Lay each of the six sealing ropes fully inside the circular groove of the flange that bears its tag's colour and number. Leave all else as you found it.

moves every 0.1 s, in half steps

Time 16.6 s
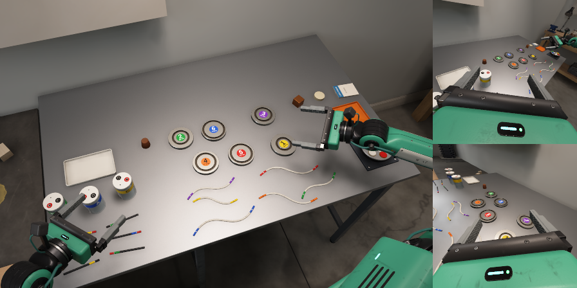C556 R565713413412529537530475592110e696697350 L432693336545529584588499453110e421746228

R501498498 L501498498
R501496498 L501496498
R501488498e499494502 L500488497e500490500
R501476496e499482502 L500476497e502478501
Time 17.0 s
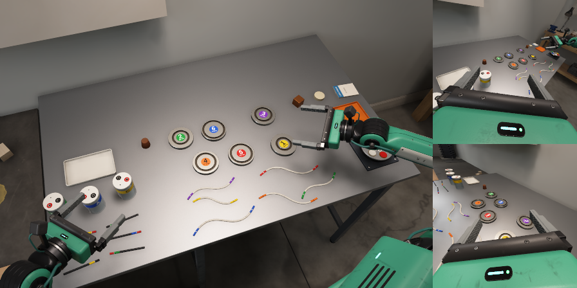C556 R565711413412529537530475592110e696697350 L432692336545529584588499453110e421745228

R501464496e499470502 L500464497e502466501
R501456498e499466502 L501456498e499458502
R501448498e499464502 L501448498e495452503
R501450498e499464502 L501450498e496454505
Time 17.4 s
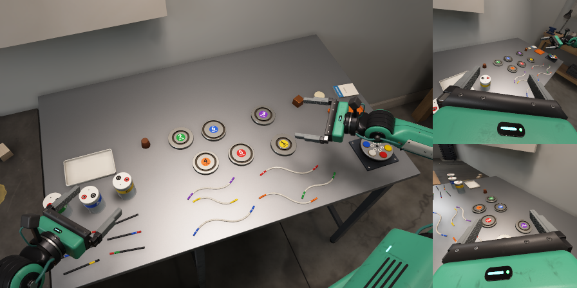C556 R565701413412529537530475592110e697688350 L432682336545529584588499453110e421736229

R501452498e499464502 L501452498e498456503
R501454498e499464502 L500456497e499458502
R501458496e499466502 L501458496e502460501
R501458496e499466502 L502458497e502460501
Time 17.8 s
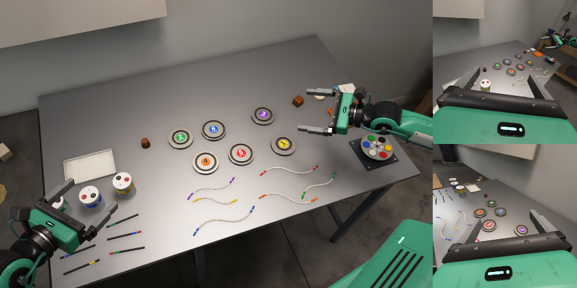C556 R565692413412529537530475592110e697679350 L432672336545529584588499453110e421726229

R501458498e499466502 L501458498e500458503
R501454498e499464502 L501456498e499458502
R501458498e499466502 L500458497e502460501
R501460498e499464502 L500458497e502460501
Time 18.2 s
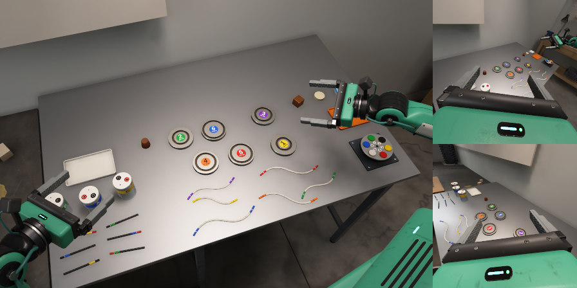C556 R565683413412529537530475592110e697670350 L432663336545529584588499453110e421717229

R501454498e499464502 L501454498e499456502
R502454497e499464502 L501456498e499458502
R501460496e499466502 L501460498e502460501
R500456497e499464502 L500458497e502458501
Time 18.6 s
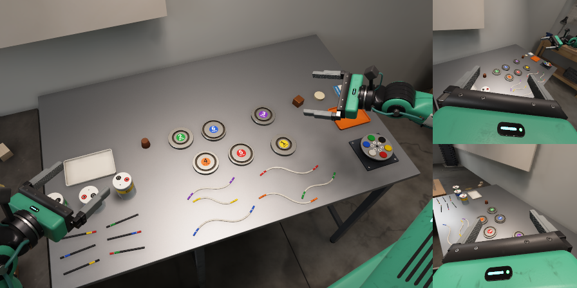C556 R565674413412529537530475592110e697661350 L432654336545529584588499453110e421708229

R501454498e499464502 L501454496e502456501
R501456498e499462502 L501454496e502456501
R502460497e499462502 L501460498e503460500
R502466497e499466502 L501468498e504466498
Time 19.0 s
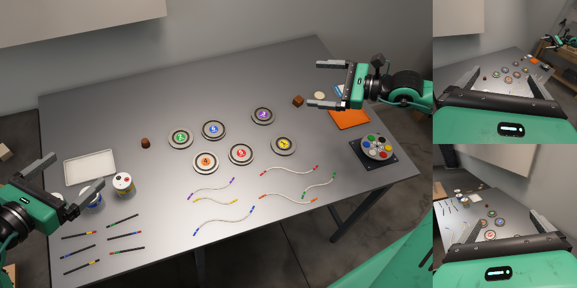C556 R565665413412529537530475592110e697651350 L432645336545529584588499453110e421699229

R501482496e499482502 L501480498e503478500
R501490498
hold
hold
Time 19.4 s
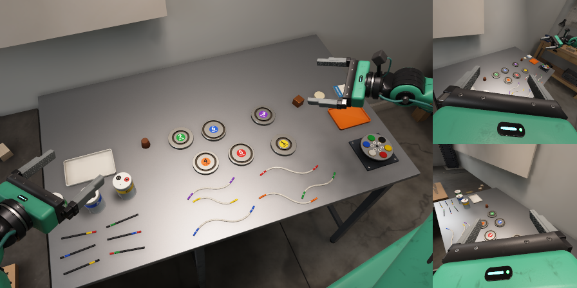C556 R565663413412529537530475592110e697648350 L432644336545529584588499453110e421696228

hold
hold
R502498494500498500460
R505502494498494496460
R511508493496486492460
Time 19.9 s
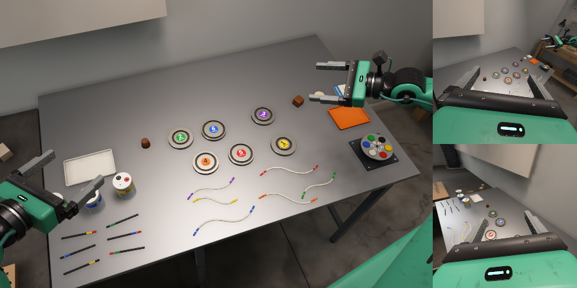C556 R565664413411530535528475593076e697647350 L432644336545529584588499453110e421696228

R514514488494476488460
R518526484494470485460
R520538478492466484477
R524550476492466484500
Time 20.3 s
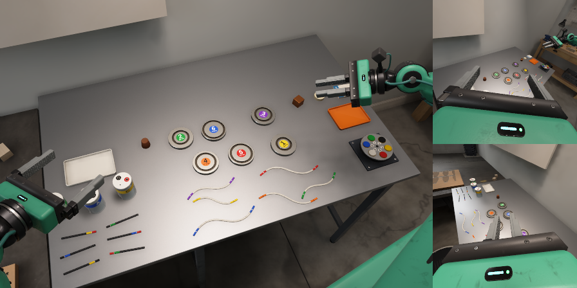C556 R568669409410541514506478597022e696651350 L432644336545529584588499453110e421696228

R527560473492466484500
R527572473492468484500
R528582474492470484500
R527588475494472485500
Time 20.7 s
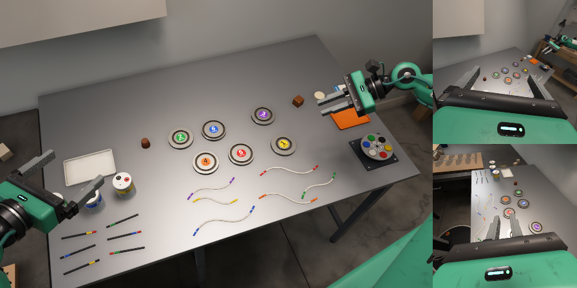C556 R574685404414551490480485597022e694660351 L432644336545529584588499453110e421696228

R527592475494474485500
R524596476494476485500
R523598477495476486500
R522602479494478488500
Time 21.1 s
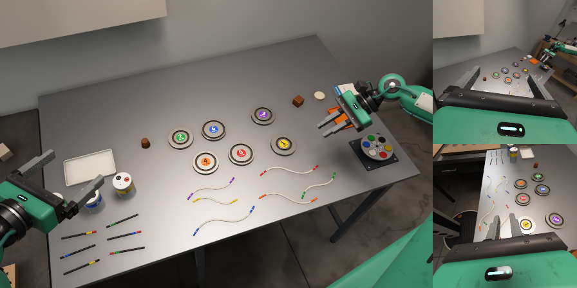C556 R579706399423558472460492591022e690669352 L432644336545529584588499453110e421696228

R522604482496480489500
R519606482496482489500
R518602484497484490500
R514590485498488493500
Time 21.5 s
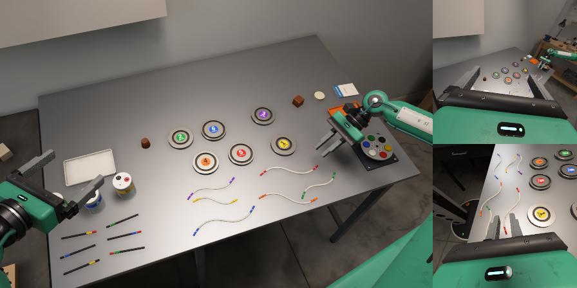C556 R583729396432562460448498585022e685680352 L432644336545529584588499453110e421696228

R510570490498492496500
R508544493
R505522497
R502508497501500498500
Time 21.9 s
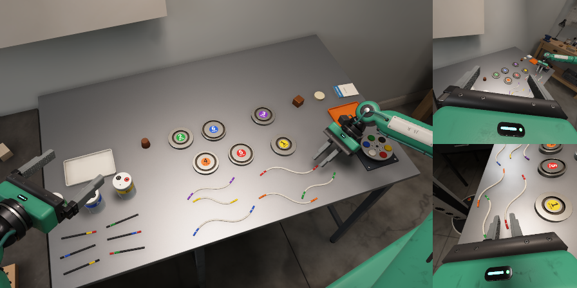C556 R584740394435562457444500583022e683685351 L432644336545529584588499453110e421696228

hold
hold
hold
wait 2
R500496497
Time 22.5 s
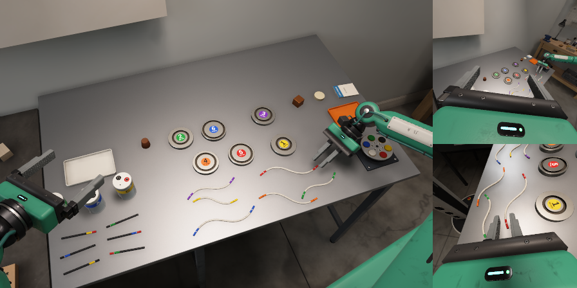C556 R584740394435563457444500583022e683685351 L432644336545529584588499453110e421696228

hold
R501496498
hold
hold
R498502493501500498500
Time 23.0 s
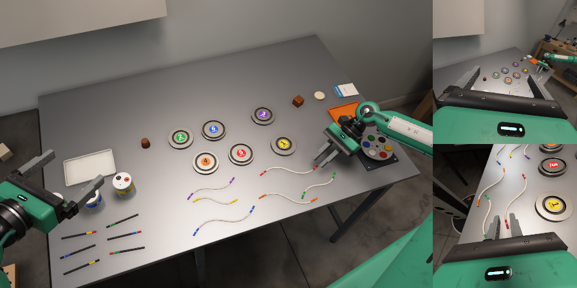C556 R584740394435563457444500583022e683685351 L432644336545529584588499453110e421696228

R493506489505500494500
R485514486510502487500
R482524484513502480500
R485530483512502481500
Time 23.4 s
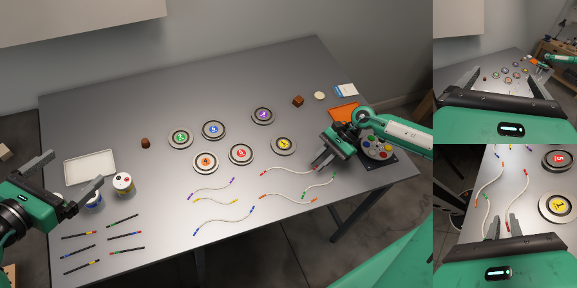C556 R581744392441571461445500584022e682684352 L432644336545529584588499453110e421696228

R490528490510500487500
R497522495506500492500
R500512497
hold
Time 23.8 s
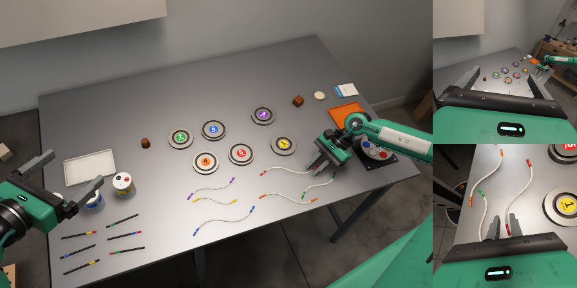C556 R580748390446577465445500584022e681686352 L432644336545529584588499453110e421696228

R501502498
hold
hold
R503498500
R503494500
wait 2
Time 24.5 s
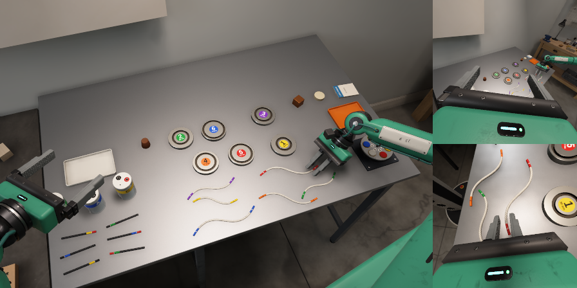C556 R580748391446577465445500584022e681685352 L432644336545529584588499453110e421696228

hold
R501498498500500500478
hold
hold
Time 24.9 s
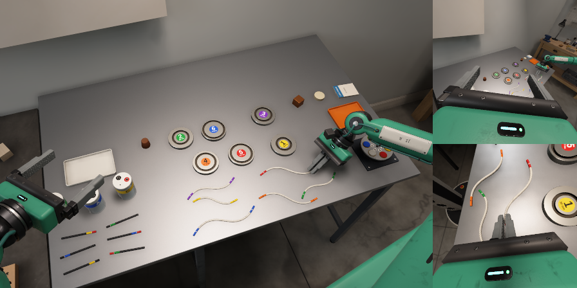C556 R580748391446577465445500584004e681685352 L432644336545529584588499453110e421696228

hold
R501490498
R501474498
R501450498
R500426497
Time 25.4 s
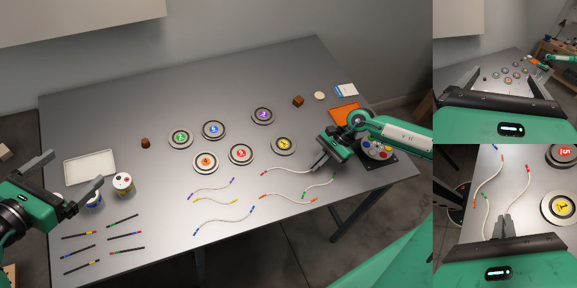C556 R580742391446577465445500584004e683682353 L432644336545529584588499453110e421696228

R500408497
R500396497
R498396496
R495400496
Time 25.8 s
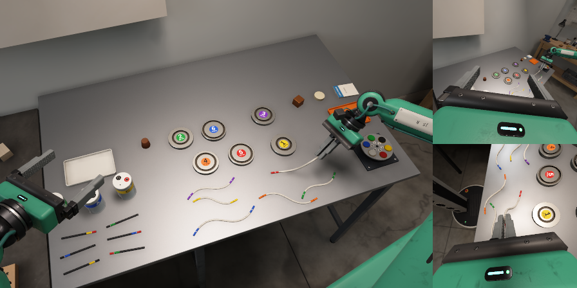C556 R580721390446577465446500584004e686673355 L432644336545529584588499453110e421696228

R491418493
R489440491
R489462489
R487476490
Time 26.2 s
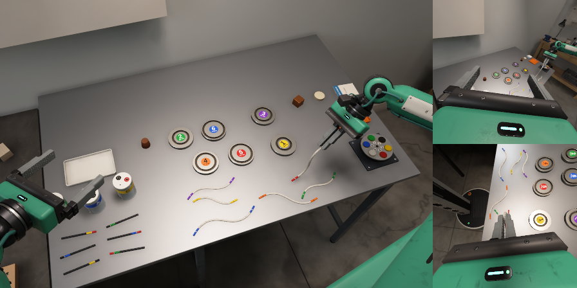C556 R578708389446577465445500584004e686670357 L432644336545529584588499453110e421696228

R486484492499500502500
R485488493
R481488498497502500500
R476484504494506501500
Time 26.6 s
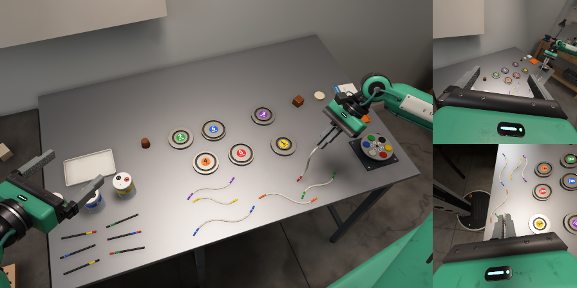C556 R574705388446576464446501584004e683672359 L432644336545529584588499453110e421696228

R467484513490508503500
R457486520489510504500
R445486525486514505500
R437484529482516504500
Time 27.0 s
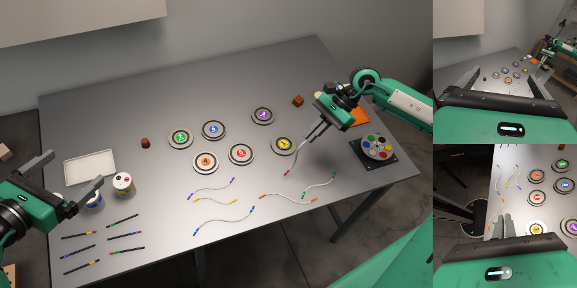C556 R565702393441572462452507588004e675678364 L432644336545529584588499453110e421696228

R431486533482516504500
R430490534482518504500
R434494532482518504500
R441496527484516505500
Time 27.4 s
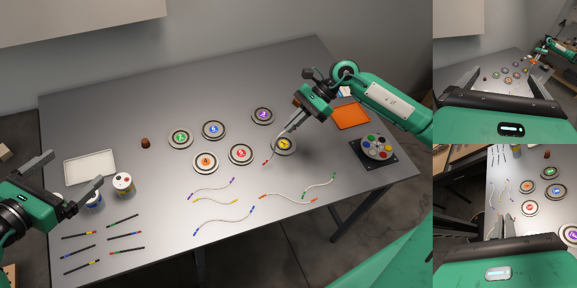C556 R550700400435565460463520591004e661685370 L432644336545529584588499453110e421696228

R452496523488514503500
R465498516492510504500
R477498510495506503500
R488498506496504502500
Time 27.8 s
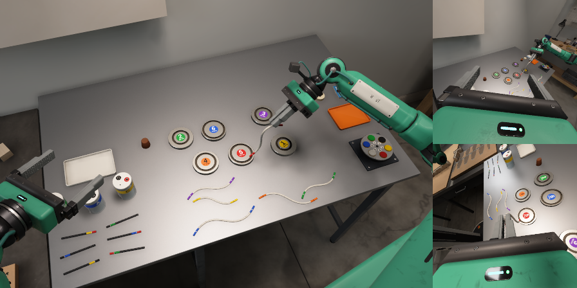C556 R541700404431560460469526592004e654688373 L432644336545529584588499453110e421696228

R492498504
hold
hold
hold
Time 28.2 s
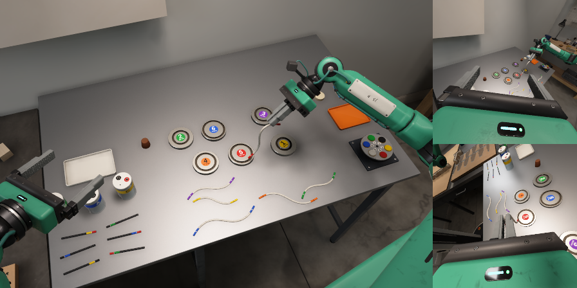C556 R540700405430559460470527592004e653689373 L432644336545529584588499453110e421696228

hold
hold
R504498498
hold
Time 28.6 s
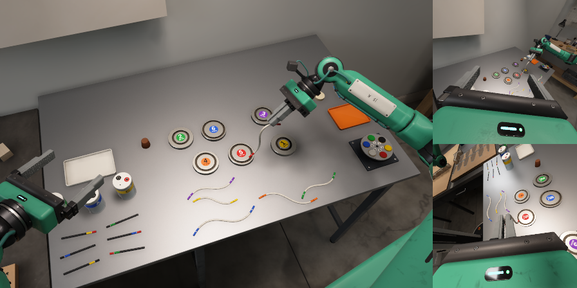C556 R540700405430559460470526592004e653689373 L432644336545529584588499453110e421696228

hold
hold
R503500500
R503502500
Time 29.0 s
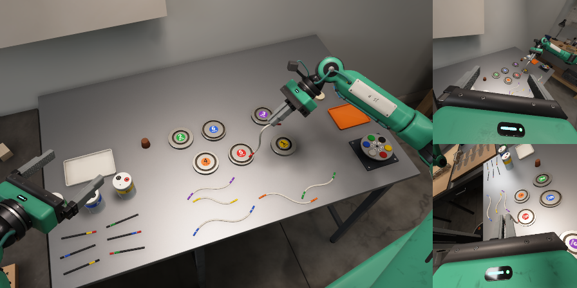C556 R540700405430559460470526592004e653689373 L432644336545529584588499453110e421696228

R506504499
R506504499
R504502501
R504504501
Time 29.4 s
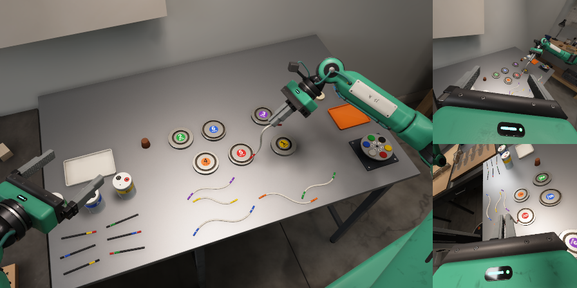C556 R541701405430559460470526592004e654689373 L432644336545529584588499453110e421696228

R507510498
R508516499
R509520512504502501500
R508520529506506502500
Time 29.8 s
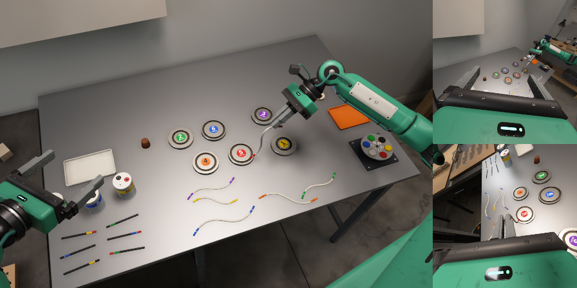C556 R542704406430560461470525592004e655689372 L432644336545529584588499453110e421696228

R502518550505510504500
R495516565506514505500
R487516569509516507500
R482518562509518507500
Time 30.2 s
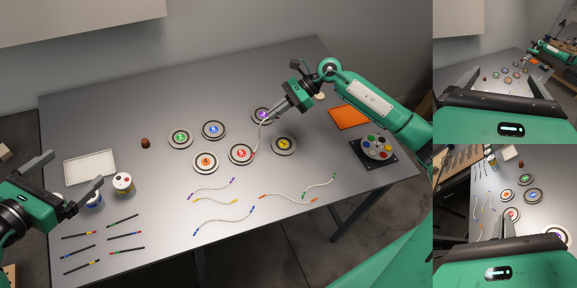C556 R541708419425558470478520595004e651691372 L432644336545529584588499453110e421696228

R473518545511516506500
R465516529511512506500
R455516508511508506500
R452514490511506506500
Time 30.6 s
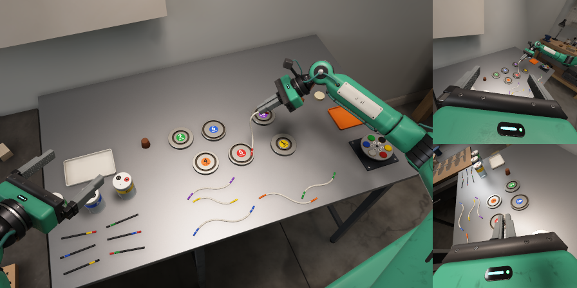C556 R534712426420557481486512598004e646694373 L432644336545529584588499453110e421696228

R454512481511504506500
R460512476511504506500
R468520470508504506500
R474532462508504506500
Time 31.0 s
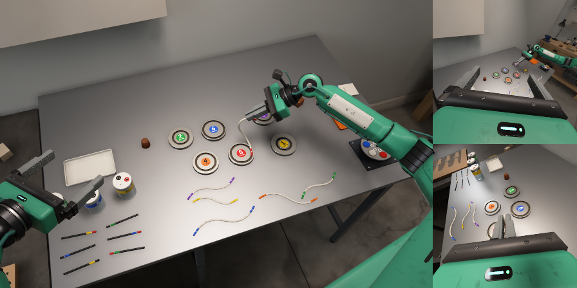C556 R524716421417555488488505599004e644698370 L432644336545529584588499453110e421696228

R480546451506504505500
R483554444506504505500
R486552441504504508500
R487544439500502510500
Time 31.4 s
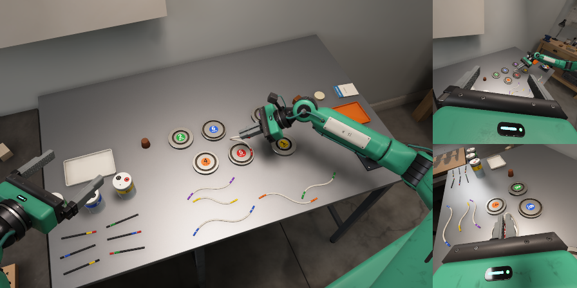C556 R520727410415551493492500600004e646705363 L432644336545529584588499453110e421696228

R490536441499502512500
R493532447500502513500
R500536454500502513500
R504540462499502512500
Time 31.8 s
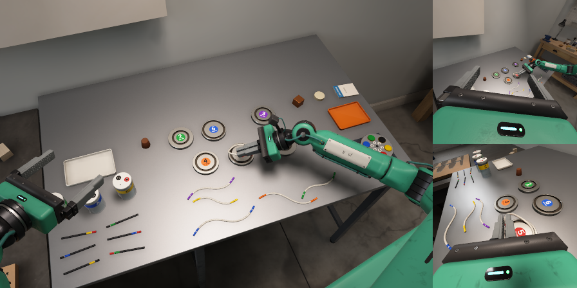C556 R518736399410544494493500600004e649712355 L432644336545529584588499453110e421696228

R500534477500500510500
R493526489499498507500
R486518502499496502500
R483510509500494500500
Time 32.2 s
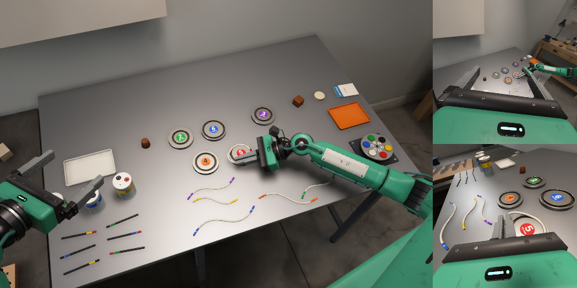C556 R517742396408539492492500600004e647716350 L432644336545529584588499453110e421696228

R487504513500494500500
R499502512501494498500
R513498505501494498500
R527498498500494500500
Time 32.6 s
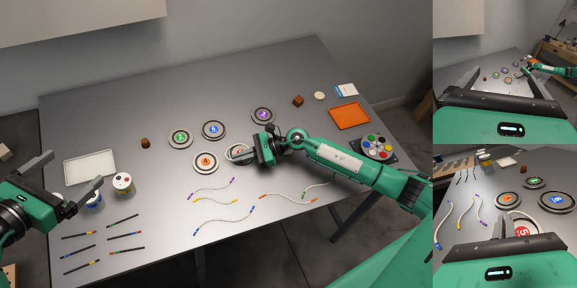C556 R516743399409540488487500599004e644715352 L432644336545529584588499453110e421696228

R531498493500494500500
R530498491
R524498496500504500500
R518500499499510502500
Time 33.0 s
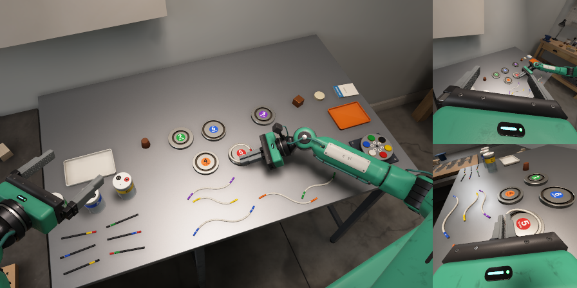C556 R522743398409540487486500599004e649714351 L432644336545529584588499453110e421696228

R510498500499508502500
R504498501502504501500
hold
hold
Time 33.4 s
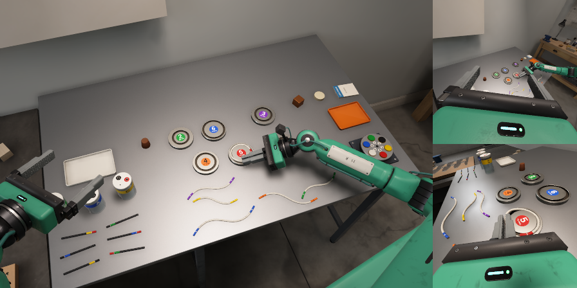C556 R523743398408539491490499599004e651715350 L432644336545529584588499453110e421696228

R504498501
R509500502
R510500503
R509500502500502500500
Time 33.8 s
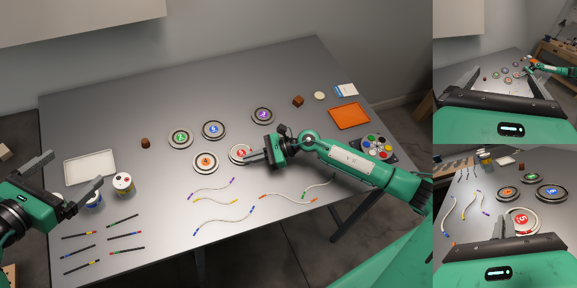C556 R524743398408539491490500599004e651714349 L432644336545529584588499453110e421696228

R509500502
R508502503
R506504502
R503506500
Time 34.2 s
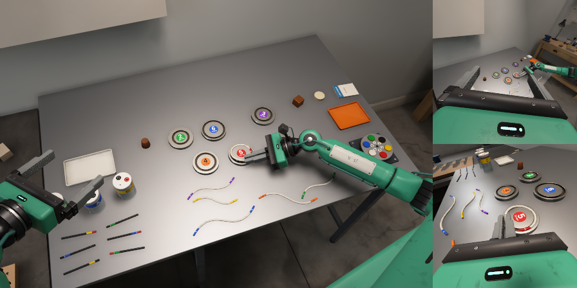C556 R525744399408539492491500600004e652714349 L432644336545529584588499453110e421696228

hold
hold
hold
R503502500
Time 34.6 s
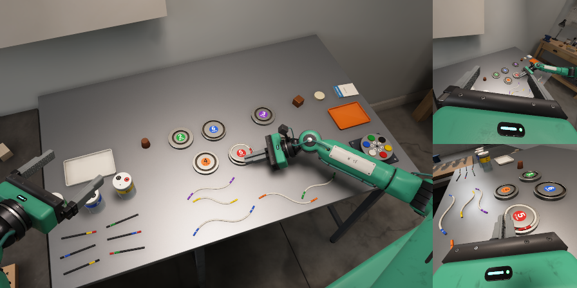C556 R525745399408539492491499600004e652715349 L432644336545529584588499453110e421696228

R503504500
R502504497
hold
hold
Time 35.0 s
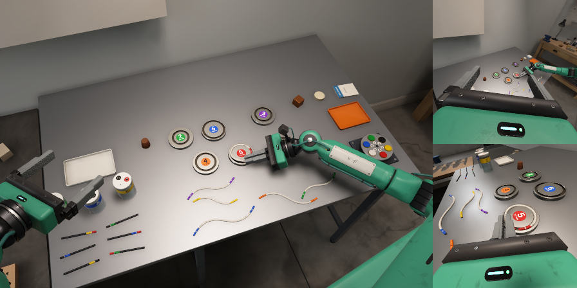C556 R525745399408539492491499600004e652715348 L432644336545529584588499453110e421696228

R501504498498500499518
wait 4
R502504497
hold
hold
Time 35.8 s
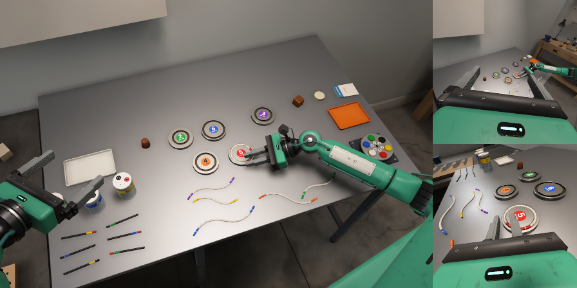C556 R525745399408538492491500600022e652715348 L432644336545529584588499453110e421696228

hold
R501492498
R503482500500500497500
R509480512503500490500
R513490523502500481500
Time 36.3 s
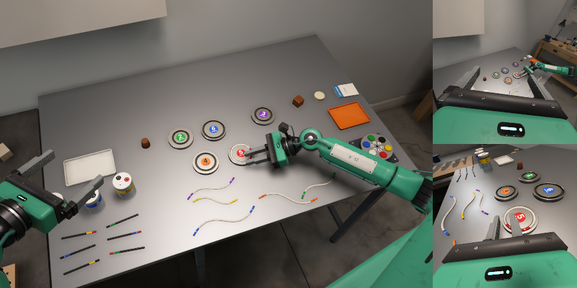C556 R526742400410542492491500600022e653713351 L432644336545529584588499453110e421696228

R513496528502500478500
R513498528502500478500
R511502519501500486500
R507506508
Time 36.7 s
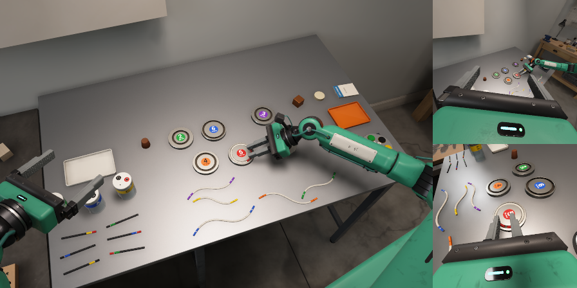C556 R528742406416554492491500600022e653707358 L432644336545529584588499453110e421696228

R503512500
R501512498
R501512498
R501506498
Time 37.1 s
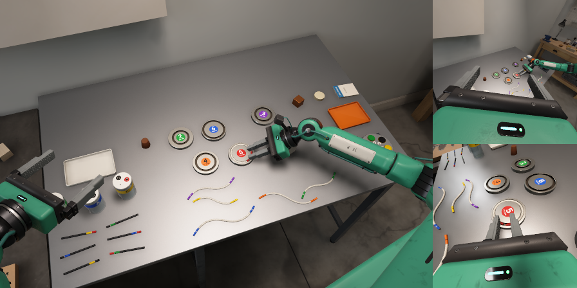C556 R528745406416554492491500600023e652708357 L432644336545529584588499453110e421696228

R500492497
R494482495
R470480484
R445488473
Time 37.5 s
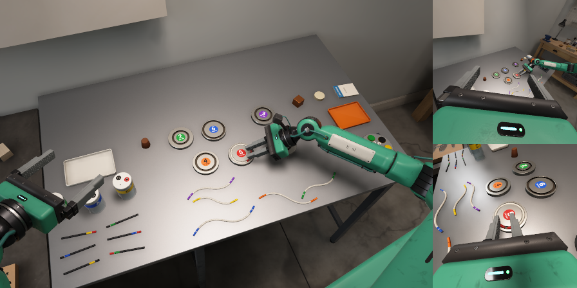C556 R526742405417555492491500600022e651708358 L432644336545529584588499453110e421696228

R456500478
R482506491
R497506498
R501506498
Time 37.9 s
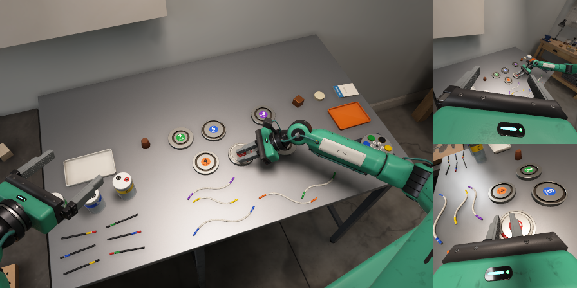C556 R519743402417555492491500600022e647709359 L432644336545529584588499453110e421696228

R504508498
R503508500
R501506498
hold
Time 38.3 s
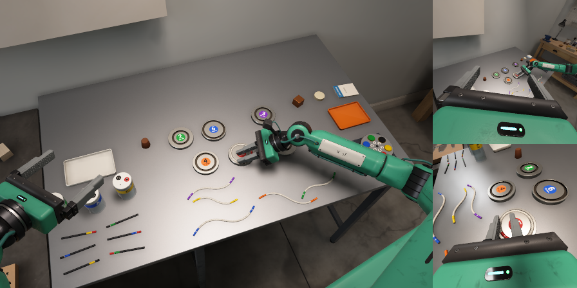C556 R519745402416554492491500600023e646710358 L432644336545529584588499453110e421696228

hold
hold
R504494495500496500500
R503486490501492498500
R504474478501484498500
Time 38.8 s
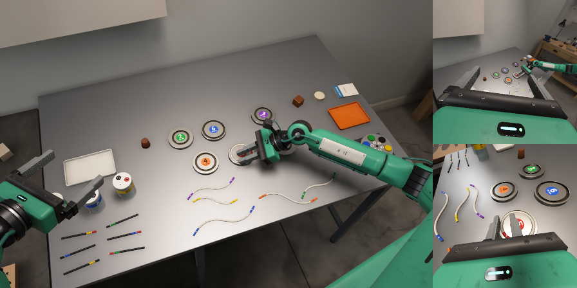C556 R520743400417555489487500599022e647709359 L432644336545529584588499453110e421696228

R508464463502474497500
R509466449502466497500
R511470437501462496500
R511478430502462494500
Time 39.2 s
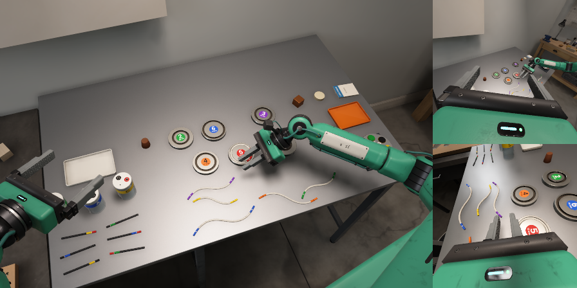C556 R521736389424557470462499593022e647706362 L432644336545529584588499453110e421696228

R513484424502462494500
R516494421501464496500
R517498420502464497500e493504499
R517504417502462497500
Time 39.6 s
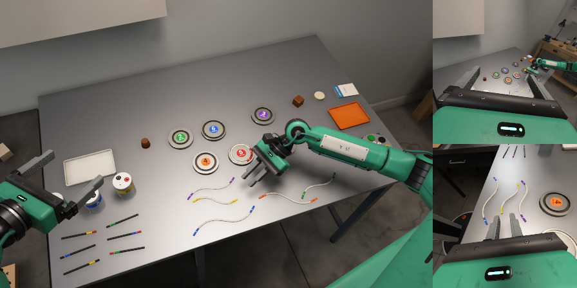C556 R524736372437561452439498579022e647705363 L432644336545529584588499453110e421696228

R516508418501464496500
R514512430501470496500
R513514441501476496500
R509510459501484498500
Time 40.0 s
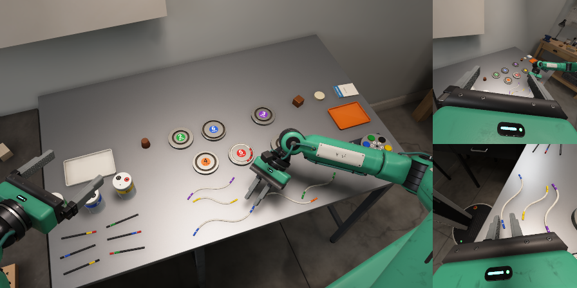C556 R527738358450563441424500565022e645706363 L432644336545529584588499453110e421696228

R504504478
R503502490
hold
hold
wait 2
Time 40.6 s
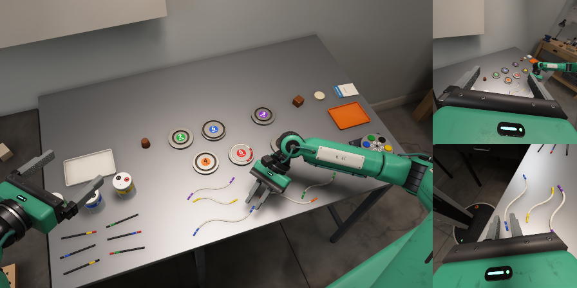C556 R527739356450563440423500564022e645706362 L432644336545529584588499453110e421696228

hold
R502498501
hold
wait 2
R499504494501500498500
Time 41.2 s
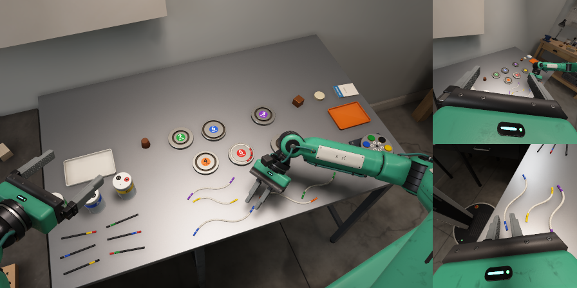C556 R527739356450563440423500564022e645706363 L432644336545529584588499453110e421696228

R497510490505500497500
R495520486513500490500
R494530482520500485500
R495534484517500485500
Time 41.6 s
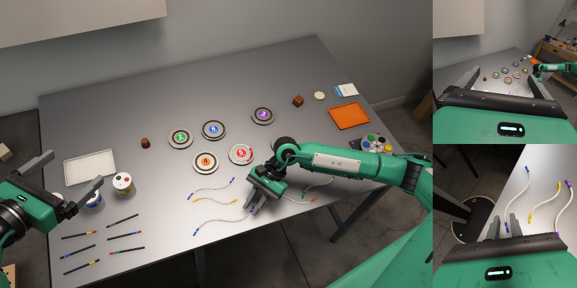C556 R526745353456573447423500564022e643707363 L432644336545529584588499453110e421696228

R497534490513502490500
R501524496
R502512497
R503508500501500498500
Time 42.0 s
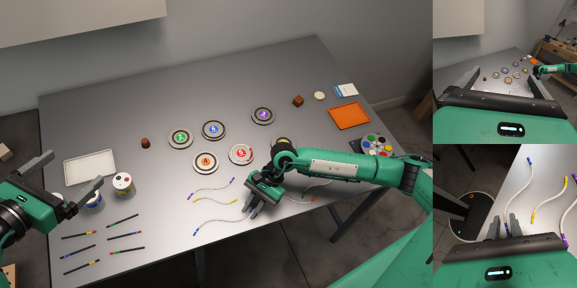C556 R525748353458576450423500564022e641707363 L432644336545529584588499453110e421696228

hold
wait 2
R503502500
R503496500
hold
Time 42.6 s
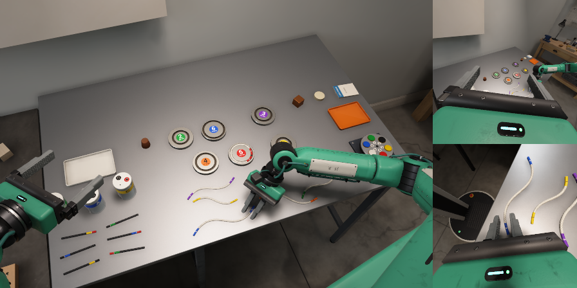C556 R525748353459577451423500564022e641707364 L432644336545529584588498453110e421696228

hold
hold
hold
R501498498500500500478
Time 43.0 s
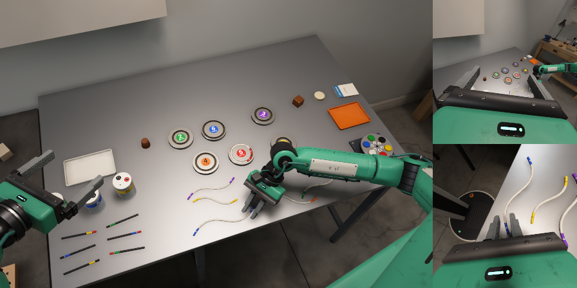C556 R525748353459577451423500564022e641707364 L432644336545529584588499453110e421696228

hold
hold
hold
R501496498
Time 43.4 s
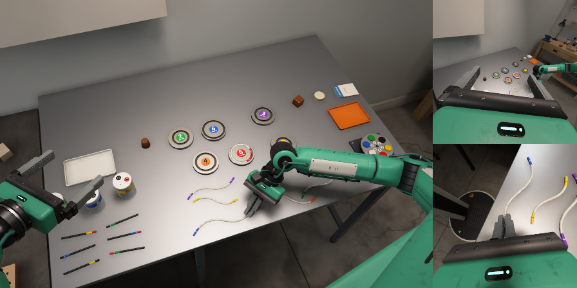C556 R525748353459577451423500564004e641707364 L432644336545529584588499453110e421696228

R501482498
R503466500
R503440500
R501418498
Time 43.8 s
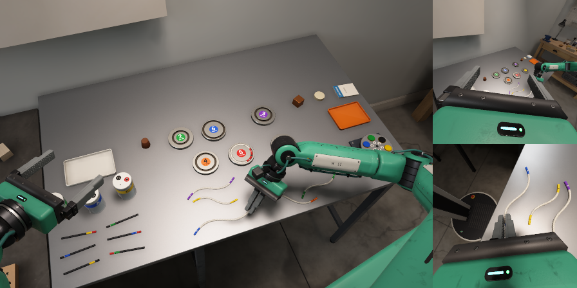C556 R525738353459577451423500564004e641705366 L432644336545529584588499453110e421696228

R501404498
R501396498
R500396497
R498402493
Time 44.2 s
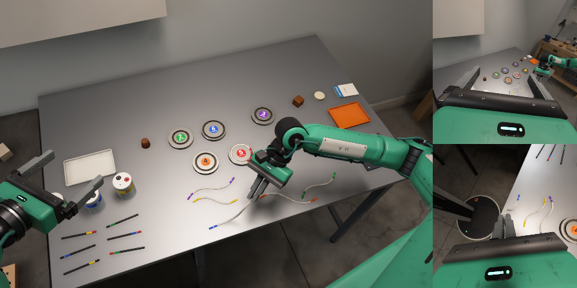C556 R525717352459577451423500564004e639699372 L432644336545529584588499453110e421696228

R496418489
R494436488
R491460488
R491478488
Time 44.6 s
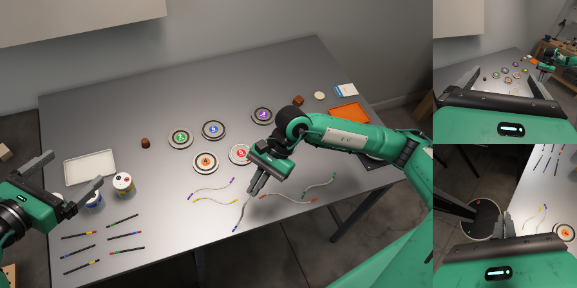C556 R523705350459577451423500564004e635695376 L432644336545529584588499453110e421696228

R493486489499500502500
R494488495499502502500
R495486503497504500500
R496484515497506500500
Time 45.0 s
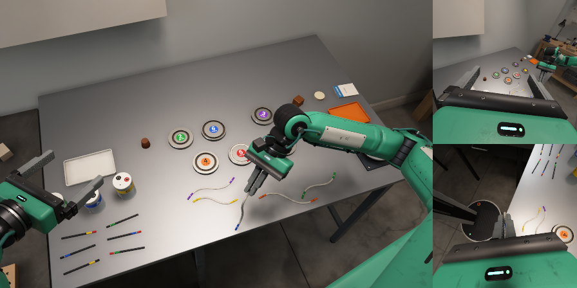C556 R521702350458576451425501566004e632694377 L432644336545529584588499453110e421696228

R497484530496512502500
R497486546496516502500
R498486562493520502500
R498486574490524503500
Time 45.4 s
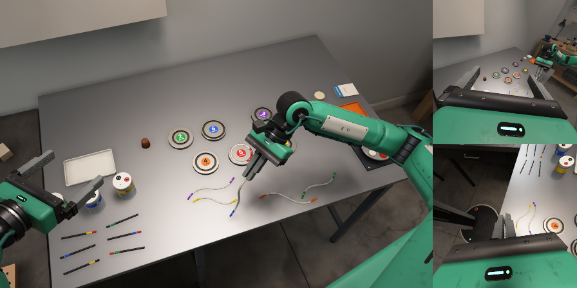C556 R520699361451573453434503575004e634693378 L432644336545529584588499453110e421696228

R498488584488530503500
R497490592490532503500
R496492599489534504500e507500498
R497496602488534503500e501502498
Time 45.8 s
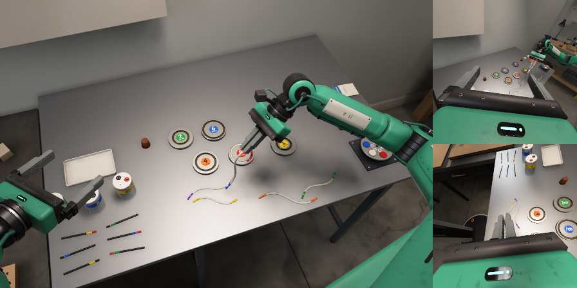C556 R519697382438568460453510588004e637692377 L432644336545529584588499453110e421696228

R496498603488534503500
R494498605488536503500
R495498600489534504500
R496498596490534503500
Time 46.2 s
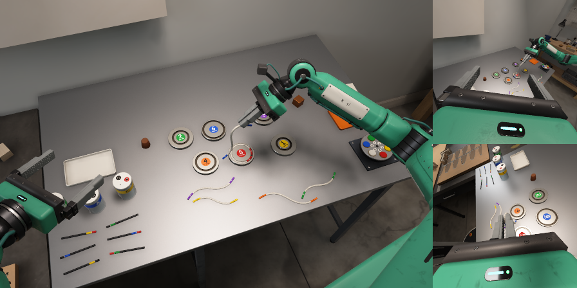C556 R518697405428563470476518595004e637691378 L432644336545529584588499453110e421696228

R497498589490532503500
R498498580490528503500
R500498566492522501500
R498498554494518501500
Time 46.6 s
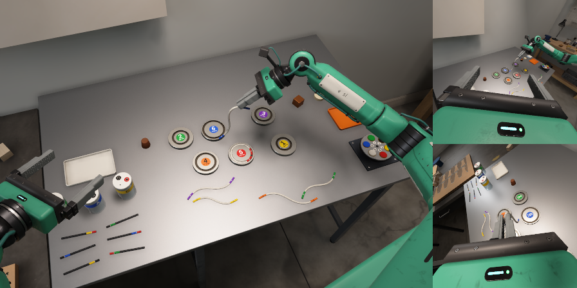C556 R517697421423560480494525597004e634690379 L432644336545529584588499453110e421696228

R498498539496514502500
R500498526497510500500
R502498514499506502500
R502498507500504500500
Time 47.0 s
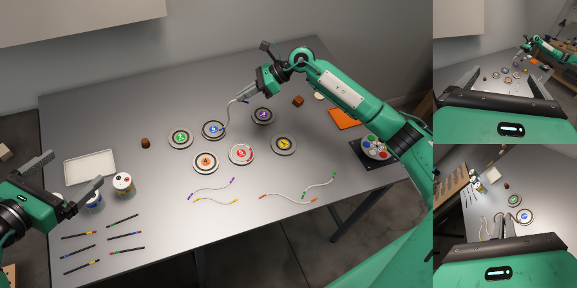C556 R517697426421559484500527596004e633689380 L432644336545529584588499453110e421696228

R503500502500502500500
hold
hold
R501498498
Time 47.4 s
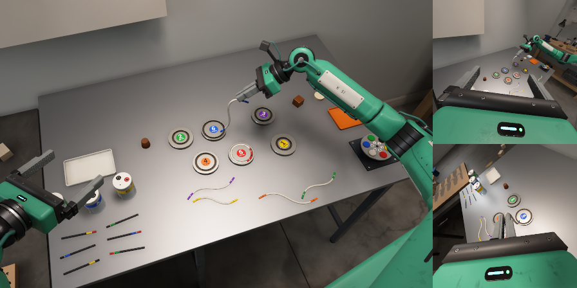C556 R517697427421559484501527596004e633689380 L432644336545529584588499453110e421696228

hold
hold
hold
hold
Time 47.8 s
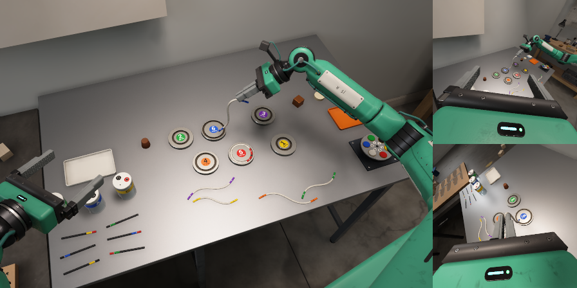C556 R517697427421559484501527596004e633689380 L432644336545529584588499453110e421696228

hold
hold
hold
hold
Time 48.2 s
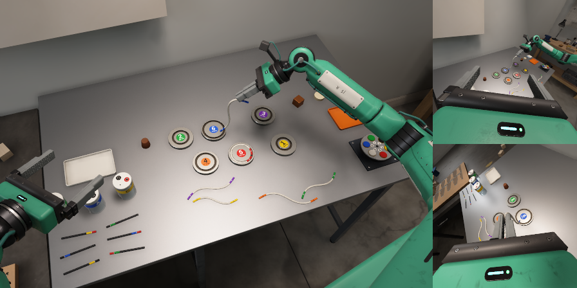C556 R517697427421559484501527596004e633689380 L432644336545529584588499453110e421696228

hold
hold
hold
hold
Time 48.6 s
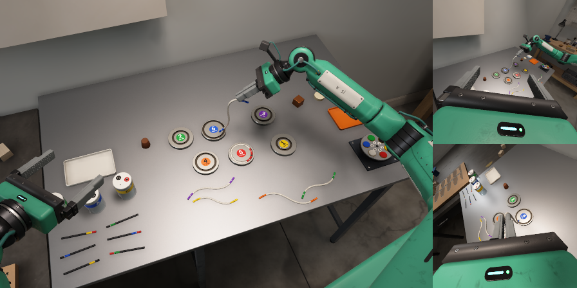C556 R517697427421559484501527596004e633689380 L432644336545529584588499453110e421696228

hold
hold
hold
hold
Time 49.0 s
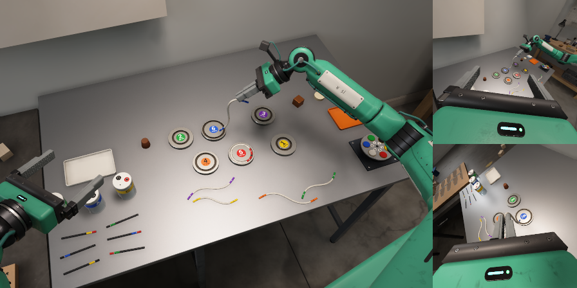C556 R517697427421559484501527596004e633689380 L432644336545529584588499453110e421696228

hold
hold
hold
hold
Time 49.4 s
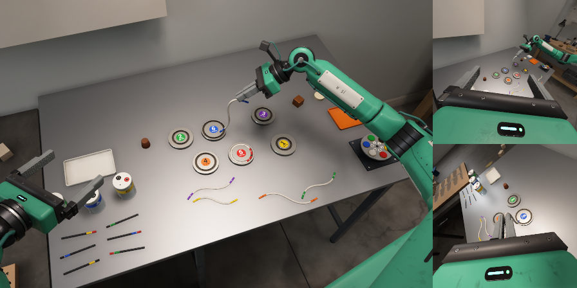C556 R517697427421559484501527596004e633689380 L432644336545529584588499453110e421696228

hold
hold
hold
hold
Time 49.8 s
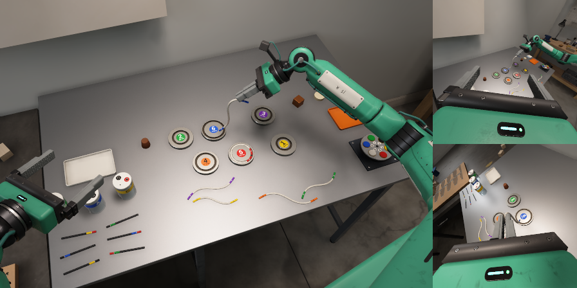C556 R517697427421559484501527596004e633689380 L432644336545529584588499453110e421696228

hold
R504500495
R506502492
R507504491
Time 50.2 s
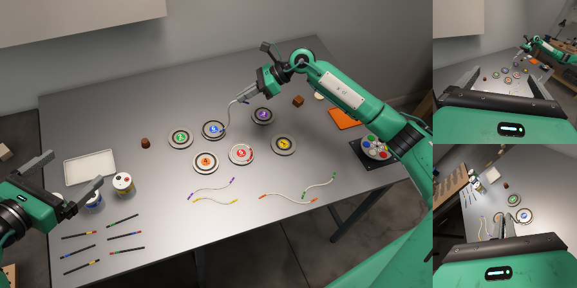C556 R517698426421559484501527596004e634690380 L432644336545529584588499453110e421696228

R507504491
R506504492
R506506492
R503510492
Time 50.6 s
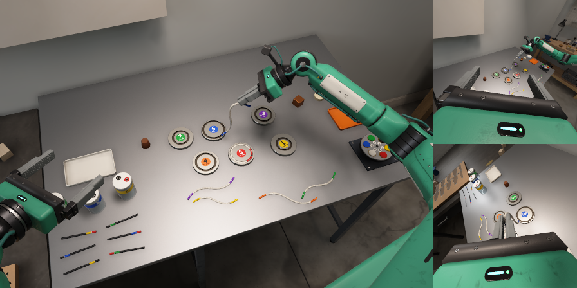C556 R518700424421559484501527596004e635690379 L432644336545529584588499453110e421696228

R504514495503500500500
R506520512504500501500
R510524533506500502500
R510522561506500505500
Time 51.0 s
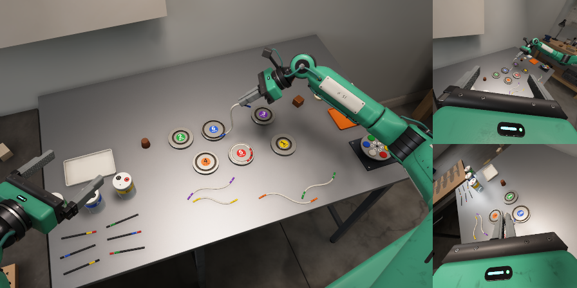C556 R520705429421559486500524597004e635692378 L432644336545529584588499453110e421696228

R510518581508500506500
R502516578509500507500
R494516566511500506500
R478516544511500506500
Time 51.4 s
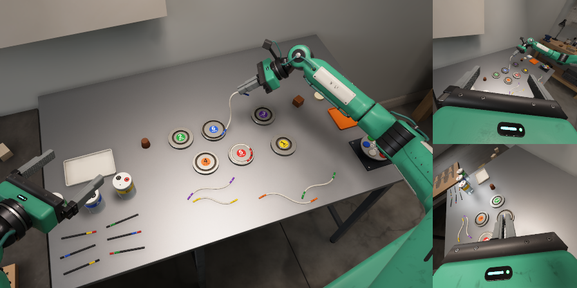C556 R519708444418556488499518598004e627690380 L432644336545529584588499453110e421696228

R466514524512500507500
R452516506512500507500
R447516494512498507500
R451516482509498507500
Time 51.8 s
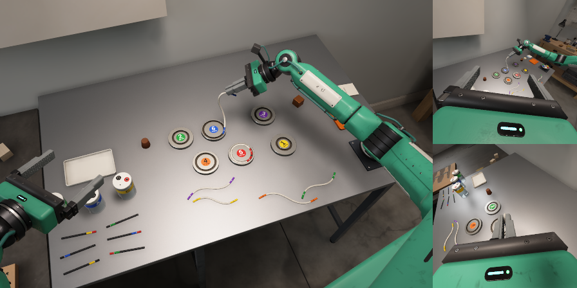C556 R508712446415552492496509600004e619692380 L432644336545529584588499453110e421696228

R462518478509498507500
R469522471509496507500
R476526466508496509500e484532478
R477532462505496509500
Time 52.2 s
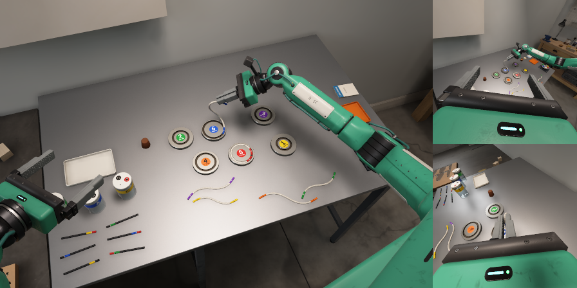C556 R501718440412548493494503600004e616698377 L432644336545529584588499453110e421696228

R479538458504496508500
R486542456504500508500
R494548452503508510500
R497552452503514510500
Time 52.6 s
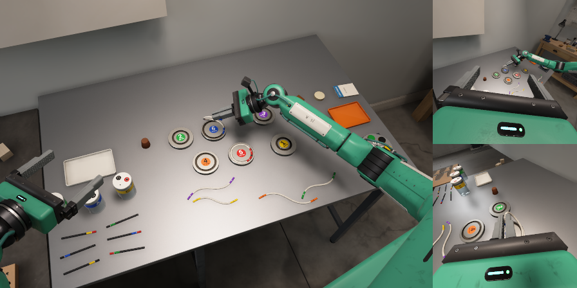C556 R498728430409542497496500600004e617706370 L432644336545529584588499453110e421696228

R496554454501518508500
R484554459501520506500
R473552469500518503500
R469540481499512502500
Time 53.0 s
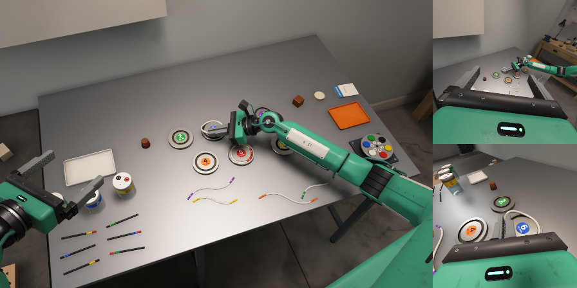C556 R494740423408539509510499600004e619715361 L432644336545529584588499453110e421696228

R472526491
R482514504498498499500
R489506511501492498500
R496500515500492500500
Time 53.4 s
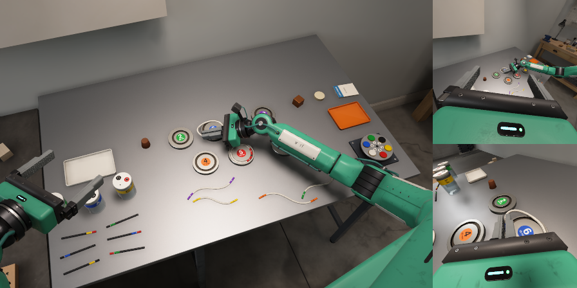C556 R489743424408539507507500600004e613715360 L432644336545529584588499453110e421696228

R504498511500492500500
R516498502500492500500
R525498494500492500500
R530498488500494500500
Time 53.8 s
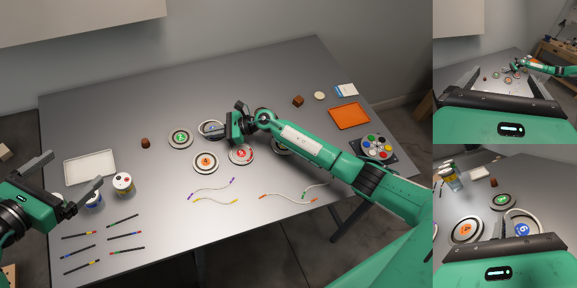C556 R492743424408540502502500600004e613714362 L432644336545529584588499453110e421696228

R530498488
R527498491500508500500
R519496495500518500500
R511498499500514500500
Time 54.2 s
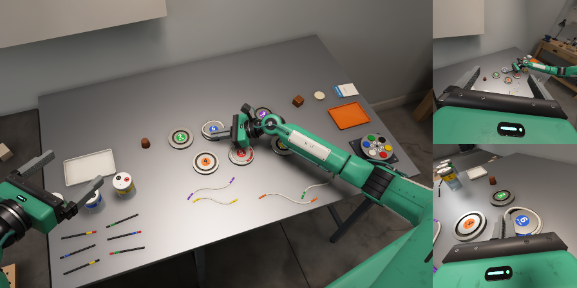C556 R497743423409540508509500600004e621716360 L432644336545529584588499453110e421696228

R504498498
hold
hold
R503498500500502500500
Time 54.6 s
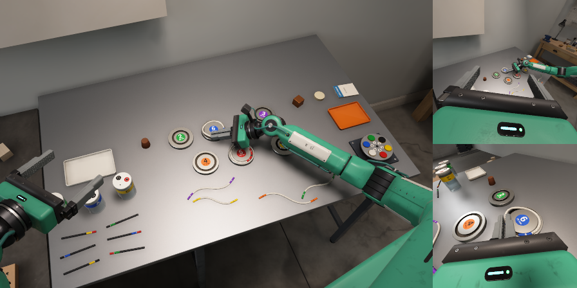C556 R497743423409540509510500600004e621716359 L432644336545529584588499453110e421696228

R504500501500504500500
R507500501500506500500
R507500501500508500500
R507502501500506500500
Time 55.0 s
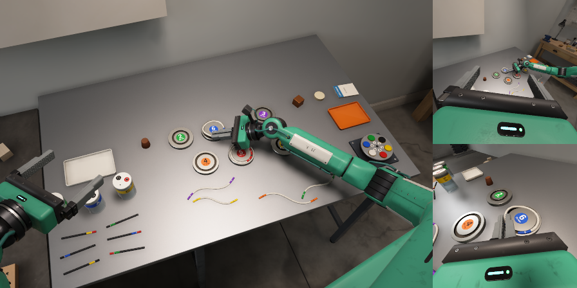C556 R498744423409540513515500599004e623716359 L432644336545529584588499453110e421696228

R506502499502506501500
R506504499
R504504498500502500500
R504504498
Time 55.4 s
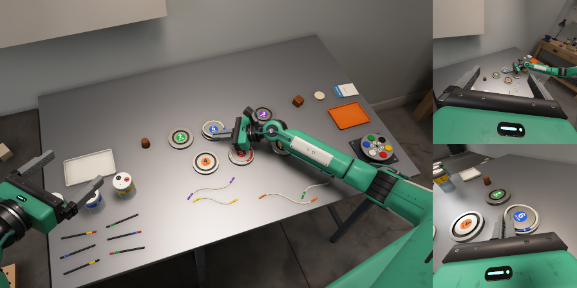C556 R499745423410540516517500599004e623717358 L432644336545529584588499453110e421696228

hold
hold
R501504498498500499518
hold
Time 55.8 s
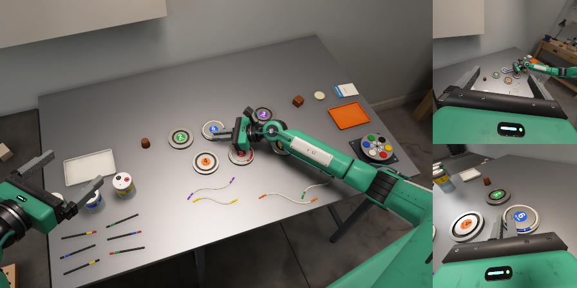C556 R499745423409539516517500598020e623717357 L432644336545529584588499453110e421696228

hold
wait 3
R503492500
R503482500500500497500
R508480509499500492500
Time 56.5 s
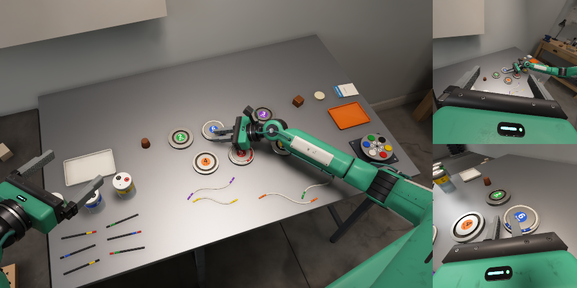C556 R499743424410540516517500598022e624716358 L432644336545529584588498453110e421696228

R518490516498500483500
R522496520496500479500
R521498522496500479500
R515502514497498488500
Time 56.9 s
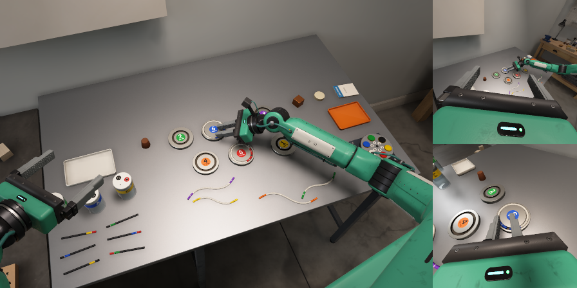C556 R502742428416553515518500598022e625711364 L432644336545529584588499453110e421696228

R511506506
R506510502
R503512500
R501510498
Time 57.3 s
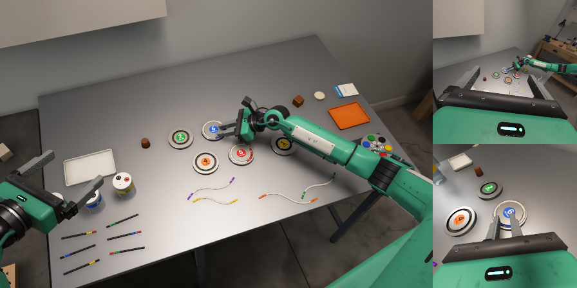C556 R504744429417554514517500599022e625711365 L432644336545529584588499453110e421696228

R501506498
R501494498
R494482498
R464480497e465500506
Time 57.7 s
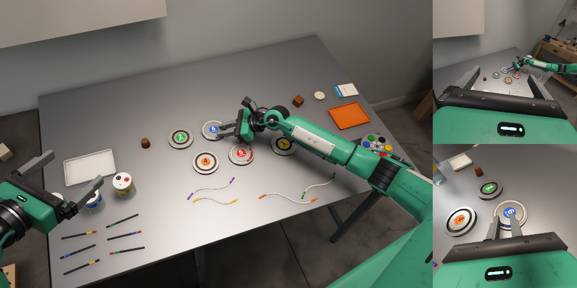C556 R503743429417554514517500599022e624710365 L432644336545529584588499453110e421696228

R438488495
R451500495
R480506497
R498506499
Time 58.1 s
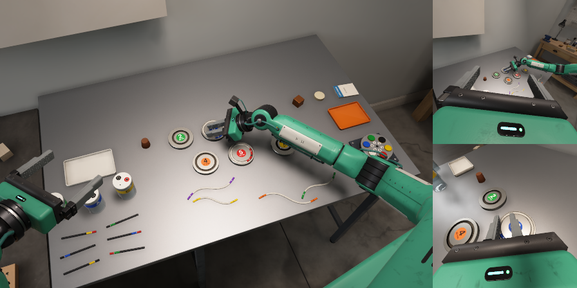C556 R493743428417554514517500599022e616711366 L431644336545529584588498453110e421696228

R504504498
R504508498
R501508498
R501504498
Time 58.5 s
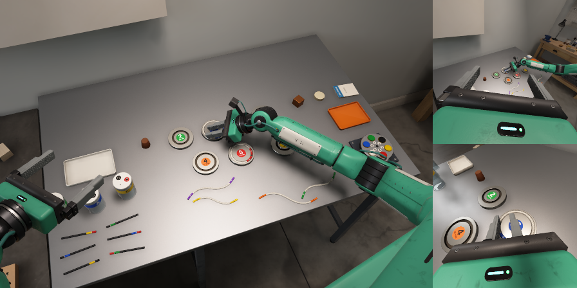C556 R493745428417554514517500599022e616711365 L432644336545529584588499453110e421696228

hold
hold
R502498497501498498500
R505490491501494498500
R509478482500486497500
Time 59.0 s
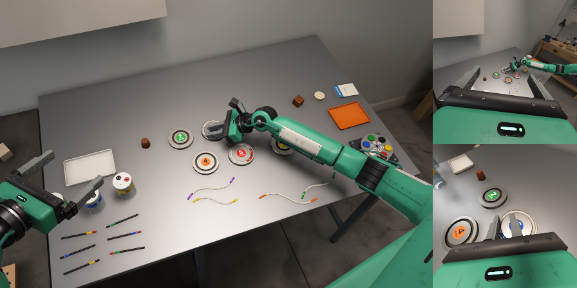C556 R494744427417555513515499599022e616711365 L432644336545529584588499453110e421696228

R513468474500476497500
R516470467502468497500
R518476461502466497500
R520478455500464497500
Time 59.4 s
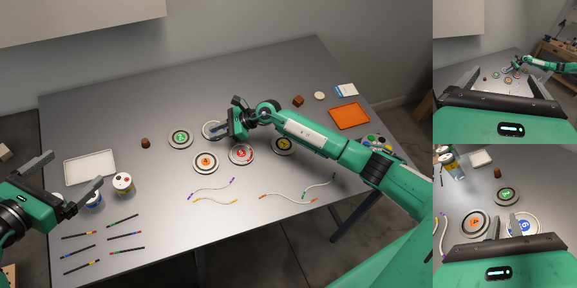C556 R496739421418556496494498600022e619708368 L432644336545529584588499453110e421696228

R521480450500464497500
R525486446501466496500
R527490443501466496500
R527494440501464496500
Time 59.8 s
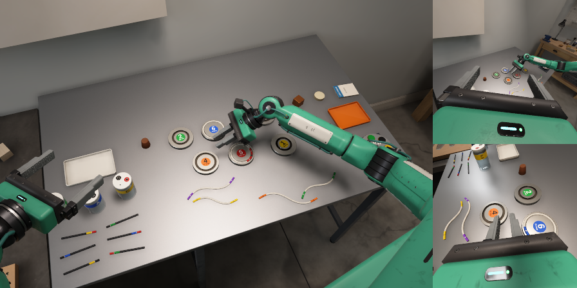C556 R501735409423559475468498595022e622706370 L432644336545529584588499453110e421696228

R527498440501464496500
R527502440501464496500
R527504440500466497500
R527506440500466497500e497504498
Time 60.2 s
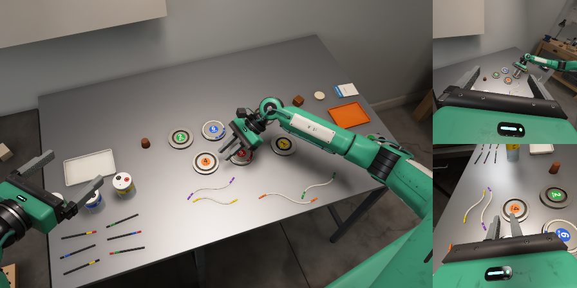C556 R507736397433561457445499584022e624705371 L432644336545529584588499453110e421696228

R528508438501466496500e495504496
R525510446501472496500
R523510454500478497500
R517508468500486500500
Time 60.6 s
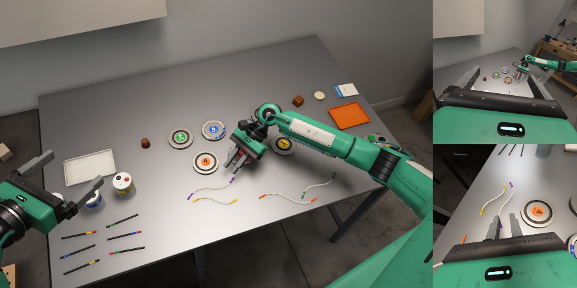C556 R512738385445563445429500570022e624705370 L432644336545529584588499453110e421696228

R509504482500494500500
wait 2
R503498500
hold
R501498498
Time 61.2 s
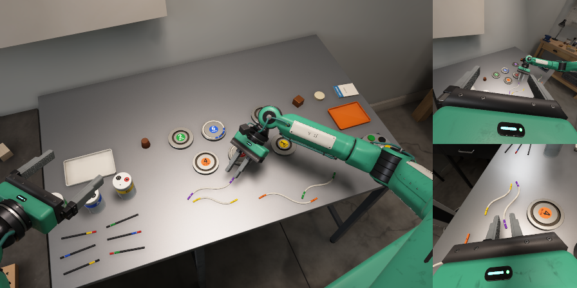C556 R513739383447563443427500568022e625706369 L432644336545529584588499453110e421696228

R499502494501500498500
R497508490505500497500
R495518484513500490500
R492528478518502484500
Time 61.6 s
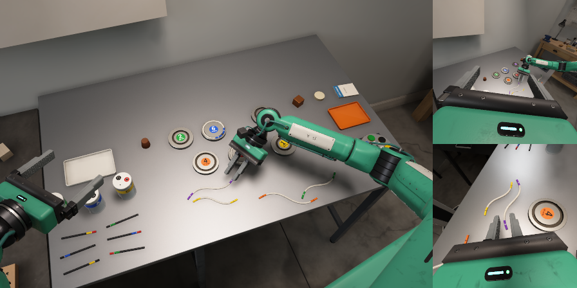C556 R512741381449567446427500568022e625706370 L432644336545529584588499453110e421696228

R493536479517502485500
R497534488511500489500
R501524493508500493500
R501512498
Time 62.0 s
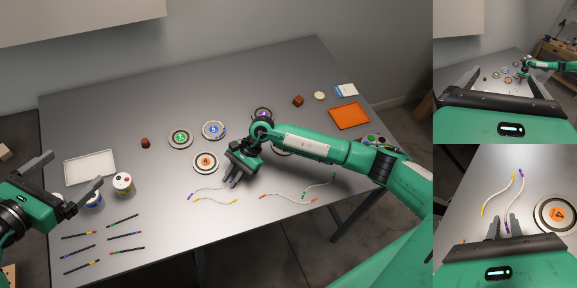C556 R510748378456576453427500569022e623706370 L432644336545529584588499453110e421696228

R502506497
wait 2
R503502500
R503496500
hold
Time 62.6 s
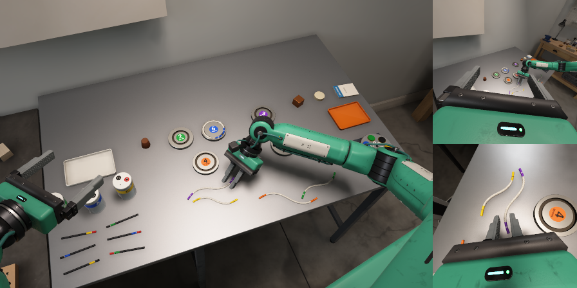C556 R510748378456577454427500569022e623706370 L432644336545529584588498453110e421696228

hold
hold
hold
R503498500500500500478
hold
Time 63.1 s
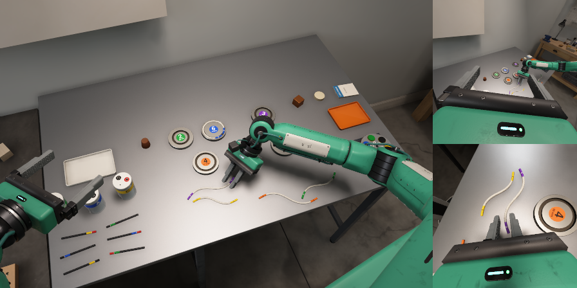C556 R510748378456577454427500569013e623706370 L432644336545529584588499453110e421696228

hold
hold
R501494498
R501478498
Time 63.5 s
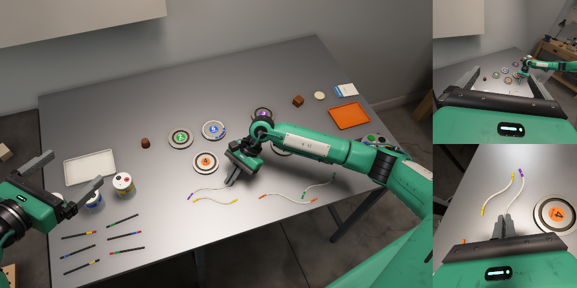C556 R510747378456577454427500569004e623705370 L432644336545529584588499453110e421696228

R503456500
R503428500
R501408498
R501400496
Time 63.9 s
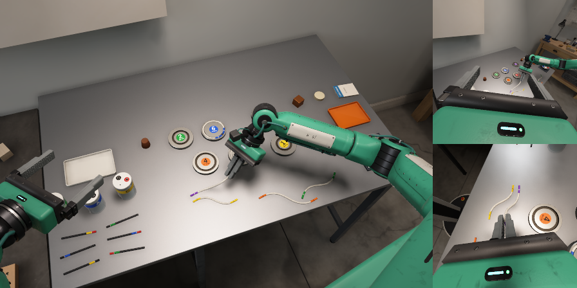C556 R510731378456577454428499569004e624701374 L432644336545529584588499453110e421696228

R498400496
R495420491
R491444488
R491468488
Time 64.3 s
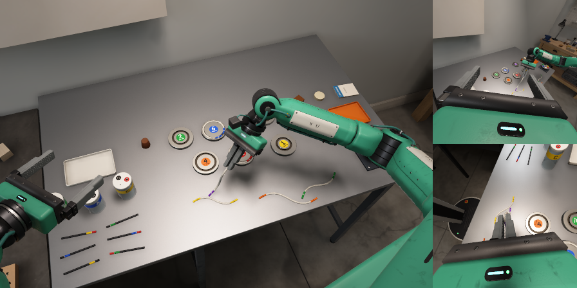C556 R509716377456577454427500569004e622696378 L432644336545529584588499453110e421696228

R493480489499500502500
R498486493
R503486500497502500500
R511486511497506500500
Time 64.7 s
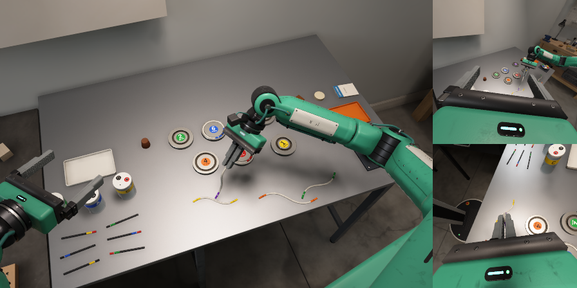C556 R508713376455576453428501570004e621695378 L432644336545529584588499453110e421696228

R518486522497508500500e514500498
R528484532496512502500e522500497
R538484542493514502500
R547486554492518501500
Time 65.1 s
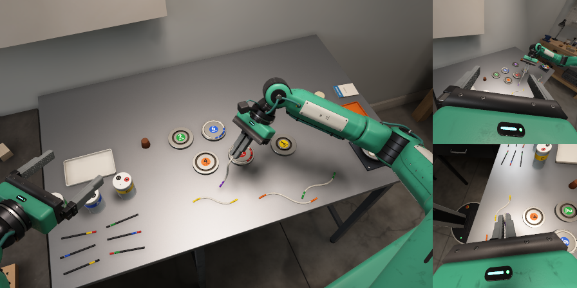C556 R514710384450574455435503576004e627694378 L432644336545529584588499453110e421696228

R552488563490522503500
R557490570490524503500
R562492576489526501500
R564494580489526501500
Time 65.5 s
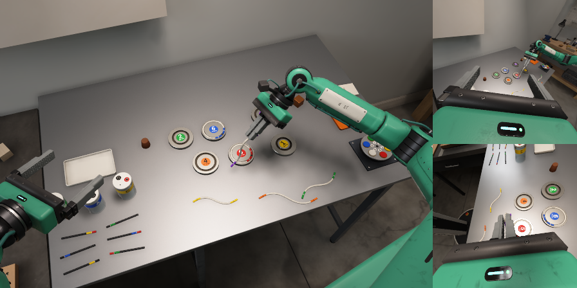C556 R527708400441569459450509586004e638692377 L432644336545529584588499453110e421696228

R566496582488526503500
R565498579488526503500
R564498580489528501500
R564498580490528503500
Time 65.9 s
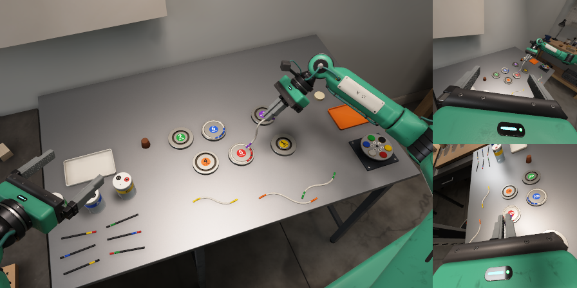C556 R541708418432565466468516593004e647689375 L432644336545529584588499453110e421696228

R565498579490528503500
R562500574489526501500
R559498571489524501500
R550498562492520501500
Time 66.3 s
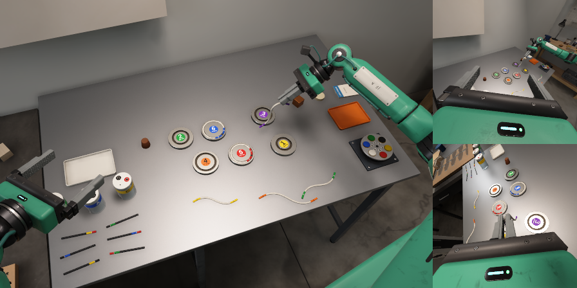C556 R554708434425561474486524596004e652687375 L432644336545529584588499453110e421696228

R544498554493518502500
R534498541494516501500
R527498531496512502500
R520498520497508500500
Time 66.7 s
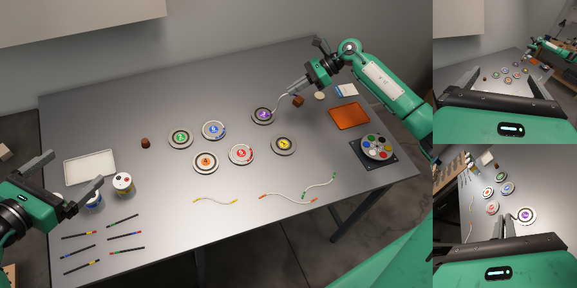C556 R561708443422559479495528596004e653685375 L432644336545529584588499453110e421696228

R513498513
R506498505500502500500
R503498502500502500500
hold
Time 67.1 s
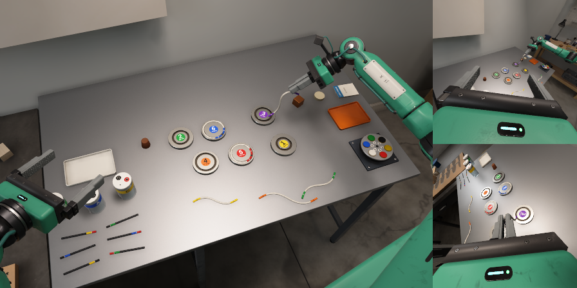C556 R562708445422559480497528596004e653685375 L432644336545529584588499453110e421696228

hold
hold
hold
hold
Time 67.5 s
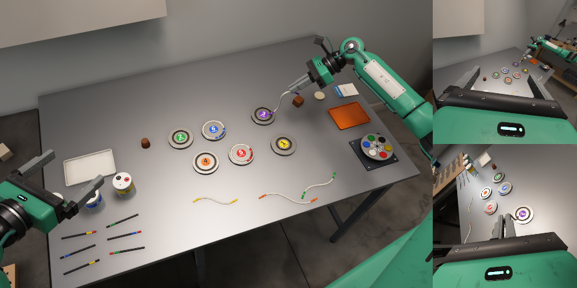C556 R562708445422559480497528596004e653685375 L432644336545529584588499453110e421696228

R499498494
hold
hold
hold
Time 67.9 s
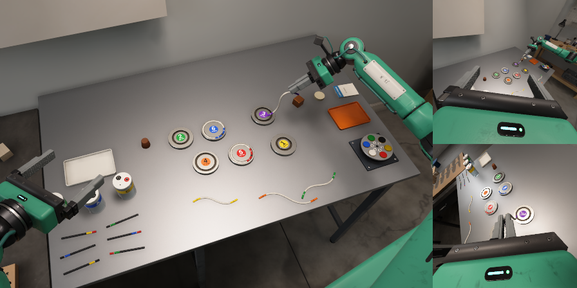C556 R562708444422559480497528596004e654685375 L432644336545529584588499453110e421696228

hold
hold
hold
hold
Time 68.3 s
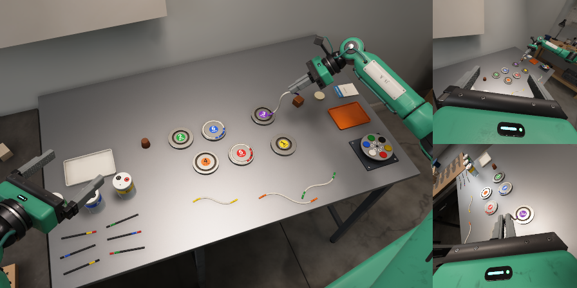C556 R562708444422559480497528596004e654685375 L432644336545529584588499453110e421696228

hold
hold
hold
R502500497
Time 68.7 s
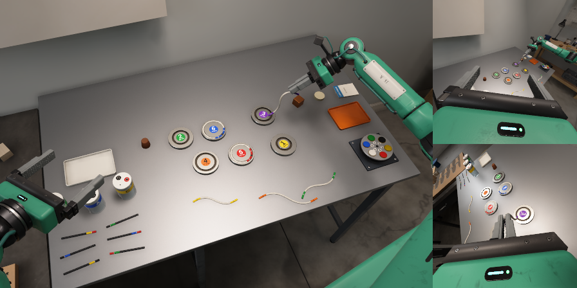C556 R562708444422559480497528596004e654685375 L432644336545529584588499453110e421696228

R505504494
R505506494
R505506494
R505504494
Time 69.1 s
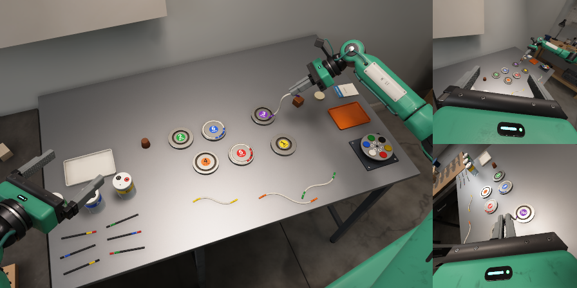C556 R562709443422559480497528596004e654685374 L432644336545529584588499453110e421696228

R505504494
R508510493
R510516497503500500500
R513520510504502501500
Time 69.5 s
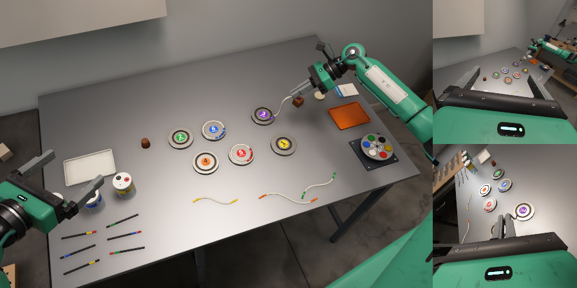C556 R564713443422559481497527596004e656686373 L432644336545529584588499453110e421696228

R513522525506504502500
R510520546508506503500
R505516562508508503500
R501514564509508505500
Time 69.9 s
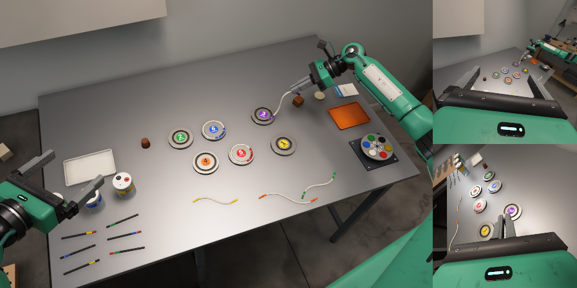C556 R566717454419558487501523597004e651687375 L432644336545529584588499453110e421696228

R494514559512510504500
R484510546513512503500
R471508531513514503500
R456506514512516504500
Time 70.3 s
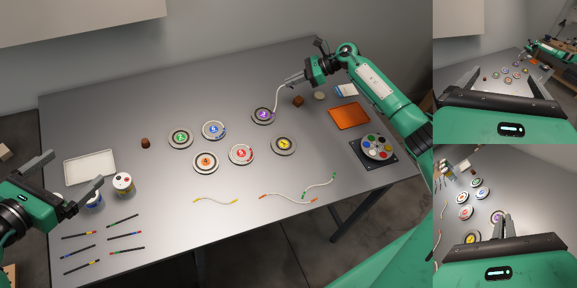C556 R561720463417556500509514599004e645688377 L432644336545529584588499453110e421696228

R449508501512518504500e490532484
R450516489512520504500e498536476
R456526481512520504500
R470534474512520504500
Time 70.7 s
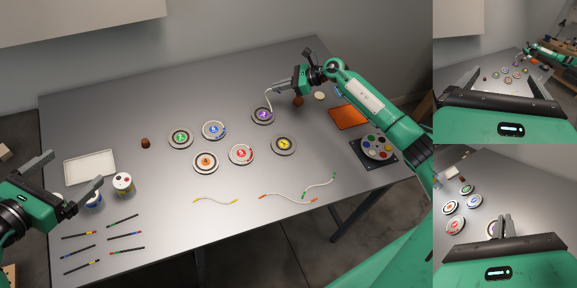C556 R551725461417554516523506597004e645694373 L432644336545529584588499453110e421696228

R480540467510520503500
R488538457509520502500
R491534453508520503500
R491530453508512506500
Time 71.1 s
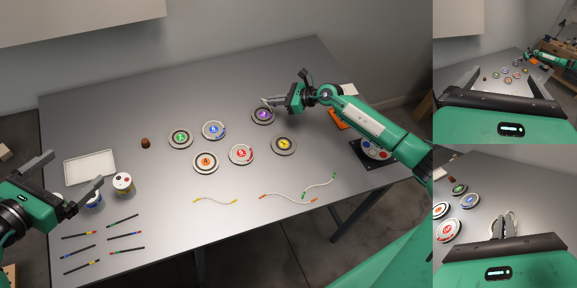C556 R548733452420551532537500593004e652700364 L432644336545529584588499453110e421696228

R489526459507504508500
R486524466504500508500
R481524470504496511500
R477524472503494512500
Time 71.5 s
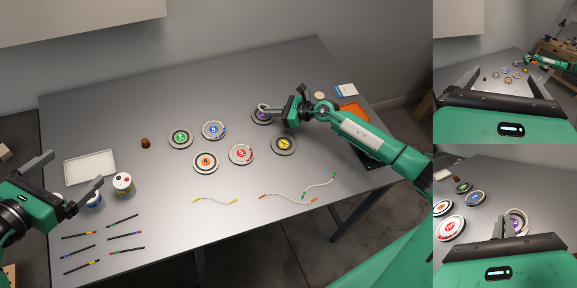C556 R544739445416544533536500593004e654706358 L432644336545529584588499453110e421696228

R473522473504496511500
R474518482502494507500
R477514490502492504500
R483506502502488501500
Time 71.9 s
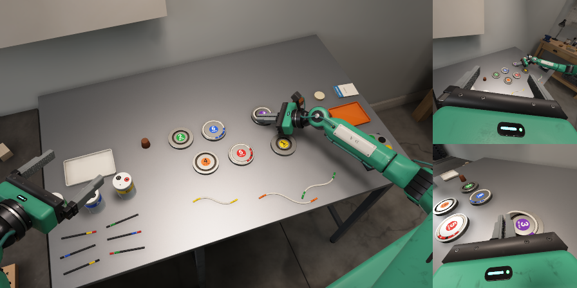C556 R538743442413539529531500595004e649711355 L432644336545529584588499453110e421696228

R485500509500486500500
R486498515498486499500
R486500515498488499500
R499498504500486500500
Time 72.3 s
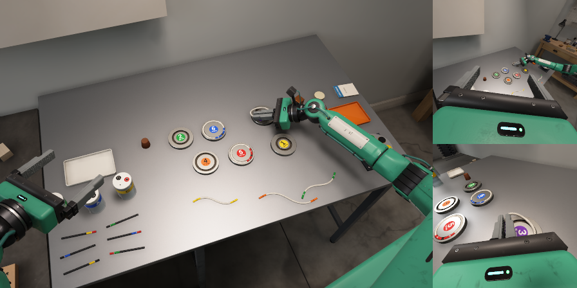C556 R535743445410539520521500598004e642711359 L432644336545529584588499453110e421696228

R515498494500486500500
R528498487500486500500
R531498483500490500500
R523498490500500497500
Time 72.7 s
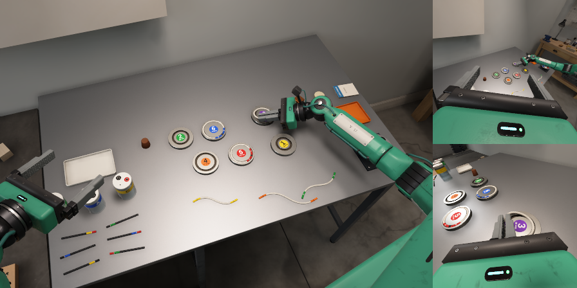C556 R541743443409540512513500599004e643710359 L432644336545529584588499453110e421696228

R511498496501510496500
hold
R501498498500504500500
hold
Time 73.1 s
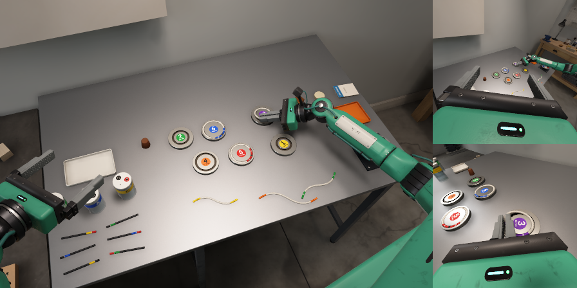C556 R541743443410541517518500598004e646709358 L432644336545529584588499453110e421696228

hold
R502500497500504497500
R505500497500506497500
R507500498500510497500
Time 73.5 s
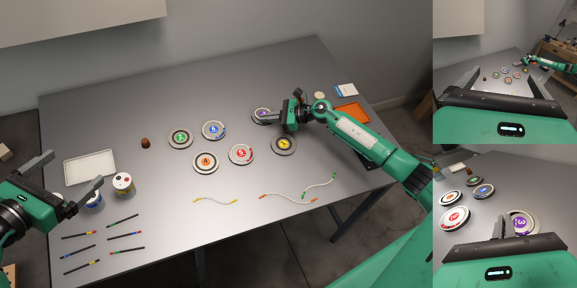C556 R542743442412543519521500598004e648709358 L432644336545529584588499453110e421696228

R507500501498512496500
R506500499499510494500
R506500499501510496500
R503504500500508497500
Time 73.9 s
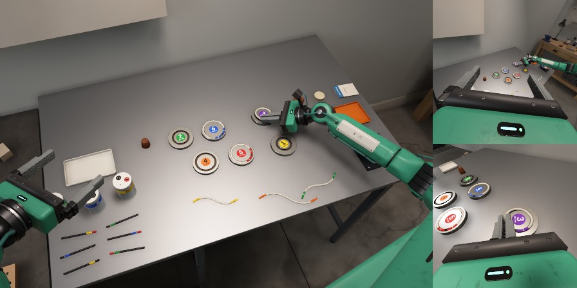C556 R543744443415546526529499596004e651708358 L432644336545529584588499453110e421696228

R503504500
R503502500
hold
R501500498
hold
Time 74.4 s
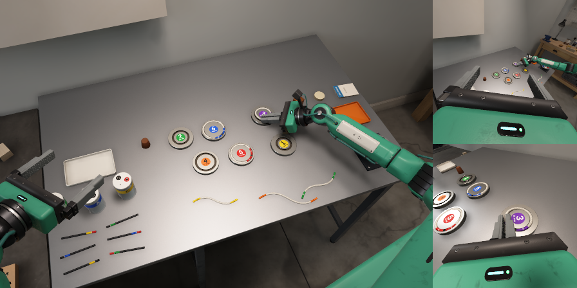C556 R543745443415546527530500595004e651708358 L432644336545529584588499453110e421696228

hold
R501502498
R501506498
hold
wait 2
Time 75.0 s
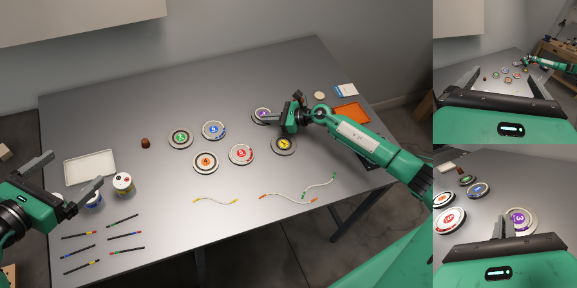C556 R543745443415545527530500595004e651708357 L432644336545529584588499453110e421696228

R501506498498500499518
hold
hold
R502506497500500497500
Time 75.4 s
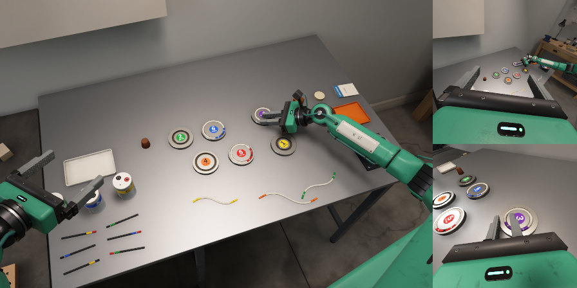C556 R543745443415545527530500595022e650708357 L432644336545529584588499453110e421696228

hold
hold
R501506498
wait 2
R501496498
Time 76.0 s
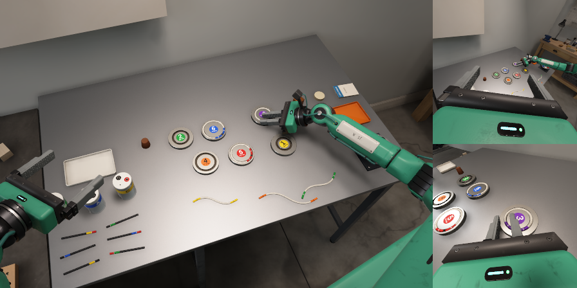C556 R543745443415546527530500595022e651708358 L432644336545529584588499453110e421696228

R501488498
R502482501
R508482503
R520488513497500490500
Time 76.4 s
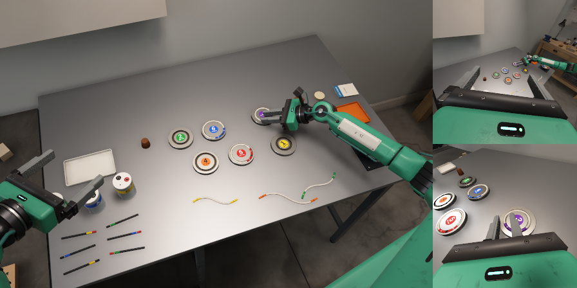C556 R544742444416547527530500595022e652706358 L432644336545529584588499453110e421696228

R533496523495500484500
R528504519495500486500
R514510508
R504510501
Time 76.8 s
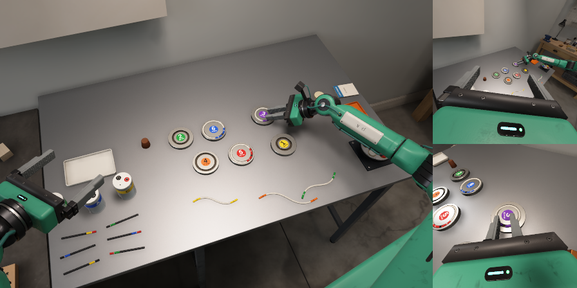C556 R548744447420554525530500595022e653703362 L432644336545529584588499453110e421696228

R501510498
R500510497
R500508497
R501498498
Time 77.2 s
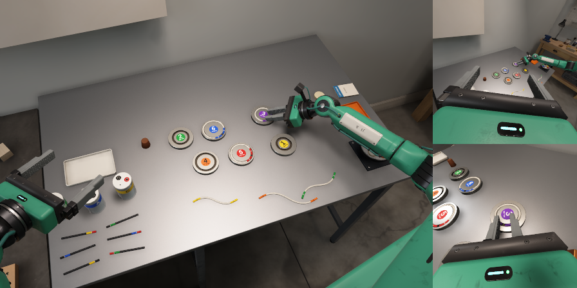C556 R548745447420554525530500595022e652703361 L432644336545529584588499453110e421696228

R501488498
R497482500
R490482500
R466488504
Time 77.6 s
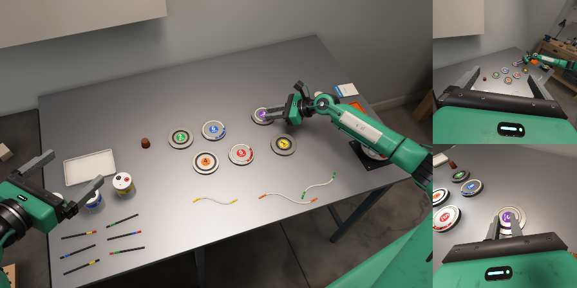C556 R547742448420555525530500595022e652702362 L432644336545529584588499453110e421696228

R445496508
R457504507
R483508502
R500510500
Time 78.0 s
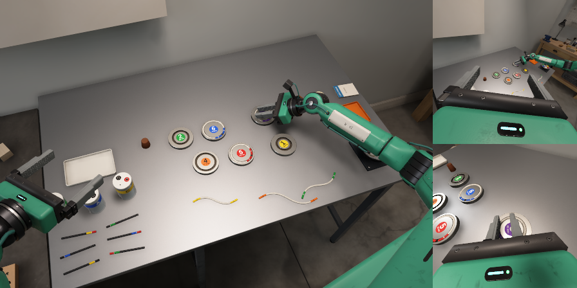C556 R539744449420555525530500595022e645703365 L432644336545529584588498453110e421696228

R502510497
R501510498
R500506500
R501498498
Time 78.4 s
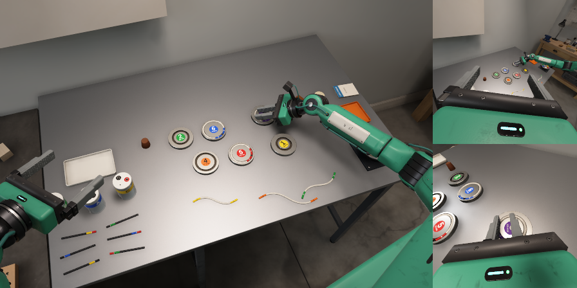C556 R539745449420554525530500595022e645704365 L432644336545529584588499453110e421696228

R501488498
R506484499
R514482498
R544488496
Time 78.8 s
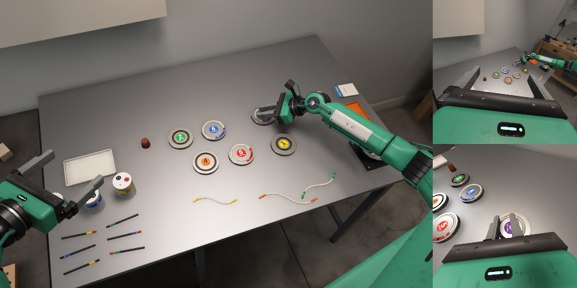C556 R541742449420554525530500595022e646703365 L432644336545529584588499453110e421696228

R566494496
R552502495
R522508497
R506510499
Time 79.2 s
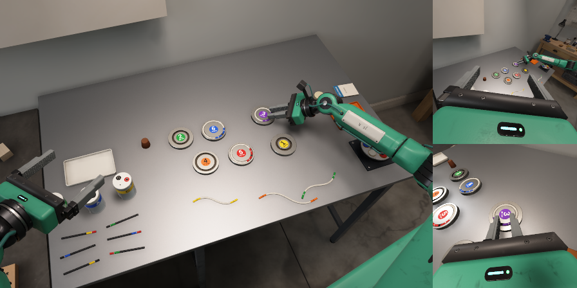C556 R550743448420554525530500595022e653702362 L432644336545529584588499453110e421696228

R501506498
R501506498
R501508498
hold
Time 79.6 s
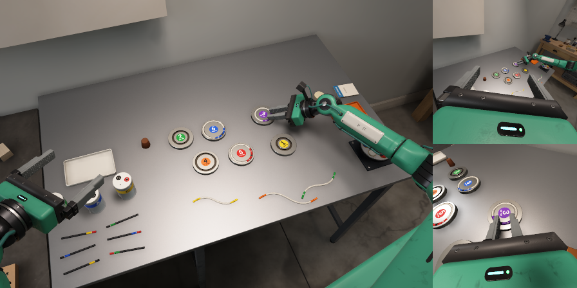C556 R550745449420554525530500595022e653703362 L432644336545529584588499453110e421696228

hold
hold
R501494498 L509500502499502502460
R502480497 L520500503499506502460
R507450495 L544506512496512505460
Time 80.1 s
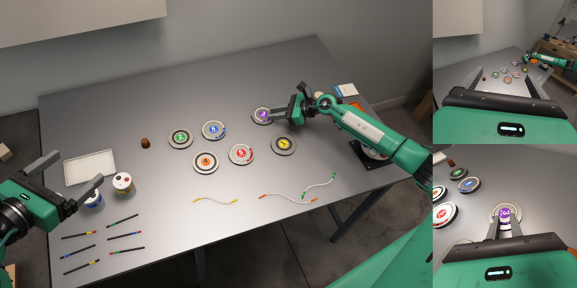C556 R550743448420554525530500595022e653702362 L434644337547530583587499452087e421696229

R511422493e525474510 L566514519494520508460
R516404490e534464511 L584526522491524511460
R524398486500500497500e541456509 L593534527493524512473
R536400480 L595540528494522511500
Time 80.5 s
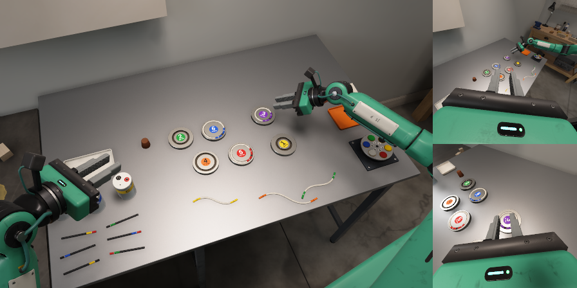C556 R554725447421555526531500595022e662694364 L450650342557538573579502438021e421695237

R547404473 L595546528493520509500
R558418464498498499500 L594550525494520508500e519522550
R566434460 L590552525494518508500e523526551
R565458462498498499500 L589558526494516508500
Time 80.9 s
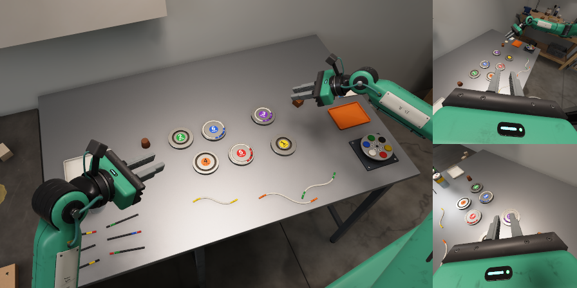C556 R566707440421556525531500595022e676682360 L470661348564545562568503427021e424699247

R559478467500500497500 L586560526495516506500
R538490477 L584564525495516506500
R518494486 L583568524495514506500
R507498495 L580570524495514506500
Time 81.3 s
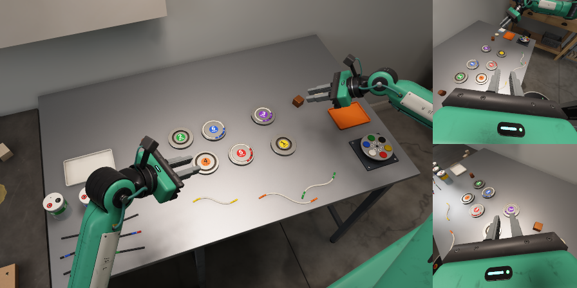C556 R575704435422557526531499595022e685674356 L489675354568551552559503420021e430705256

L578572523495514506500
L578574523496512505500e544532534
R499498494 L574576522496512505500e547532531
L572578521495512506500e545528530
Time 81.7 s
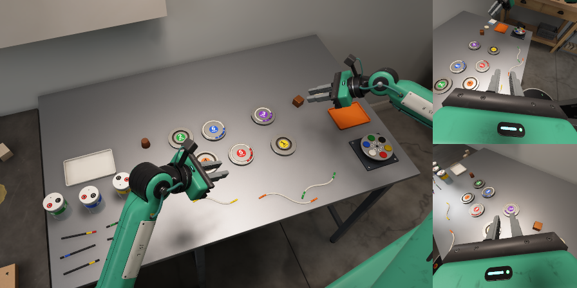C556 R575705435422557525531500595022e685674356 L506692360571555543551502414021e439711263

L569580519495512506500e545524527
L568582517496512505500
L564582519496512505500
R500498497 L564586519496510505500
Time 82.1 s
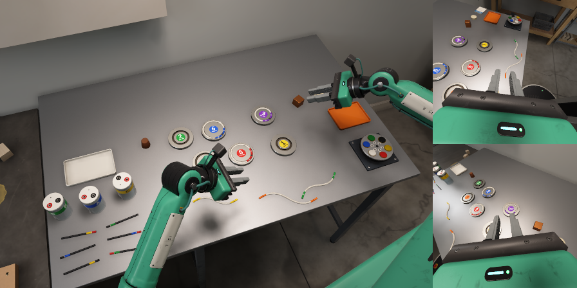C556 R575705435422557525531499595022e685674355 L521710364573559535542501409021e449716268

L562588518496510505500
L560590517499508504500
L553588516499506504500e549524513
L544578512499504502500
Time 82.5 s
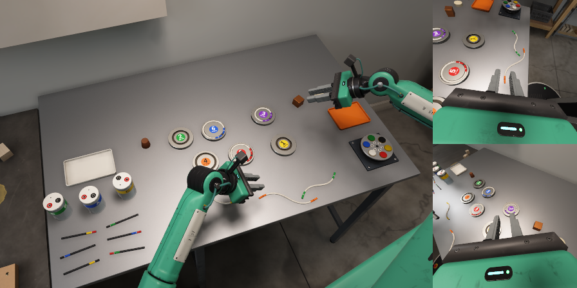C556 R575705435422557525531500595022e685674356 L534730369573562529536501407021e459721272

L535564510499504502500
L521538506
L509518502
hold
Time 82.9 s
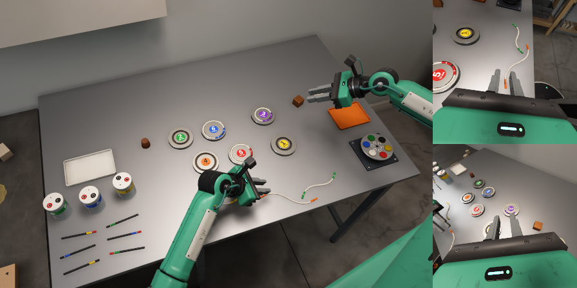C556 R575705435422557525531500595022e685674356 L540740370573563527534500406021e463723273

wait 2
L500498497
hold
L501496496
hold
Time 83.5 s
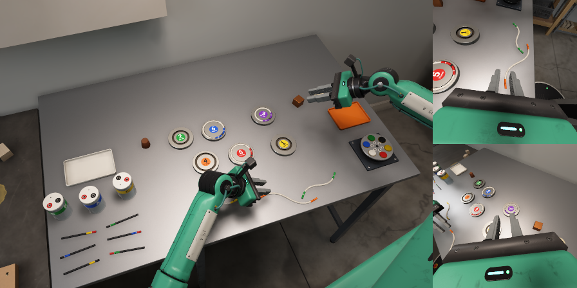C556 R575705435422557525531500595022e685674356 L540740370573563527535500406021e463723273

hold
hold
L502504497499500502500
L505510497498500506500
L512522494495500516500
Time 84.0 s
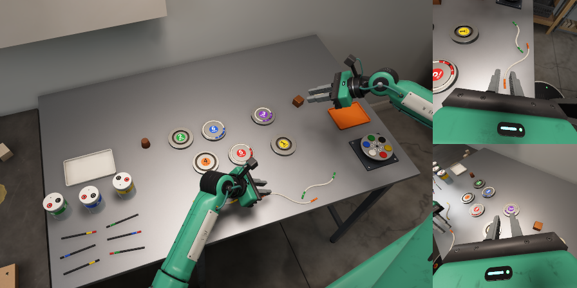C556 R575705435422557525531500595022e685674356 L541741370572565526534500406021e464723273

L515532494492500524500
L514536495491502521500
L510536497495502516500
L502526497498500509500
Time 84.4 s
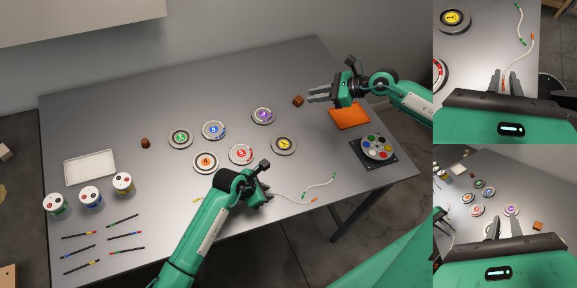C556 R575705435422557525531500595022e685674356 L543749369561576522533500406021e466722278

L501512496
hold
hold
hold
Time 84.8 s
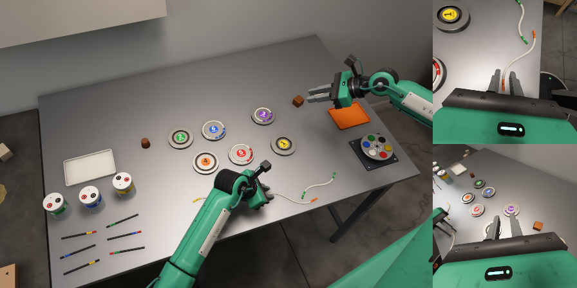C556 R575705435422557525531499595022e685674356 L544750369561576522534500406021e466722278

L498500496
L498494496499502502500
hold
hold
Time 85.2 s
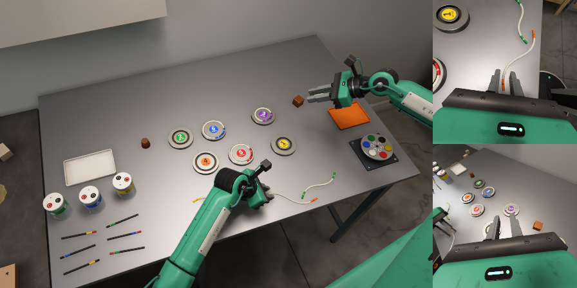C556 R575705435422557525531500595022e685674356 L543750369561577521533500406021e465721278

hold
L500496497500500500478
hold
hold
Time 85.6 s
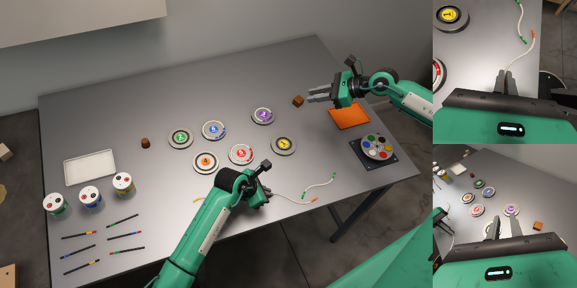C556 R575705435422557525531500595022e685674356 L543749369560577521533500406005e465721278

hold
L498490499
L500472497
L500448497e499492512
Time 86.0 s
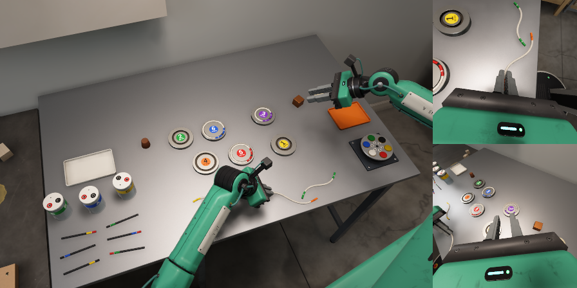C556 R575705435422557525531500595022e685674356 L544745369561577521533500406005e465721279

L500422497e497486520
L500404497e493478532
L501394498e490472538
L505400497e495472542
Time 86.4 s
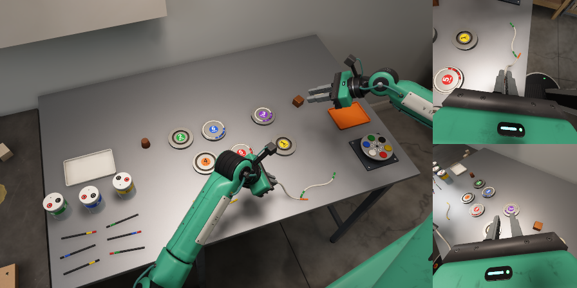C556 R575705435422557525531500595022e685674355 L544725369561577521533500406005e464716285

L508410499e501472541
L510432500
L514456501
L513476503
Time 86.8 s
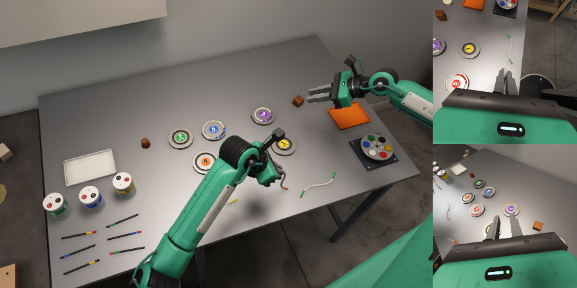C556 R575705435422557525531500595022e685674355 L546712370561577521533500406005e464712292

L510484503
L504486501501498498500
L496486502500496497500
L483484502500494497500
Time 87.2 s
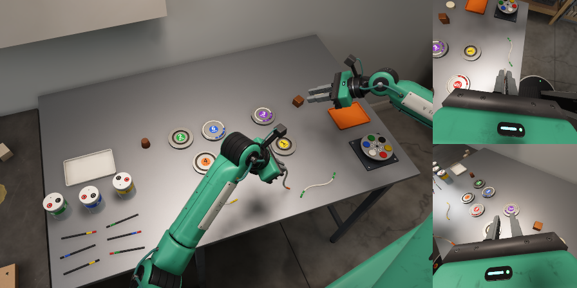C556 R575705435422557525531500595022e685674355 L547710371561576522534499406005e465711294

L469484504499492494500
L452484506499488492500
L438486508497484490500
L427486509496480489500e475508470
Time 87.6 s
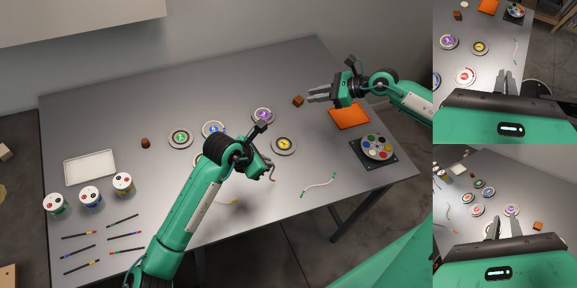C556 R575705435422557525531500595022e685674355 L536707373563573527544495410005e460711290

L416486510495476486500
L409490513497474485500
L402492515497474485500
L401496514494474485500
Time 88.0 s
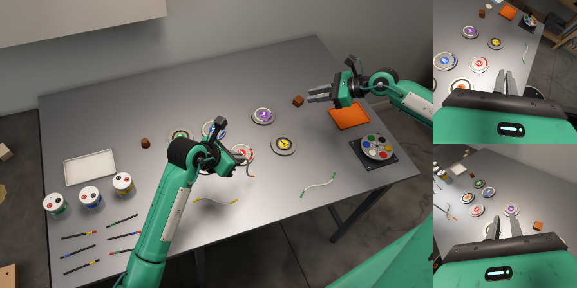C556 R575705435422557525531499595022e685674355 L516705377565567537559486421005e453712282

L402496515495474486500
L409498513495474486500e483506466
L419500510497476488500e488508473
L430498509499480489500e489504479
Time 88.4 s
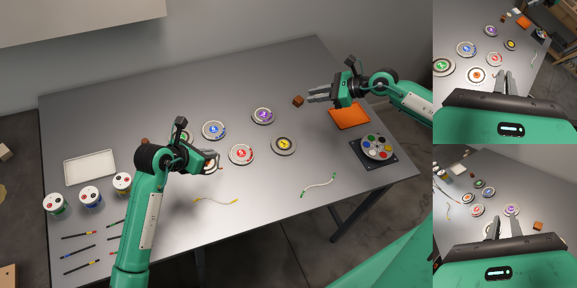C556 R575705435422557525531500595022e685674355 L497705380563562547571478433005e449713274

L444498507497486490500
L456500504498488493500
L470498502498492496500
L482498501500494497500
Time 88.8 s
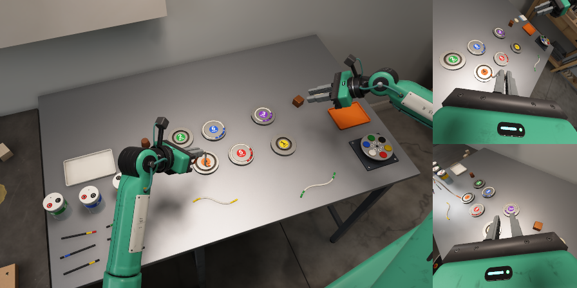C556 R575705435422557525531500595022e685674355 L488705381562560550575473439005e447713271

L488498499
hold
L497498498
hold
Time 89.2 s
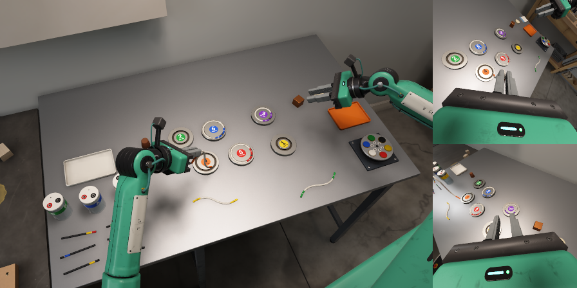C556 R575705435422557525531500595022e685674355 L487705381562559551575473440005e446713271

L500498497
hold
hold
hold
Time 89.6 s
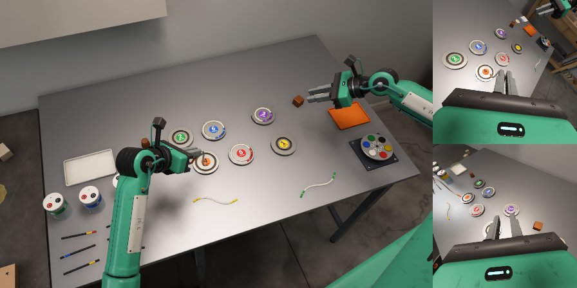C556 R575705435422557525531500595022e685674355 L487705381562559551575473440005e446713271

hold
hold
hold
hold
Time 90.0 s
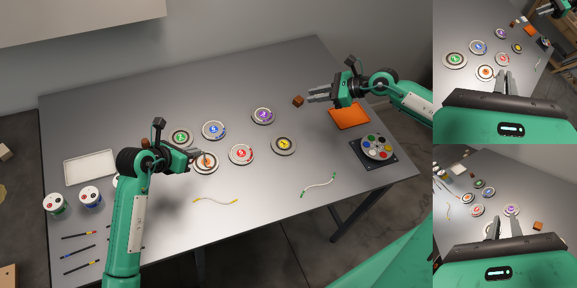C556 R575705435422557525531500595022e685674355 L487705381562559551575473440005e446713271

hold
hold
hold
L499500494
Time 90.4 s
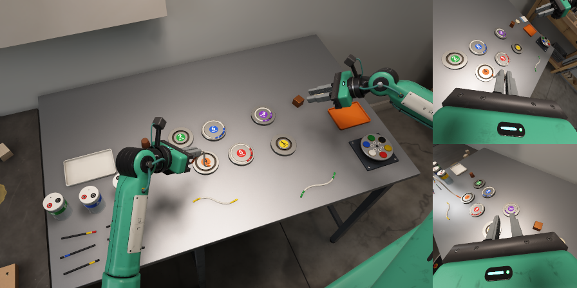C556 R575705435422557525531500595022e685674355 L487705381562559551575473440005e446713271

L501504493
L499504492
L499504492
L499504492
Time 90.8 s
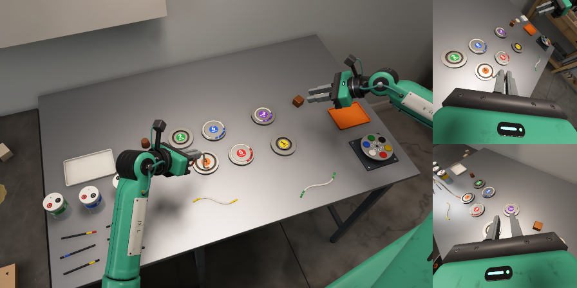C556 R575705435422557525531500595022e685674355 L487706380562559551575473440005e446714270

L502506491
L500510490
L499514489502500501500
L488520493503498502500
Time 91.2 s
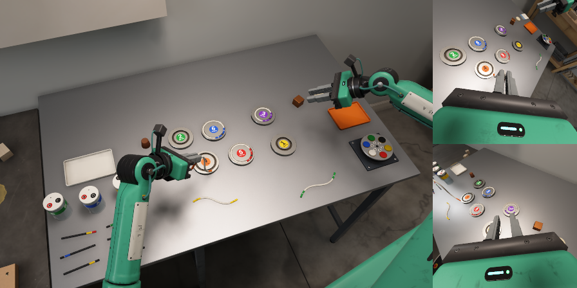C556 R575705435422557525531500595022e685674355 L487709379562560552576474440005e446715267

L472526501505496504500
L455526513505492504500
L443522524506490505500
L446514534508488506500e503498510
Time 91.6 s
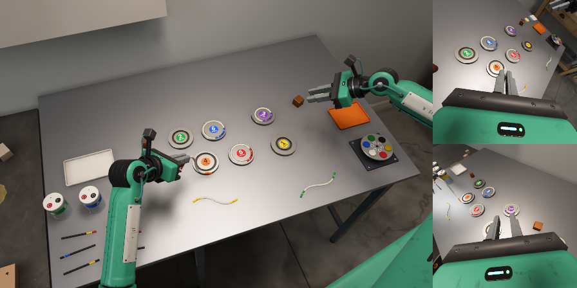C556 R575705435422557525531500595022e685674355 L477715383556559557580479443005e445715265

L454508543508486506500e508500519
L472508549509488507500
L487510553508492509500
L505516552508496509500
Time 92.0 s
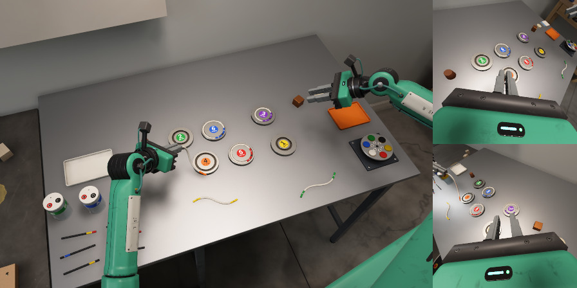C556 R575705435422557525531500595022e685674355 L472717394549559565584487448005e447715270

L519520548509500507500
L531518535509502507500
L540512521508502506500
L545514510508502506500
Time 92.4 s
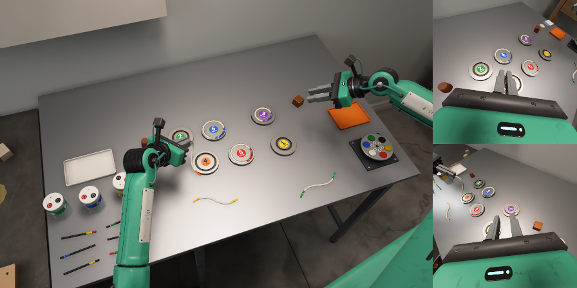C556 R575705435422557525531500595022e685674355 L479721401547557567584494446005e452715275

L550520504506504505500
L549530503506504505500
L544542502506502502500e535522497
L545546497508498499500e541528486
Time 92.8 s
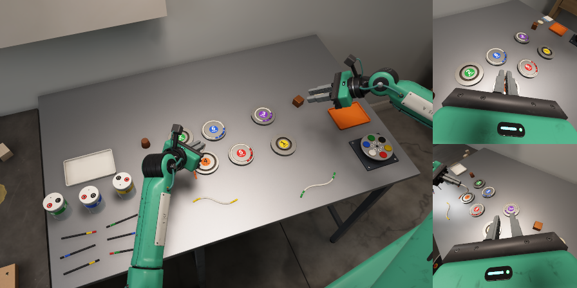C556 R575705435422557525531500595022e685674355 L490729402547555569583499444005e458719275

L545546492511494496500e543532478
L541540486513490493500e546538464
L539538482515486491500
L535534481516484492500
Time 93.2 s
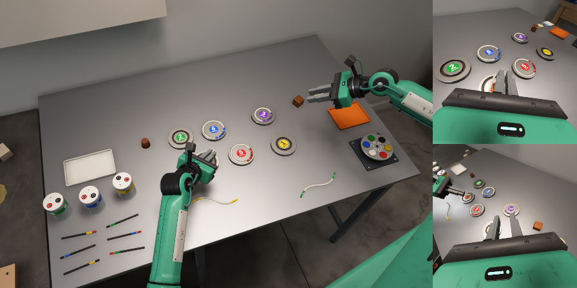C556 R575705435422557525531500595022e685674355 L499738399543546578587500451005e467727267

L532530482515486494500
L525526491509492495500
L518518504505500497500
L510514513503506500500
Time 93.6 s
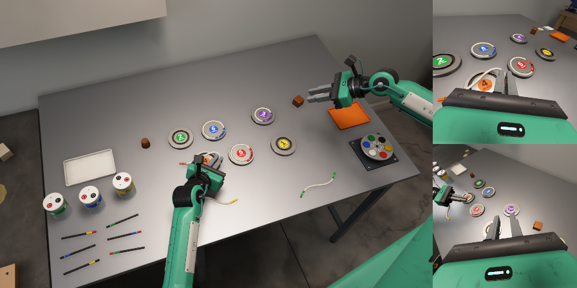C556 R575704435422557525531499595022e685674356 L504743398541540582589500455005e474731262

L500510516500512500500
L491506511500512500500
L488500503500512500500
L489498489500512500500
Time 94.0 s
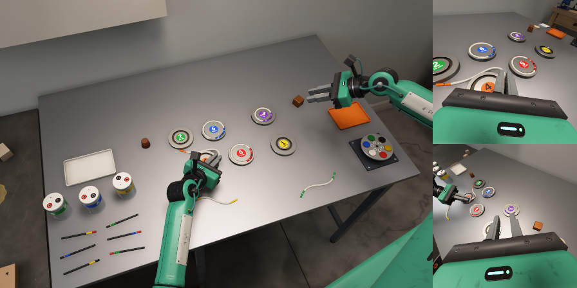C556 R575705435422557525531500595022e685674356 L503745401549539578585500447005e470728266

L488496476500512500500
L495496471500512500500
L497498472500508500500
L496500482500496500500
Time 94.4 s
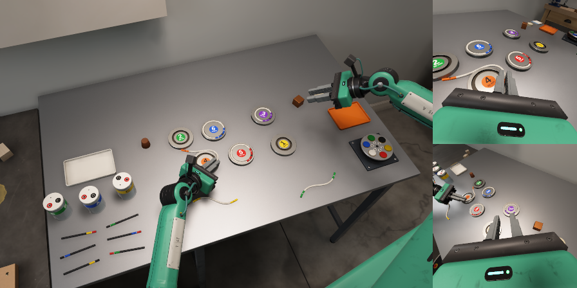C556 R575705435422557525531499595022e685674355 L501745396553540575581500442005e465727263

L495500491497482500500
L494498495497476500500
L494496495499476502500
L497498495499484502500
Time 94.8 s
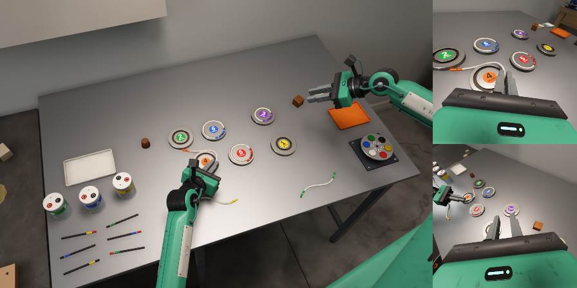C556 R575705435422557525531500595022e685674355 L500745395541541581589500455005e470730259

L498498496
hold
hold
L496492499500502500500
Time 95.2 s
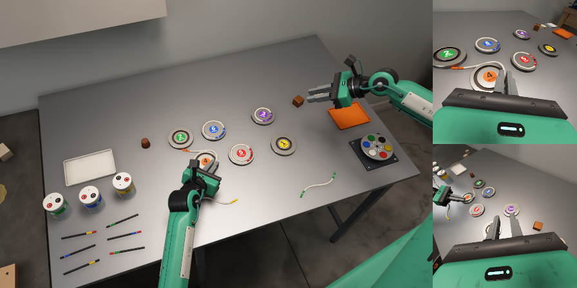C556 R575705435422557525531500595022e685674356 L500745395540542582590500456005e471731258

L490480500497504498500
L481456498490508497500
L474430495484512495500
L471412488481514495500
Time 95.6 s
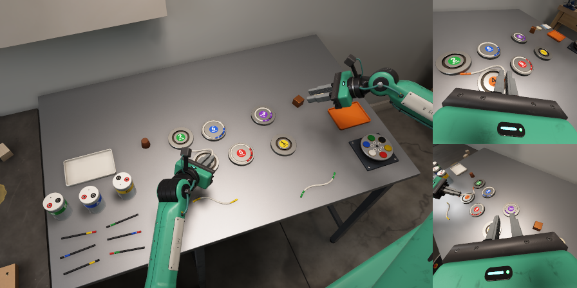C556 R575705435422557525531500595022e685674356 L496734395546547575587493451005e465727262

L472404481481516495500
L475402473481516492500
L477406464481516492500
L479416458481514495500
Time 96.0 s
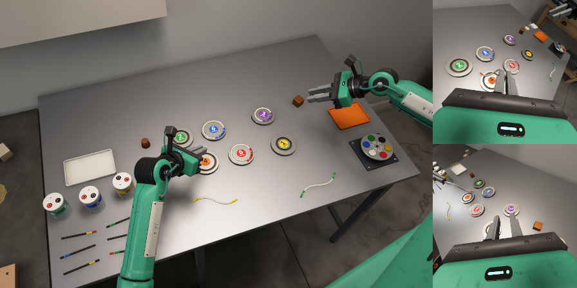C556 R575705435422557525531500595022e685674355 L490714389556555562581482444005e452718269

L482428455481514495500
L485452458484512495500e475476509
L490470464488510496500
L494486475
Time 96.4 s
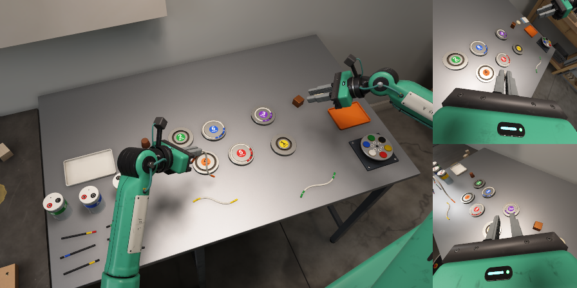C556 R575705435422557525531500595022e685674355 L487705381561559552576474440005e446713271

L497494488498502499500
L499498494
hold
L500498497
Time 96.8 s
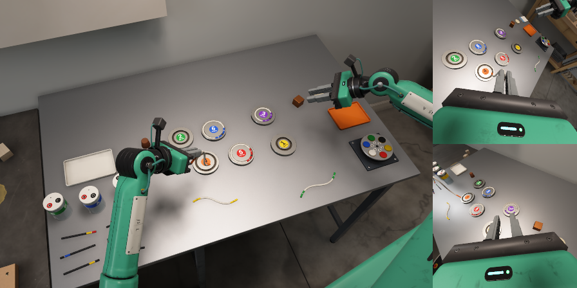C556 R575705435422557525531500595022e685674355 L487705381562559551575473440005e445712270

hold
hold
hold
hold
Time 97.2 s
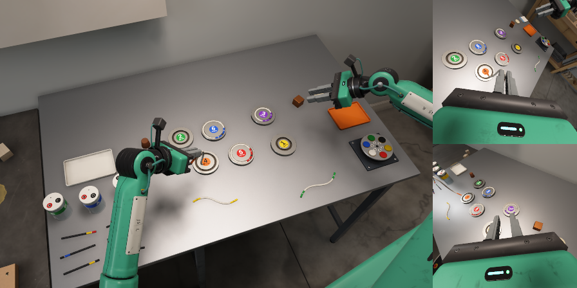C556 R575705435422557525531500595022e685674355 L487704381562559551575473440005e445712270

hold
hold
hold
hold
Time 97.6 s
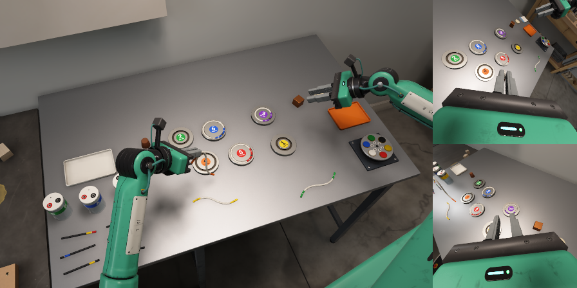C556 R575705435422557525531500595022e685674355 L487705381562559551575473440005e445712270

hold
hold
hold
hold
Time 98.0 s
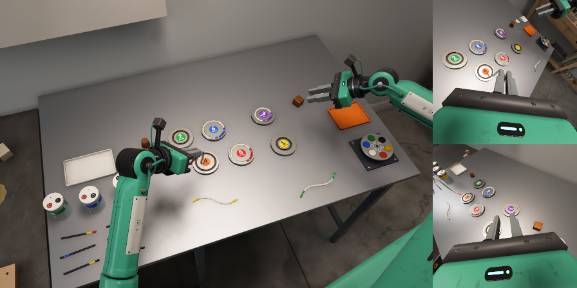C556 R575705435422557525531500595022e685674355 L487705381562559551575473440005e445712270

hold
hold
hold
hold
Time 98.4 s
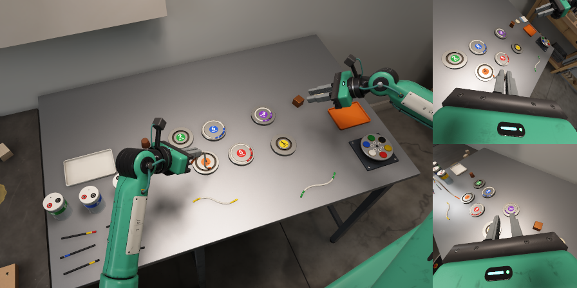C556 R575705435422557525531500595022e685674355 L487705381562559551575473440005e445712270

hold
hold
hold
hold
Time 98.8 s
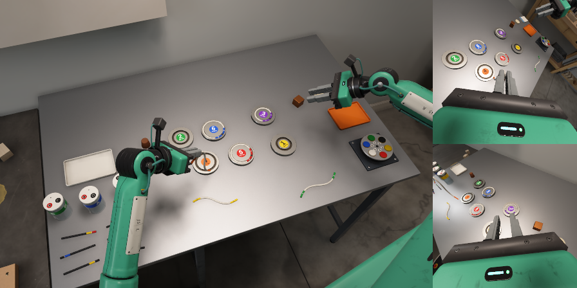C556 R575705435422557525531500595022e685674355 L487705381562559551575473440005e445712270

hold
hold
hold
hold
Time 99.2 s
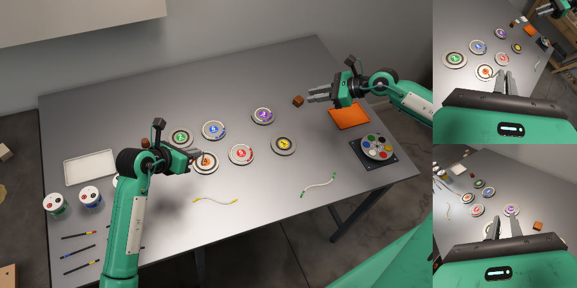C556 R575705435422557525531500595022e685674355 L487705381562559551575473440005e445712270

hold
hold
hold
hold
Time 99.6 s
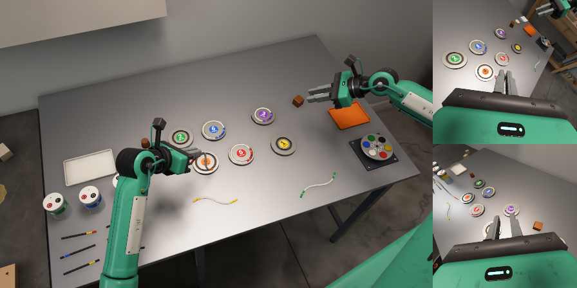C556 R575705435422557525531500595022e685674355 L487705381562559551575473440005e445712270

hold
hold
hold
hold
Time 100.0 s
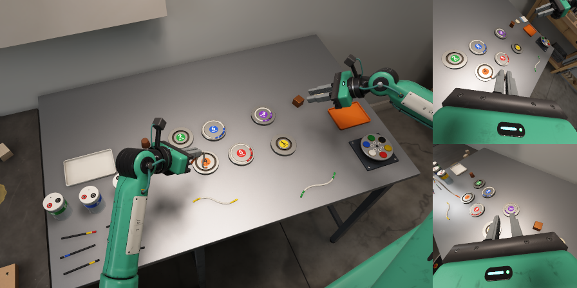C556 R575705435422557525531500595022e685674355 L487705381562559551575473440005e445712270

hold
hold
hold
hold
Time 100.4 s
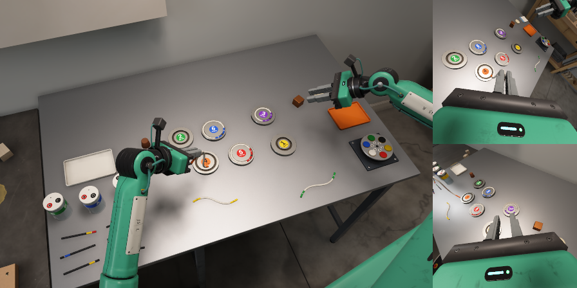C556 R575705435422557525531500595022e685674355 L487705381562559551575473440005e445712270

hold
hold
hold
hold
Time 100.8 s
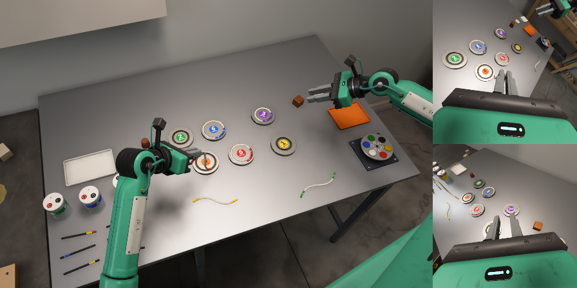C556 R575705435422557525531500595022e685674355 L487705381562559551575473440005e445712270

hold
hold
hold
hold
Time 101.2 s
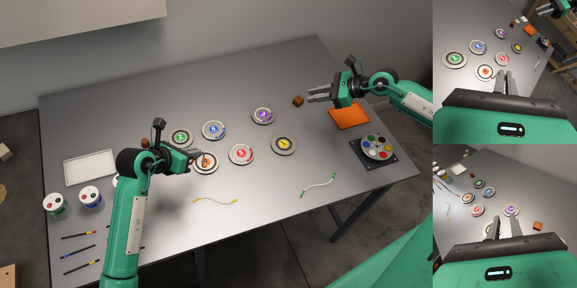C556 R575705435422557525531500595022e685674355 L487705381562559551575473440005e445712270

L501500496
L504502495
L505504497
L504504498
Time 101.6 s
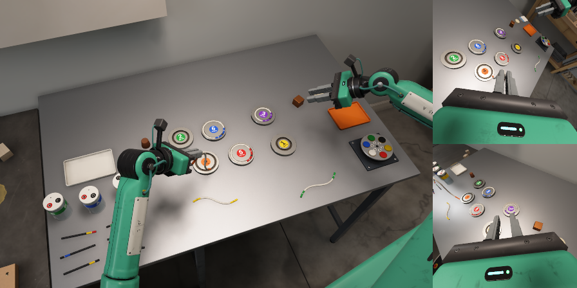C556 R575705435422557525531500595022e685674355 L488705380562559551575473440005e445713270

L502504497
L504506495
L503510492
L500514490
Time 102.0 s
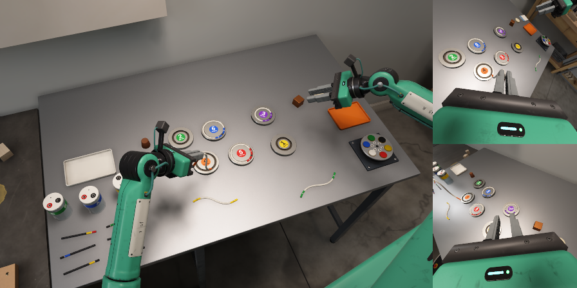C556 R575705435422557525531500595022e685674355 L489707380562559551575473440005e446714269

L493514492502500501500
L488514496
L484514498502498501500
L483514499503498502500
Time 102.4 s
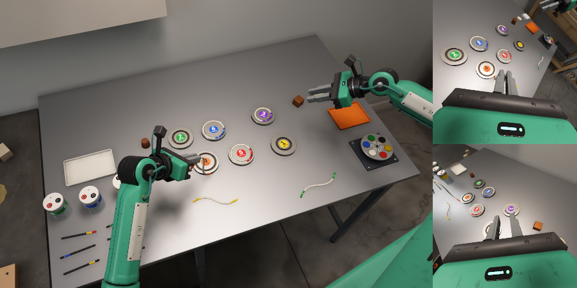C556 R575705435422557525531500595022e685674355 L486711380561559552576475440005e445714267

L488508499503498502500
hold
hold
hold
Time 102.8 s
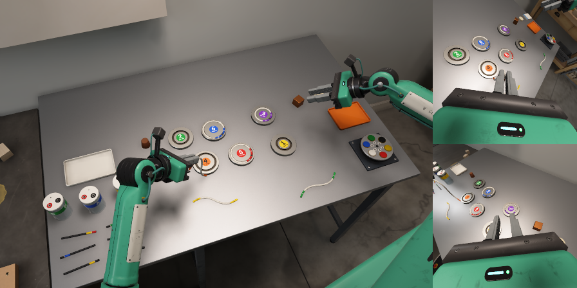C556 R575705435422557525531500595022e685674355 L486712380560559553577476441005e445715266

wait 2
L501496498
L502492497498500499500
L505488497
L505484497498502499500
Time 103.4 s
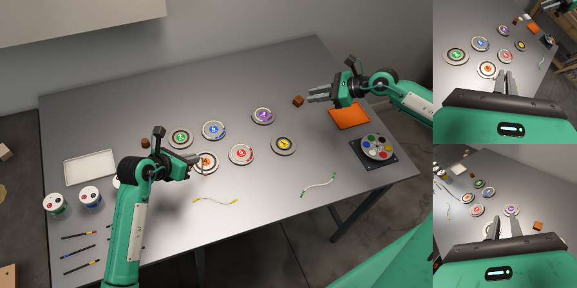C556 R575705435422557525531500595022e685674355 L486710380560560553577475441005e445714266

L508484496
L507484498498502499500
L505486497
L504488495500500497500
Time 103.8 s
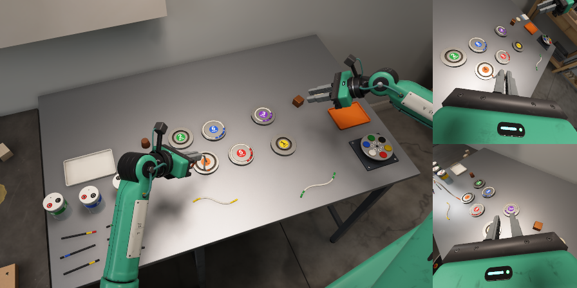C556 R575705435422557525531500595022e685674355 L488707380562560551576474440005e445713268

L502492497
L501494498
L500496497
hold
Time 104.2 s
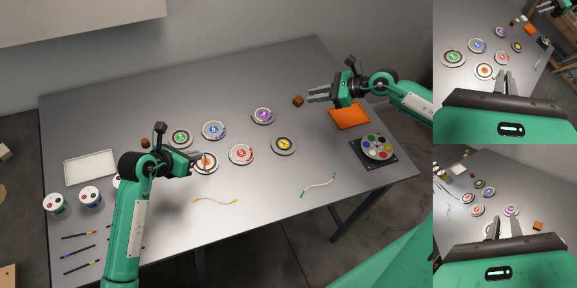C556 R575705435422557525531500595022e685674355 L488707380562559551575473440005e445713268

hold
hold
hold
L498498499
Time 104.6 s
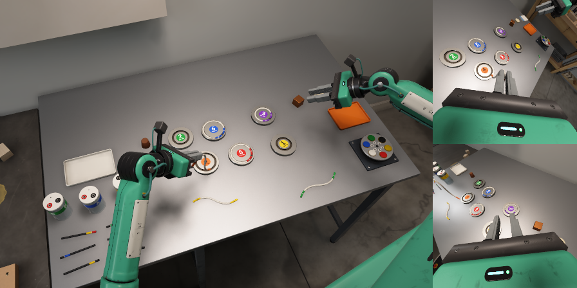C556 R575705435422557525531500595022e685674355 L488707379562559552575473440005e445713268

L499498502
L498498503
L498498503
L498498503
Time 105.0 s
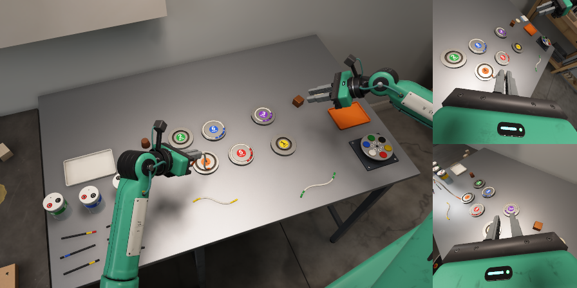C556 R575705435422557525531500595022e685674355 L488707381562559551575473440005e445713269

L496498505
L496498505
L498498503
hold
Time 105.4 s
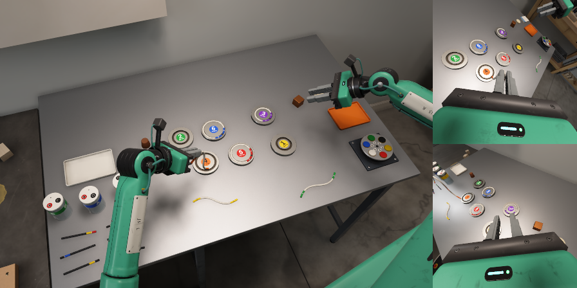C556 R575705435422557525531500595022e685674355 L487707382562559551575473440005e445712270

L498498499
hold
hold
hold
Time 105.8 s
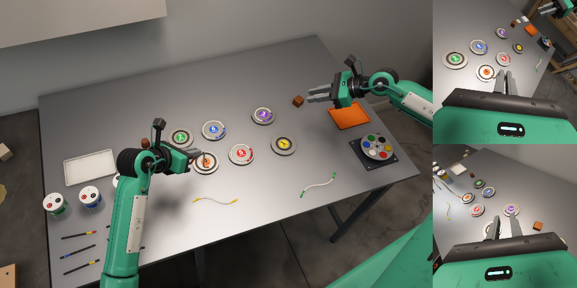C556 R575705435422557525531500595022e685674355 L487707382562559552575473440005e445712270

hold
hold
hold
hold
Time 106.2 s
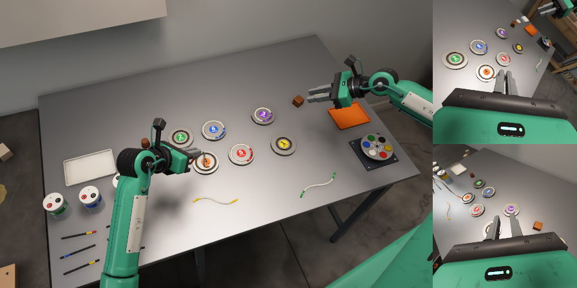C556 R575705435422557525531500595022e685674355 L487707382562559552575473440005e445712270

hold
hold
L498500496
L498502496
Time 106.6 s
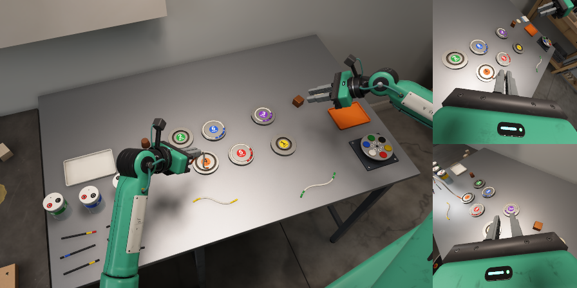C556 R575705435422557525531500595022e685674355 L487707382562559551575473440005e445712270

L498502496
L498502493
L496502492
L496500492502500501500
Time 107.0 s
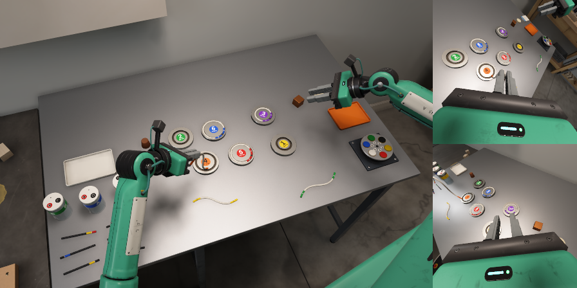C556 R575705435422557525531500595022e685674355 L486708381562559552576473440005e445713269

L496500492
L496502492
L497502495
L497502495
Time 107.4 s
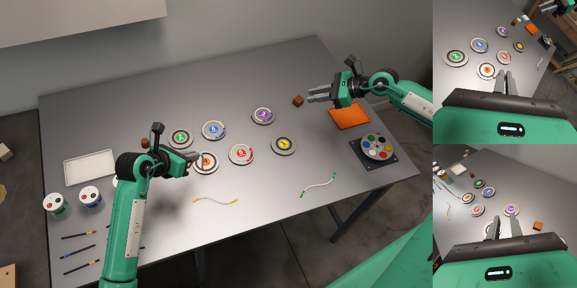C556 R575705435422557525531500595022e685674355 L486708380562559552576474440005e445713268

L498504496
L498506496502498501500
L497508498
L495510496
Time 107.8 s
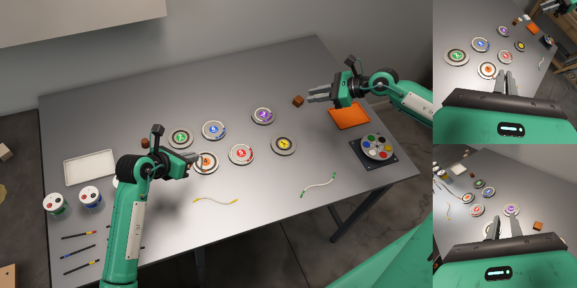C556 R575705435422557525531500595022e685674355 L486710380561559553576475441005e445714267

L494508498
L494504498
hold
L500498497
hold
L500498497
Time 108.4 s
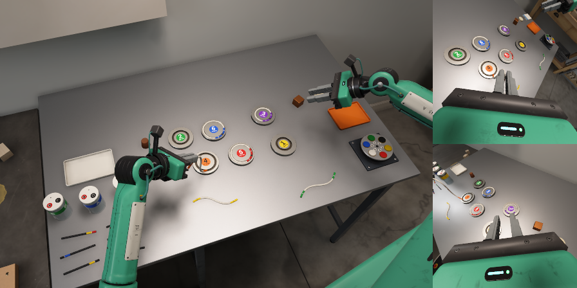C556 R575705435422557525531500595022e685674355 L485711380561559553576475441005e445714266

L497500498502500501500
L489504501503498502500
L469510511505494504500e503504500
L449516523506490505500
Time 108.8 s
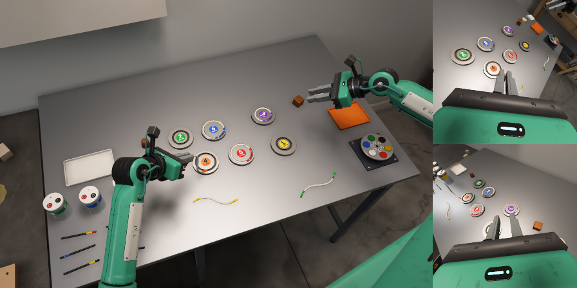C556 R575705435422557525531500595022e685674355 L480713382558559556578478442005e445714266

L447514532506488505500
L454510540508486506500
L471508546509488507500
L487512549509492507500
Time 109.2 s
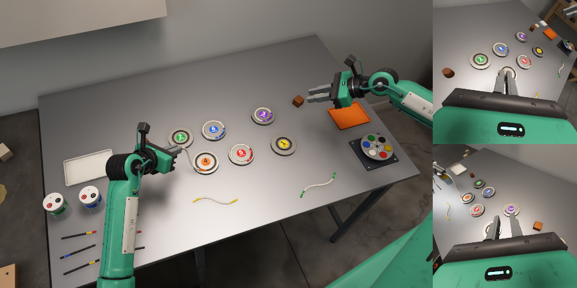C556 R575705435422557525531499595022e685674355 L472716391551559563583484447005e445713269

L505516549508496509500
L518520545508500509500
L533518533508502506500
L541514519508502506500e529512518
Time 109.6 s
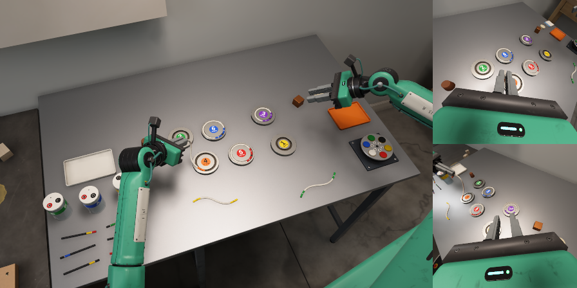C556 R575705435422557525531500595022e685674355 L477720401547557567584492447005e449713275

L545514507508502506500e529516508
L547520501508504506500e526516503
L548532500506504505500
L546540500506502502500
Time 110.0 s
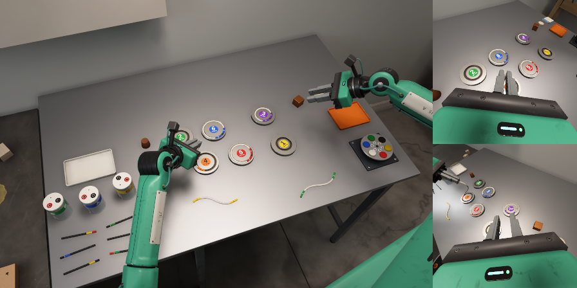C556 R575705435422557525531499595022e685674355 L487727402547556568583499445005e455717275

L545546497507500498500
L545546492511496496500
L542544485513488493500
L540538481515484491500
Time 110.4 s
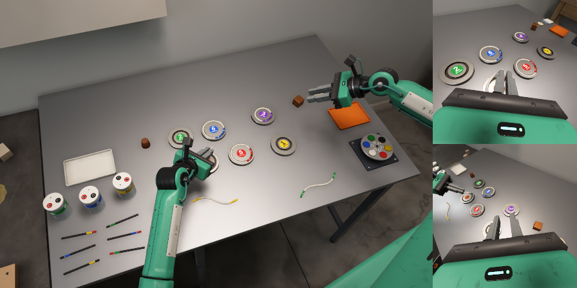C556 R575705435422557525531500595022e685674355 L497737400545549575586500449005e463724270

L536534480515484491500
L532530482515486494500
L525524491511492496500
L519518502505500497500
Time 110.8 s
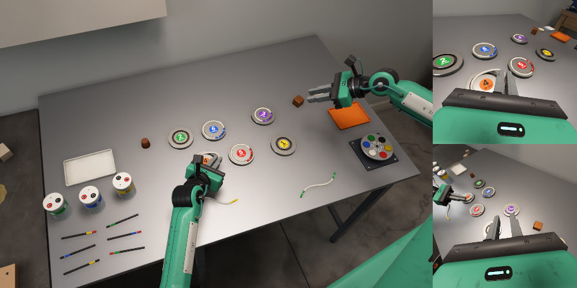C556 R575704435422557525531499595022e685674356 L504743398541540582590500456005e472731261

L509516512501508498500
L500512516500512500500
L490504513500512500500
L488500503500512500500
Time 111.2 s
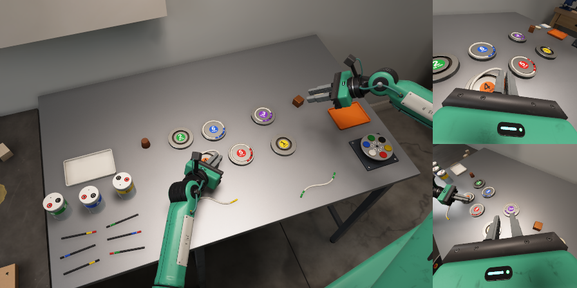C556 R575705435422557525531500595022e685674356 L503745401547540579586500449005e469728266

L489496489500512500500
L490496477500512500500
L492496471502512501500
L495498474500508500500
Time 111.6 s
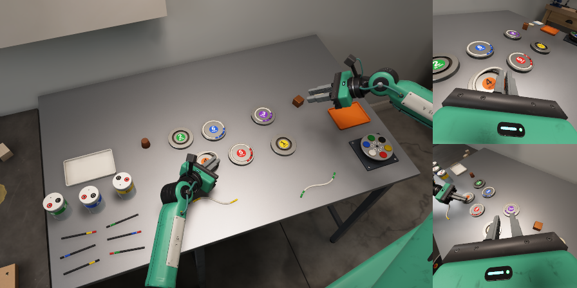C556 R575705435422557525531499595022e685674355 L501745397553540575581500442005e464726264

L496500482498496499500
L496498489499482502500
L495498493499476502500
L494498495499476502500
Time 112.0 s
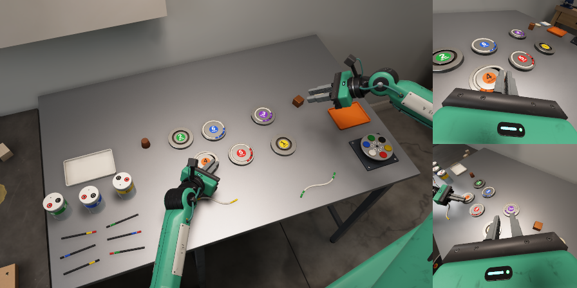C556 R575705435422557525531500595022e685674355 L500745395544541580588500452005e465728260

L497498495497484500500
hold
L498498499
hold
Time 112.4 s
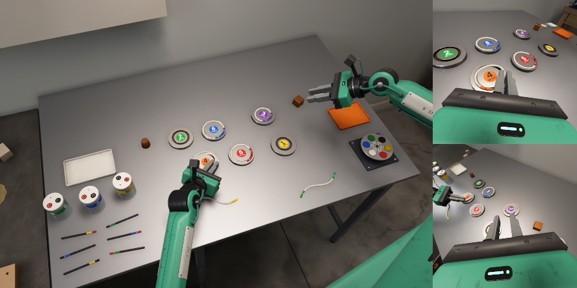C556 R575705435422557525531500595022e685674356 L500745395540542582590500456005e469730259

hold
hold
L500500497500498500500
L497500498500494500500
L497500498500490500500
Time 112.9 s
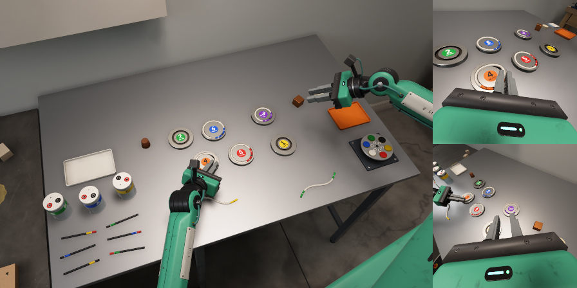C556 R575705435422557525531500595022e685674356 L500745395537542583591500459005e470731258

L498500496500490500500
L497502495500490500500
L495502496500490500500
L497504498499492502500
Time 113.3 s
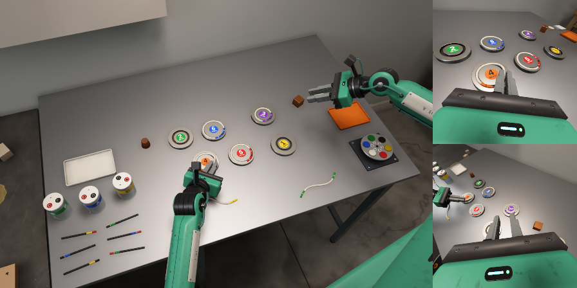C556 R575705435422557525531500595022e685674356 L499746395531542585594500466005e475733257

L497506498
L497504498
hold
hold
L498504499500500500517
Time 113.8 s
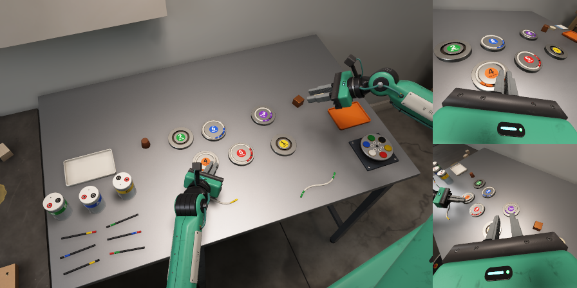C556 R575705435422557525531499595022e685674356 L499746394530543585594500466005e476733256

hold
hold
hold
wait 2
L498492496
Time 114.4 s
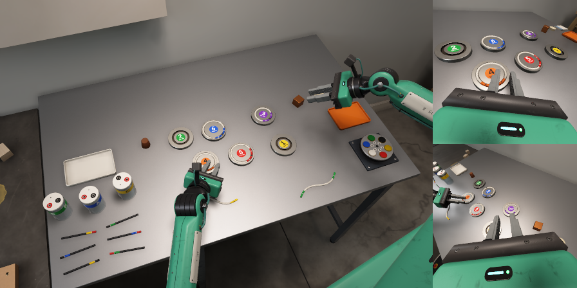C556 R575705435422557525531500595022e685674356 L499746394530542585594500466022e476733256

L494480495496500502500
L475480490486500505500
L459490488475500509500
L466500489481500505500
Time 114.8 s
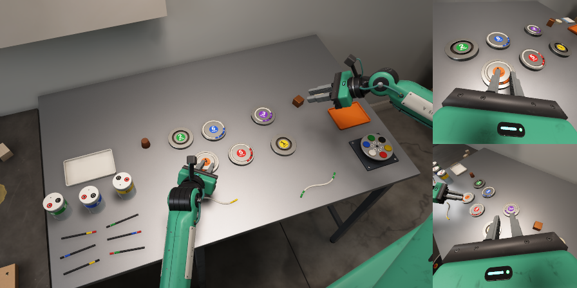C556 R575705435422557525531500595022e685674356 L493744393528553580594500467022e473732258

L484506495
L497512495499500502500
L500512497
L500512497500500500500
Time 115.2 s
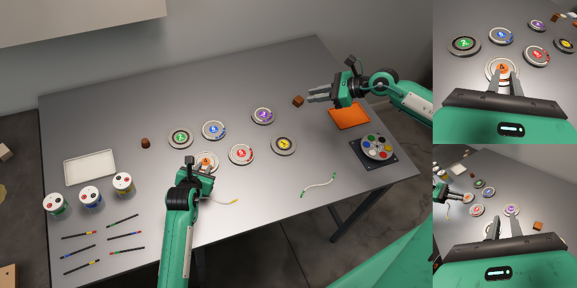C556 R575705435422557525531500595022e685674356 L492747393528555579594500467022e472731258

L501506498
L501494498
L505482504
L518480529
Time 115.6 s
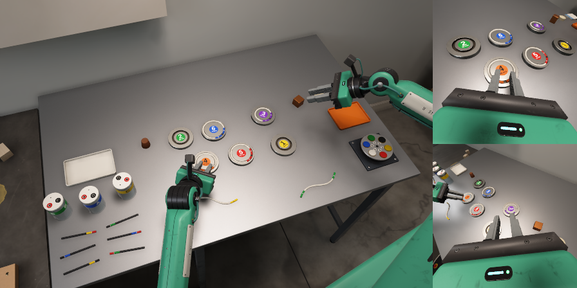C556 R575705435422557525531500595022e685674356 L493745394528554579594500467022e472731259

L533486549
L526498538
L510506516
L500510500
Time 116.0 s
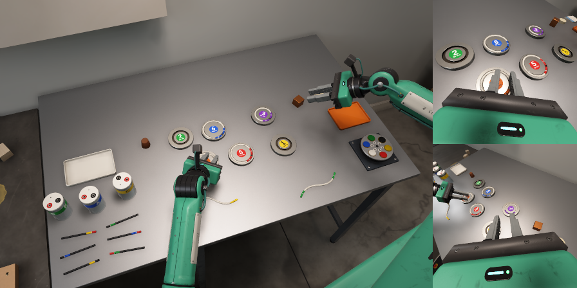C556 R575705435422557525531500595022e685674356 L498745401528555579594500467022e476730267

L498510496
L500510497
L498506499
L498492496
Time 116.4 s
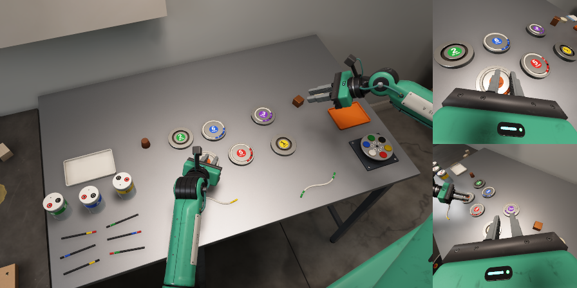C556 R575705435422557525531499595022e685674356 L498747401528554579594500467022e476730266

L493480489
L470480467
L452490445
L460500451
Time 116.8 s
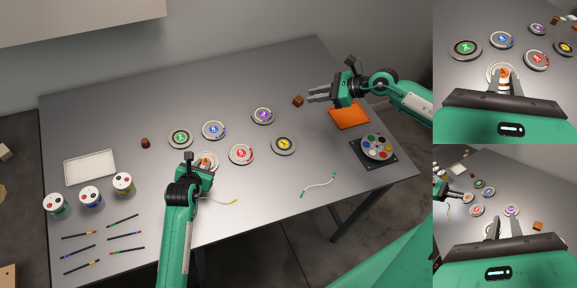C556 R575705435422557525531500595022e685674356 L491744393528555579594500467022e471731261

L483506476
L495508496
L500508500
L501508498
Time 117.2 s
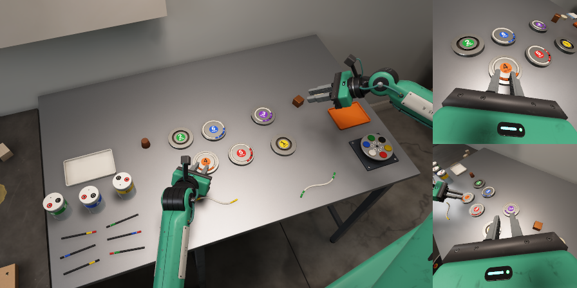C556 R575705435422557525531500595022e685674355 L490746392528555579594500467022e470731258

L500508497
L500504497
hold
hold
L499496494500502500500
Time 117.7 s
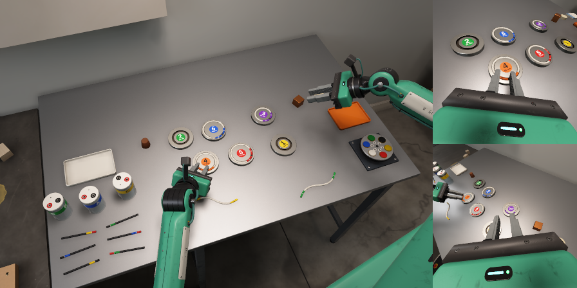C556 R575705435422557525531500595022e685674356 L490747392528554579594500467022e470731258

L498488493499506502500e495496503
L499474489499514502500e475488509
L498462483499522502500
L494462475498530503500
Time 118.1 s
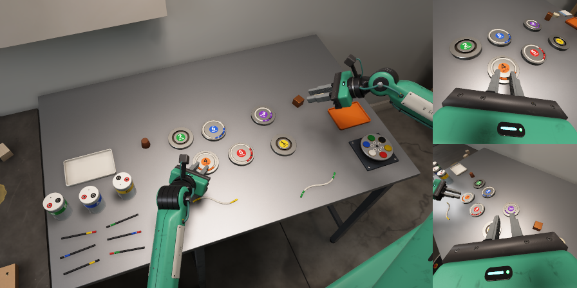C556 R575705435422557525531500595022e685674356 L490743391533555577592501460022e464728258

L494468472498534503500
L493474469496534502500
L491480465496534502500
L491486463498534503500
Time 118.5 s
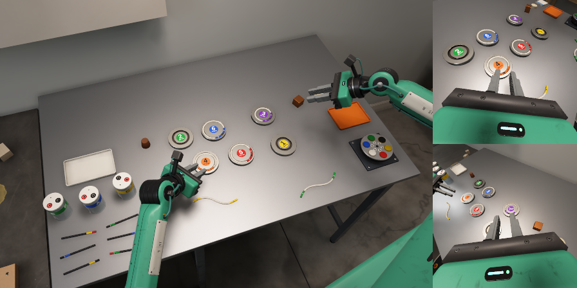C556 R575705435422557525531500595022e685674355 L488737384551558564578501437022e453722259

L491492460498534503500
L491498460498536503500
L489504459498534503500
L491508460498534503500
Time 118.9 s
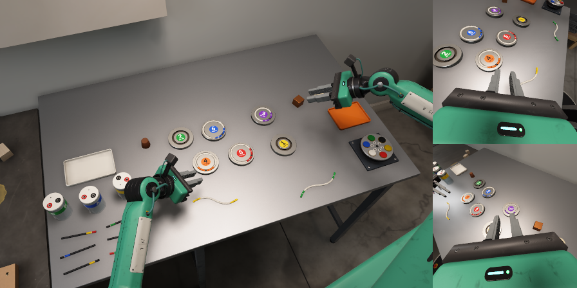C556 R575705435422557525531500595022e685674355 L486736376564560548559502419022e446717259

L491512460496534502500
L491514463496528502500
L492516468498522503500
L494512475499514502500
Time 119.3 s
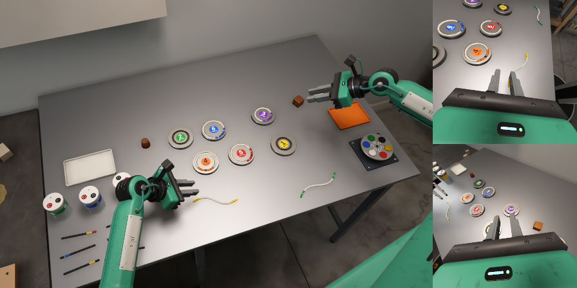C556 R575705435422557525531500595022e685674355 L484739368571563532541500409022e442715259

L497508485500506500500
L498504493500502500500e506504502
L500500497
hold
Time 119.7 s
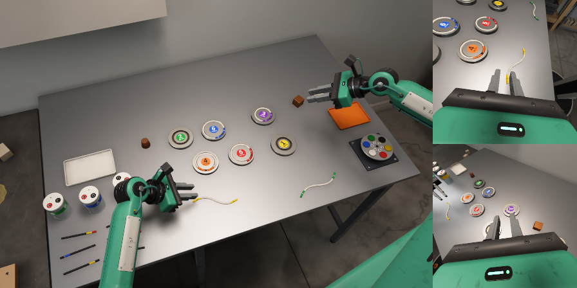C556 R575705435422557525531500595022e685674355 L484741367572563530538500408022e443715259

hold
L502502497499500502500
L508508496498500506500
L519518495493500515500
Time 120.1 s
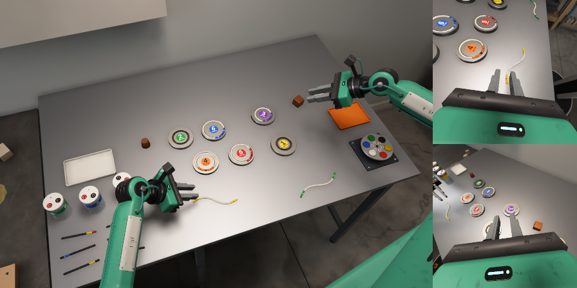C556 R575705435422557525531500595022e685674355 L485742367571564529538500408022e443715259

L525530494493500522500
L519536495493500522500
L511534496493500515500
L505524497495500509500
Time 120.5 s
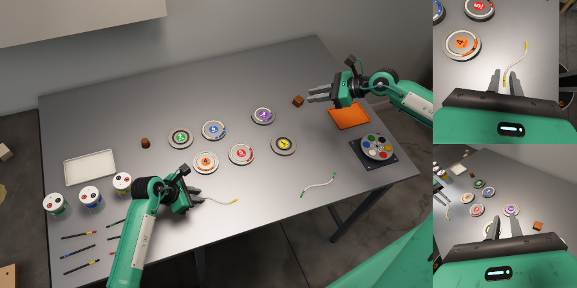C556 R575705435422557525531500595022e685674355 L489749366561575525538500407022e443715261

L502514497
hold
hold
hold
L500500497
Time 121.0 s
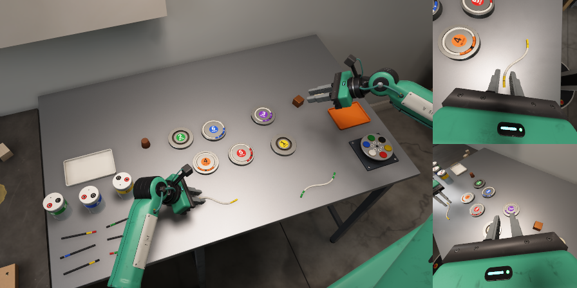C556 R575705435422557525531500595022e685674356 L489750366560577524538500407022e443715262

L498496496
hold
L500494497
hold
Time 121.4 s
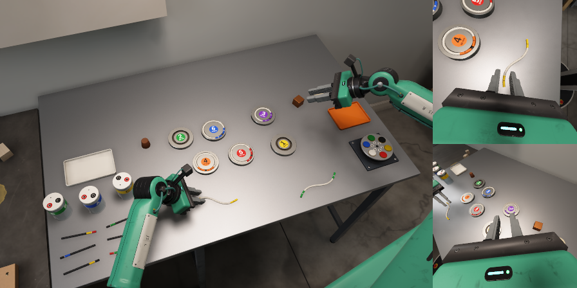C556 R575705435422557525531500595022e685674355 L489750366559577524538500407022e443714262

hold
L500498497500500500478
hold
hold
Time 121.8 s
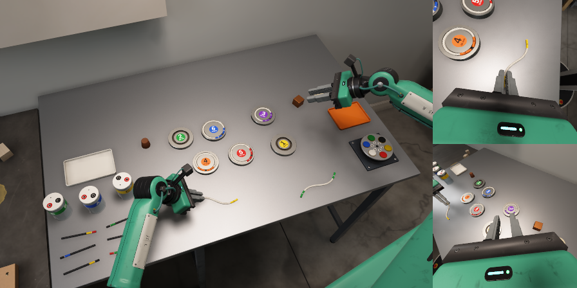C556 R575705435422557525531500595022e685674355 L489749366559577524538500407004e443714262

hold
L500496497
L500476497
L500450497
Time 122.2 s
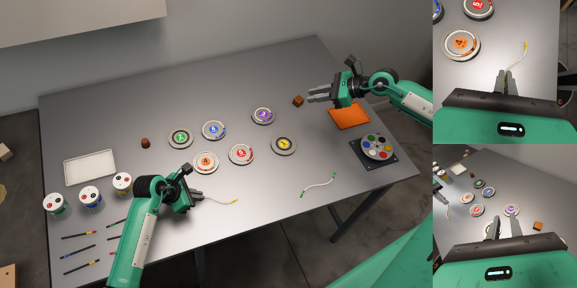C556 R575705435422557525531500595022e685674355 L489746366559577524538500407004e442714262

L500420497e488484516
L500404497
L506410499
L512430501
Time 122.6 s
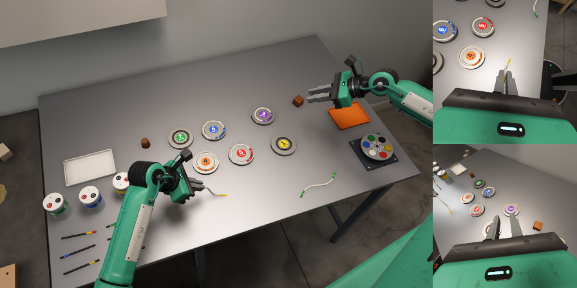C556 R575705435422557525531500595022e685674355 L490728366559577524538500408004e439710265

L515456504
L515478504
L513488503
L512488504501500498500
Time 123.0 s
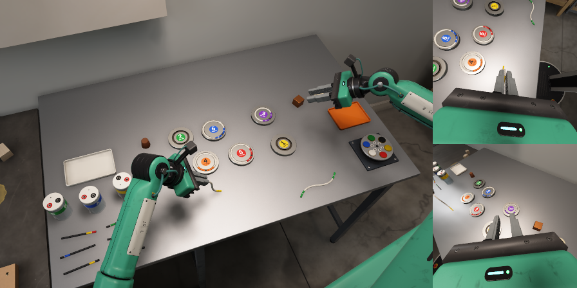C556 R575705435422557525531500595022e685674355 L493723368559577524538500407004e439708269

L517484508500500497500
L523482513498500496500
L532484520497498495500
L542486525495496493500
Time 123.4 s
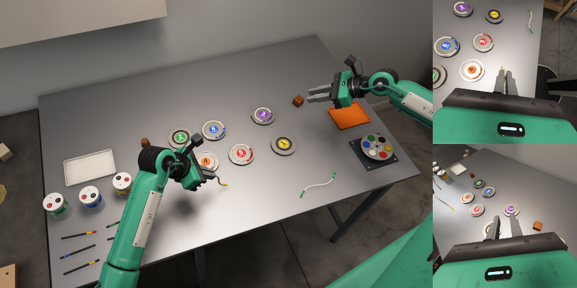C556 R575705435422557525531500595022e685674355 L499720372562575523539496408004e441708274

L554486532495496491500e539506548
L566484539494496488500e547506554
L574486545493496487500e553502559
L579490549493496487500e557500560
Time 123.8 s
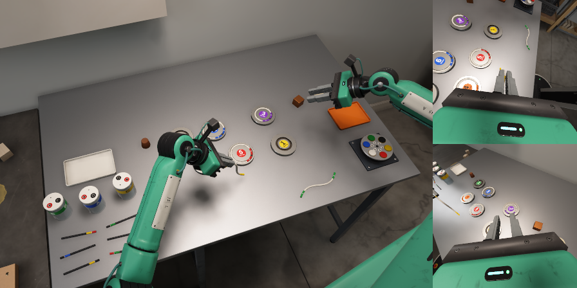C556 R575705435422557525531499595022e685674355 L514717381568571521541488409004e450709284

L582494551493494487500e561500558
L582494551493494487500
L581494548491494485500
L578496546493496487500
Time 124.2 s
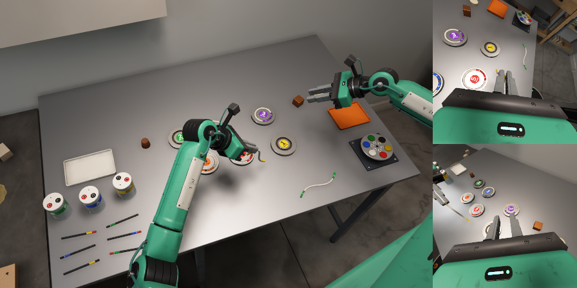C556 R575705435422557525531500595022e685674355 L532717392574565519542477412004e464708296

L571498543494496488500
L562496538494496488500
L551498529495496491500e548492530
L538498522497496495500e542494525
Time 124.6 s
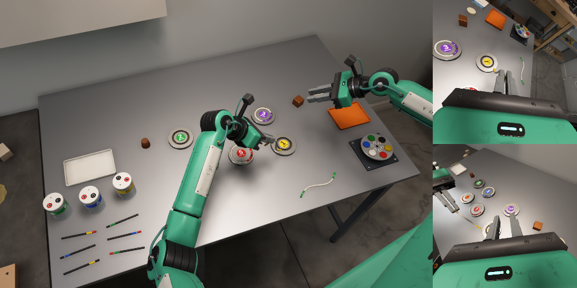C556 R575705435422557525531500595022e685674355 L544717401578560518542470415004e475706304

L528498517498498496500
L518496509500498497500
L509496505500498497500
L504496501
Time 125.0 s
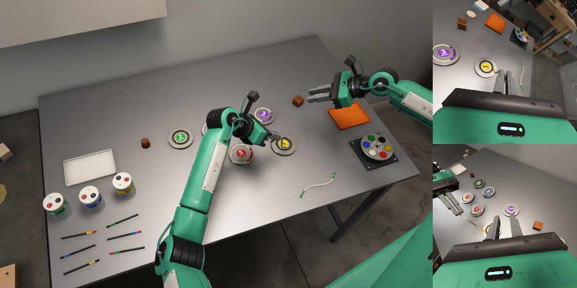C556 R575705435422557525531500595022e685674356 L548717403579558518543468415004e479705307

hold
hold
L500498497
hold
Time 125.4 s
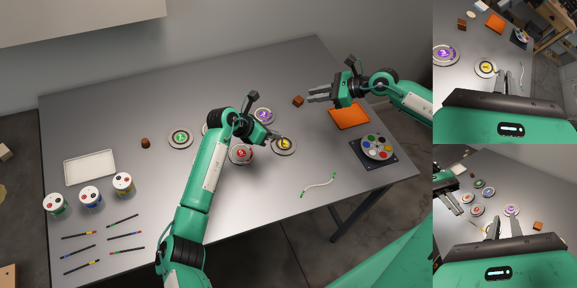C556 R575705435422557525531500595022e685674356 L548717403579558518543468415004e479705307

hold
hold
hold
hold
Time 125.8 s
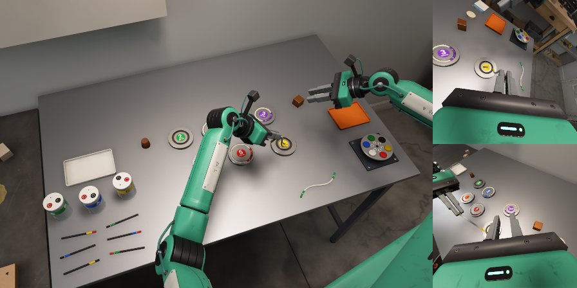C556 R575705435422557525531500595022e685674356 L548717403579558518543468415004e479705307

hold
hold
hold
hold
hold
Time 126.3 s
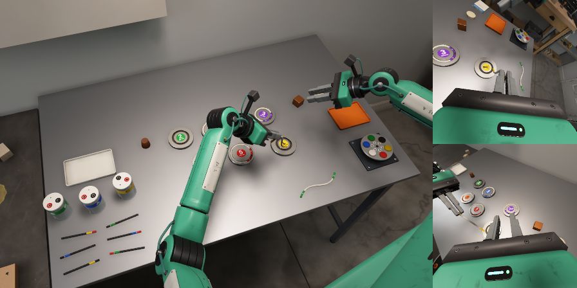C556 R575705435422557525531500595022e685674355 L548717403579558518543468415004e479705307

hold
hold
hold
L498500496
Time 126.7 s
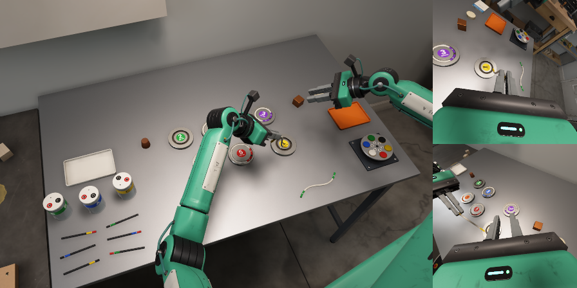C556 R575705435422557525531500595022e685674355 L548717403579558518543468415004e479705307

L497504495
L495506493
L495506493
L495506496
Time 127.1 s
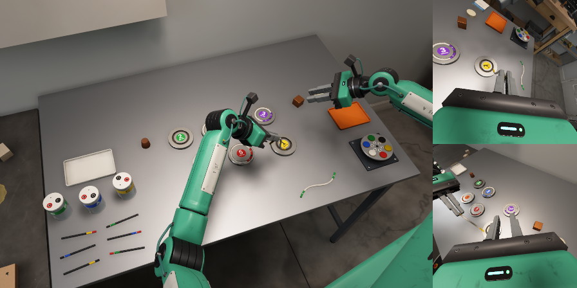C556 R575705435422557525531500595022e685674355 L547719403579558518543468415004e479706306

L495506496
L495510493
L493514492502500501500
L488520499503498502500
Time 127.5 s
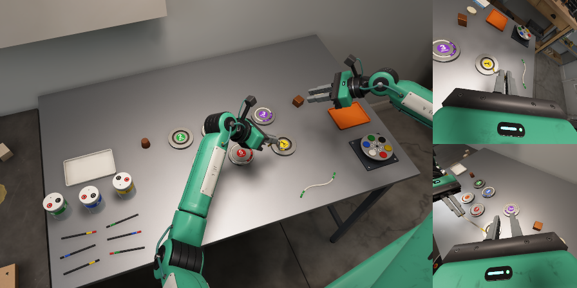C556 R575705435422557525531500595022e685674356 L546721402579559519543469415004e478707305

L485522506506496502500
L488514506
hold
hold
L500498497
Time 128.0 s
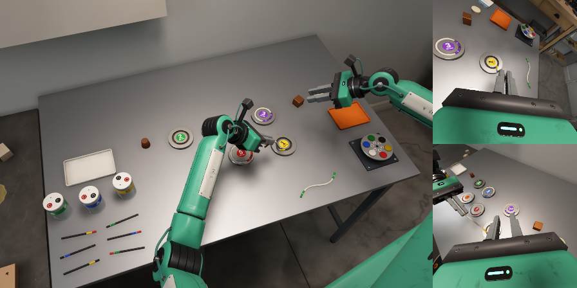C556 R575705435422557525531500595022e685674356 L544724403578559521545471415004e477708304

hold
L497500500500498500500
L488504519506492499500
L479510537510486500500
L476508547512482501500
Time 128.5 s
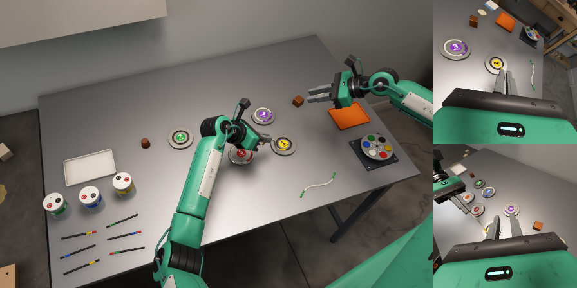C556 R575705435422557525531500595022e685674355 L542726408577558527549474417004e478707304

L479504550513480503500
L493500545513484503500
L508500542513488503500
L526502535513494505500e536494518
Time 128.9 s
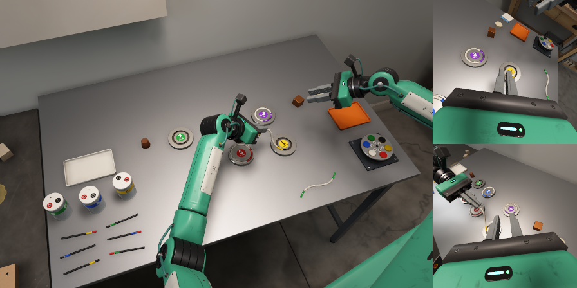C556 R575705435422557525531499595022e685674355 L540727418572556541559483421004e480706306

L540510524513498505500e540498514
L544520509513500503500
L541526496513500503500
L534532483512500501500
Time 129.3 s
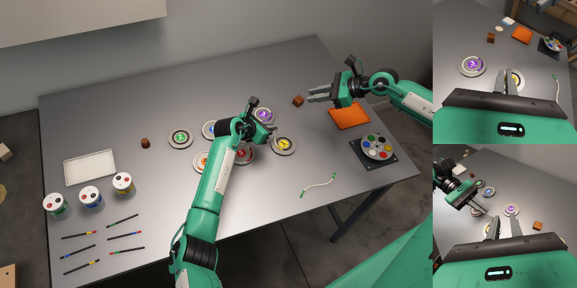C556 R575705435422557525531500595022e685674356 L549731422570554547560492420004e487708307

L528534474512500501500
L519532472510500500500
L518524474507502501500
L521516476506500499500
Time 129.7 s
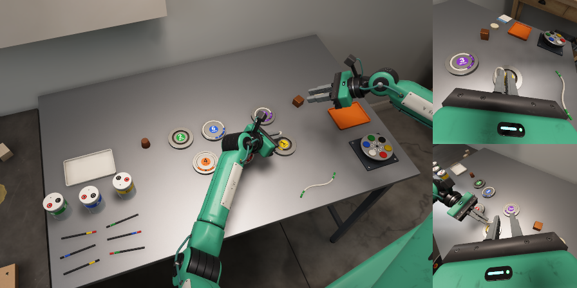C556 R575705435422557525531499595022e685674356 L554738417570551550559498419004e489714301

L528512481506496499500
L532512485503492500500
L537510488501488498500
L542514492501488498500
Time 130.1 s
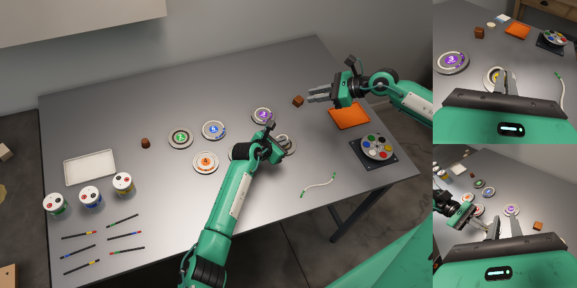C556 R575705435422557525531500595022e685674356 L561742414567550555563500423004e493718297

L541516496501490498500
L528516499502492497500
L516510502504496495500
L502504507507498495500e498492509
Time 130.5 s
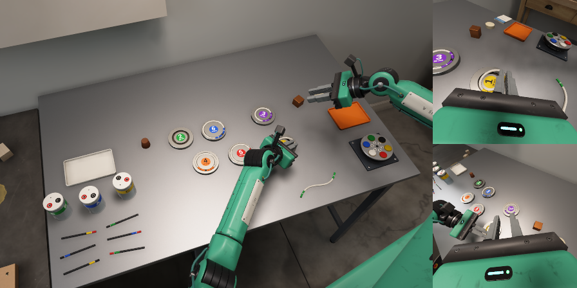C556 R575705435422557525531500595022e685674356 L568745414565547559568500426004e498719295

L496498512508500493500
L495498513506500492500
L500496513506498492500e503494510
L499496502505498497500
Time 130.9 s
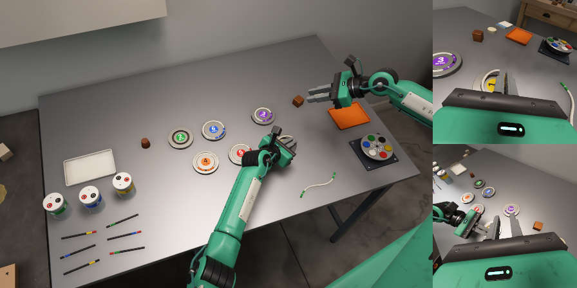C556 R575705435422557525531500595022e685674356 L568745417567541562568500427004e497718297

R500496497 L496496489504500498500
L495498481501500498500
L493498479
L495498486
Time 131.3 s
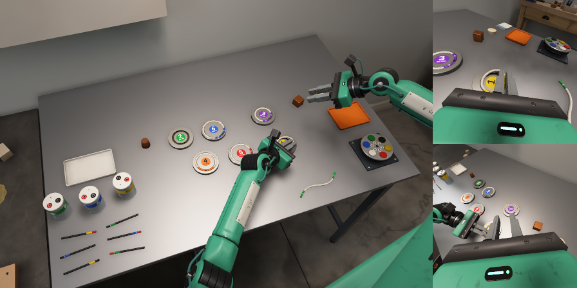C556 R575704435422557525531499595022e685674356 L567745414567539563569500427004e495720294

L498498493
hold
hold
L497498495500498500500
L496498492500496500500
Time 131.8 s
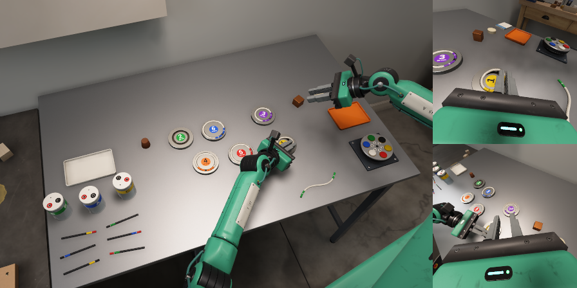C556 R575705435422557525531500595022e685674356 L566745414567540563569500427004e495720293

L495498491500500500500
L493498492499506502500
L494500495499510502500
L495502496499510502500
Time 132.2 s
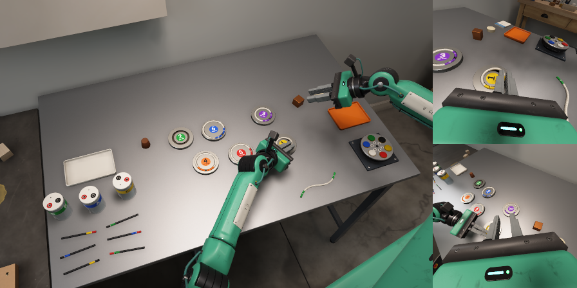C556 R575705435422557525531500595022e685674356 L565746413568541561567500425004e493720294

L497504495499500502500
L498504496499490502500
L500502497496490505500
L498500499493494509500
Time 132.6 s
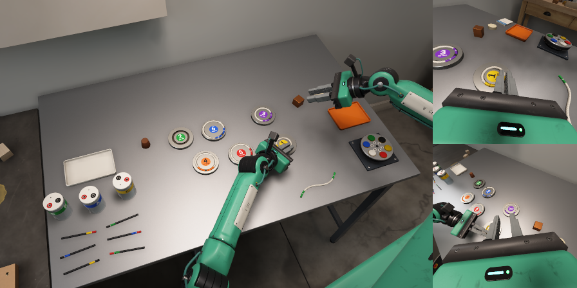C556 R575704435422557525531499595022e685674356 L565747412565543562569500427004e493720293

L498498499494498508500
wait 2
L500498497500500500500
hold
L500500497
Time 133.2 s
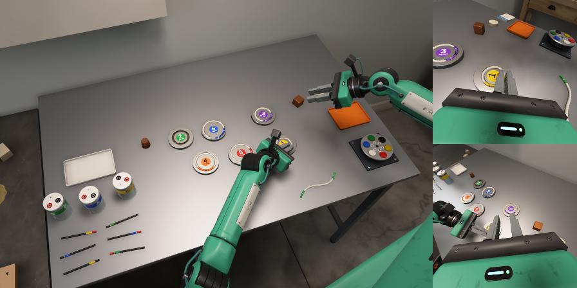C556 R575705435422557525531500595022e685674356 L565747413563547561569500428004e493720294

L500504497
hold
L500504497
hold
hold
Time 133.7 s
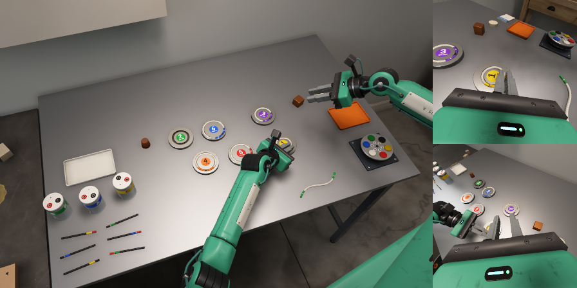C556 R575705435422557525531499595022e685674356 L565747413564547562569500428004e493720294

L500504497499500502518
hold
hold
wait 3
L497496498
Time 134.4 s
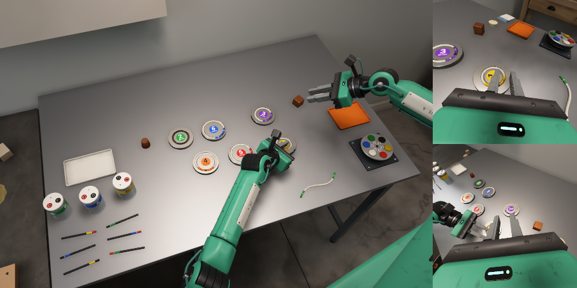C556 R575705435422557525531500595022e685674356 L565747413564547561569500428022e494720294

L497488498
L497482498
L494482498499500502500
L479488501492500507500
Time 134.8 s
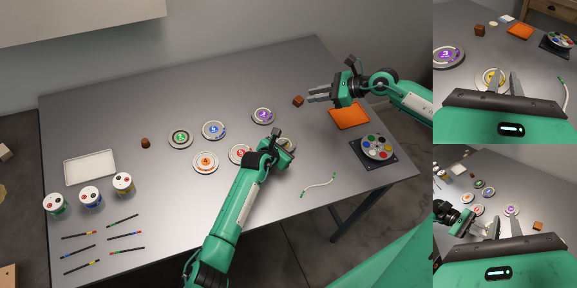C556 R575705435422557525531500595022e685674356 L564745413563548561569500428022e493719294

L465494506489500511500
L472502503
L487510500498500503500
L497512498
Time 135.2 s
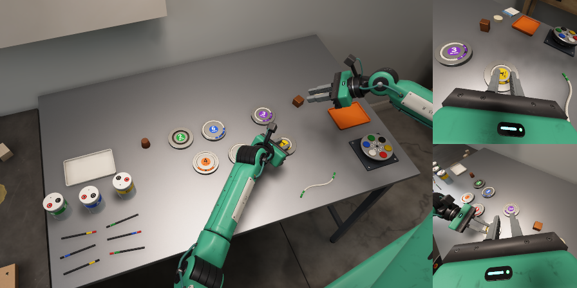C556 R575705435422557525531500595022e685674356 L559745414560554558569500428022e490717297

L500510497
L500510497
L500506497
L500496497
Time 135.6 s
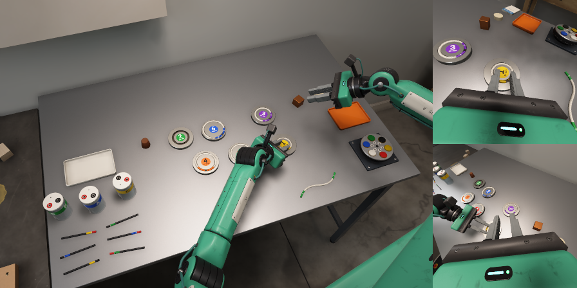C556 R575704435422557525531499595022e685674356 L559747414561554558569500428022e490717297

L500488497
L500482500
L505482504
L521488519
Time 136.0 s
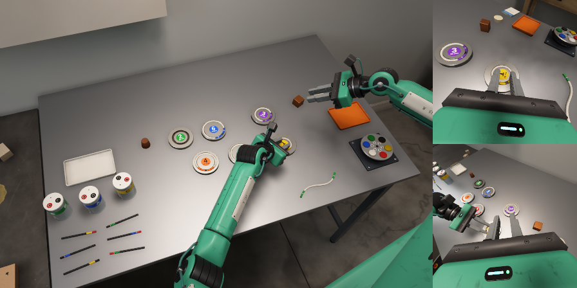C556 R575705435422557525531500595022e685674356 L560744415560554558569500428022e490717298

L532496530
L527502524
L511508509
L501510498
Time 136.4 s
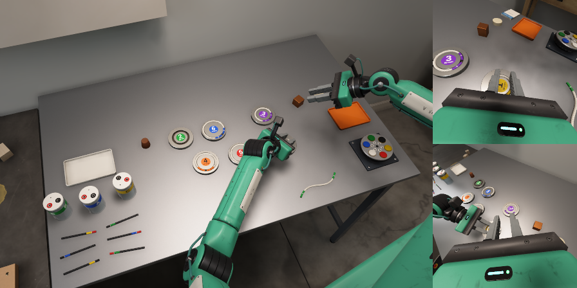C556 R575705436422557525531500595022e685674356 L565746420560555558569500428022e495713302

L500508497
L500508497
L500506497
L500496497
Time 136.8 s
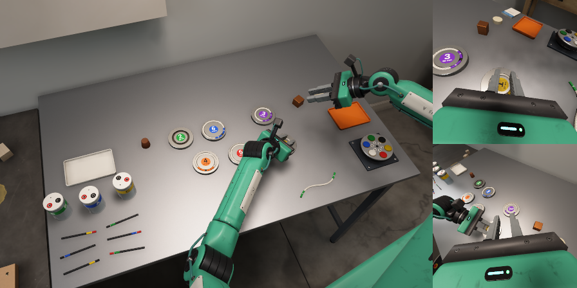C556 R575704435422557525531499595022e685674356 L565747420560554558569500428022e496713302

L500488497
L497482495
L490482490
L471490475
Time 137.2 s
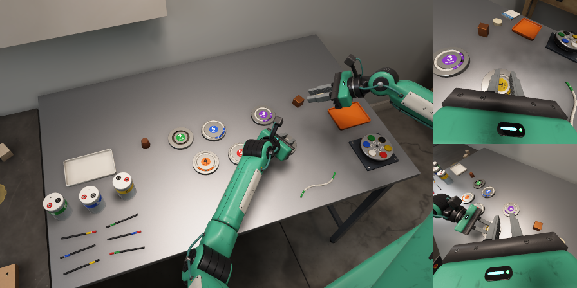C556 R575705435422557525531500595022e685674356 L564745419560554558569500428022e494713302

L456496463
L464502472e477516474
L484506488
L498512496
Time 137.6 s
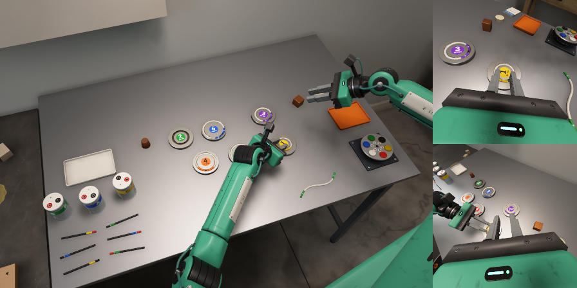C556 R575704435422557525531499595022e685674356 L557745414560554558569500428022e489717297

L500512497
L500508497
L500504497
L498490496
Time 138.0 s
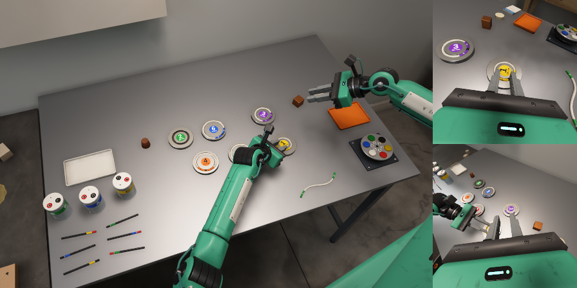C556 R575704435422557525531499595022e685674356 L557747414560554558569500428022e489717296

L498478496500500500497
L498478499
hold
hold
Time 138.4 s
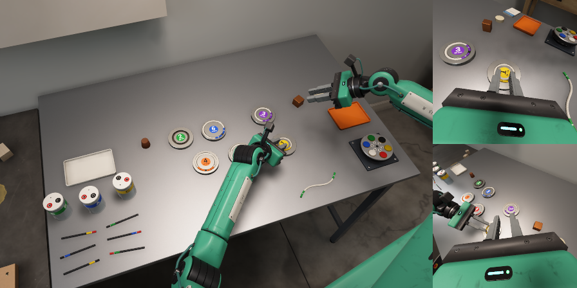C556 R575705435422557525531500595022e685674356 L557744414560554558569500428019e488717297

hold
hold
L500498497500500500503
hold
hold
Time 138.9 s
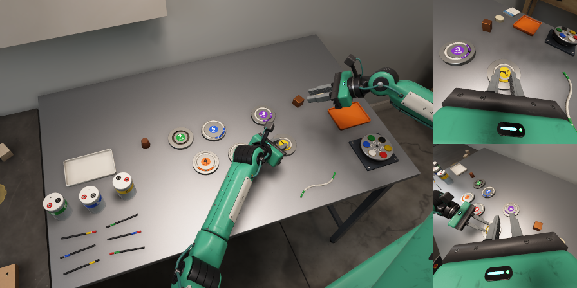C556 R575705435422557525531500595022e685674356 L557744414560554558569500428022e488717297

L502488494500502500505
L505478484499504502500
L512466459498508503500
L517460432496512505500
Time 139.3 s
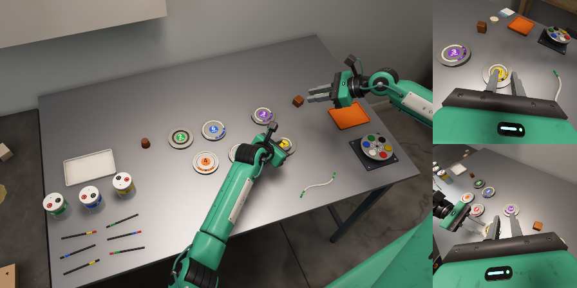C556 R575705435422557525531500595022e685674356 L559739408562556555566500425027e486717296

L526466408495516506500
L533482393495518506500e482524461
L533498389495516506500
L532512391496514505500
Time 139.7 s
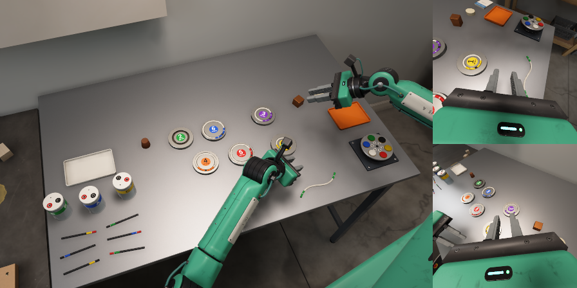C556 R575705435422557525531500595022e685674356 L566736386565561546557500418027e482722287

L528520405496514505500
L523522424498510503500
L514516453499506502500
L507508475
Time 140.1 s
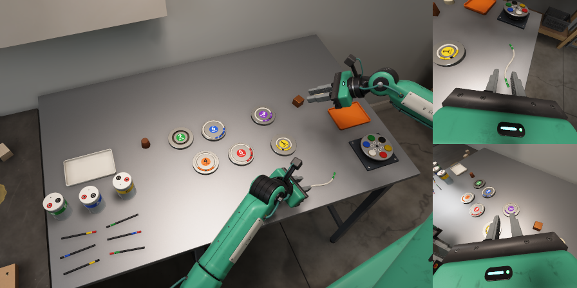C556 R575704435422557525531500595022e685674356 L570740373566563541552500415027e480726279

L500502490
L499500494
hold
hold
L501502498498502503500
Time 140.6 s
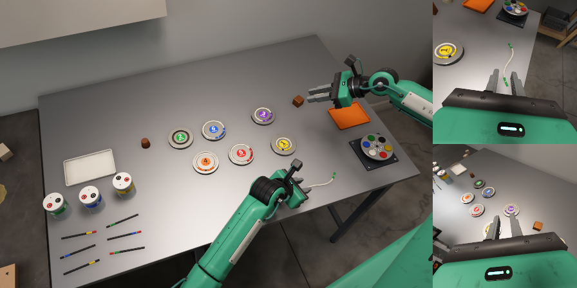C556 R575705435422557525531500595022e685674356 L570740372567563540552500415027e479726278

L506510499497504508500
L512520501493506515500
L514530501488508521500
L513534500490506520500
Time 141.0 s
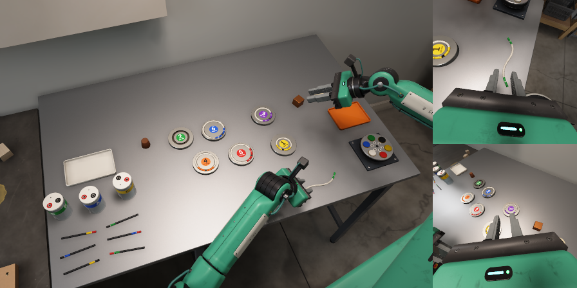C556 R575705435422557525531500595022e685674356 L572745372561571534548500412027e481724284

L507534498492506514500
L502522497
L500510497498500503500
L500504497
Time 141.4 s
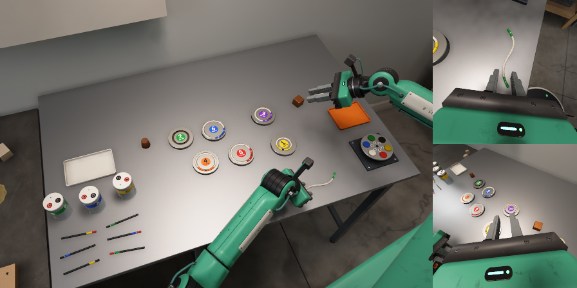C556 R575704435422557525531500595022e685674356 L574750373557576529546500411027e483723287

hold
hold
L498500499
L498496499
hold
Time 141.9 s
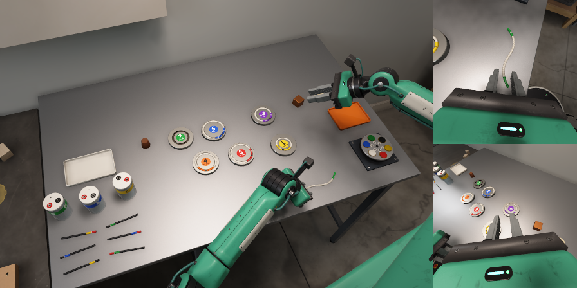C556 R575705435422557525531500595022e685674356 L573750373557577529546499411027e483722287

hold
L500496497
hold
L500498497501500498472
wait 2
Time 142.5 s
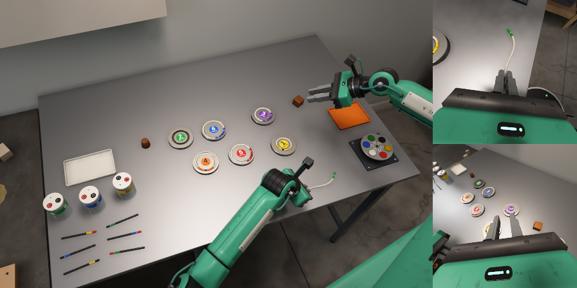C556 R575705435422557525531500595022e685674356 L573750373557576530546500411004e483723287

hold
L500494497
L500476497
L500452497e505492514
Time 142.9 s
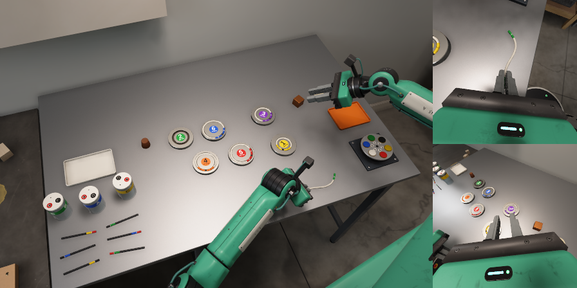C556 R575705435422557525531500595022e685674356 L573748373557576530546500411004e483722287

L500424497e503486522
L502404497e501478534
L506402499e504472541
L507414501e509472540
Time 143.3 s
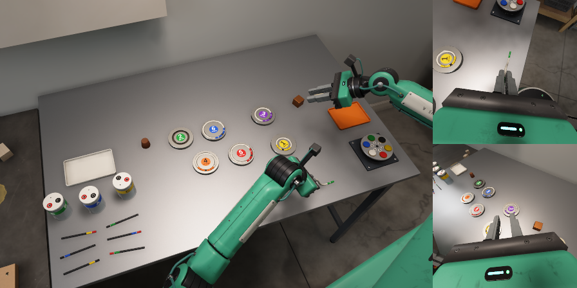C556 R575705435422557525531500595022e685674356 L574730373557576530546500411004e483718293

L510442503e514480531
L512468504
L509482505
L505486504
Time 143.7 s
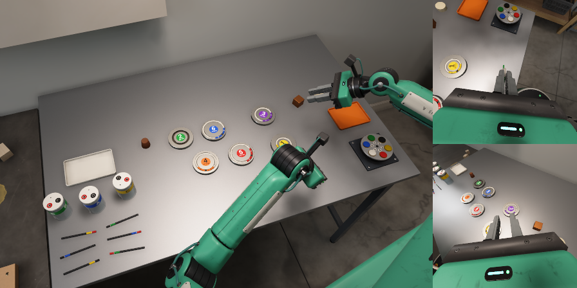C556 R575705435422557525531500595022e685674356 L576721374557576530546499411004e485715298

L495486503
L485484503500498500500
L469484507500494497500
L457484510499494494500
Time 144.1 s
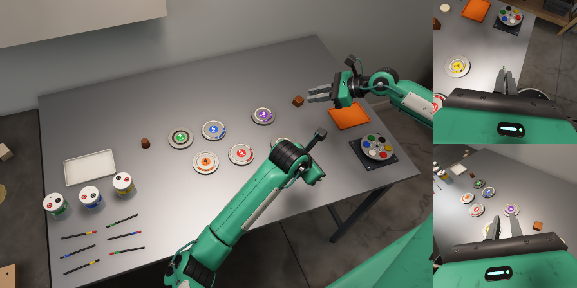C556 R575705435422557525531500595022e685674356 L573718376557576531548499412004e484714299

L442484513499492494500
L431486517499490494500
L421488520499488492500
L412488522497488490500e463502479
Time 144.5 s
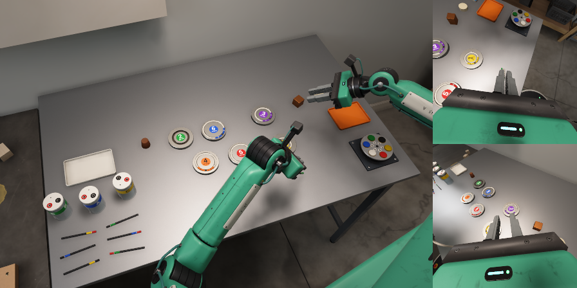C556 R575705435422557525531500595022e685674356 L559716380559573534554496416004e475714296

L405492525497488490500
L402496528497486490500
L402496528497486490500
L401496526497486490500
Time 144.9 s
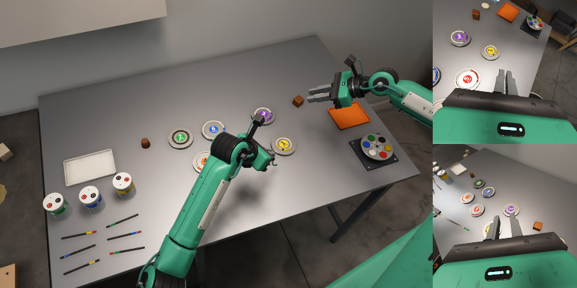C556 R575705435422557525531500595022e685674356 L538715386561570538562489422004e466714291

L399498525499484492500
L399498525499484492500e471496482
L401498526497486490500e475496486
L401498526497486490500
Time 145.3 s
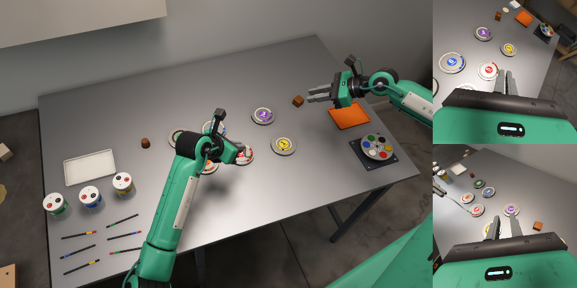C556 R575704435422557525531499595022e685674356 L517715392561566544569483429004e459713287

L399498528497486490500
L401498526499486489500
L402498525497486490500
L403498523499486492500
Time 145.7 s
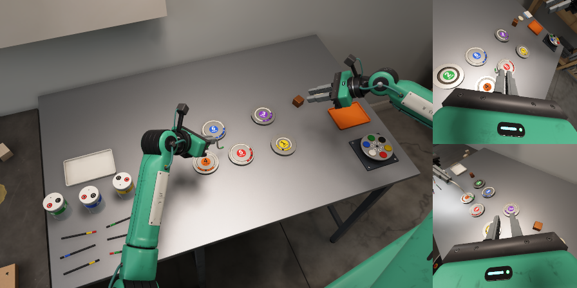C556 R575705435422557525531500595022e685674355 L495715399561563549574477437004e453710285

L408498524499486492500
L414498522499486492500e489486507
L427496519498488493500e494486511
L438498515498490493500
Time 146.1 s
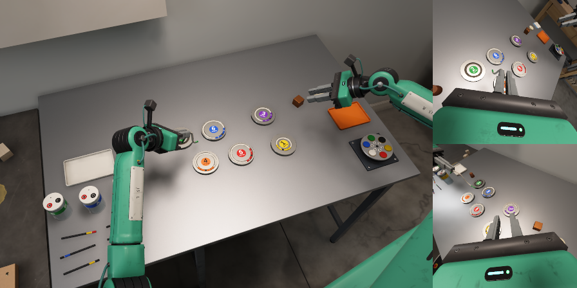C556 R575704435422557525531499595022e685674355 L476714404560560554578471445004e450707286

L450498512498492496500
L461498508500494497500
L474498505
L483498502501498498500
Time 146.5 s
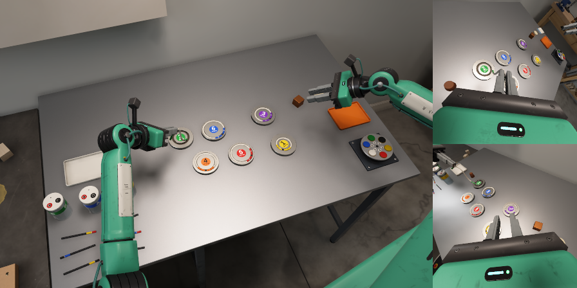C556 R575705435422557525531500595022e685674355 L468714407559558556580468449004e448705287

hold
L497498498
hold
hold
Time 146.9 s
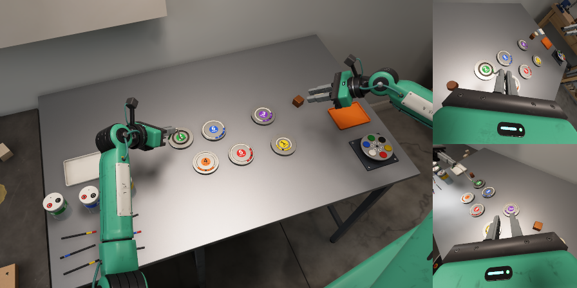C556 R575705435422557525531500595022e685674355 L467714407559558556580468449004e448704287

hold
hold
L497502495
L495504491
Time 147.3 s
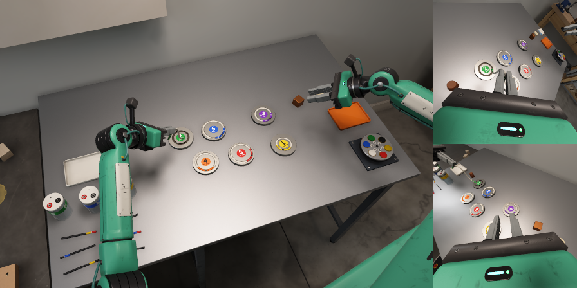C556 R575705435422557525531500595022e685674355 L466715407559558556580468449004e448704287

L493504489
L493504489
L493506489
L493506489
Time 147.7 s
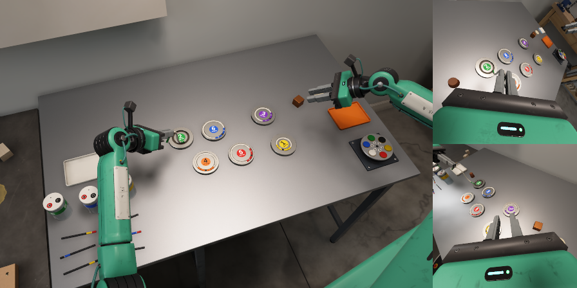C556 R575705435422557525531500595022e685674355 L465716405559558556580468449004e447705285

L496510489
L495514491500500503500
L487520497502498504500
L479520501505496504500
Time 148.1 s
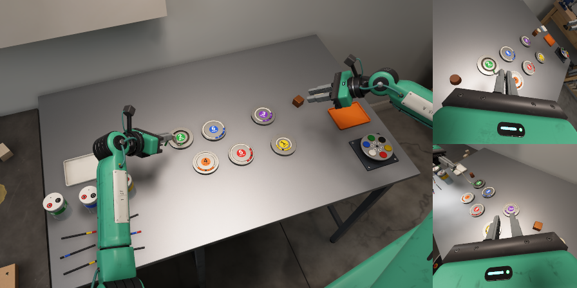C556 R575704435422557525531500595022e685674355 L463720404558559557581470449004e447706284

L484514500
L493502499502498501500
hold
hold
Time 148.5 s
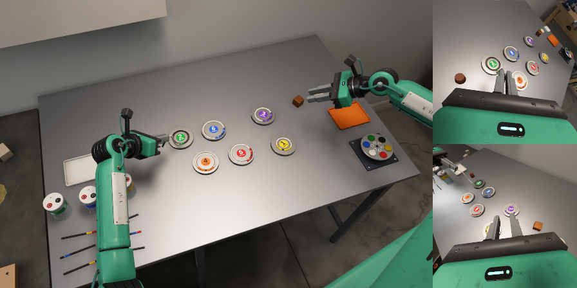C556 R575705435422557525531500595022e685674355 L461722404556559559582471450004e447707283

L474504510503494502500
L452508523509488505500
L448508528511484506500
L457508530511484509500
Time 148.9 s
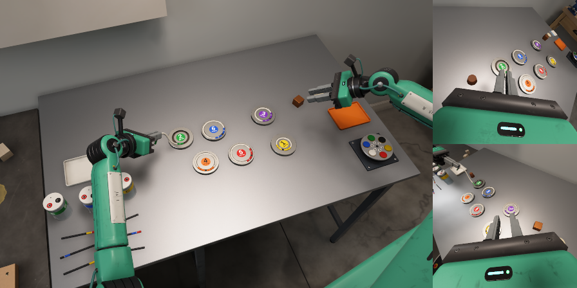C556 R575705435422557525531500595022e685674355 L453723409550557565586476455004e447706284

L473506535511486509500e515500520
L490506543510486510500
L509508550510488510500
L522510550510490510500
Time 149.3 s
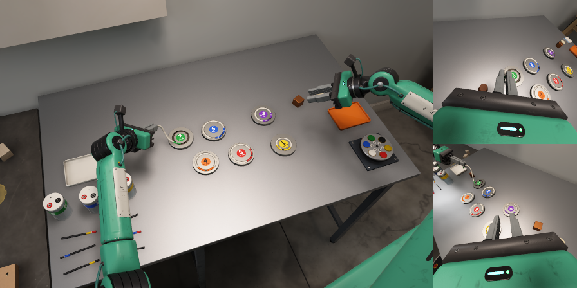C556 R575705435422557525531500595022e685674355 L451725418539555574591486462004e450705289

L531518535510490510500
L535526517511490509500
L536532500509490507500
L537530491508490506500
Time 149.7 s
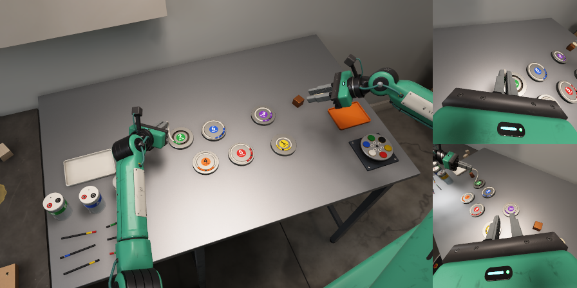C556 R575705435422557525531500595022e685674355 L458731424530552580594494468004e456710289

L538524487509490505500
L540522488509492505500
L538524487
L535528487500502503500
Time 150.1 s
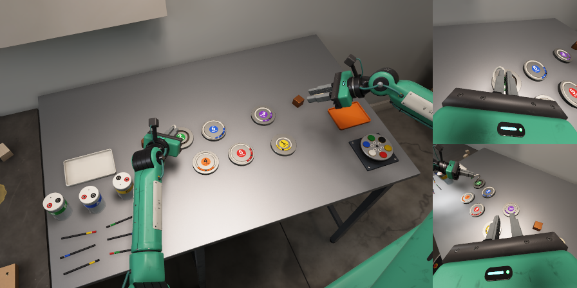C556 R575705435422557525531500595022e685674355 L467737421524549584596499473004e461716283

L533528490498508503500
L534524499496512502500
L537516508494512501500e516492525
L538510517496510502500
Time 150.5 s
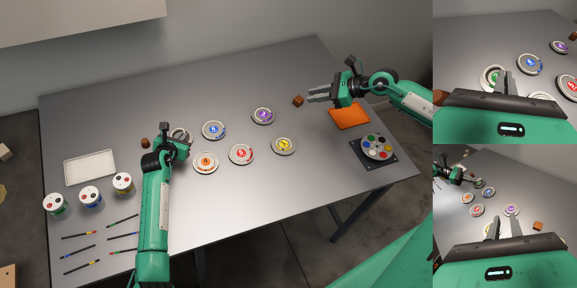C556 R575705435422557525531499595022e685674355 L474742421529552581594500466004e464717285

L530514516500508500500
L520516516504504498500
L507510513511502496500
L500500513514500495500
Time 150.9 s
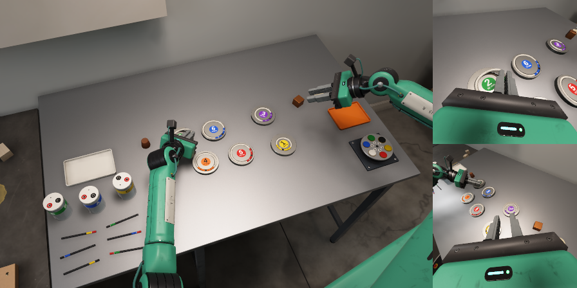C556 R575705435422557525531500595022e685674355 L479745426533549581593500462004e467716289

L494498511514498495500
L493496512512498494500
L492496501509500495500
L493496487507500498500
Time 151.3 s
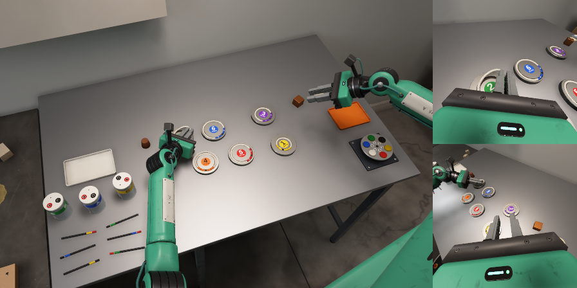C556 R575705435422557525531500595022e685674355 L478746428534541585593500463004e469716289

L494498475
L497498472
L498498480500494500500
L499498489500492500500
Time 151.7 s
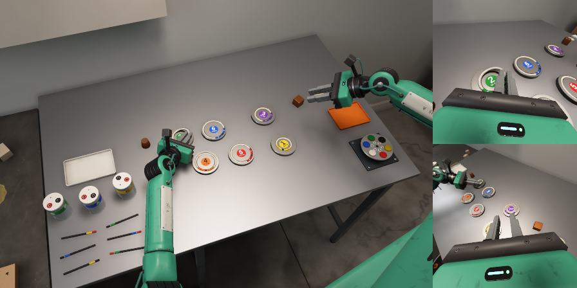C556 R575704435422557525531499595022e685674355 L477745424532539586594500465004e468719284

L499498494500494500500
hold
hold
L500498497
hold
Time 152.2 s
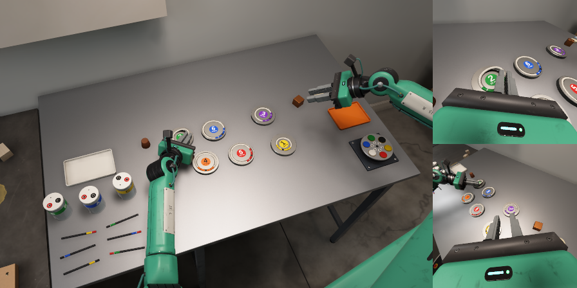C556 R575705435422557525531500595022e685674356 L477746423530539587594500467004e469720283

L499500494500496500500
L499500494500494500500
L498500493
L496500492
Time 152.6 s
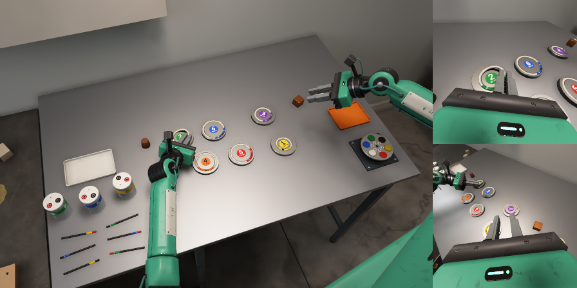C556 R575705435422557525531500595022e685674355 L477746422528540588595500470004e469721282

L496500492501502498500
L498502493
L498504493500496500500
L498506496499488502500
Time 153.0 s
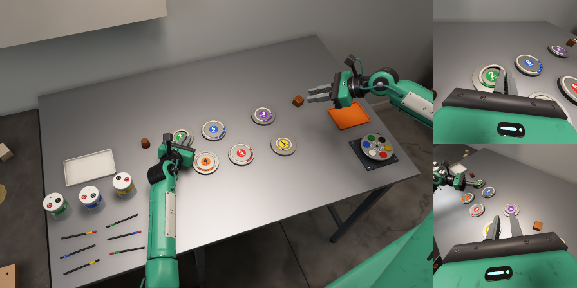C556 R575705435422557525531500595022e685674355 L476747422527539588596500471004e469721281

L497504498490490503500
L498506499482496504500
L498506499486498505500
hold
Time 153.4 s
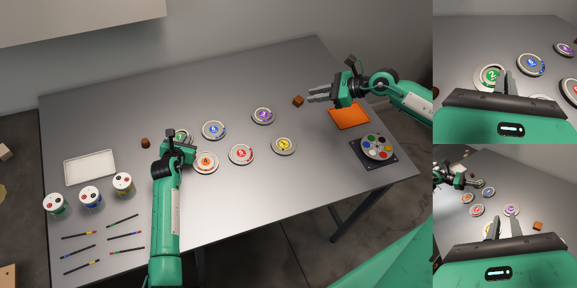C556 R575705435422557525531500595022e685674356 L476747422523546586597500474004e471721283

L498504496497500500500
hold
hold
L500504497500500500518
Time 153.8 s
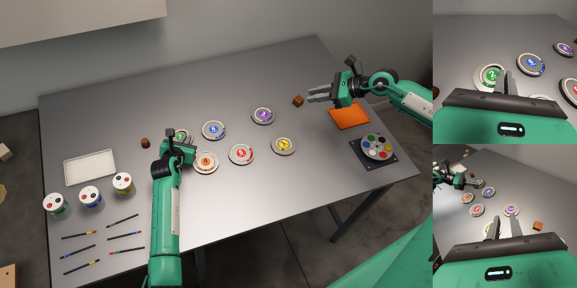C556 R575705435422557525531500595022e685674356 L476747422523547585597500474008e470721283

hold
hold
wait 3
L500496497
L500488497
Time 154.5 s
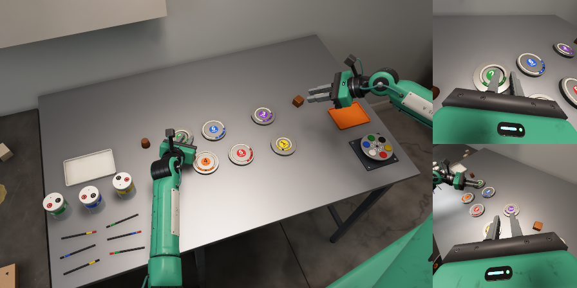C556 R575705435422557525531500595022e685674356 L476747422523547585597500474022e470721282

L497482498
L494482495497500500500
L479488488490500503500
L465496483485500503500
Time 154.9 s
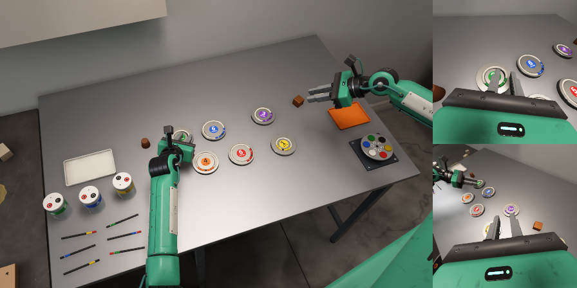C556 R575704435422557525531500595022e685674355 L474744421522550584597500474022e469720283

L470504487489500504500
L485508493496500502500
L498512496
L502510497
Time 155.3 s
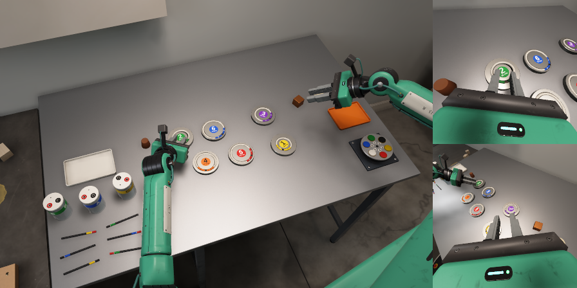C556 R575705435422557525531500595022e685674355 L470746419521555581597500474022e466719283

L501510498
hold
L500498497
L500490497
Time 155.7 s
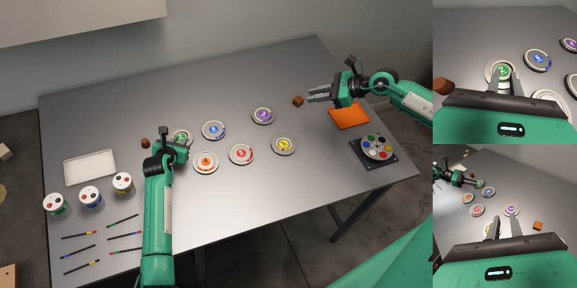C556 R575704435422557525531499595022e685674356 L470747419522554581597500474022e466719283

L500484500
L501480508
L509486530
L516496548
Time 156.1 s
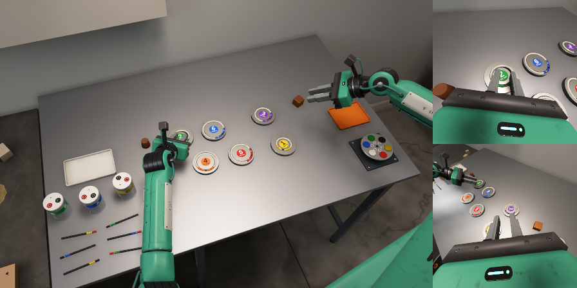C556 R575704435422557525531499595022e685674356 L471744423522554581597500474022e467717286

L513502538
L505508514
L498510499
L498508496
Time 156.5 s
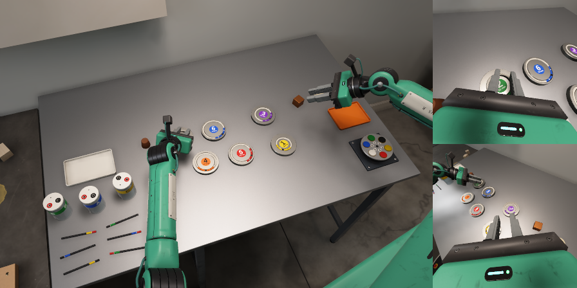C556 R575705435422557525531500595022e685674356 L473746428521554581597500474022e469715291

L500510497
L501510498
L501498498
L500488497e506500505
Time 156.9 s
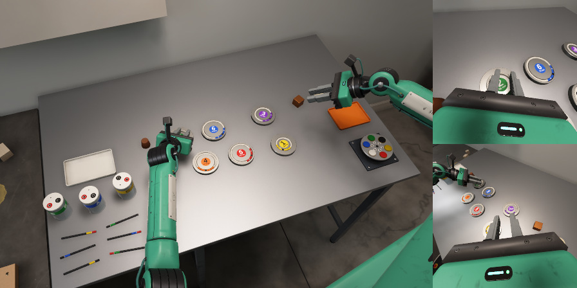C556 R575704435422557525531499595022e685674355 L473747428521554581597500474022e469715291

L499482494
L494482485
L481488460
L471496439
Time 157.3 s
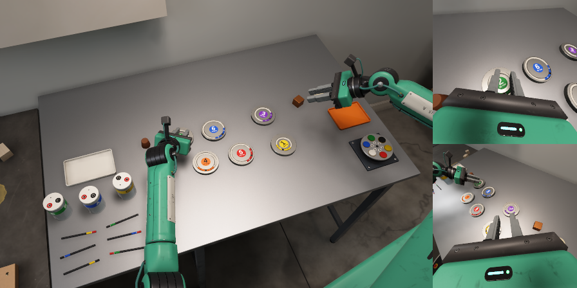C556 R575705435422557525531500595022e685674355 L471744425521555581597500474022e468717288

L477504452
L490508480
L498510496
L500512500
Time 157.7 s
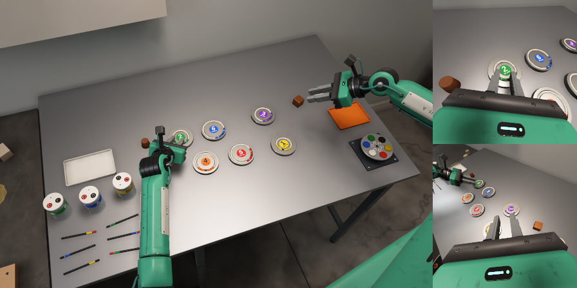C556 R575705435422557525531500595022e685674355 L468746418521554581597500474022e466719282

L500510497
hold
L500492497
L500480497
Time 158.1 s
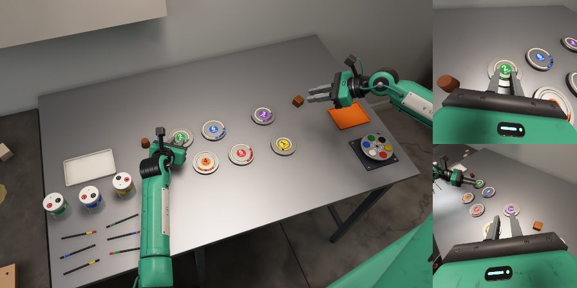C556 R575704435422557525531499595022e685674356 L468746418521554581597500474022e466719282

L500478497
hold
hold
hold
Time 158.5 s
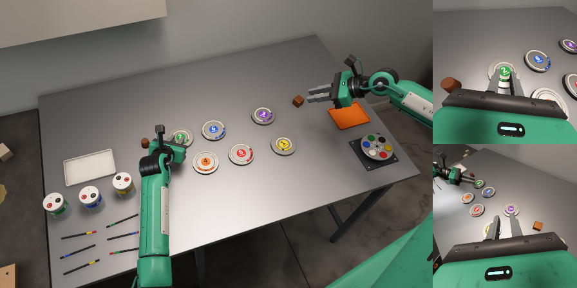C556 R575704435422557525531500595022e685674356 L468744418521554581597500474022e465719282

R500498497500500500540 L500490497500500500540
R500498497500500500540 L498480496500500500540
R500498497500500500540 L497456490500500500540
R500496497500500500540 L496434482500500500540
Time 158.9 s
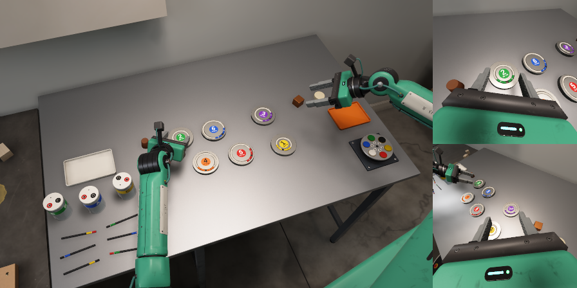C556 R575705435422557525531500595072e685674355 L468738417521555581597500474075e464719281

R498496496500500500540 L497420472500500500540
R498496496500500500528 L498418463497500500524e485496490
R500498497 L497422452
L496428441
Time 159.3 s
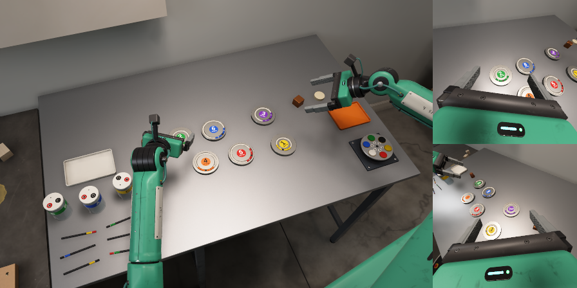C556 R575705435422557525531500595110e685674356 L468721409521556580597500475110e460718278

L493442431497500500500
L493456424
L494472427
L495484438
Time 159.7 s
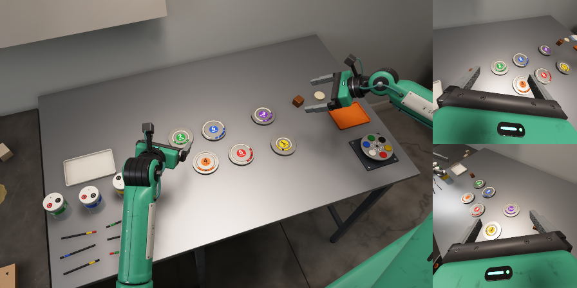C556 R575704435422557525531500595110e685674356 L466712394521557580597500475110e454720268

L496494459
R500498497 L499500479
L499500492
hold
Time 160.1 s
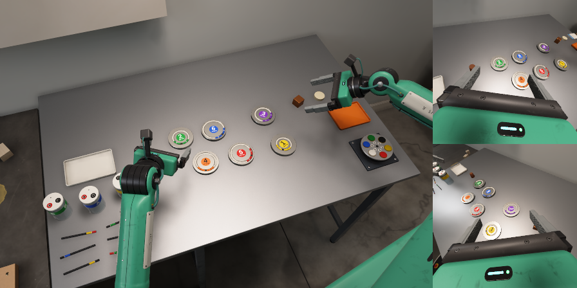C556 R575705435422557525531500595110e685674356 L466712390521557580597500474110e453721263

hold
hold
hold
hold
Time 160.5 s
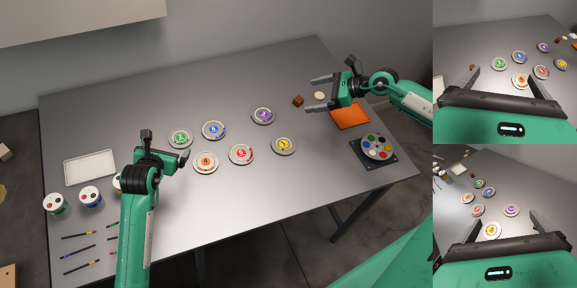C556 R575705435422557525531500595110e685674356 L466712390521557580597500474110e453721263

hold
hold
hold
hold
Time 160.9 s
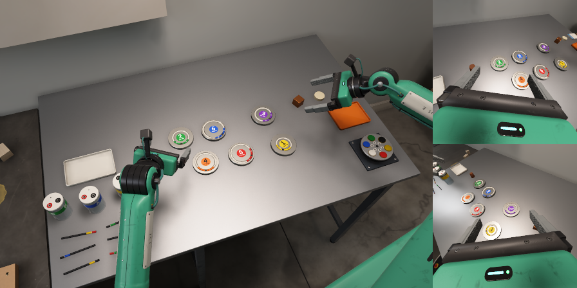C556 R575705435422557525531500595110e685674356 L466712390521557580597500474110e453721263

done
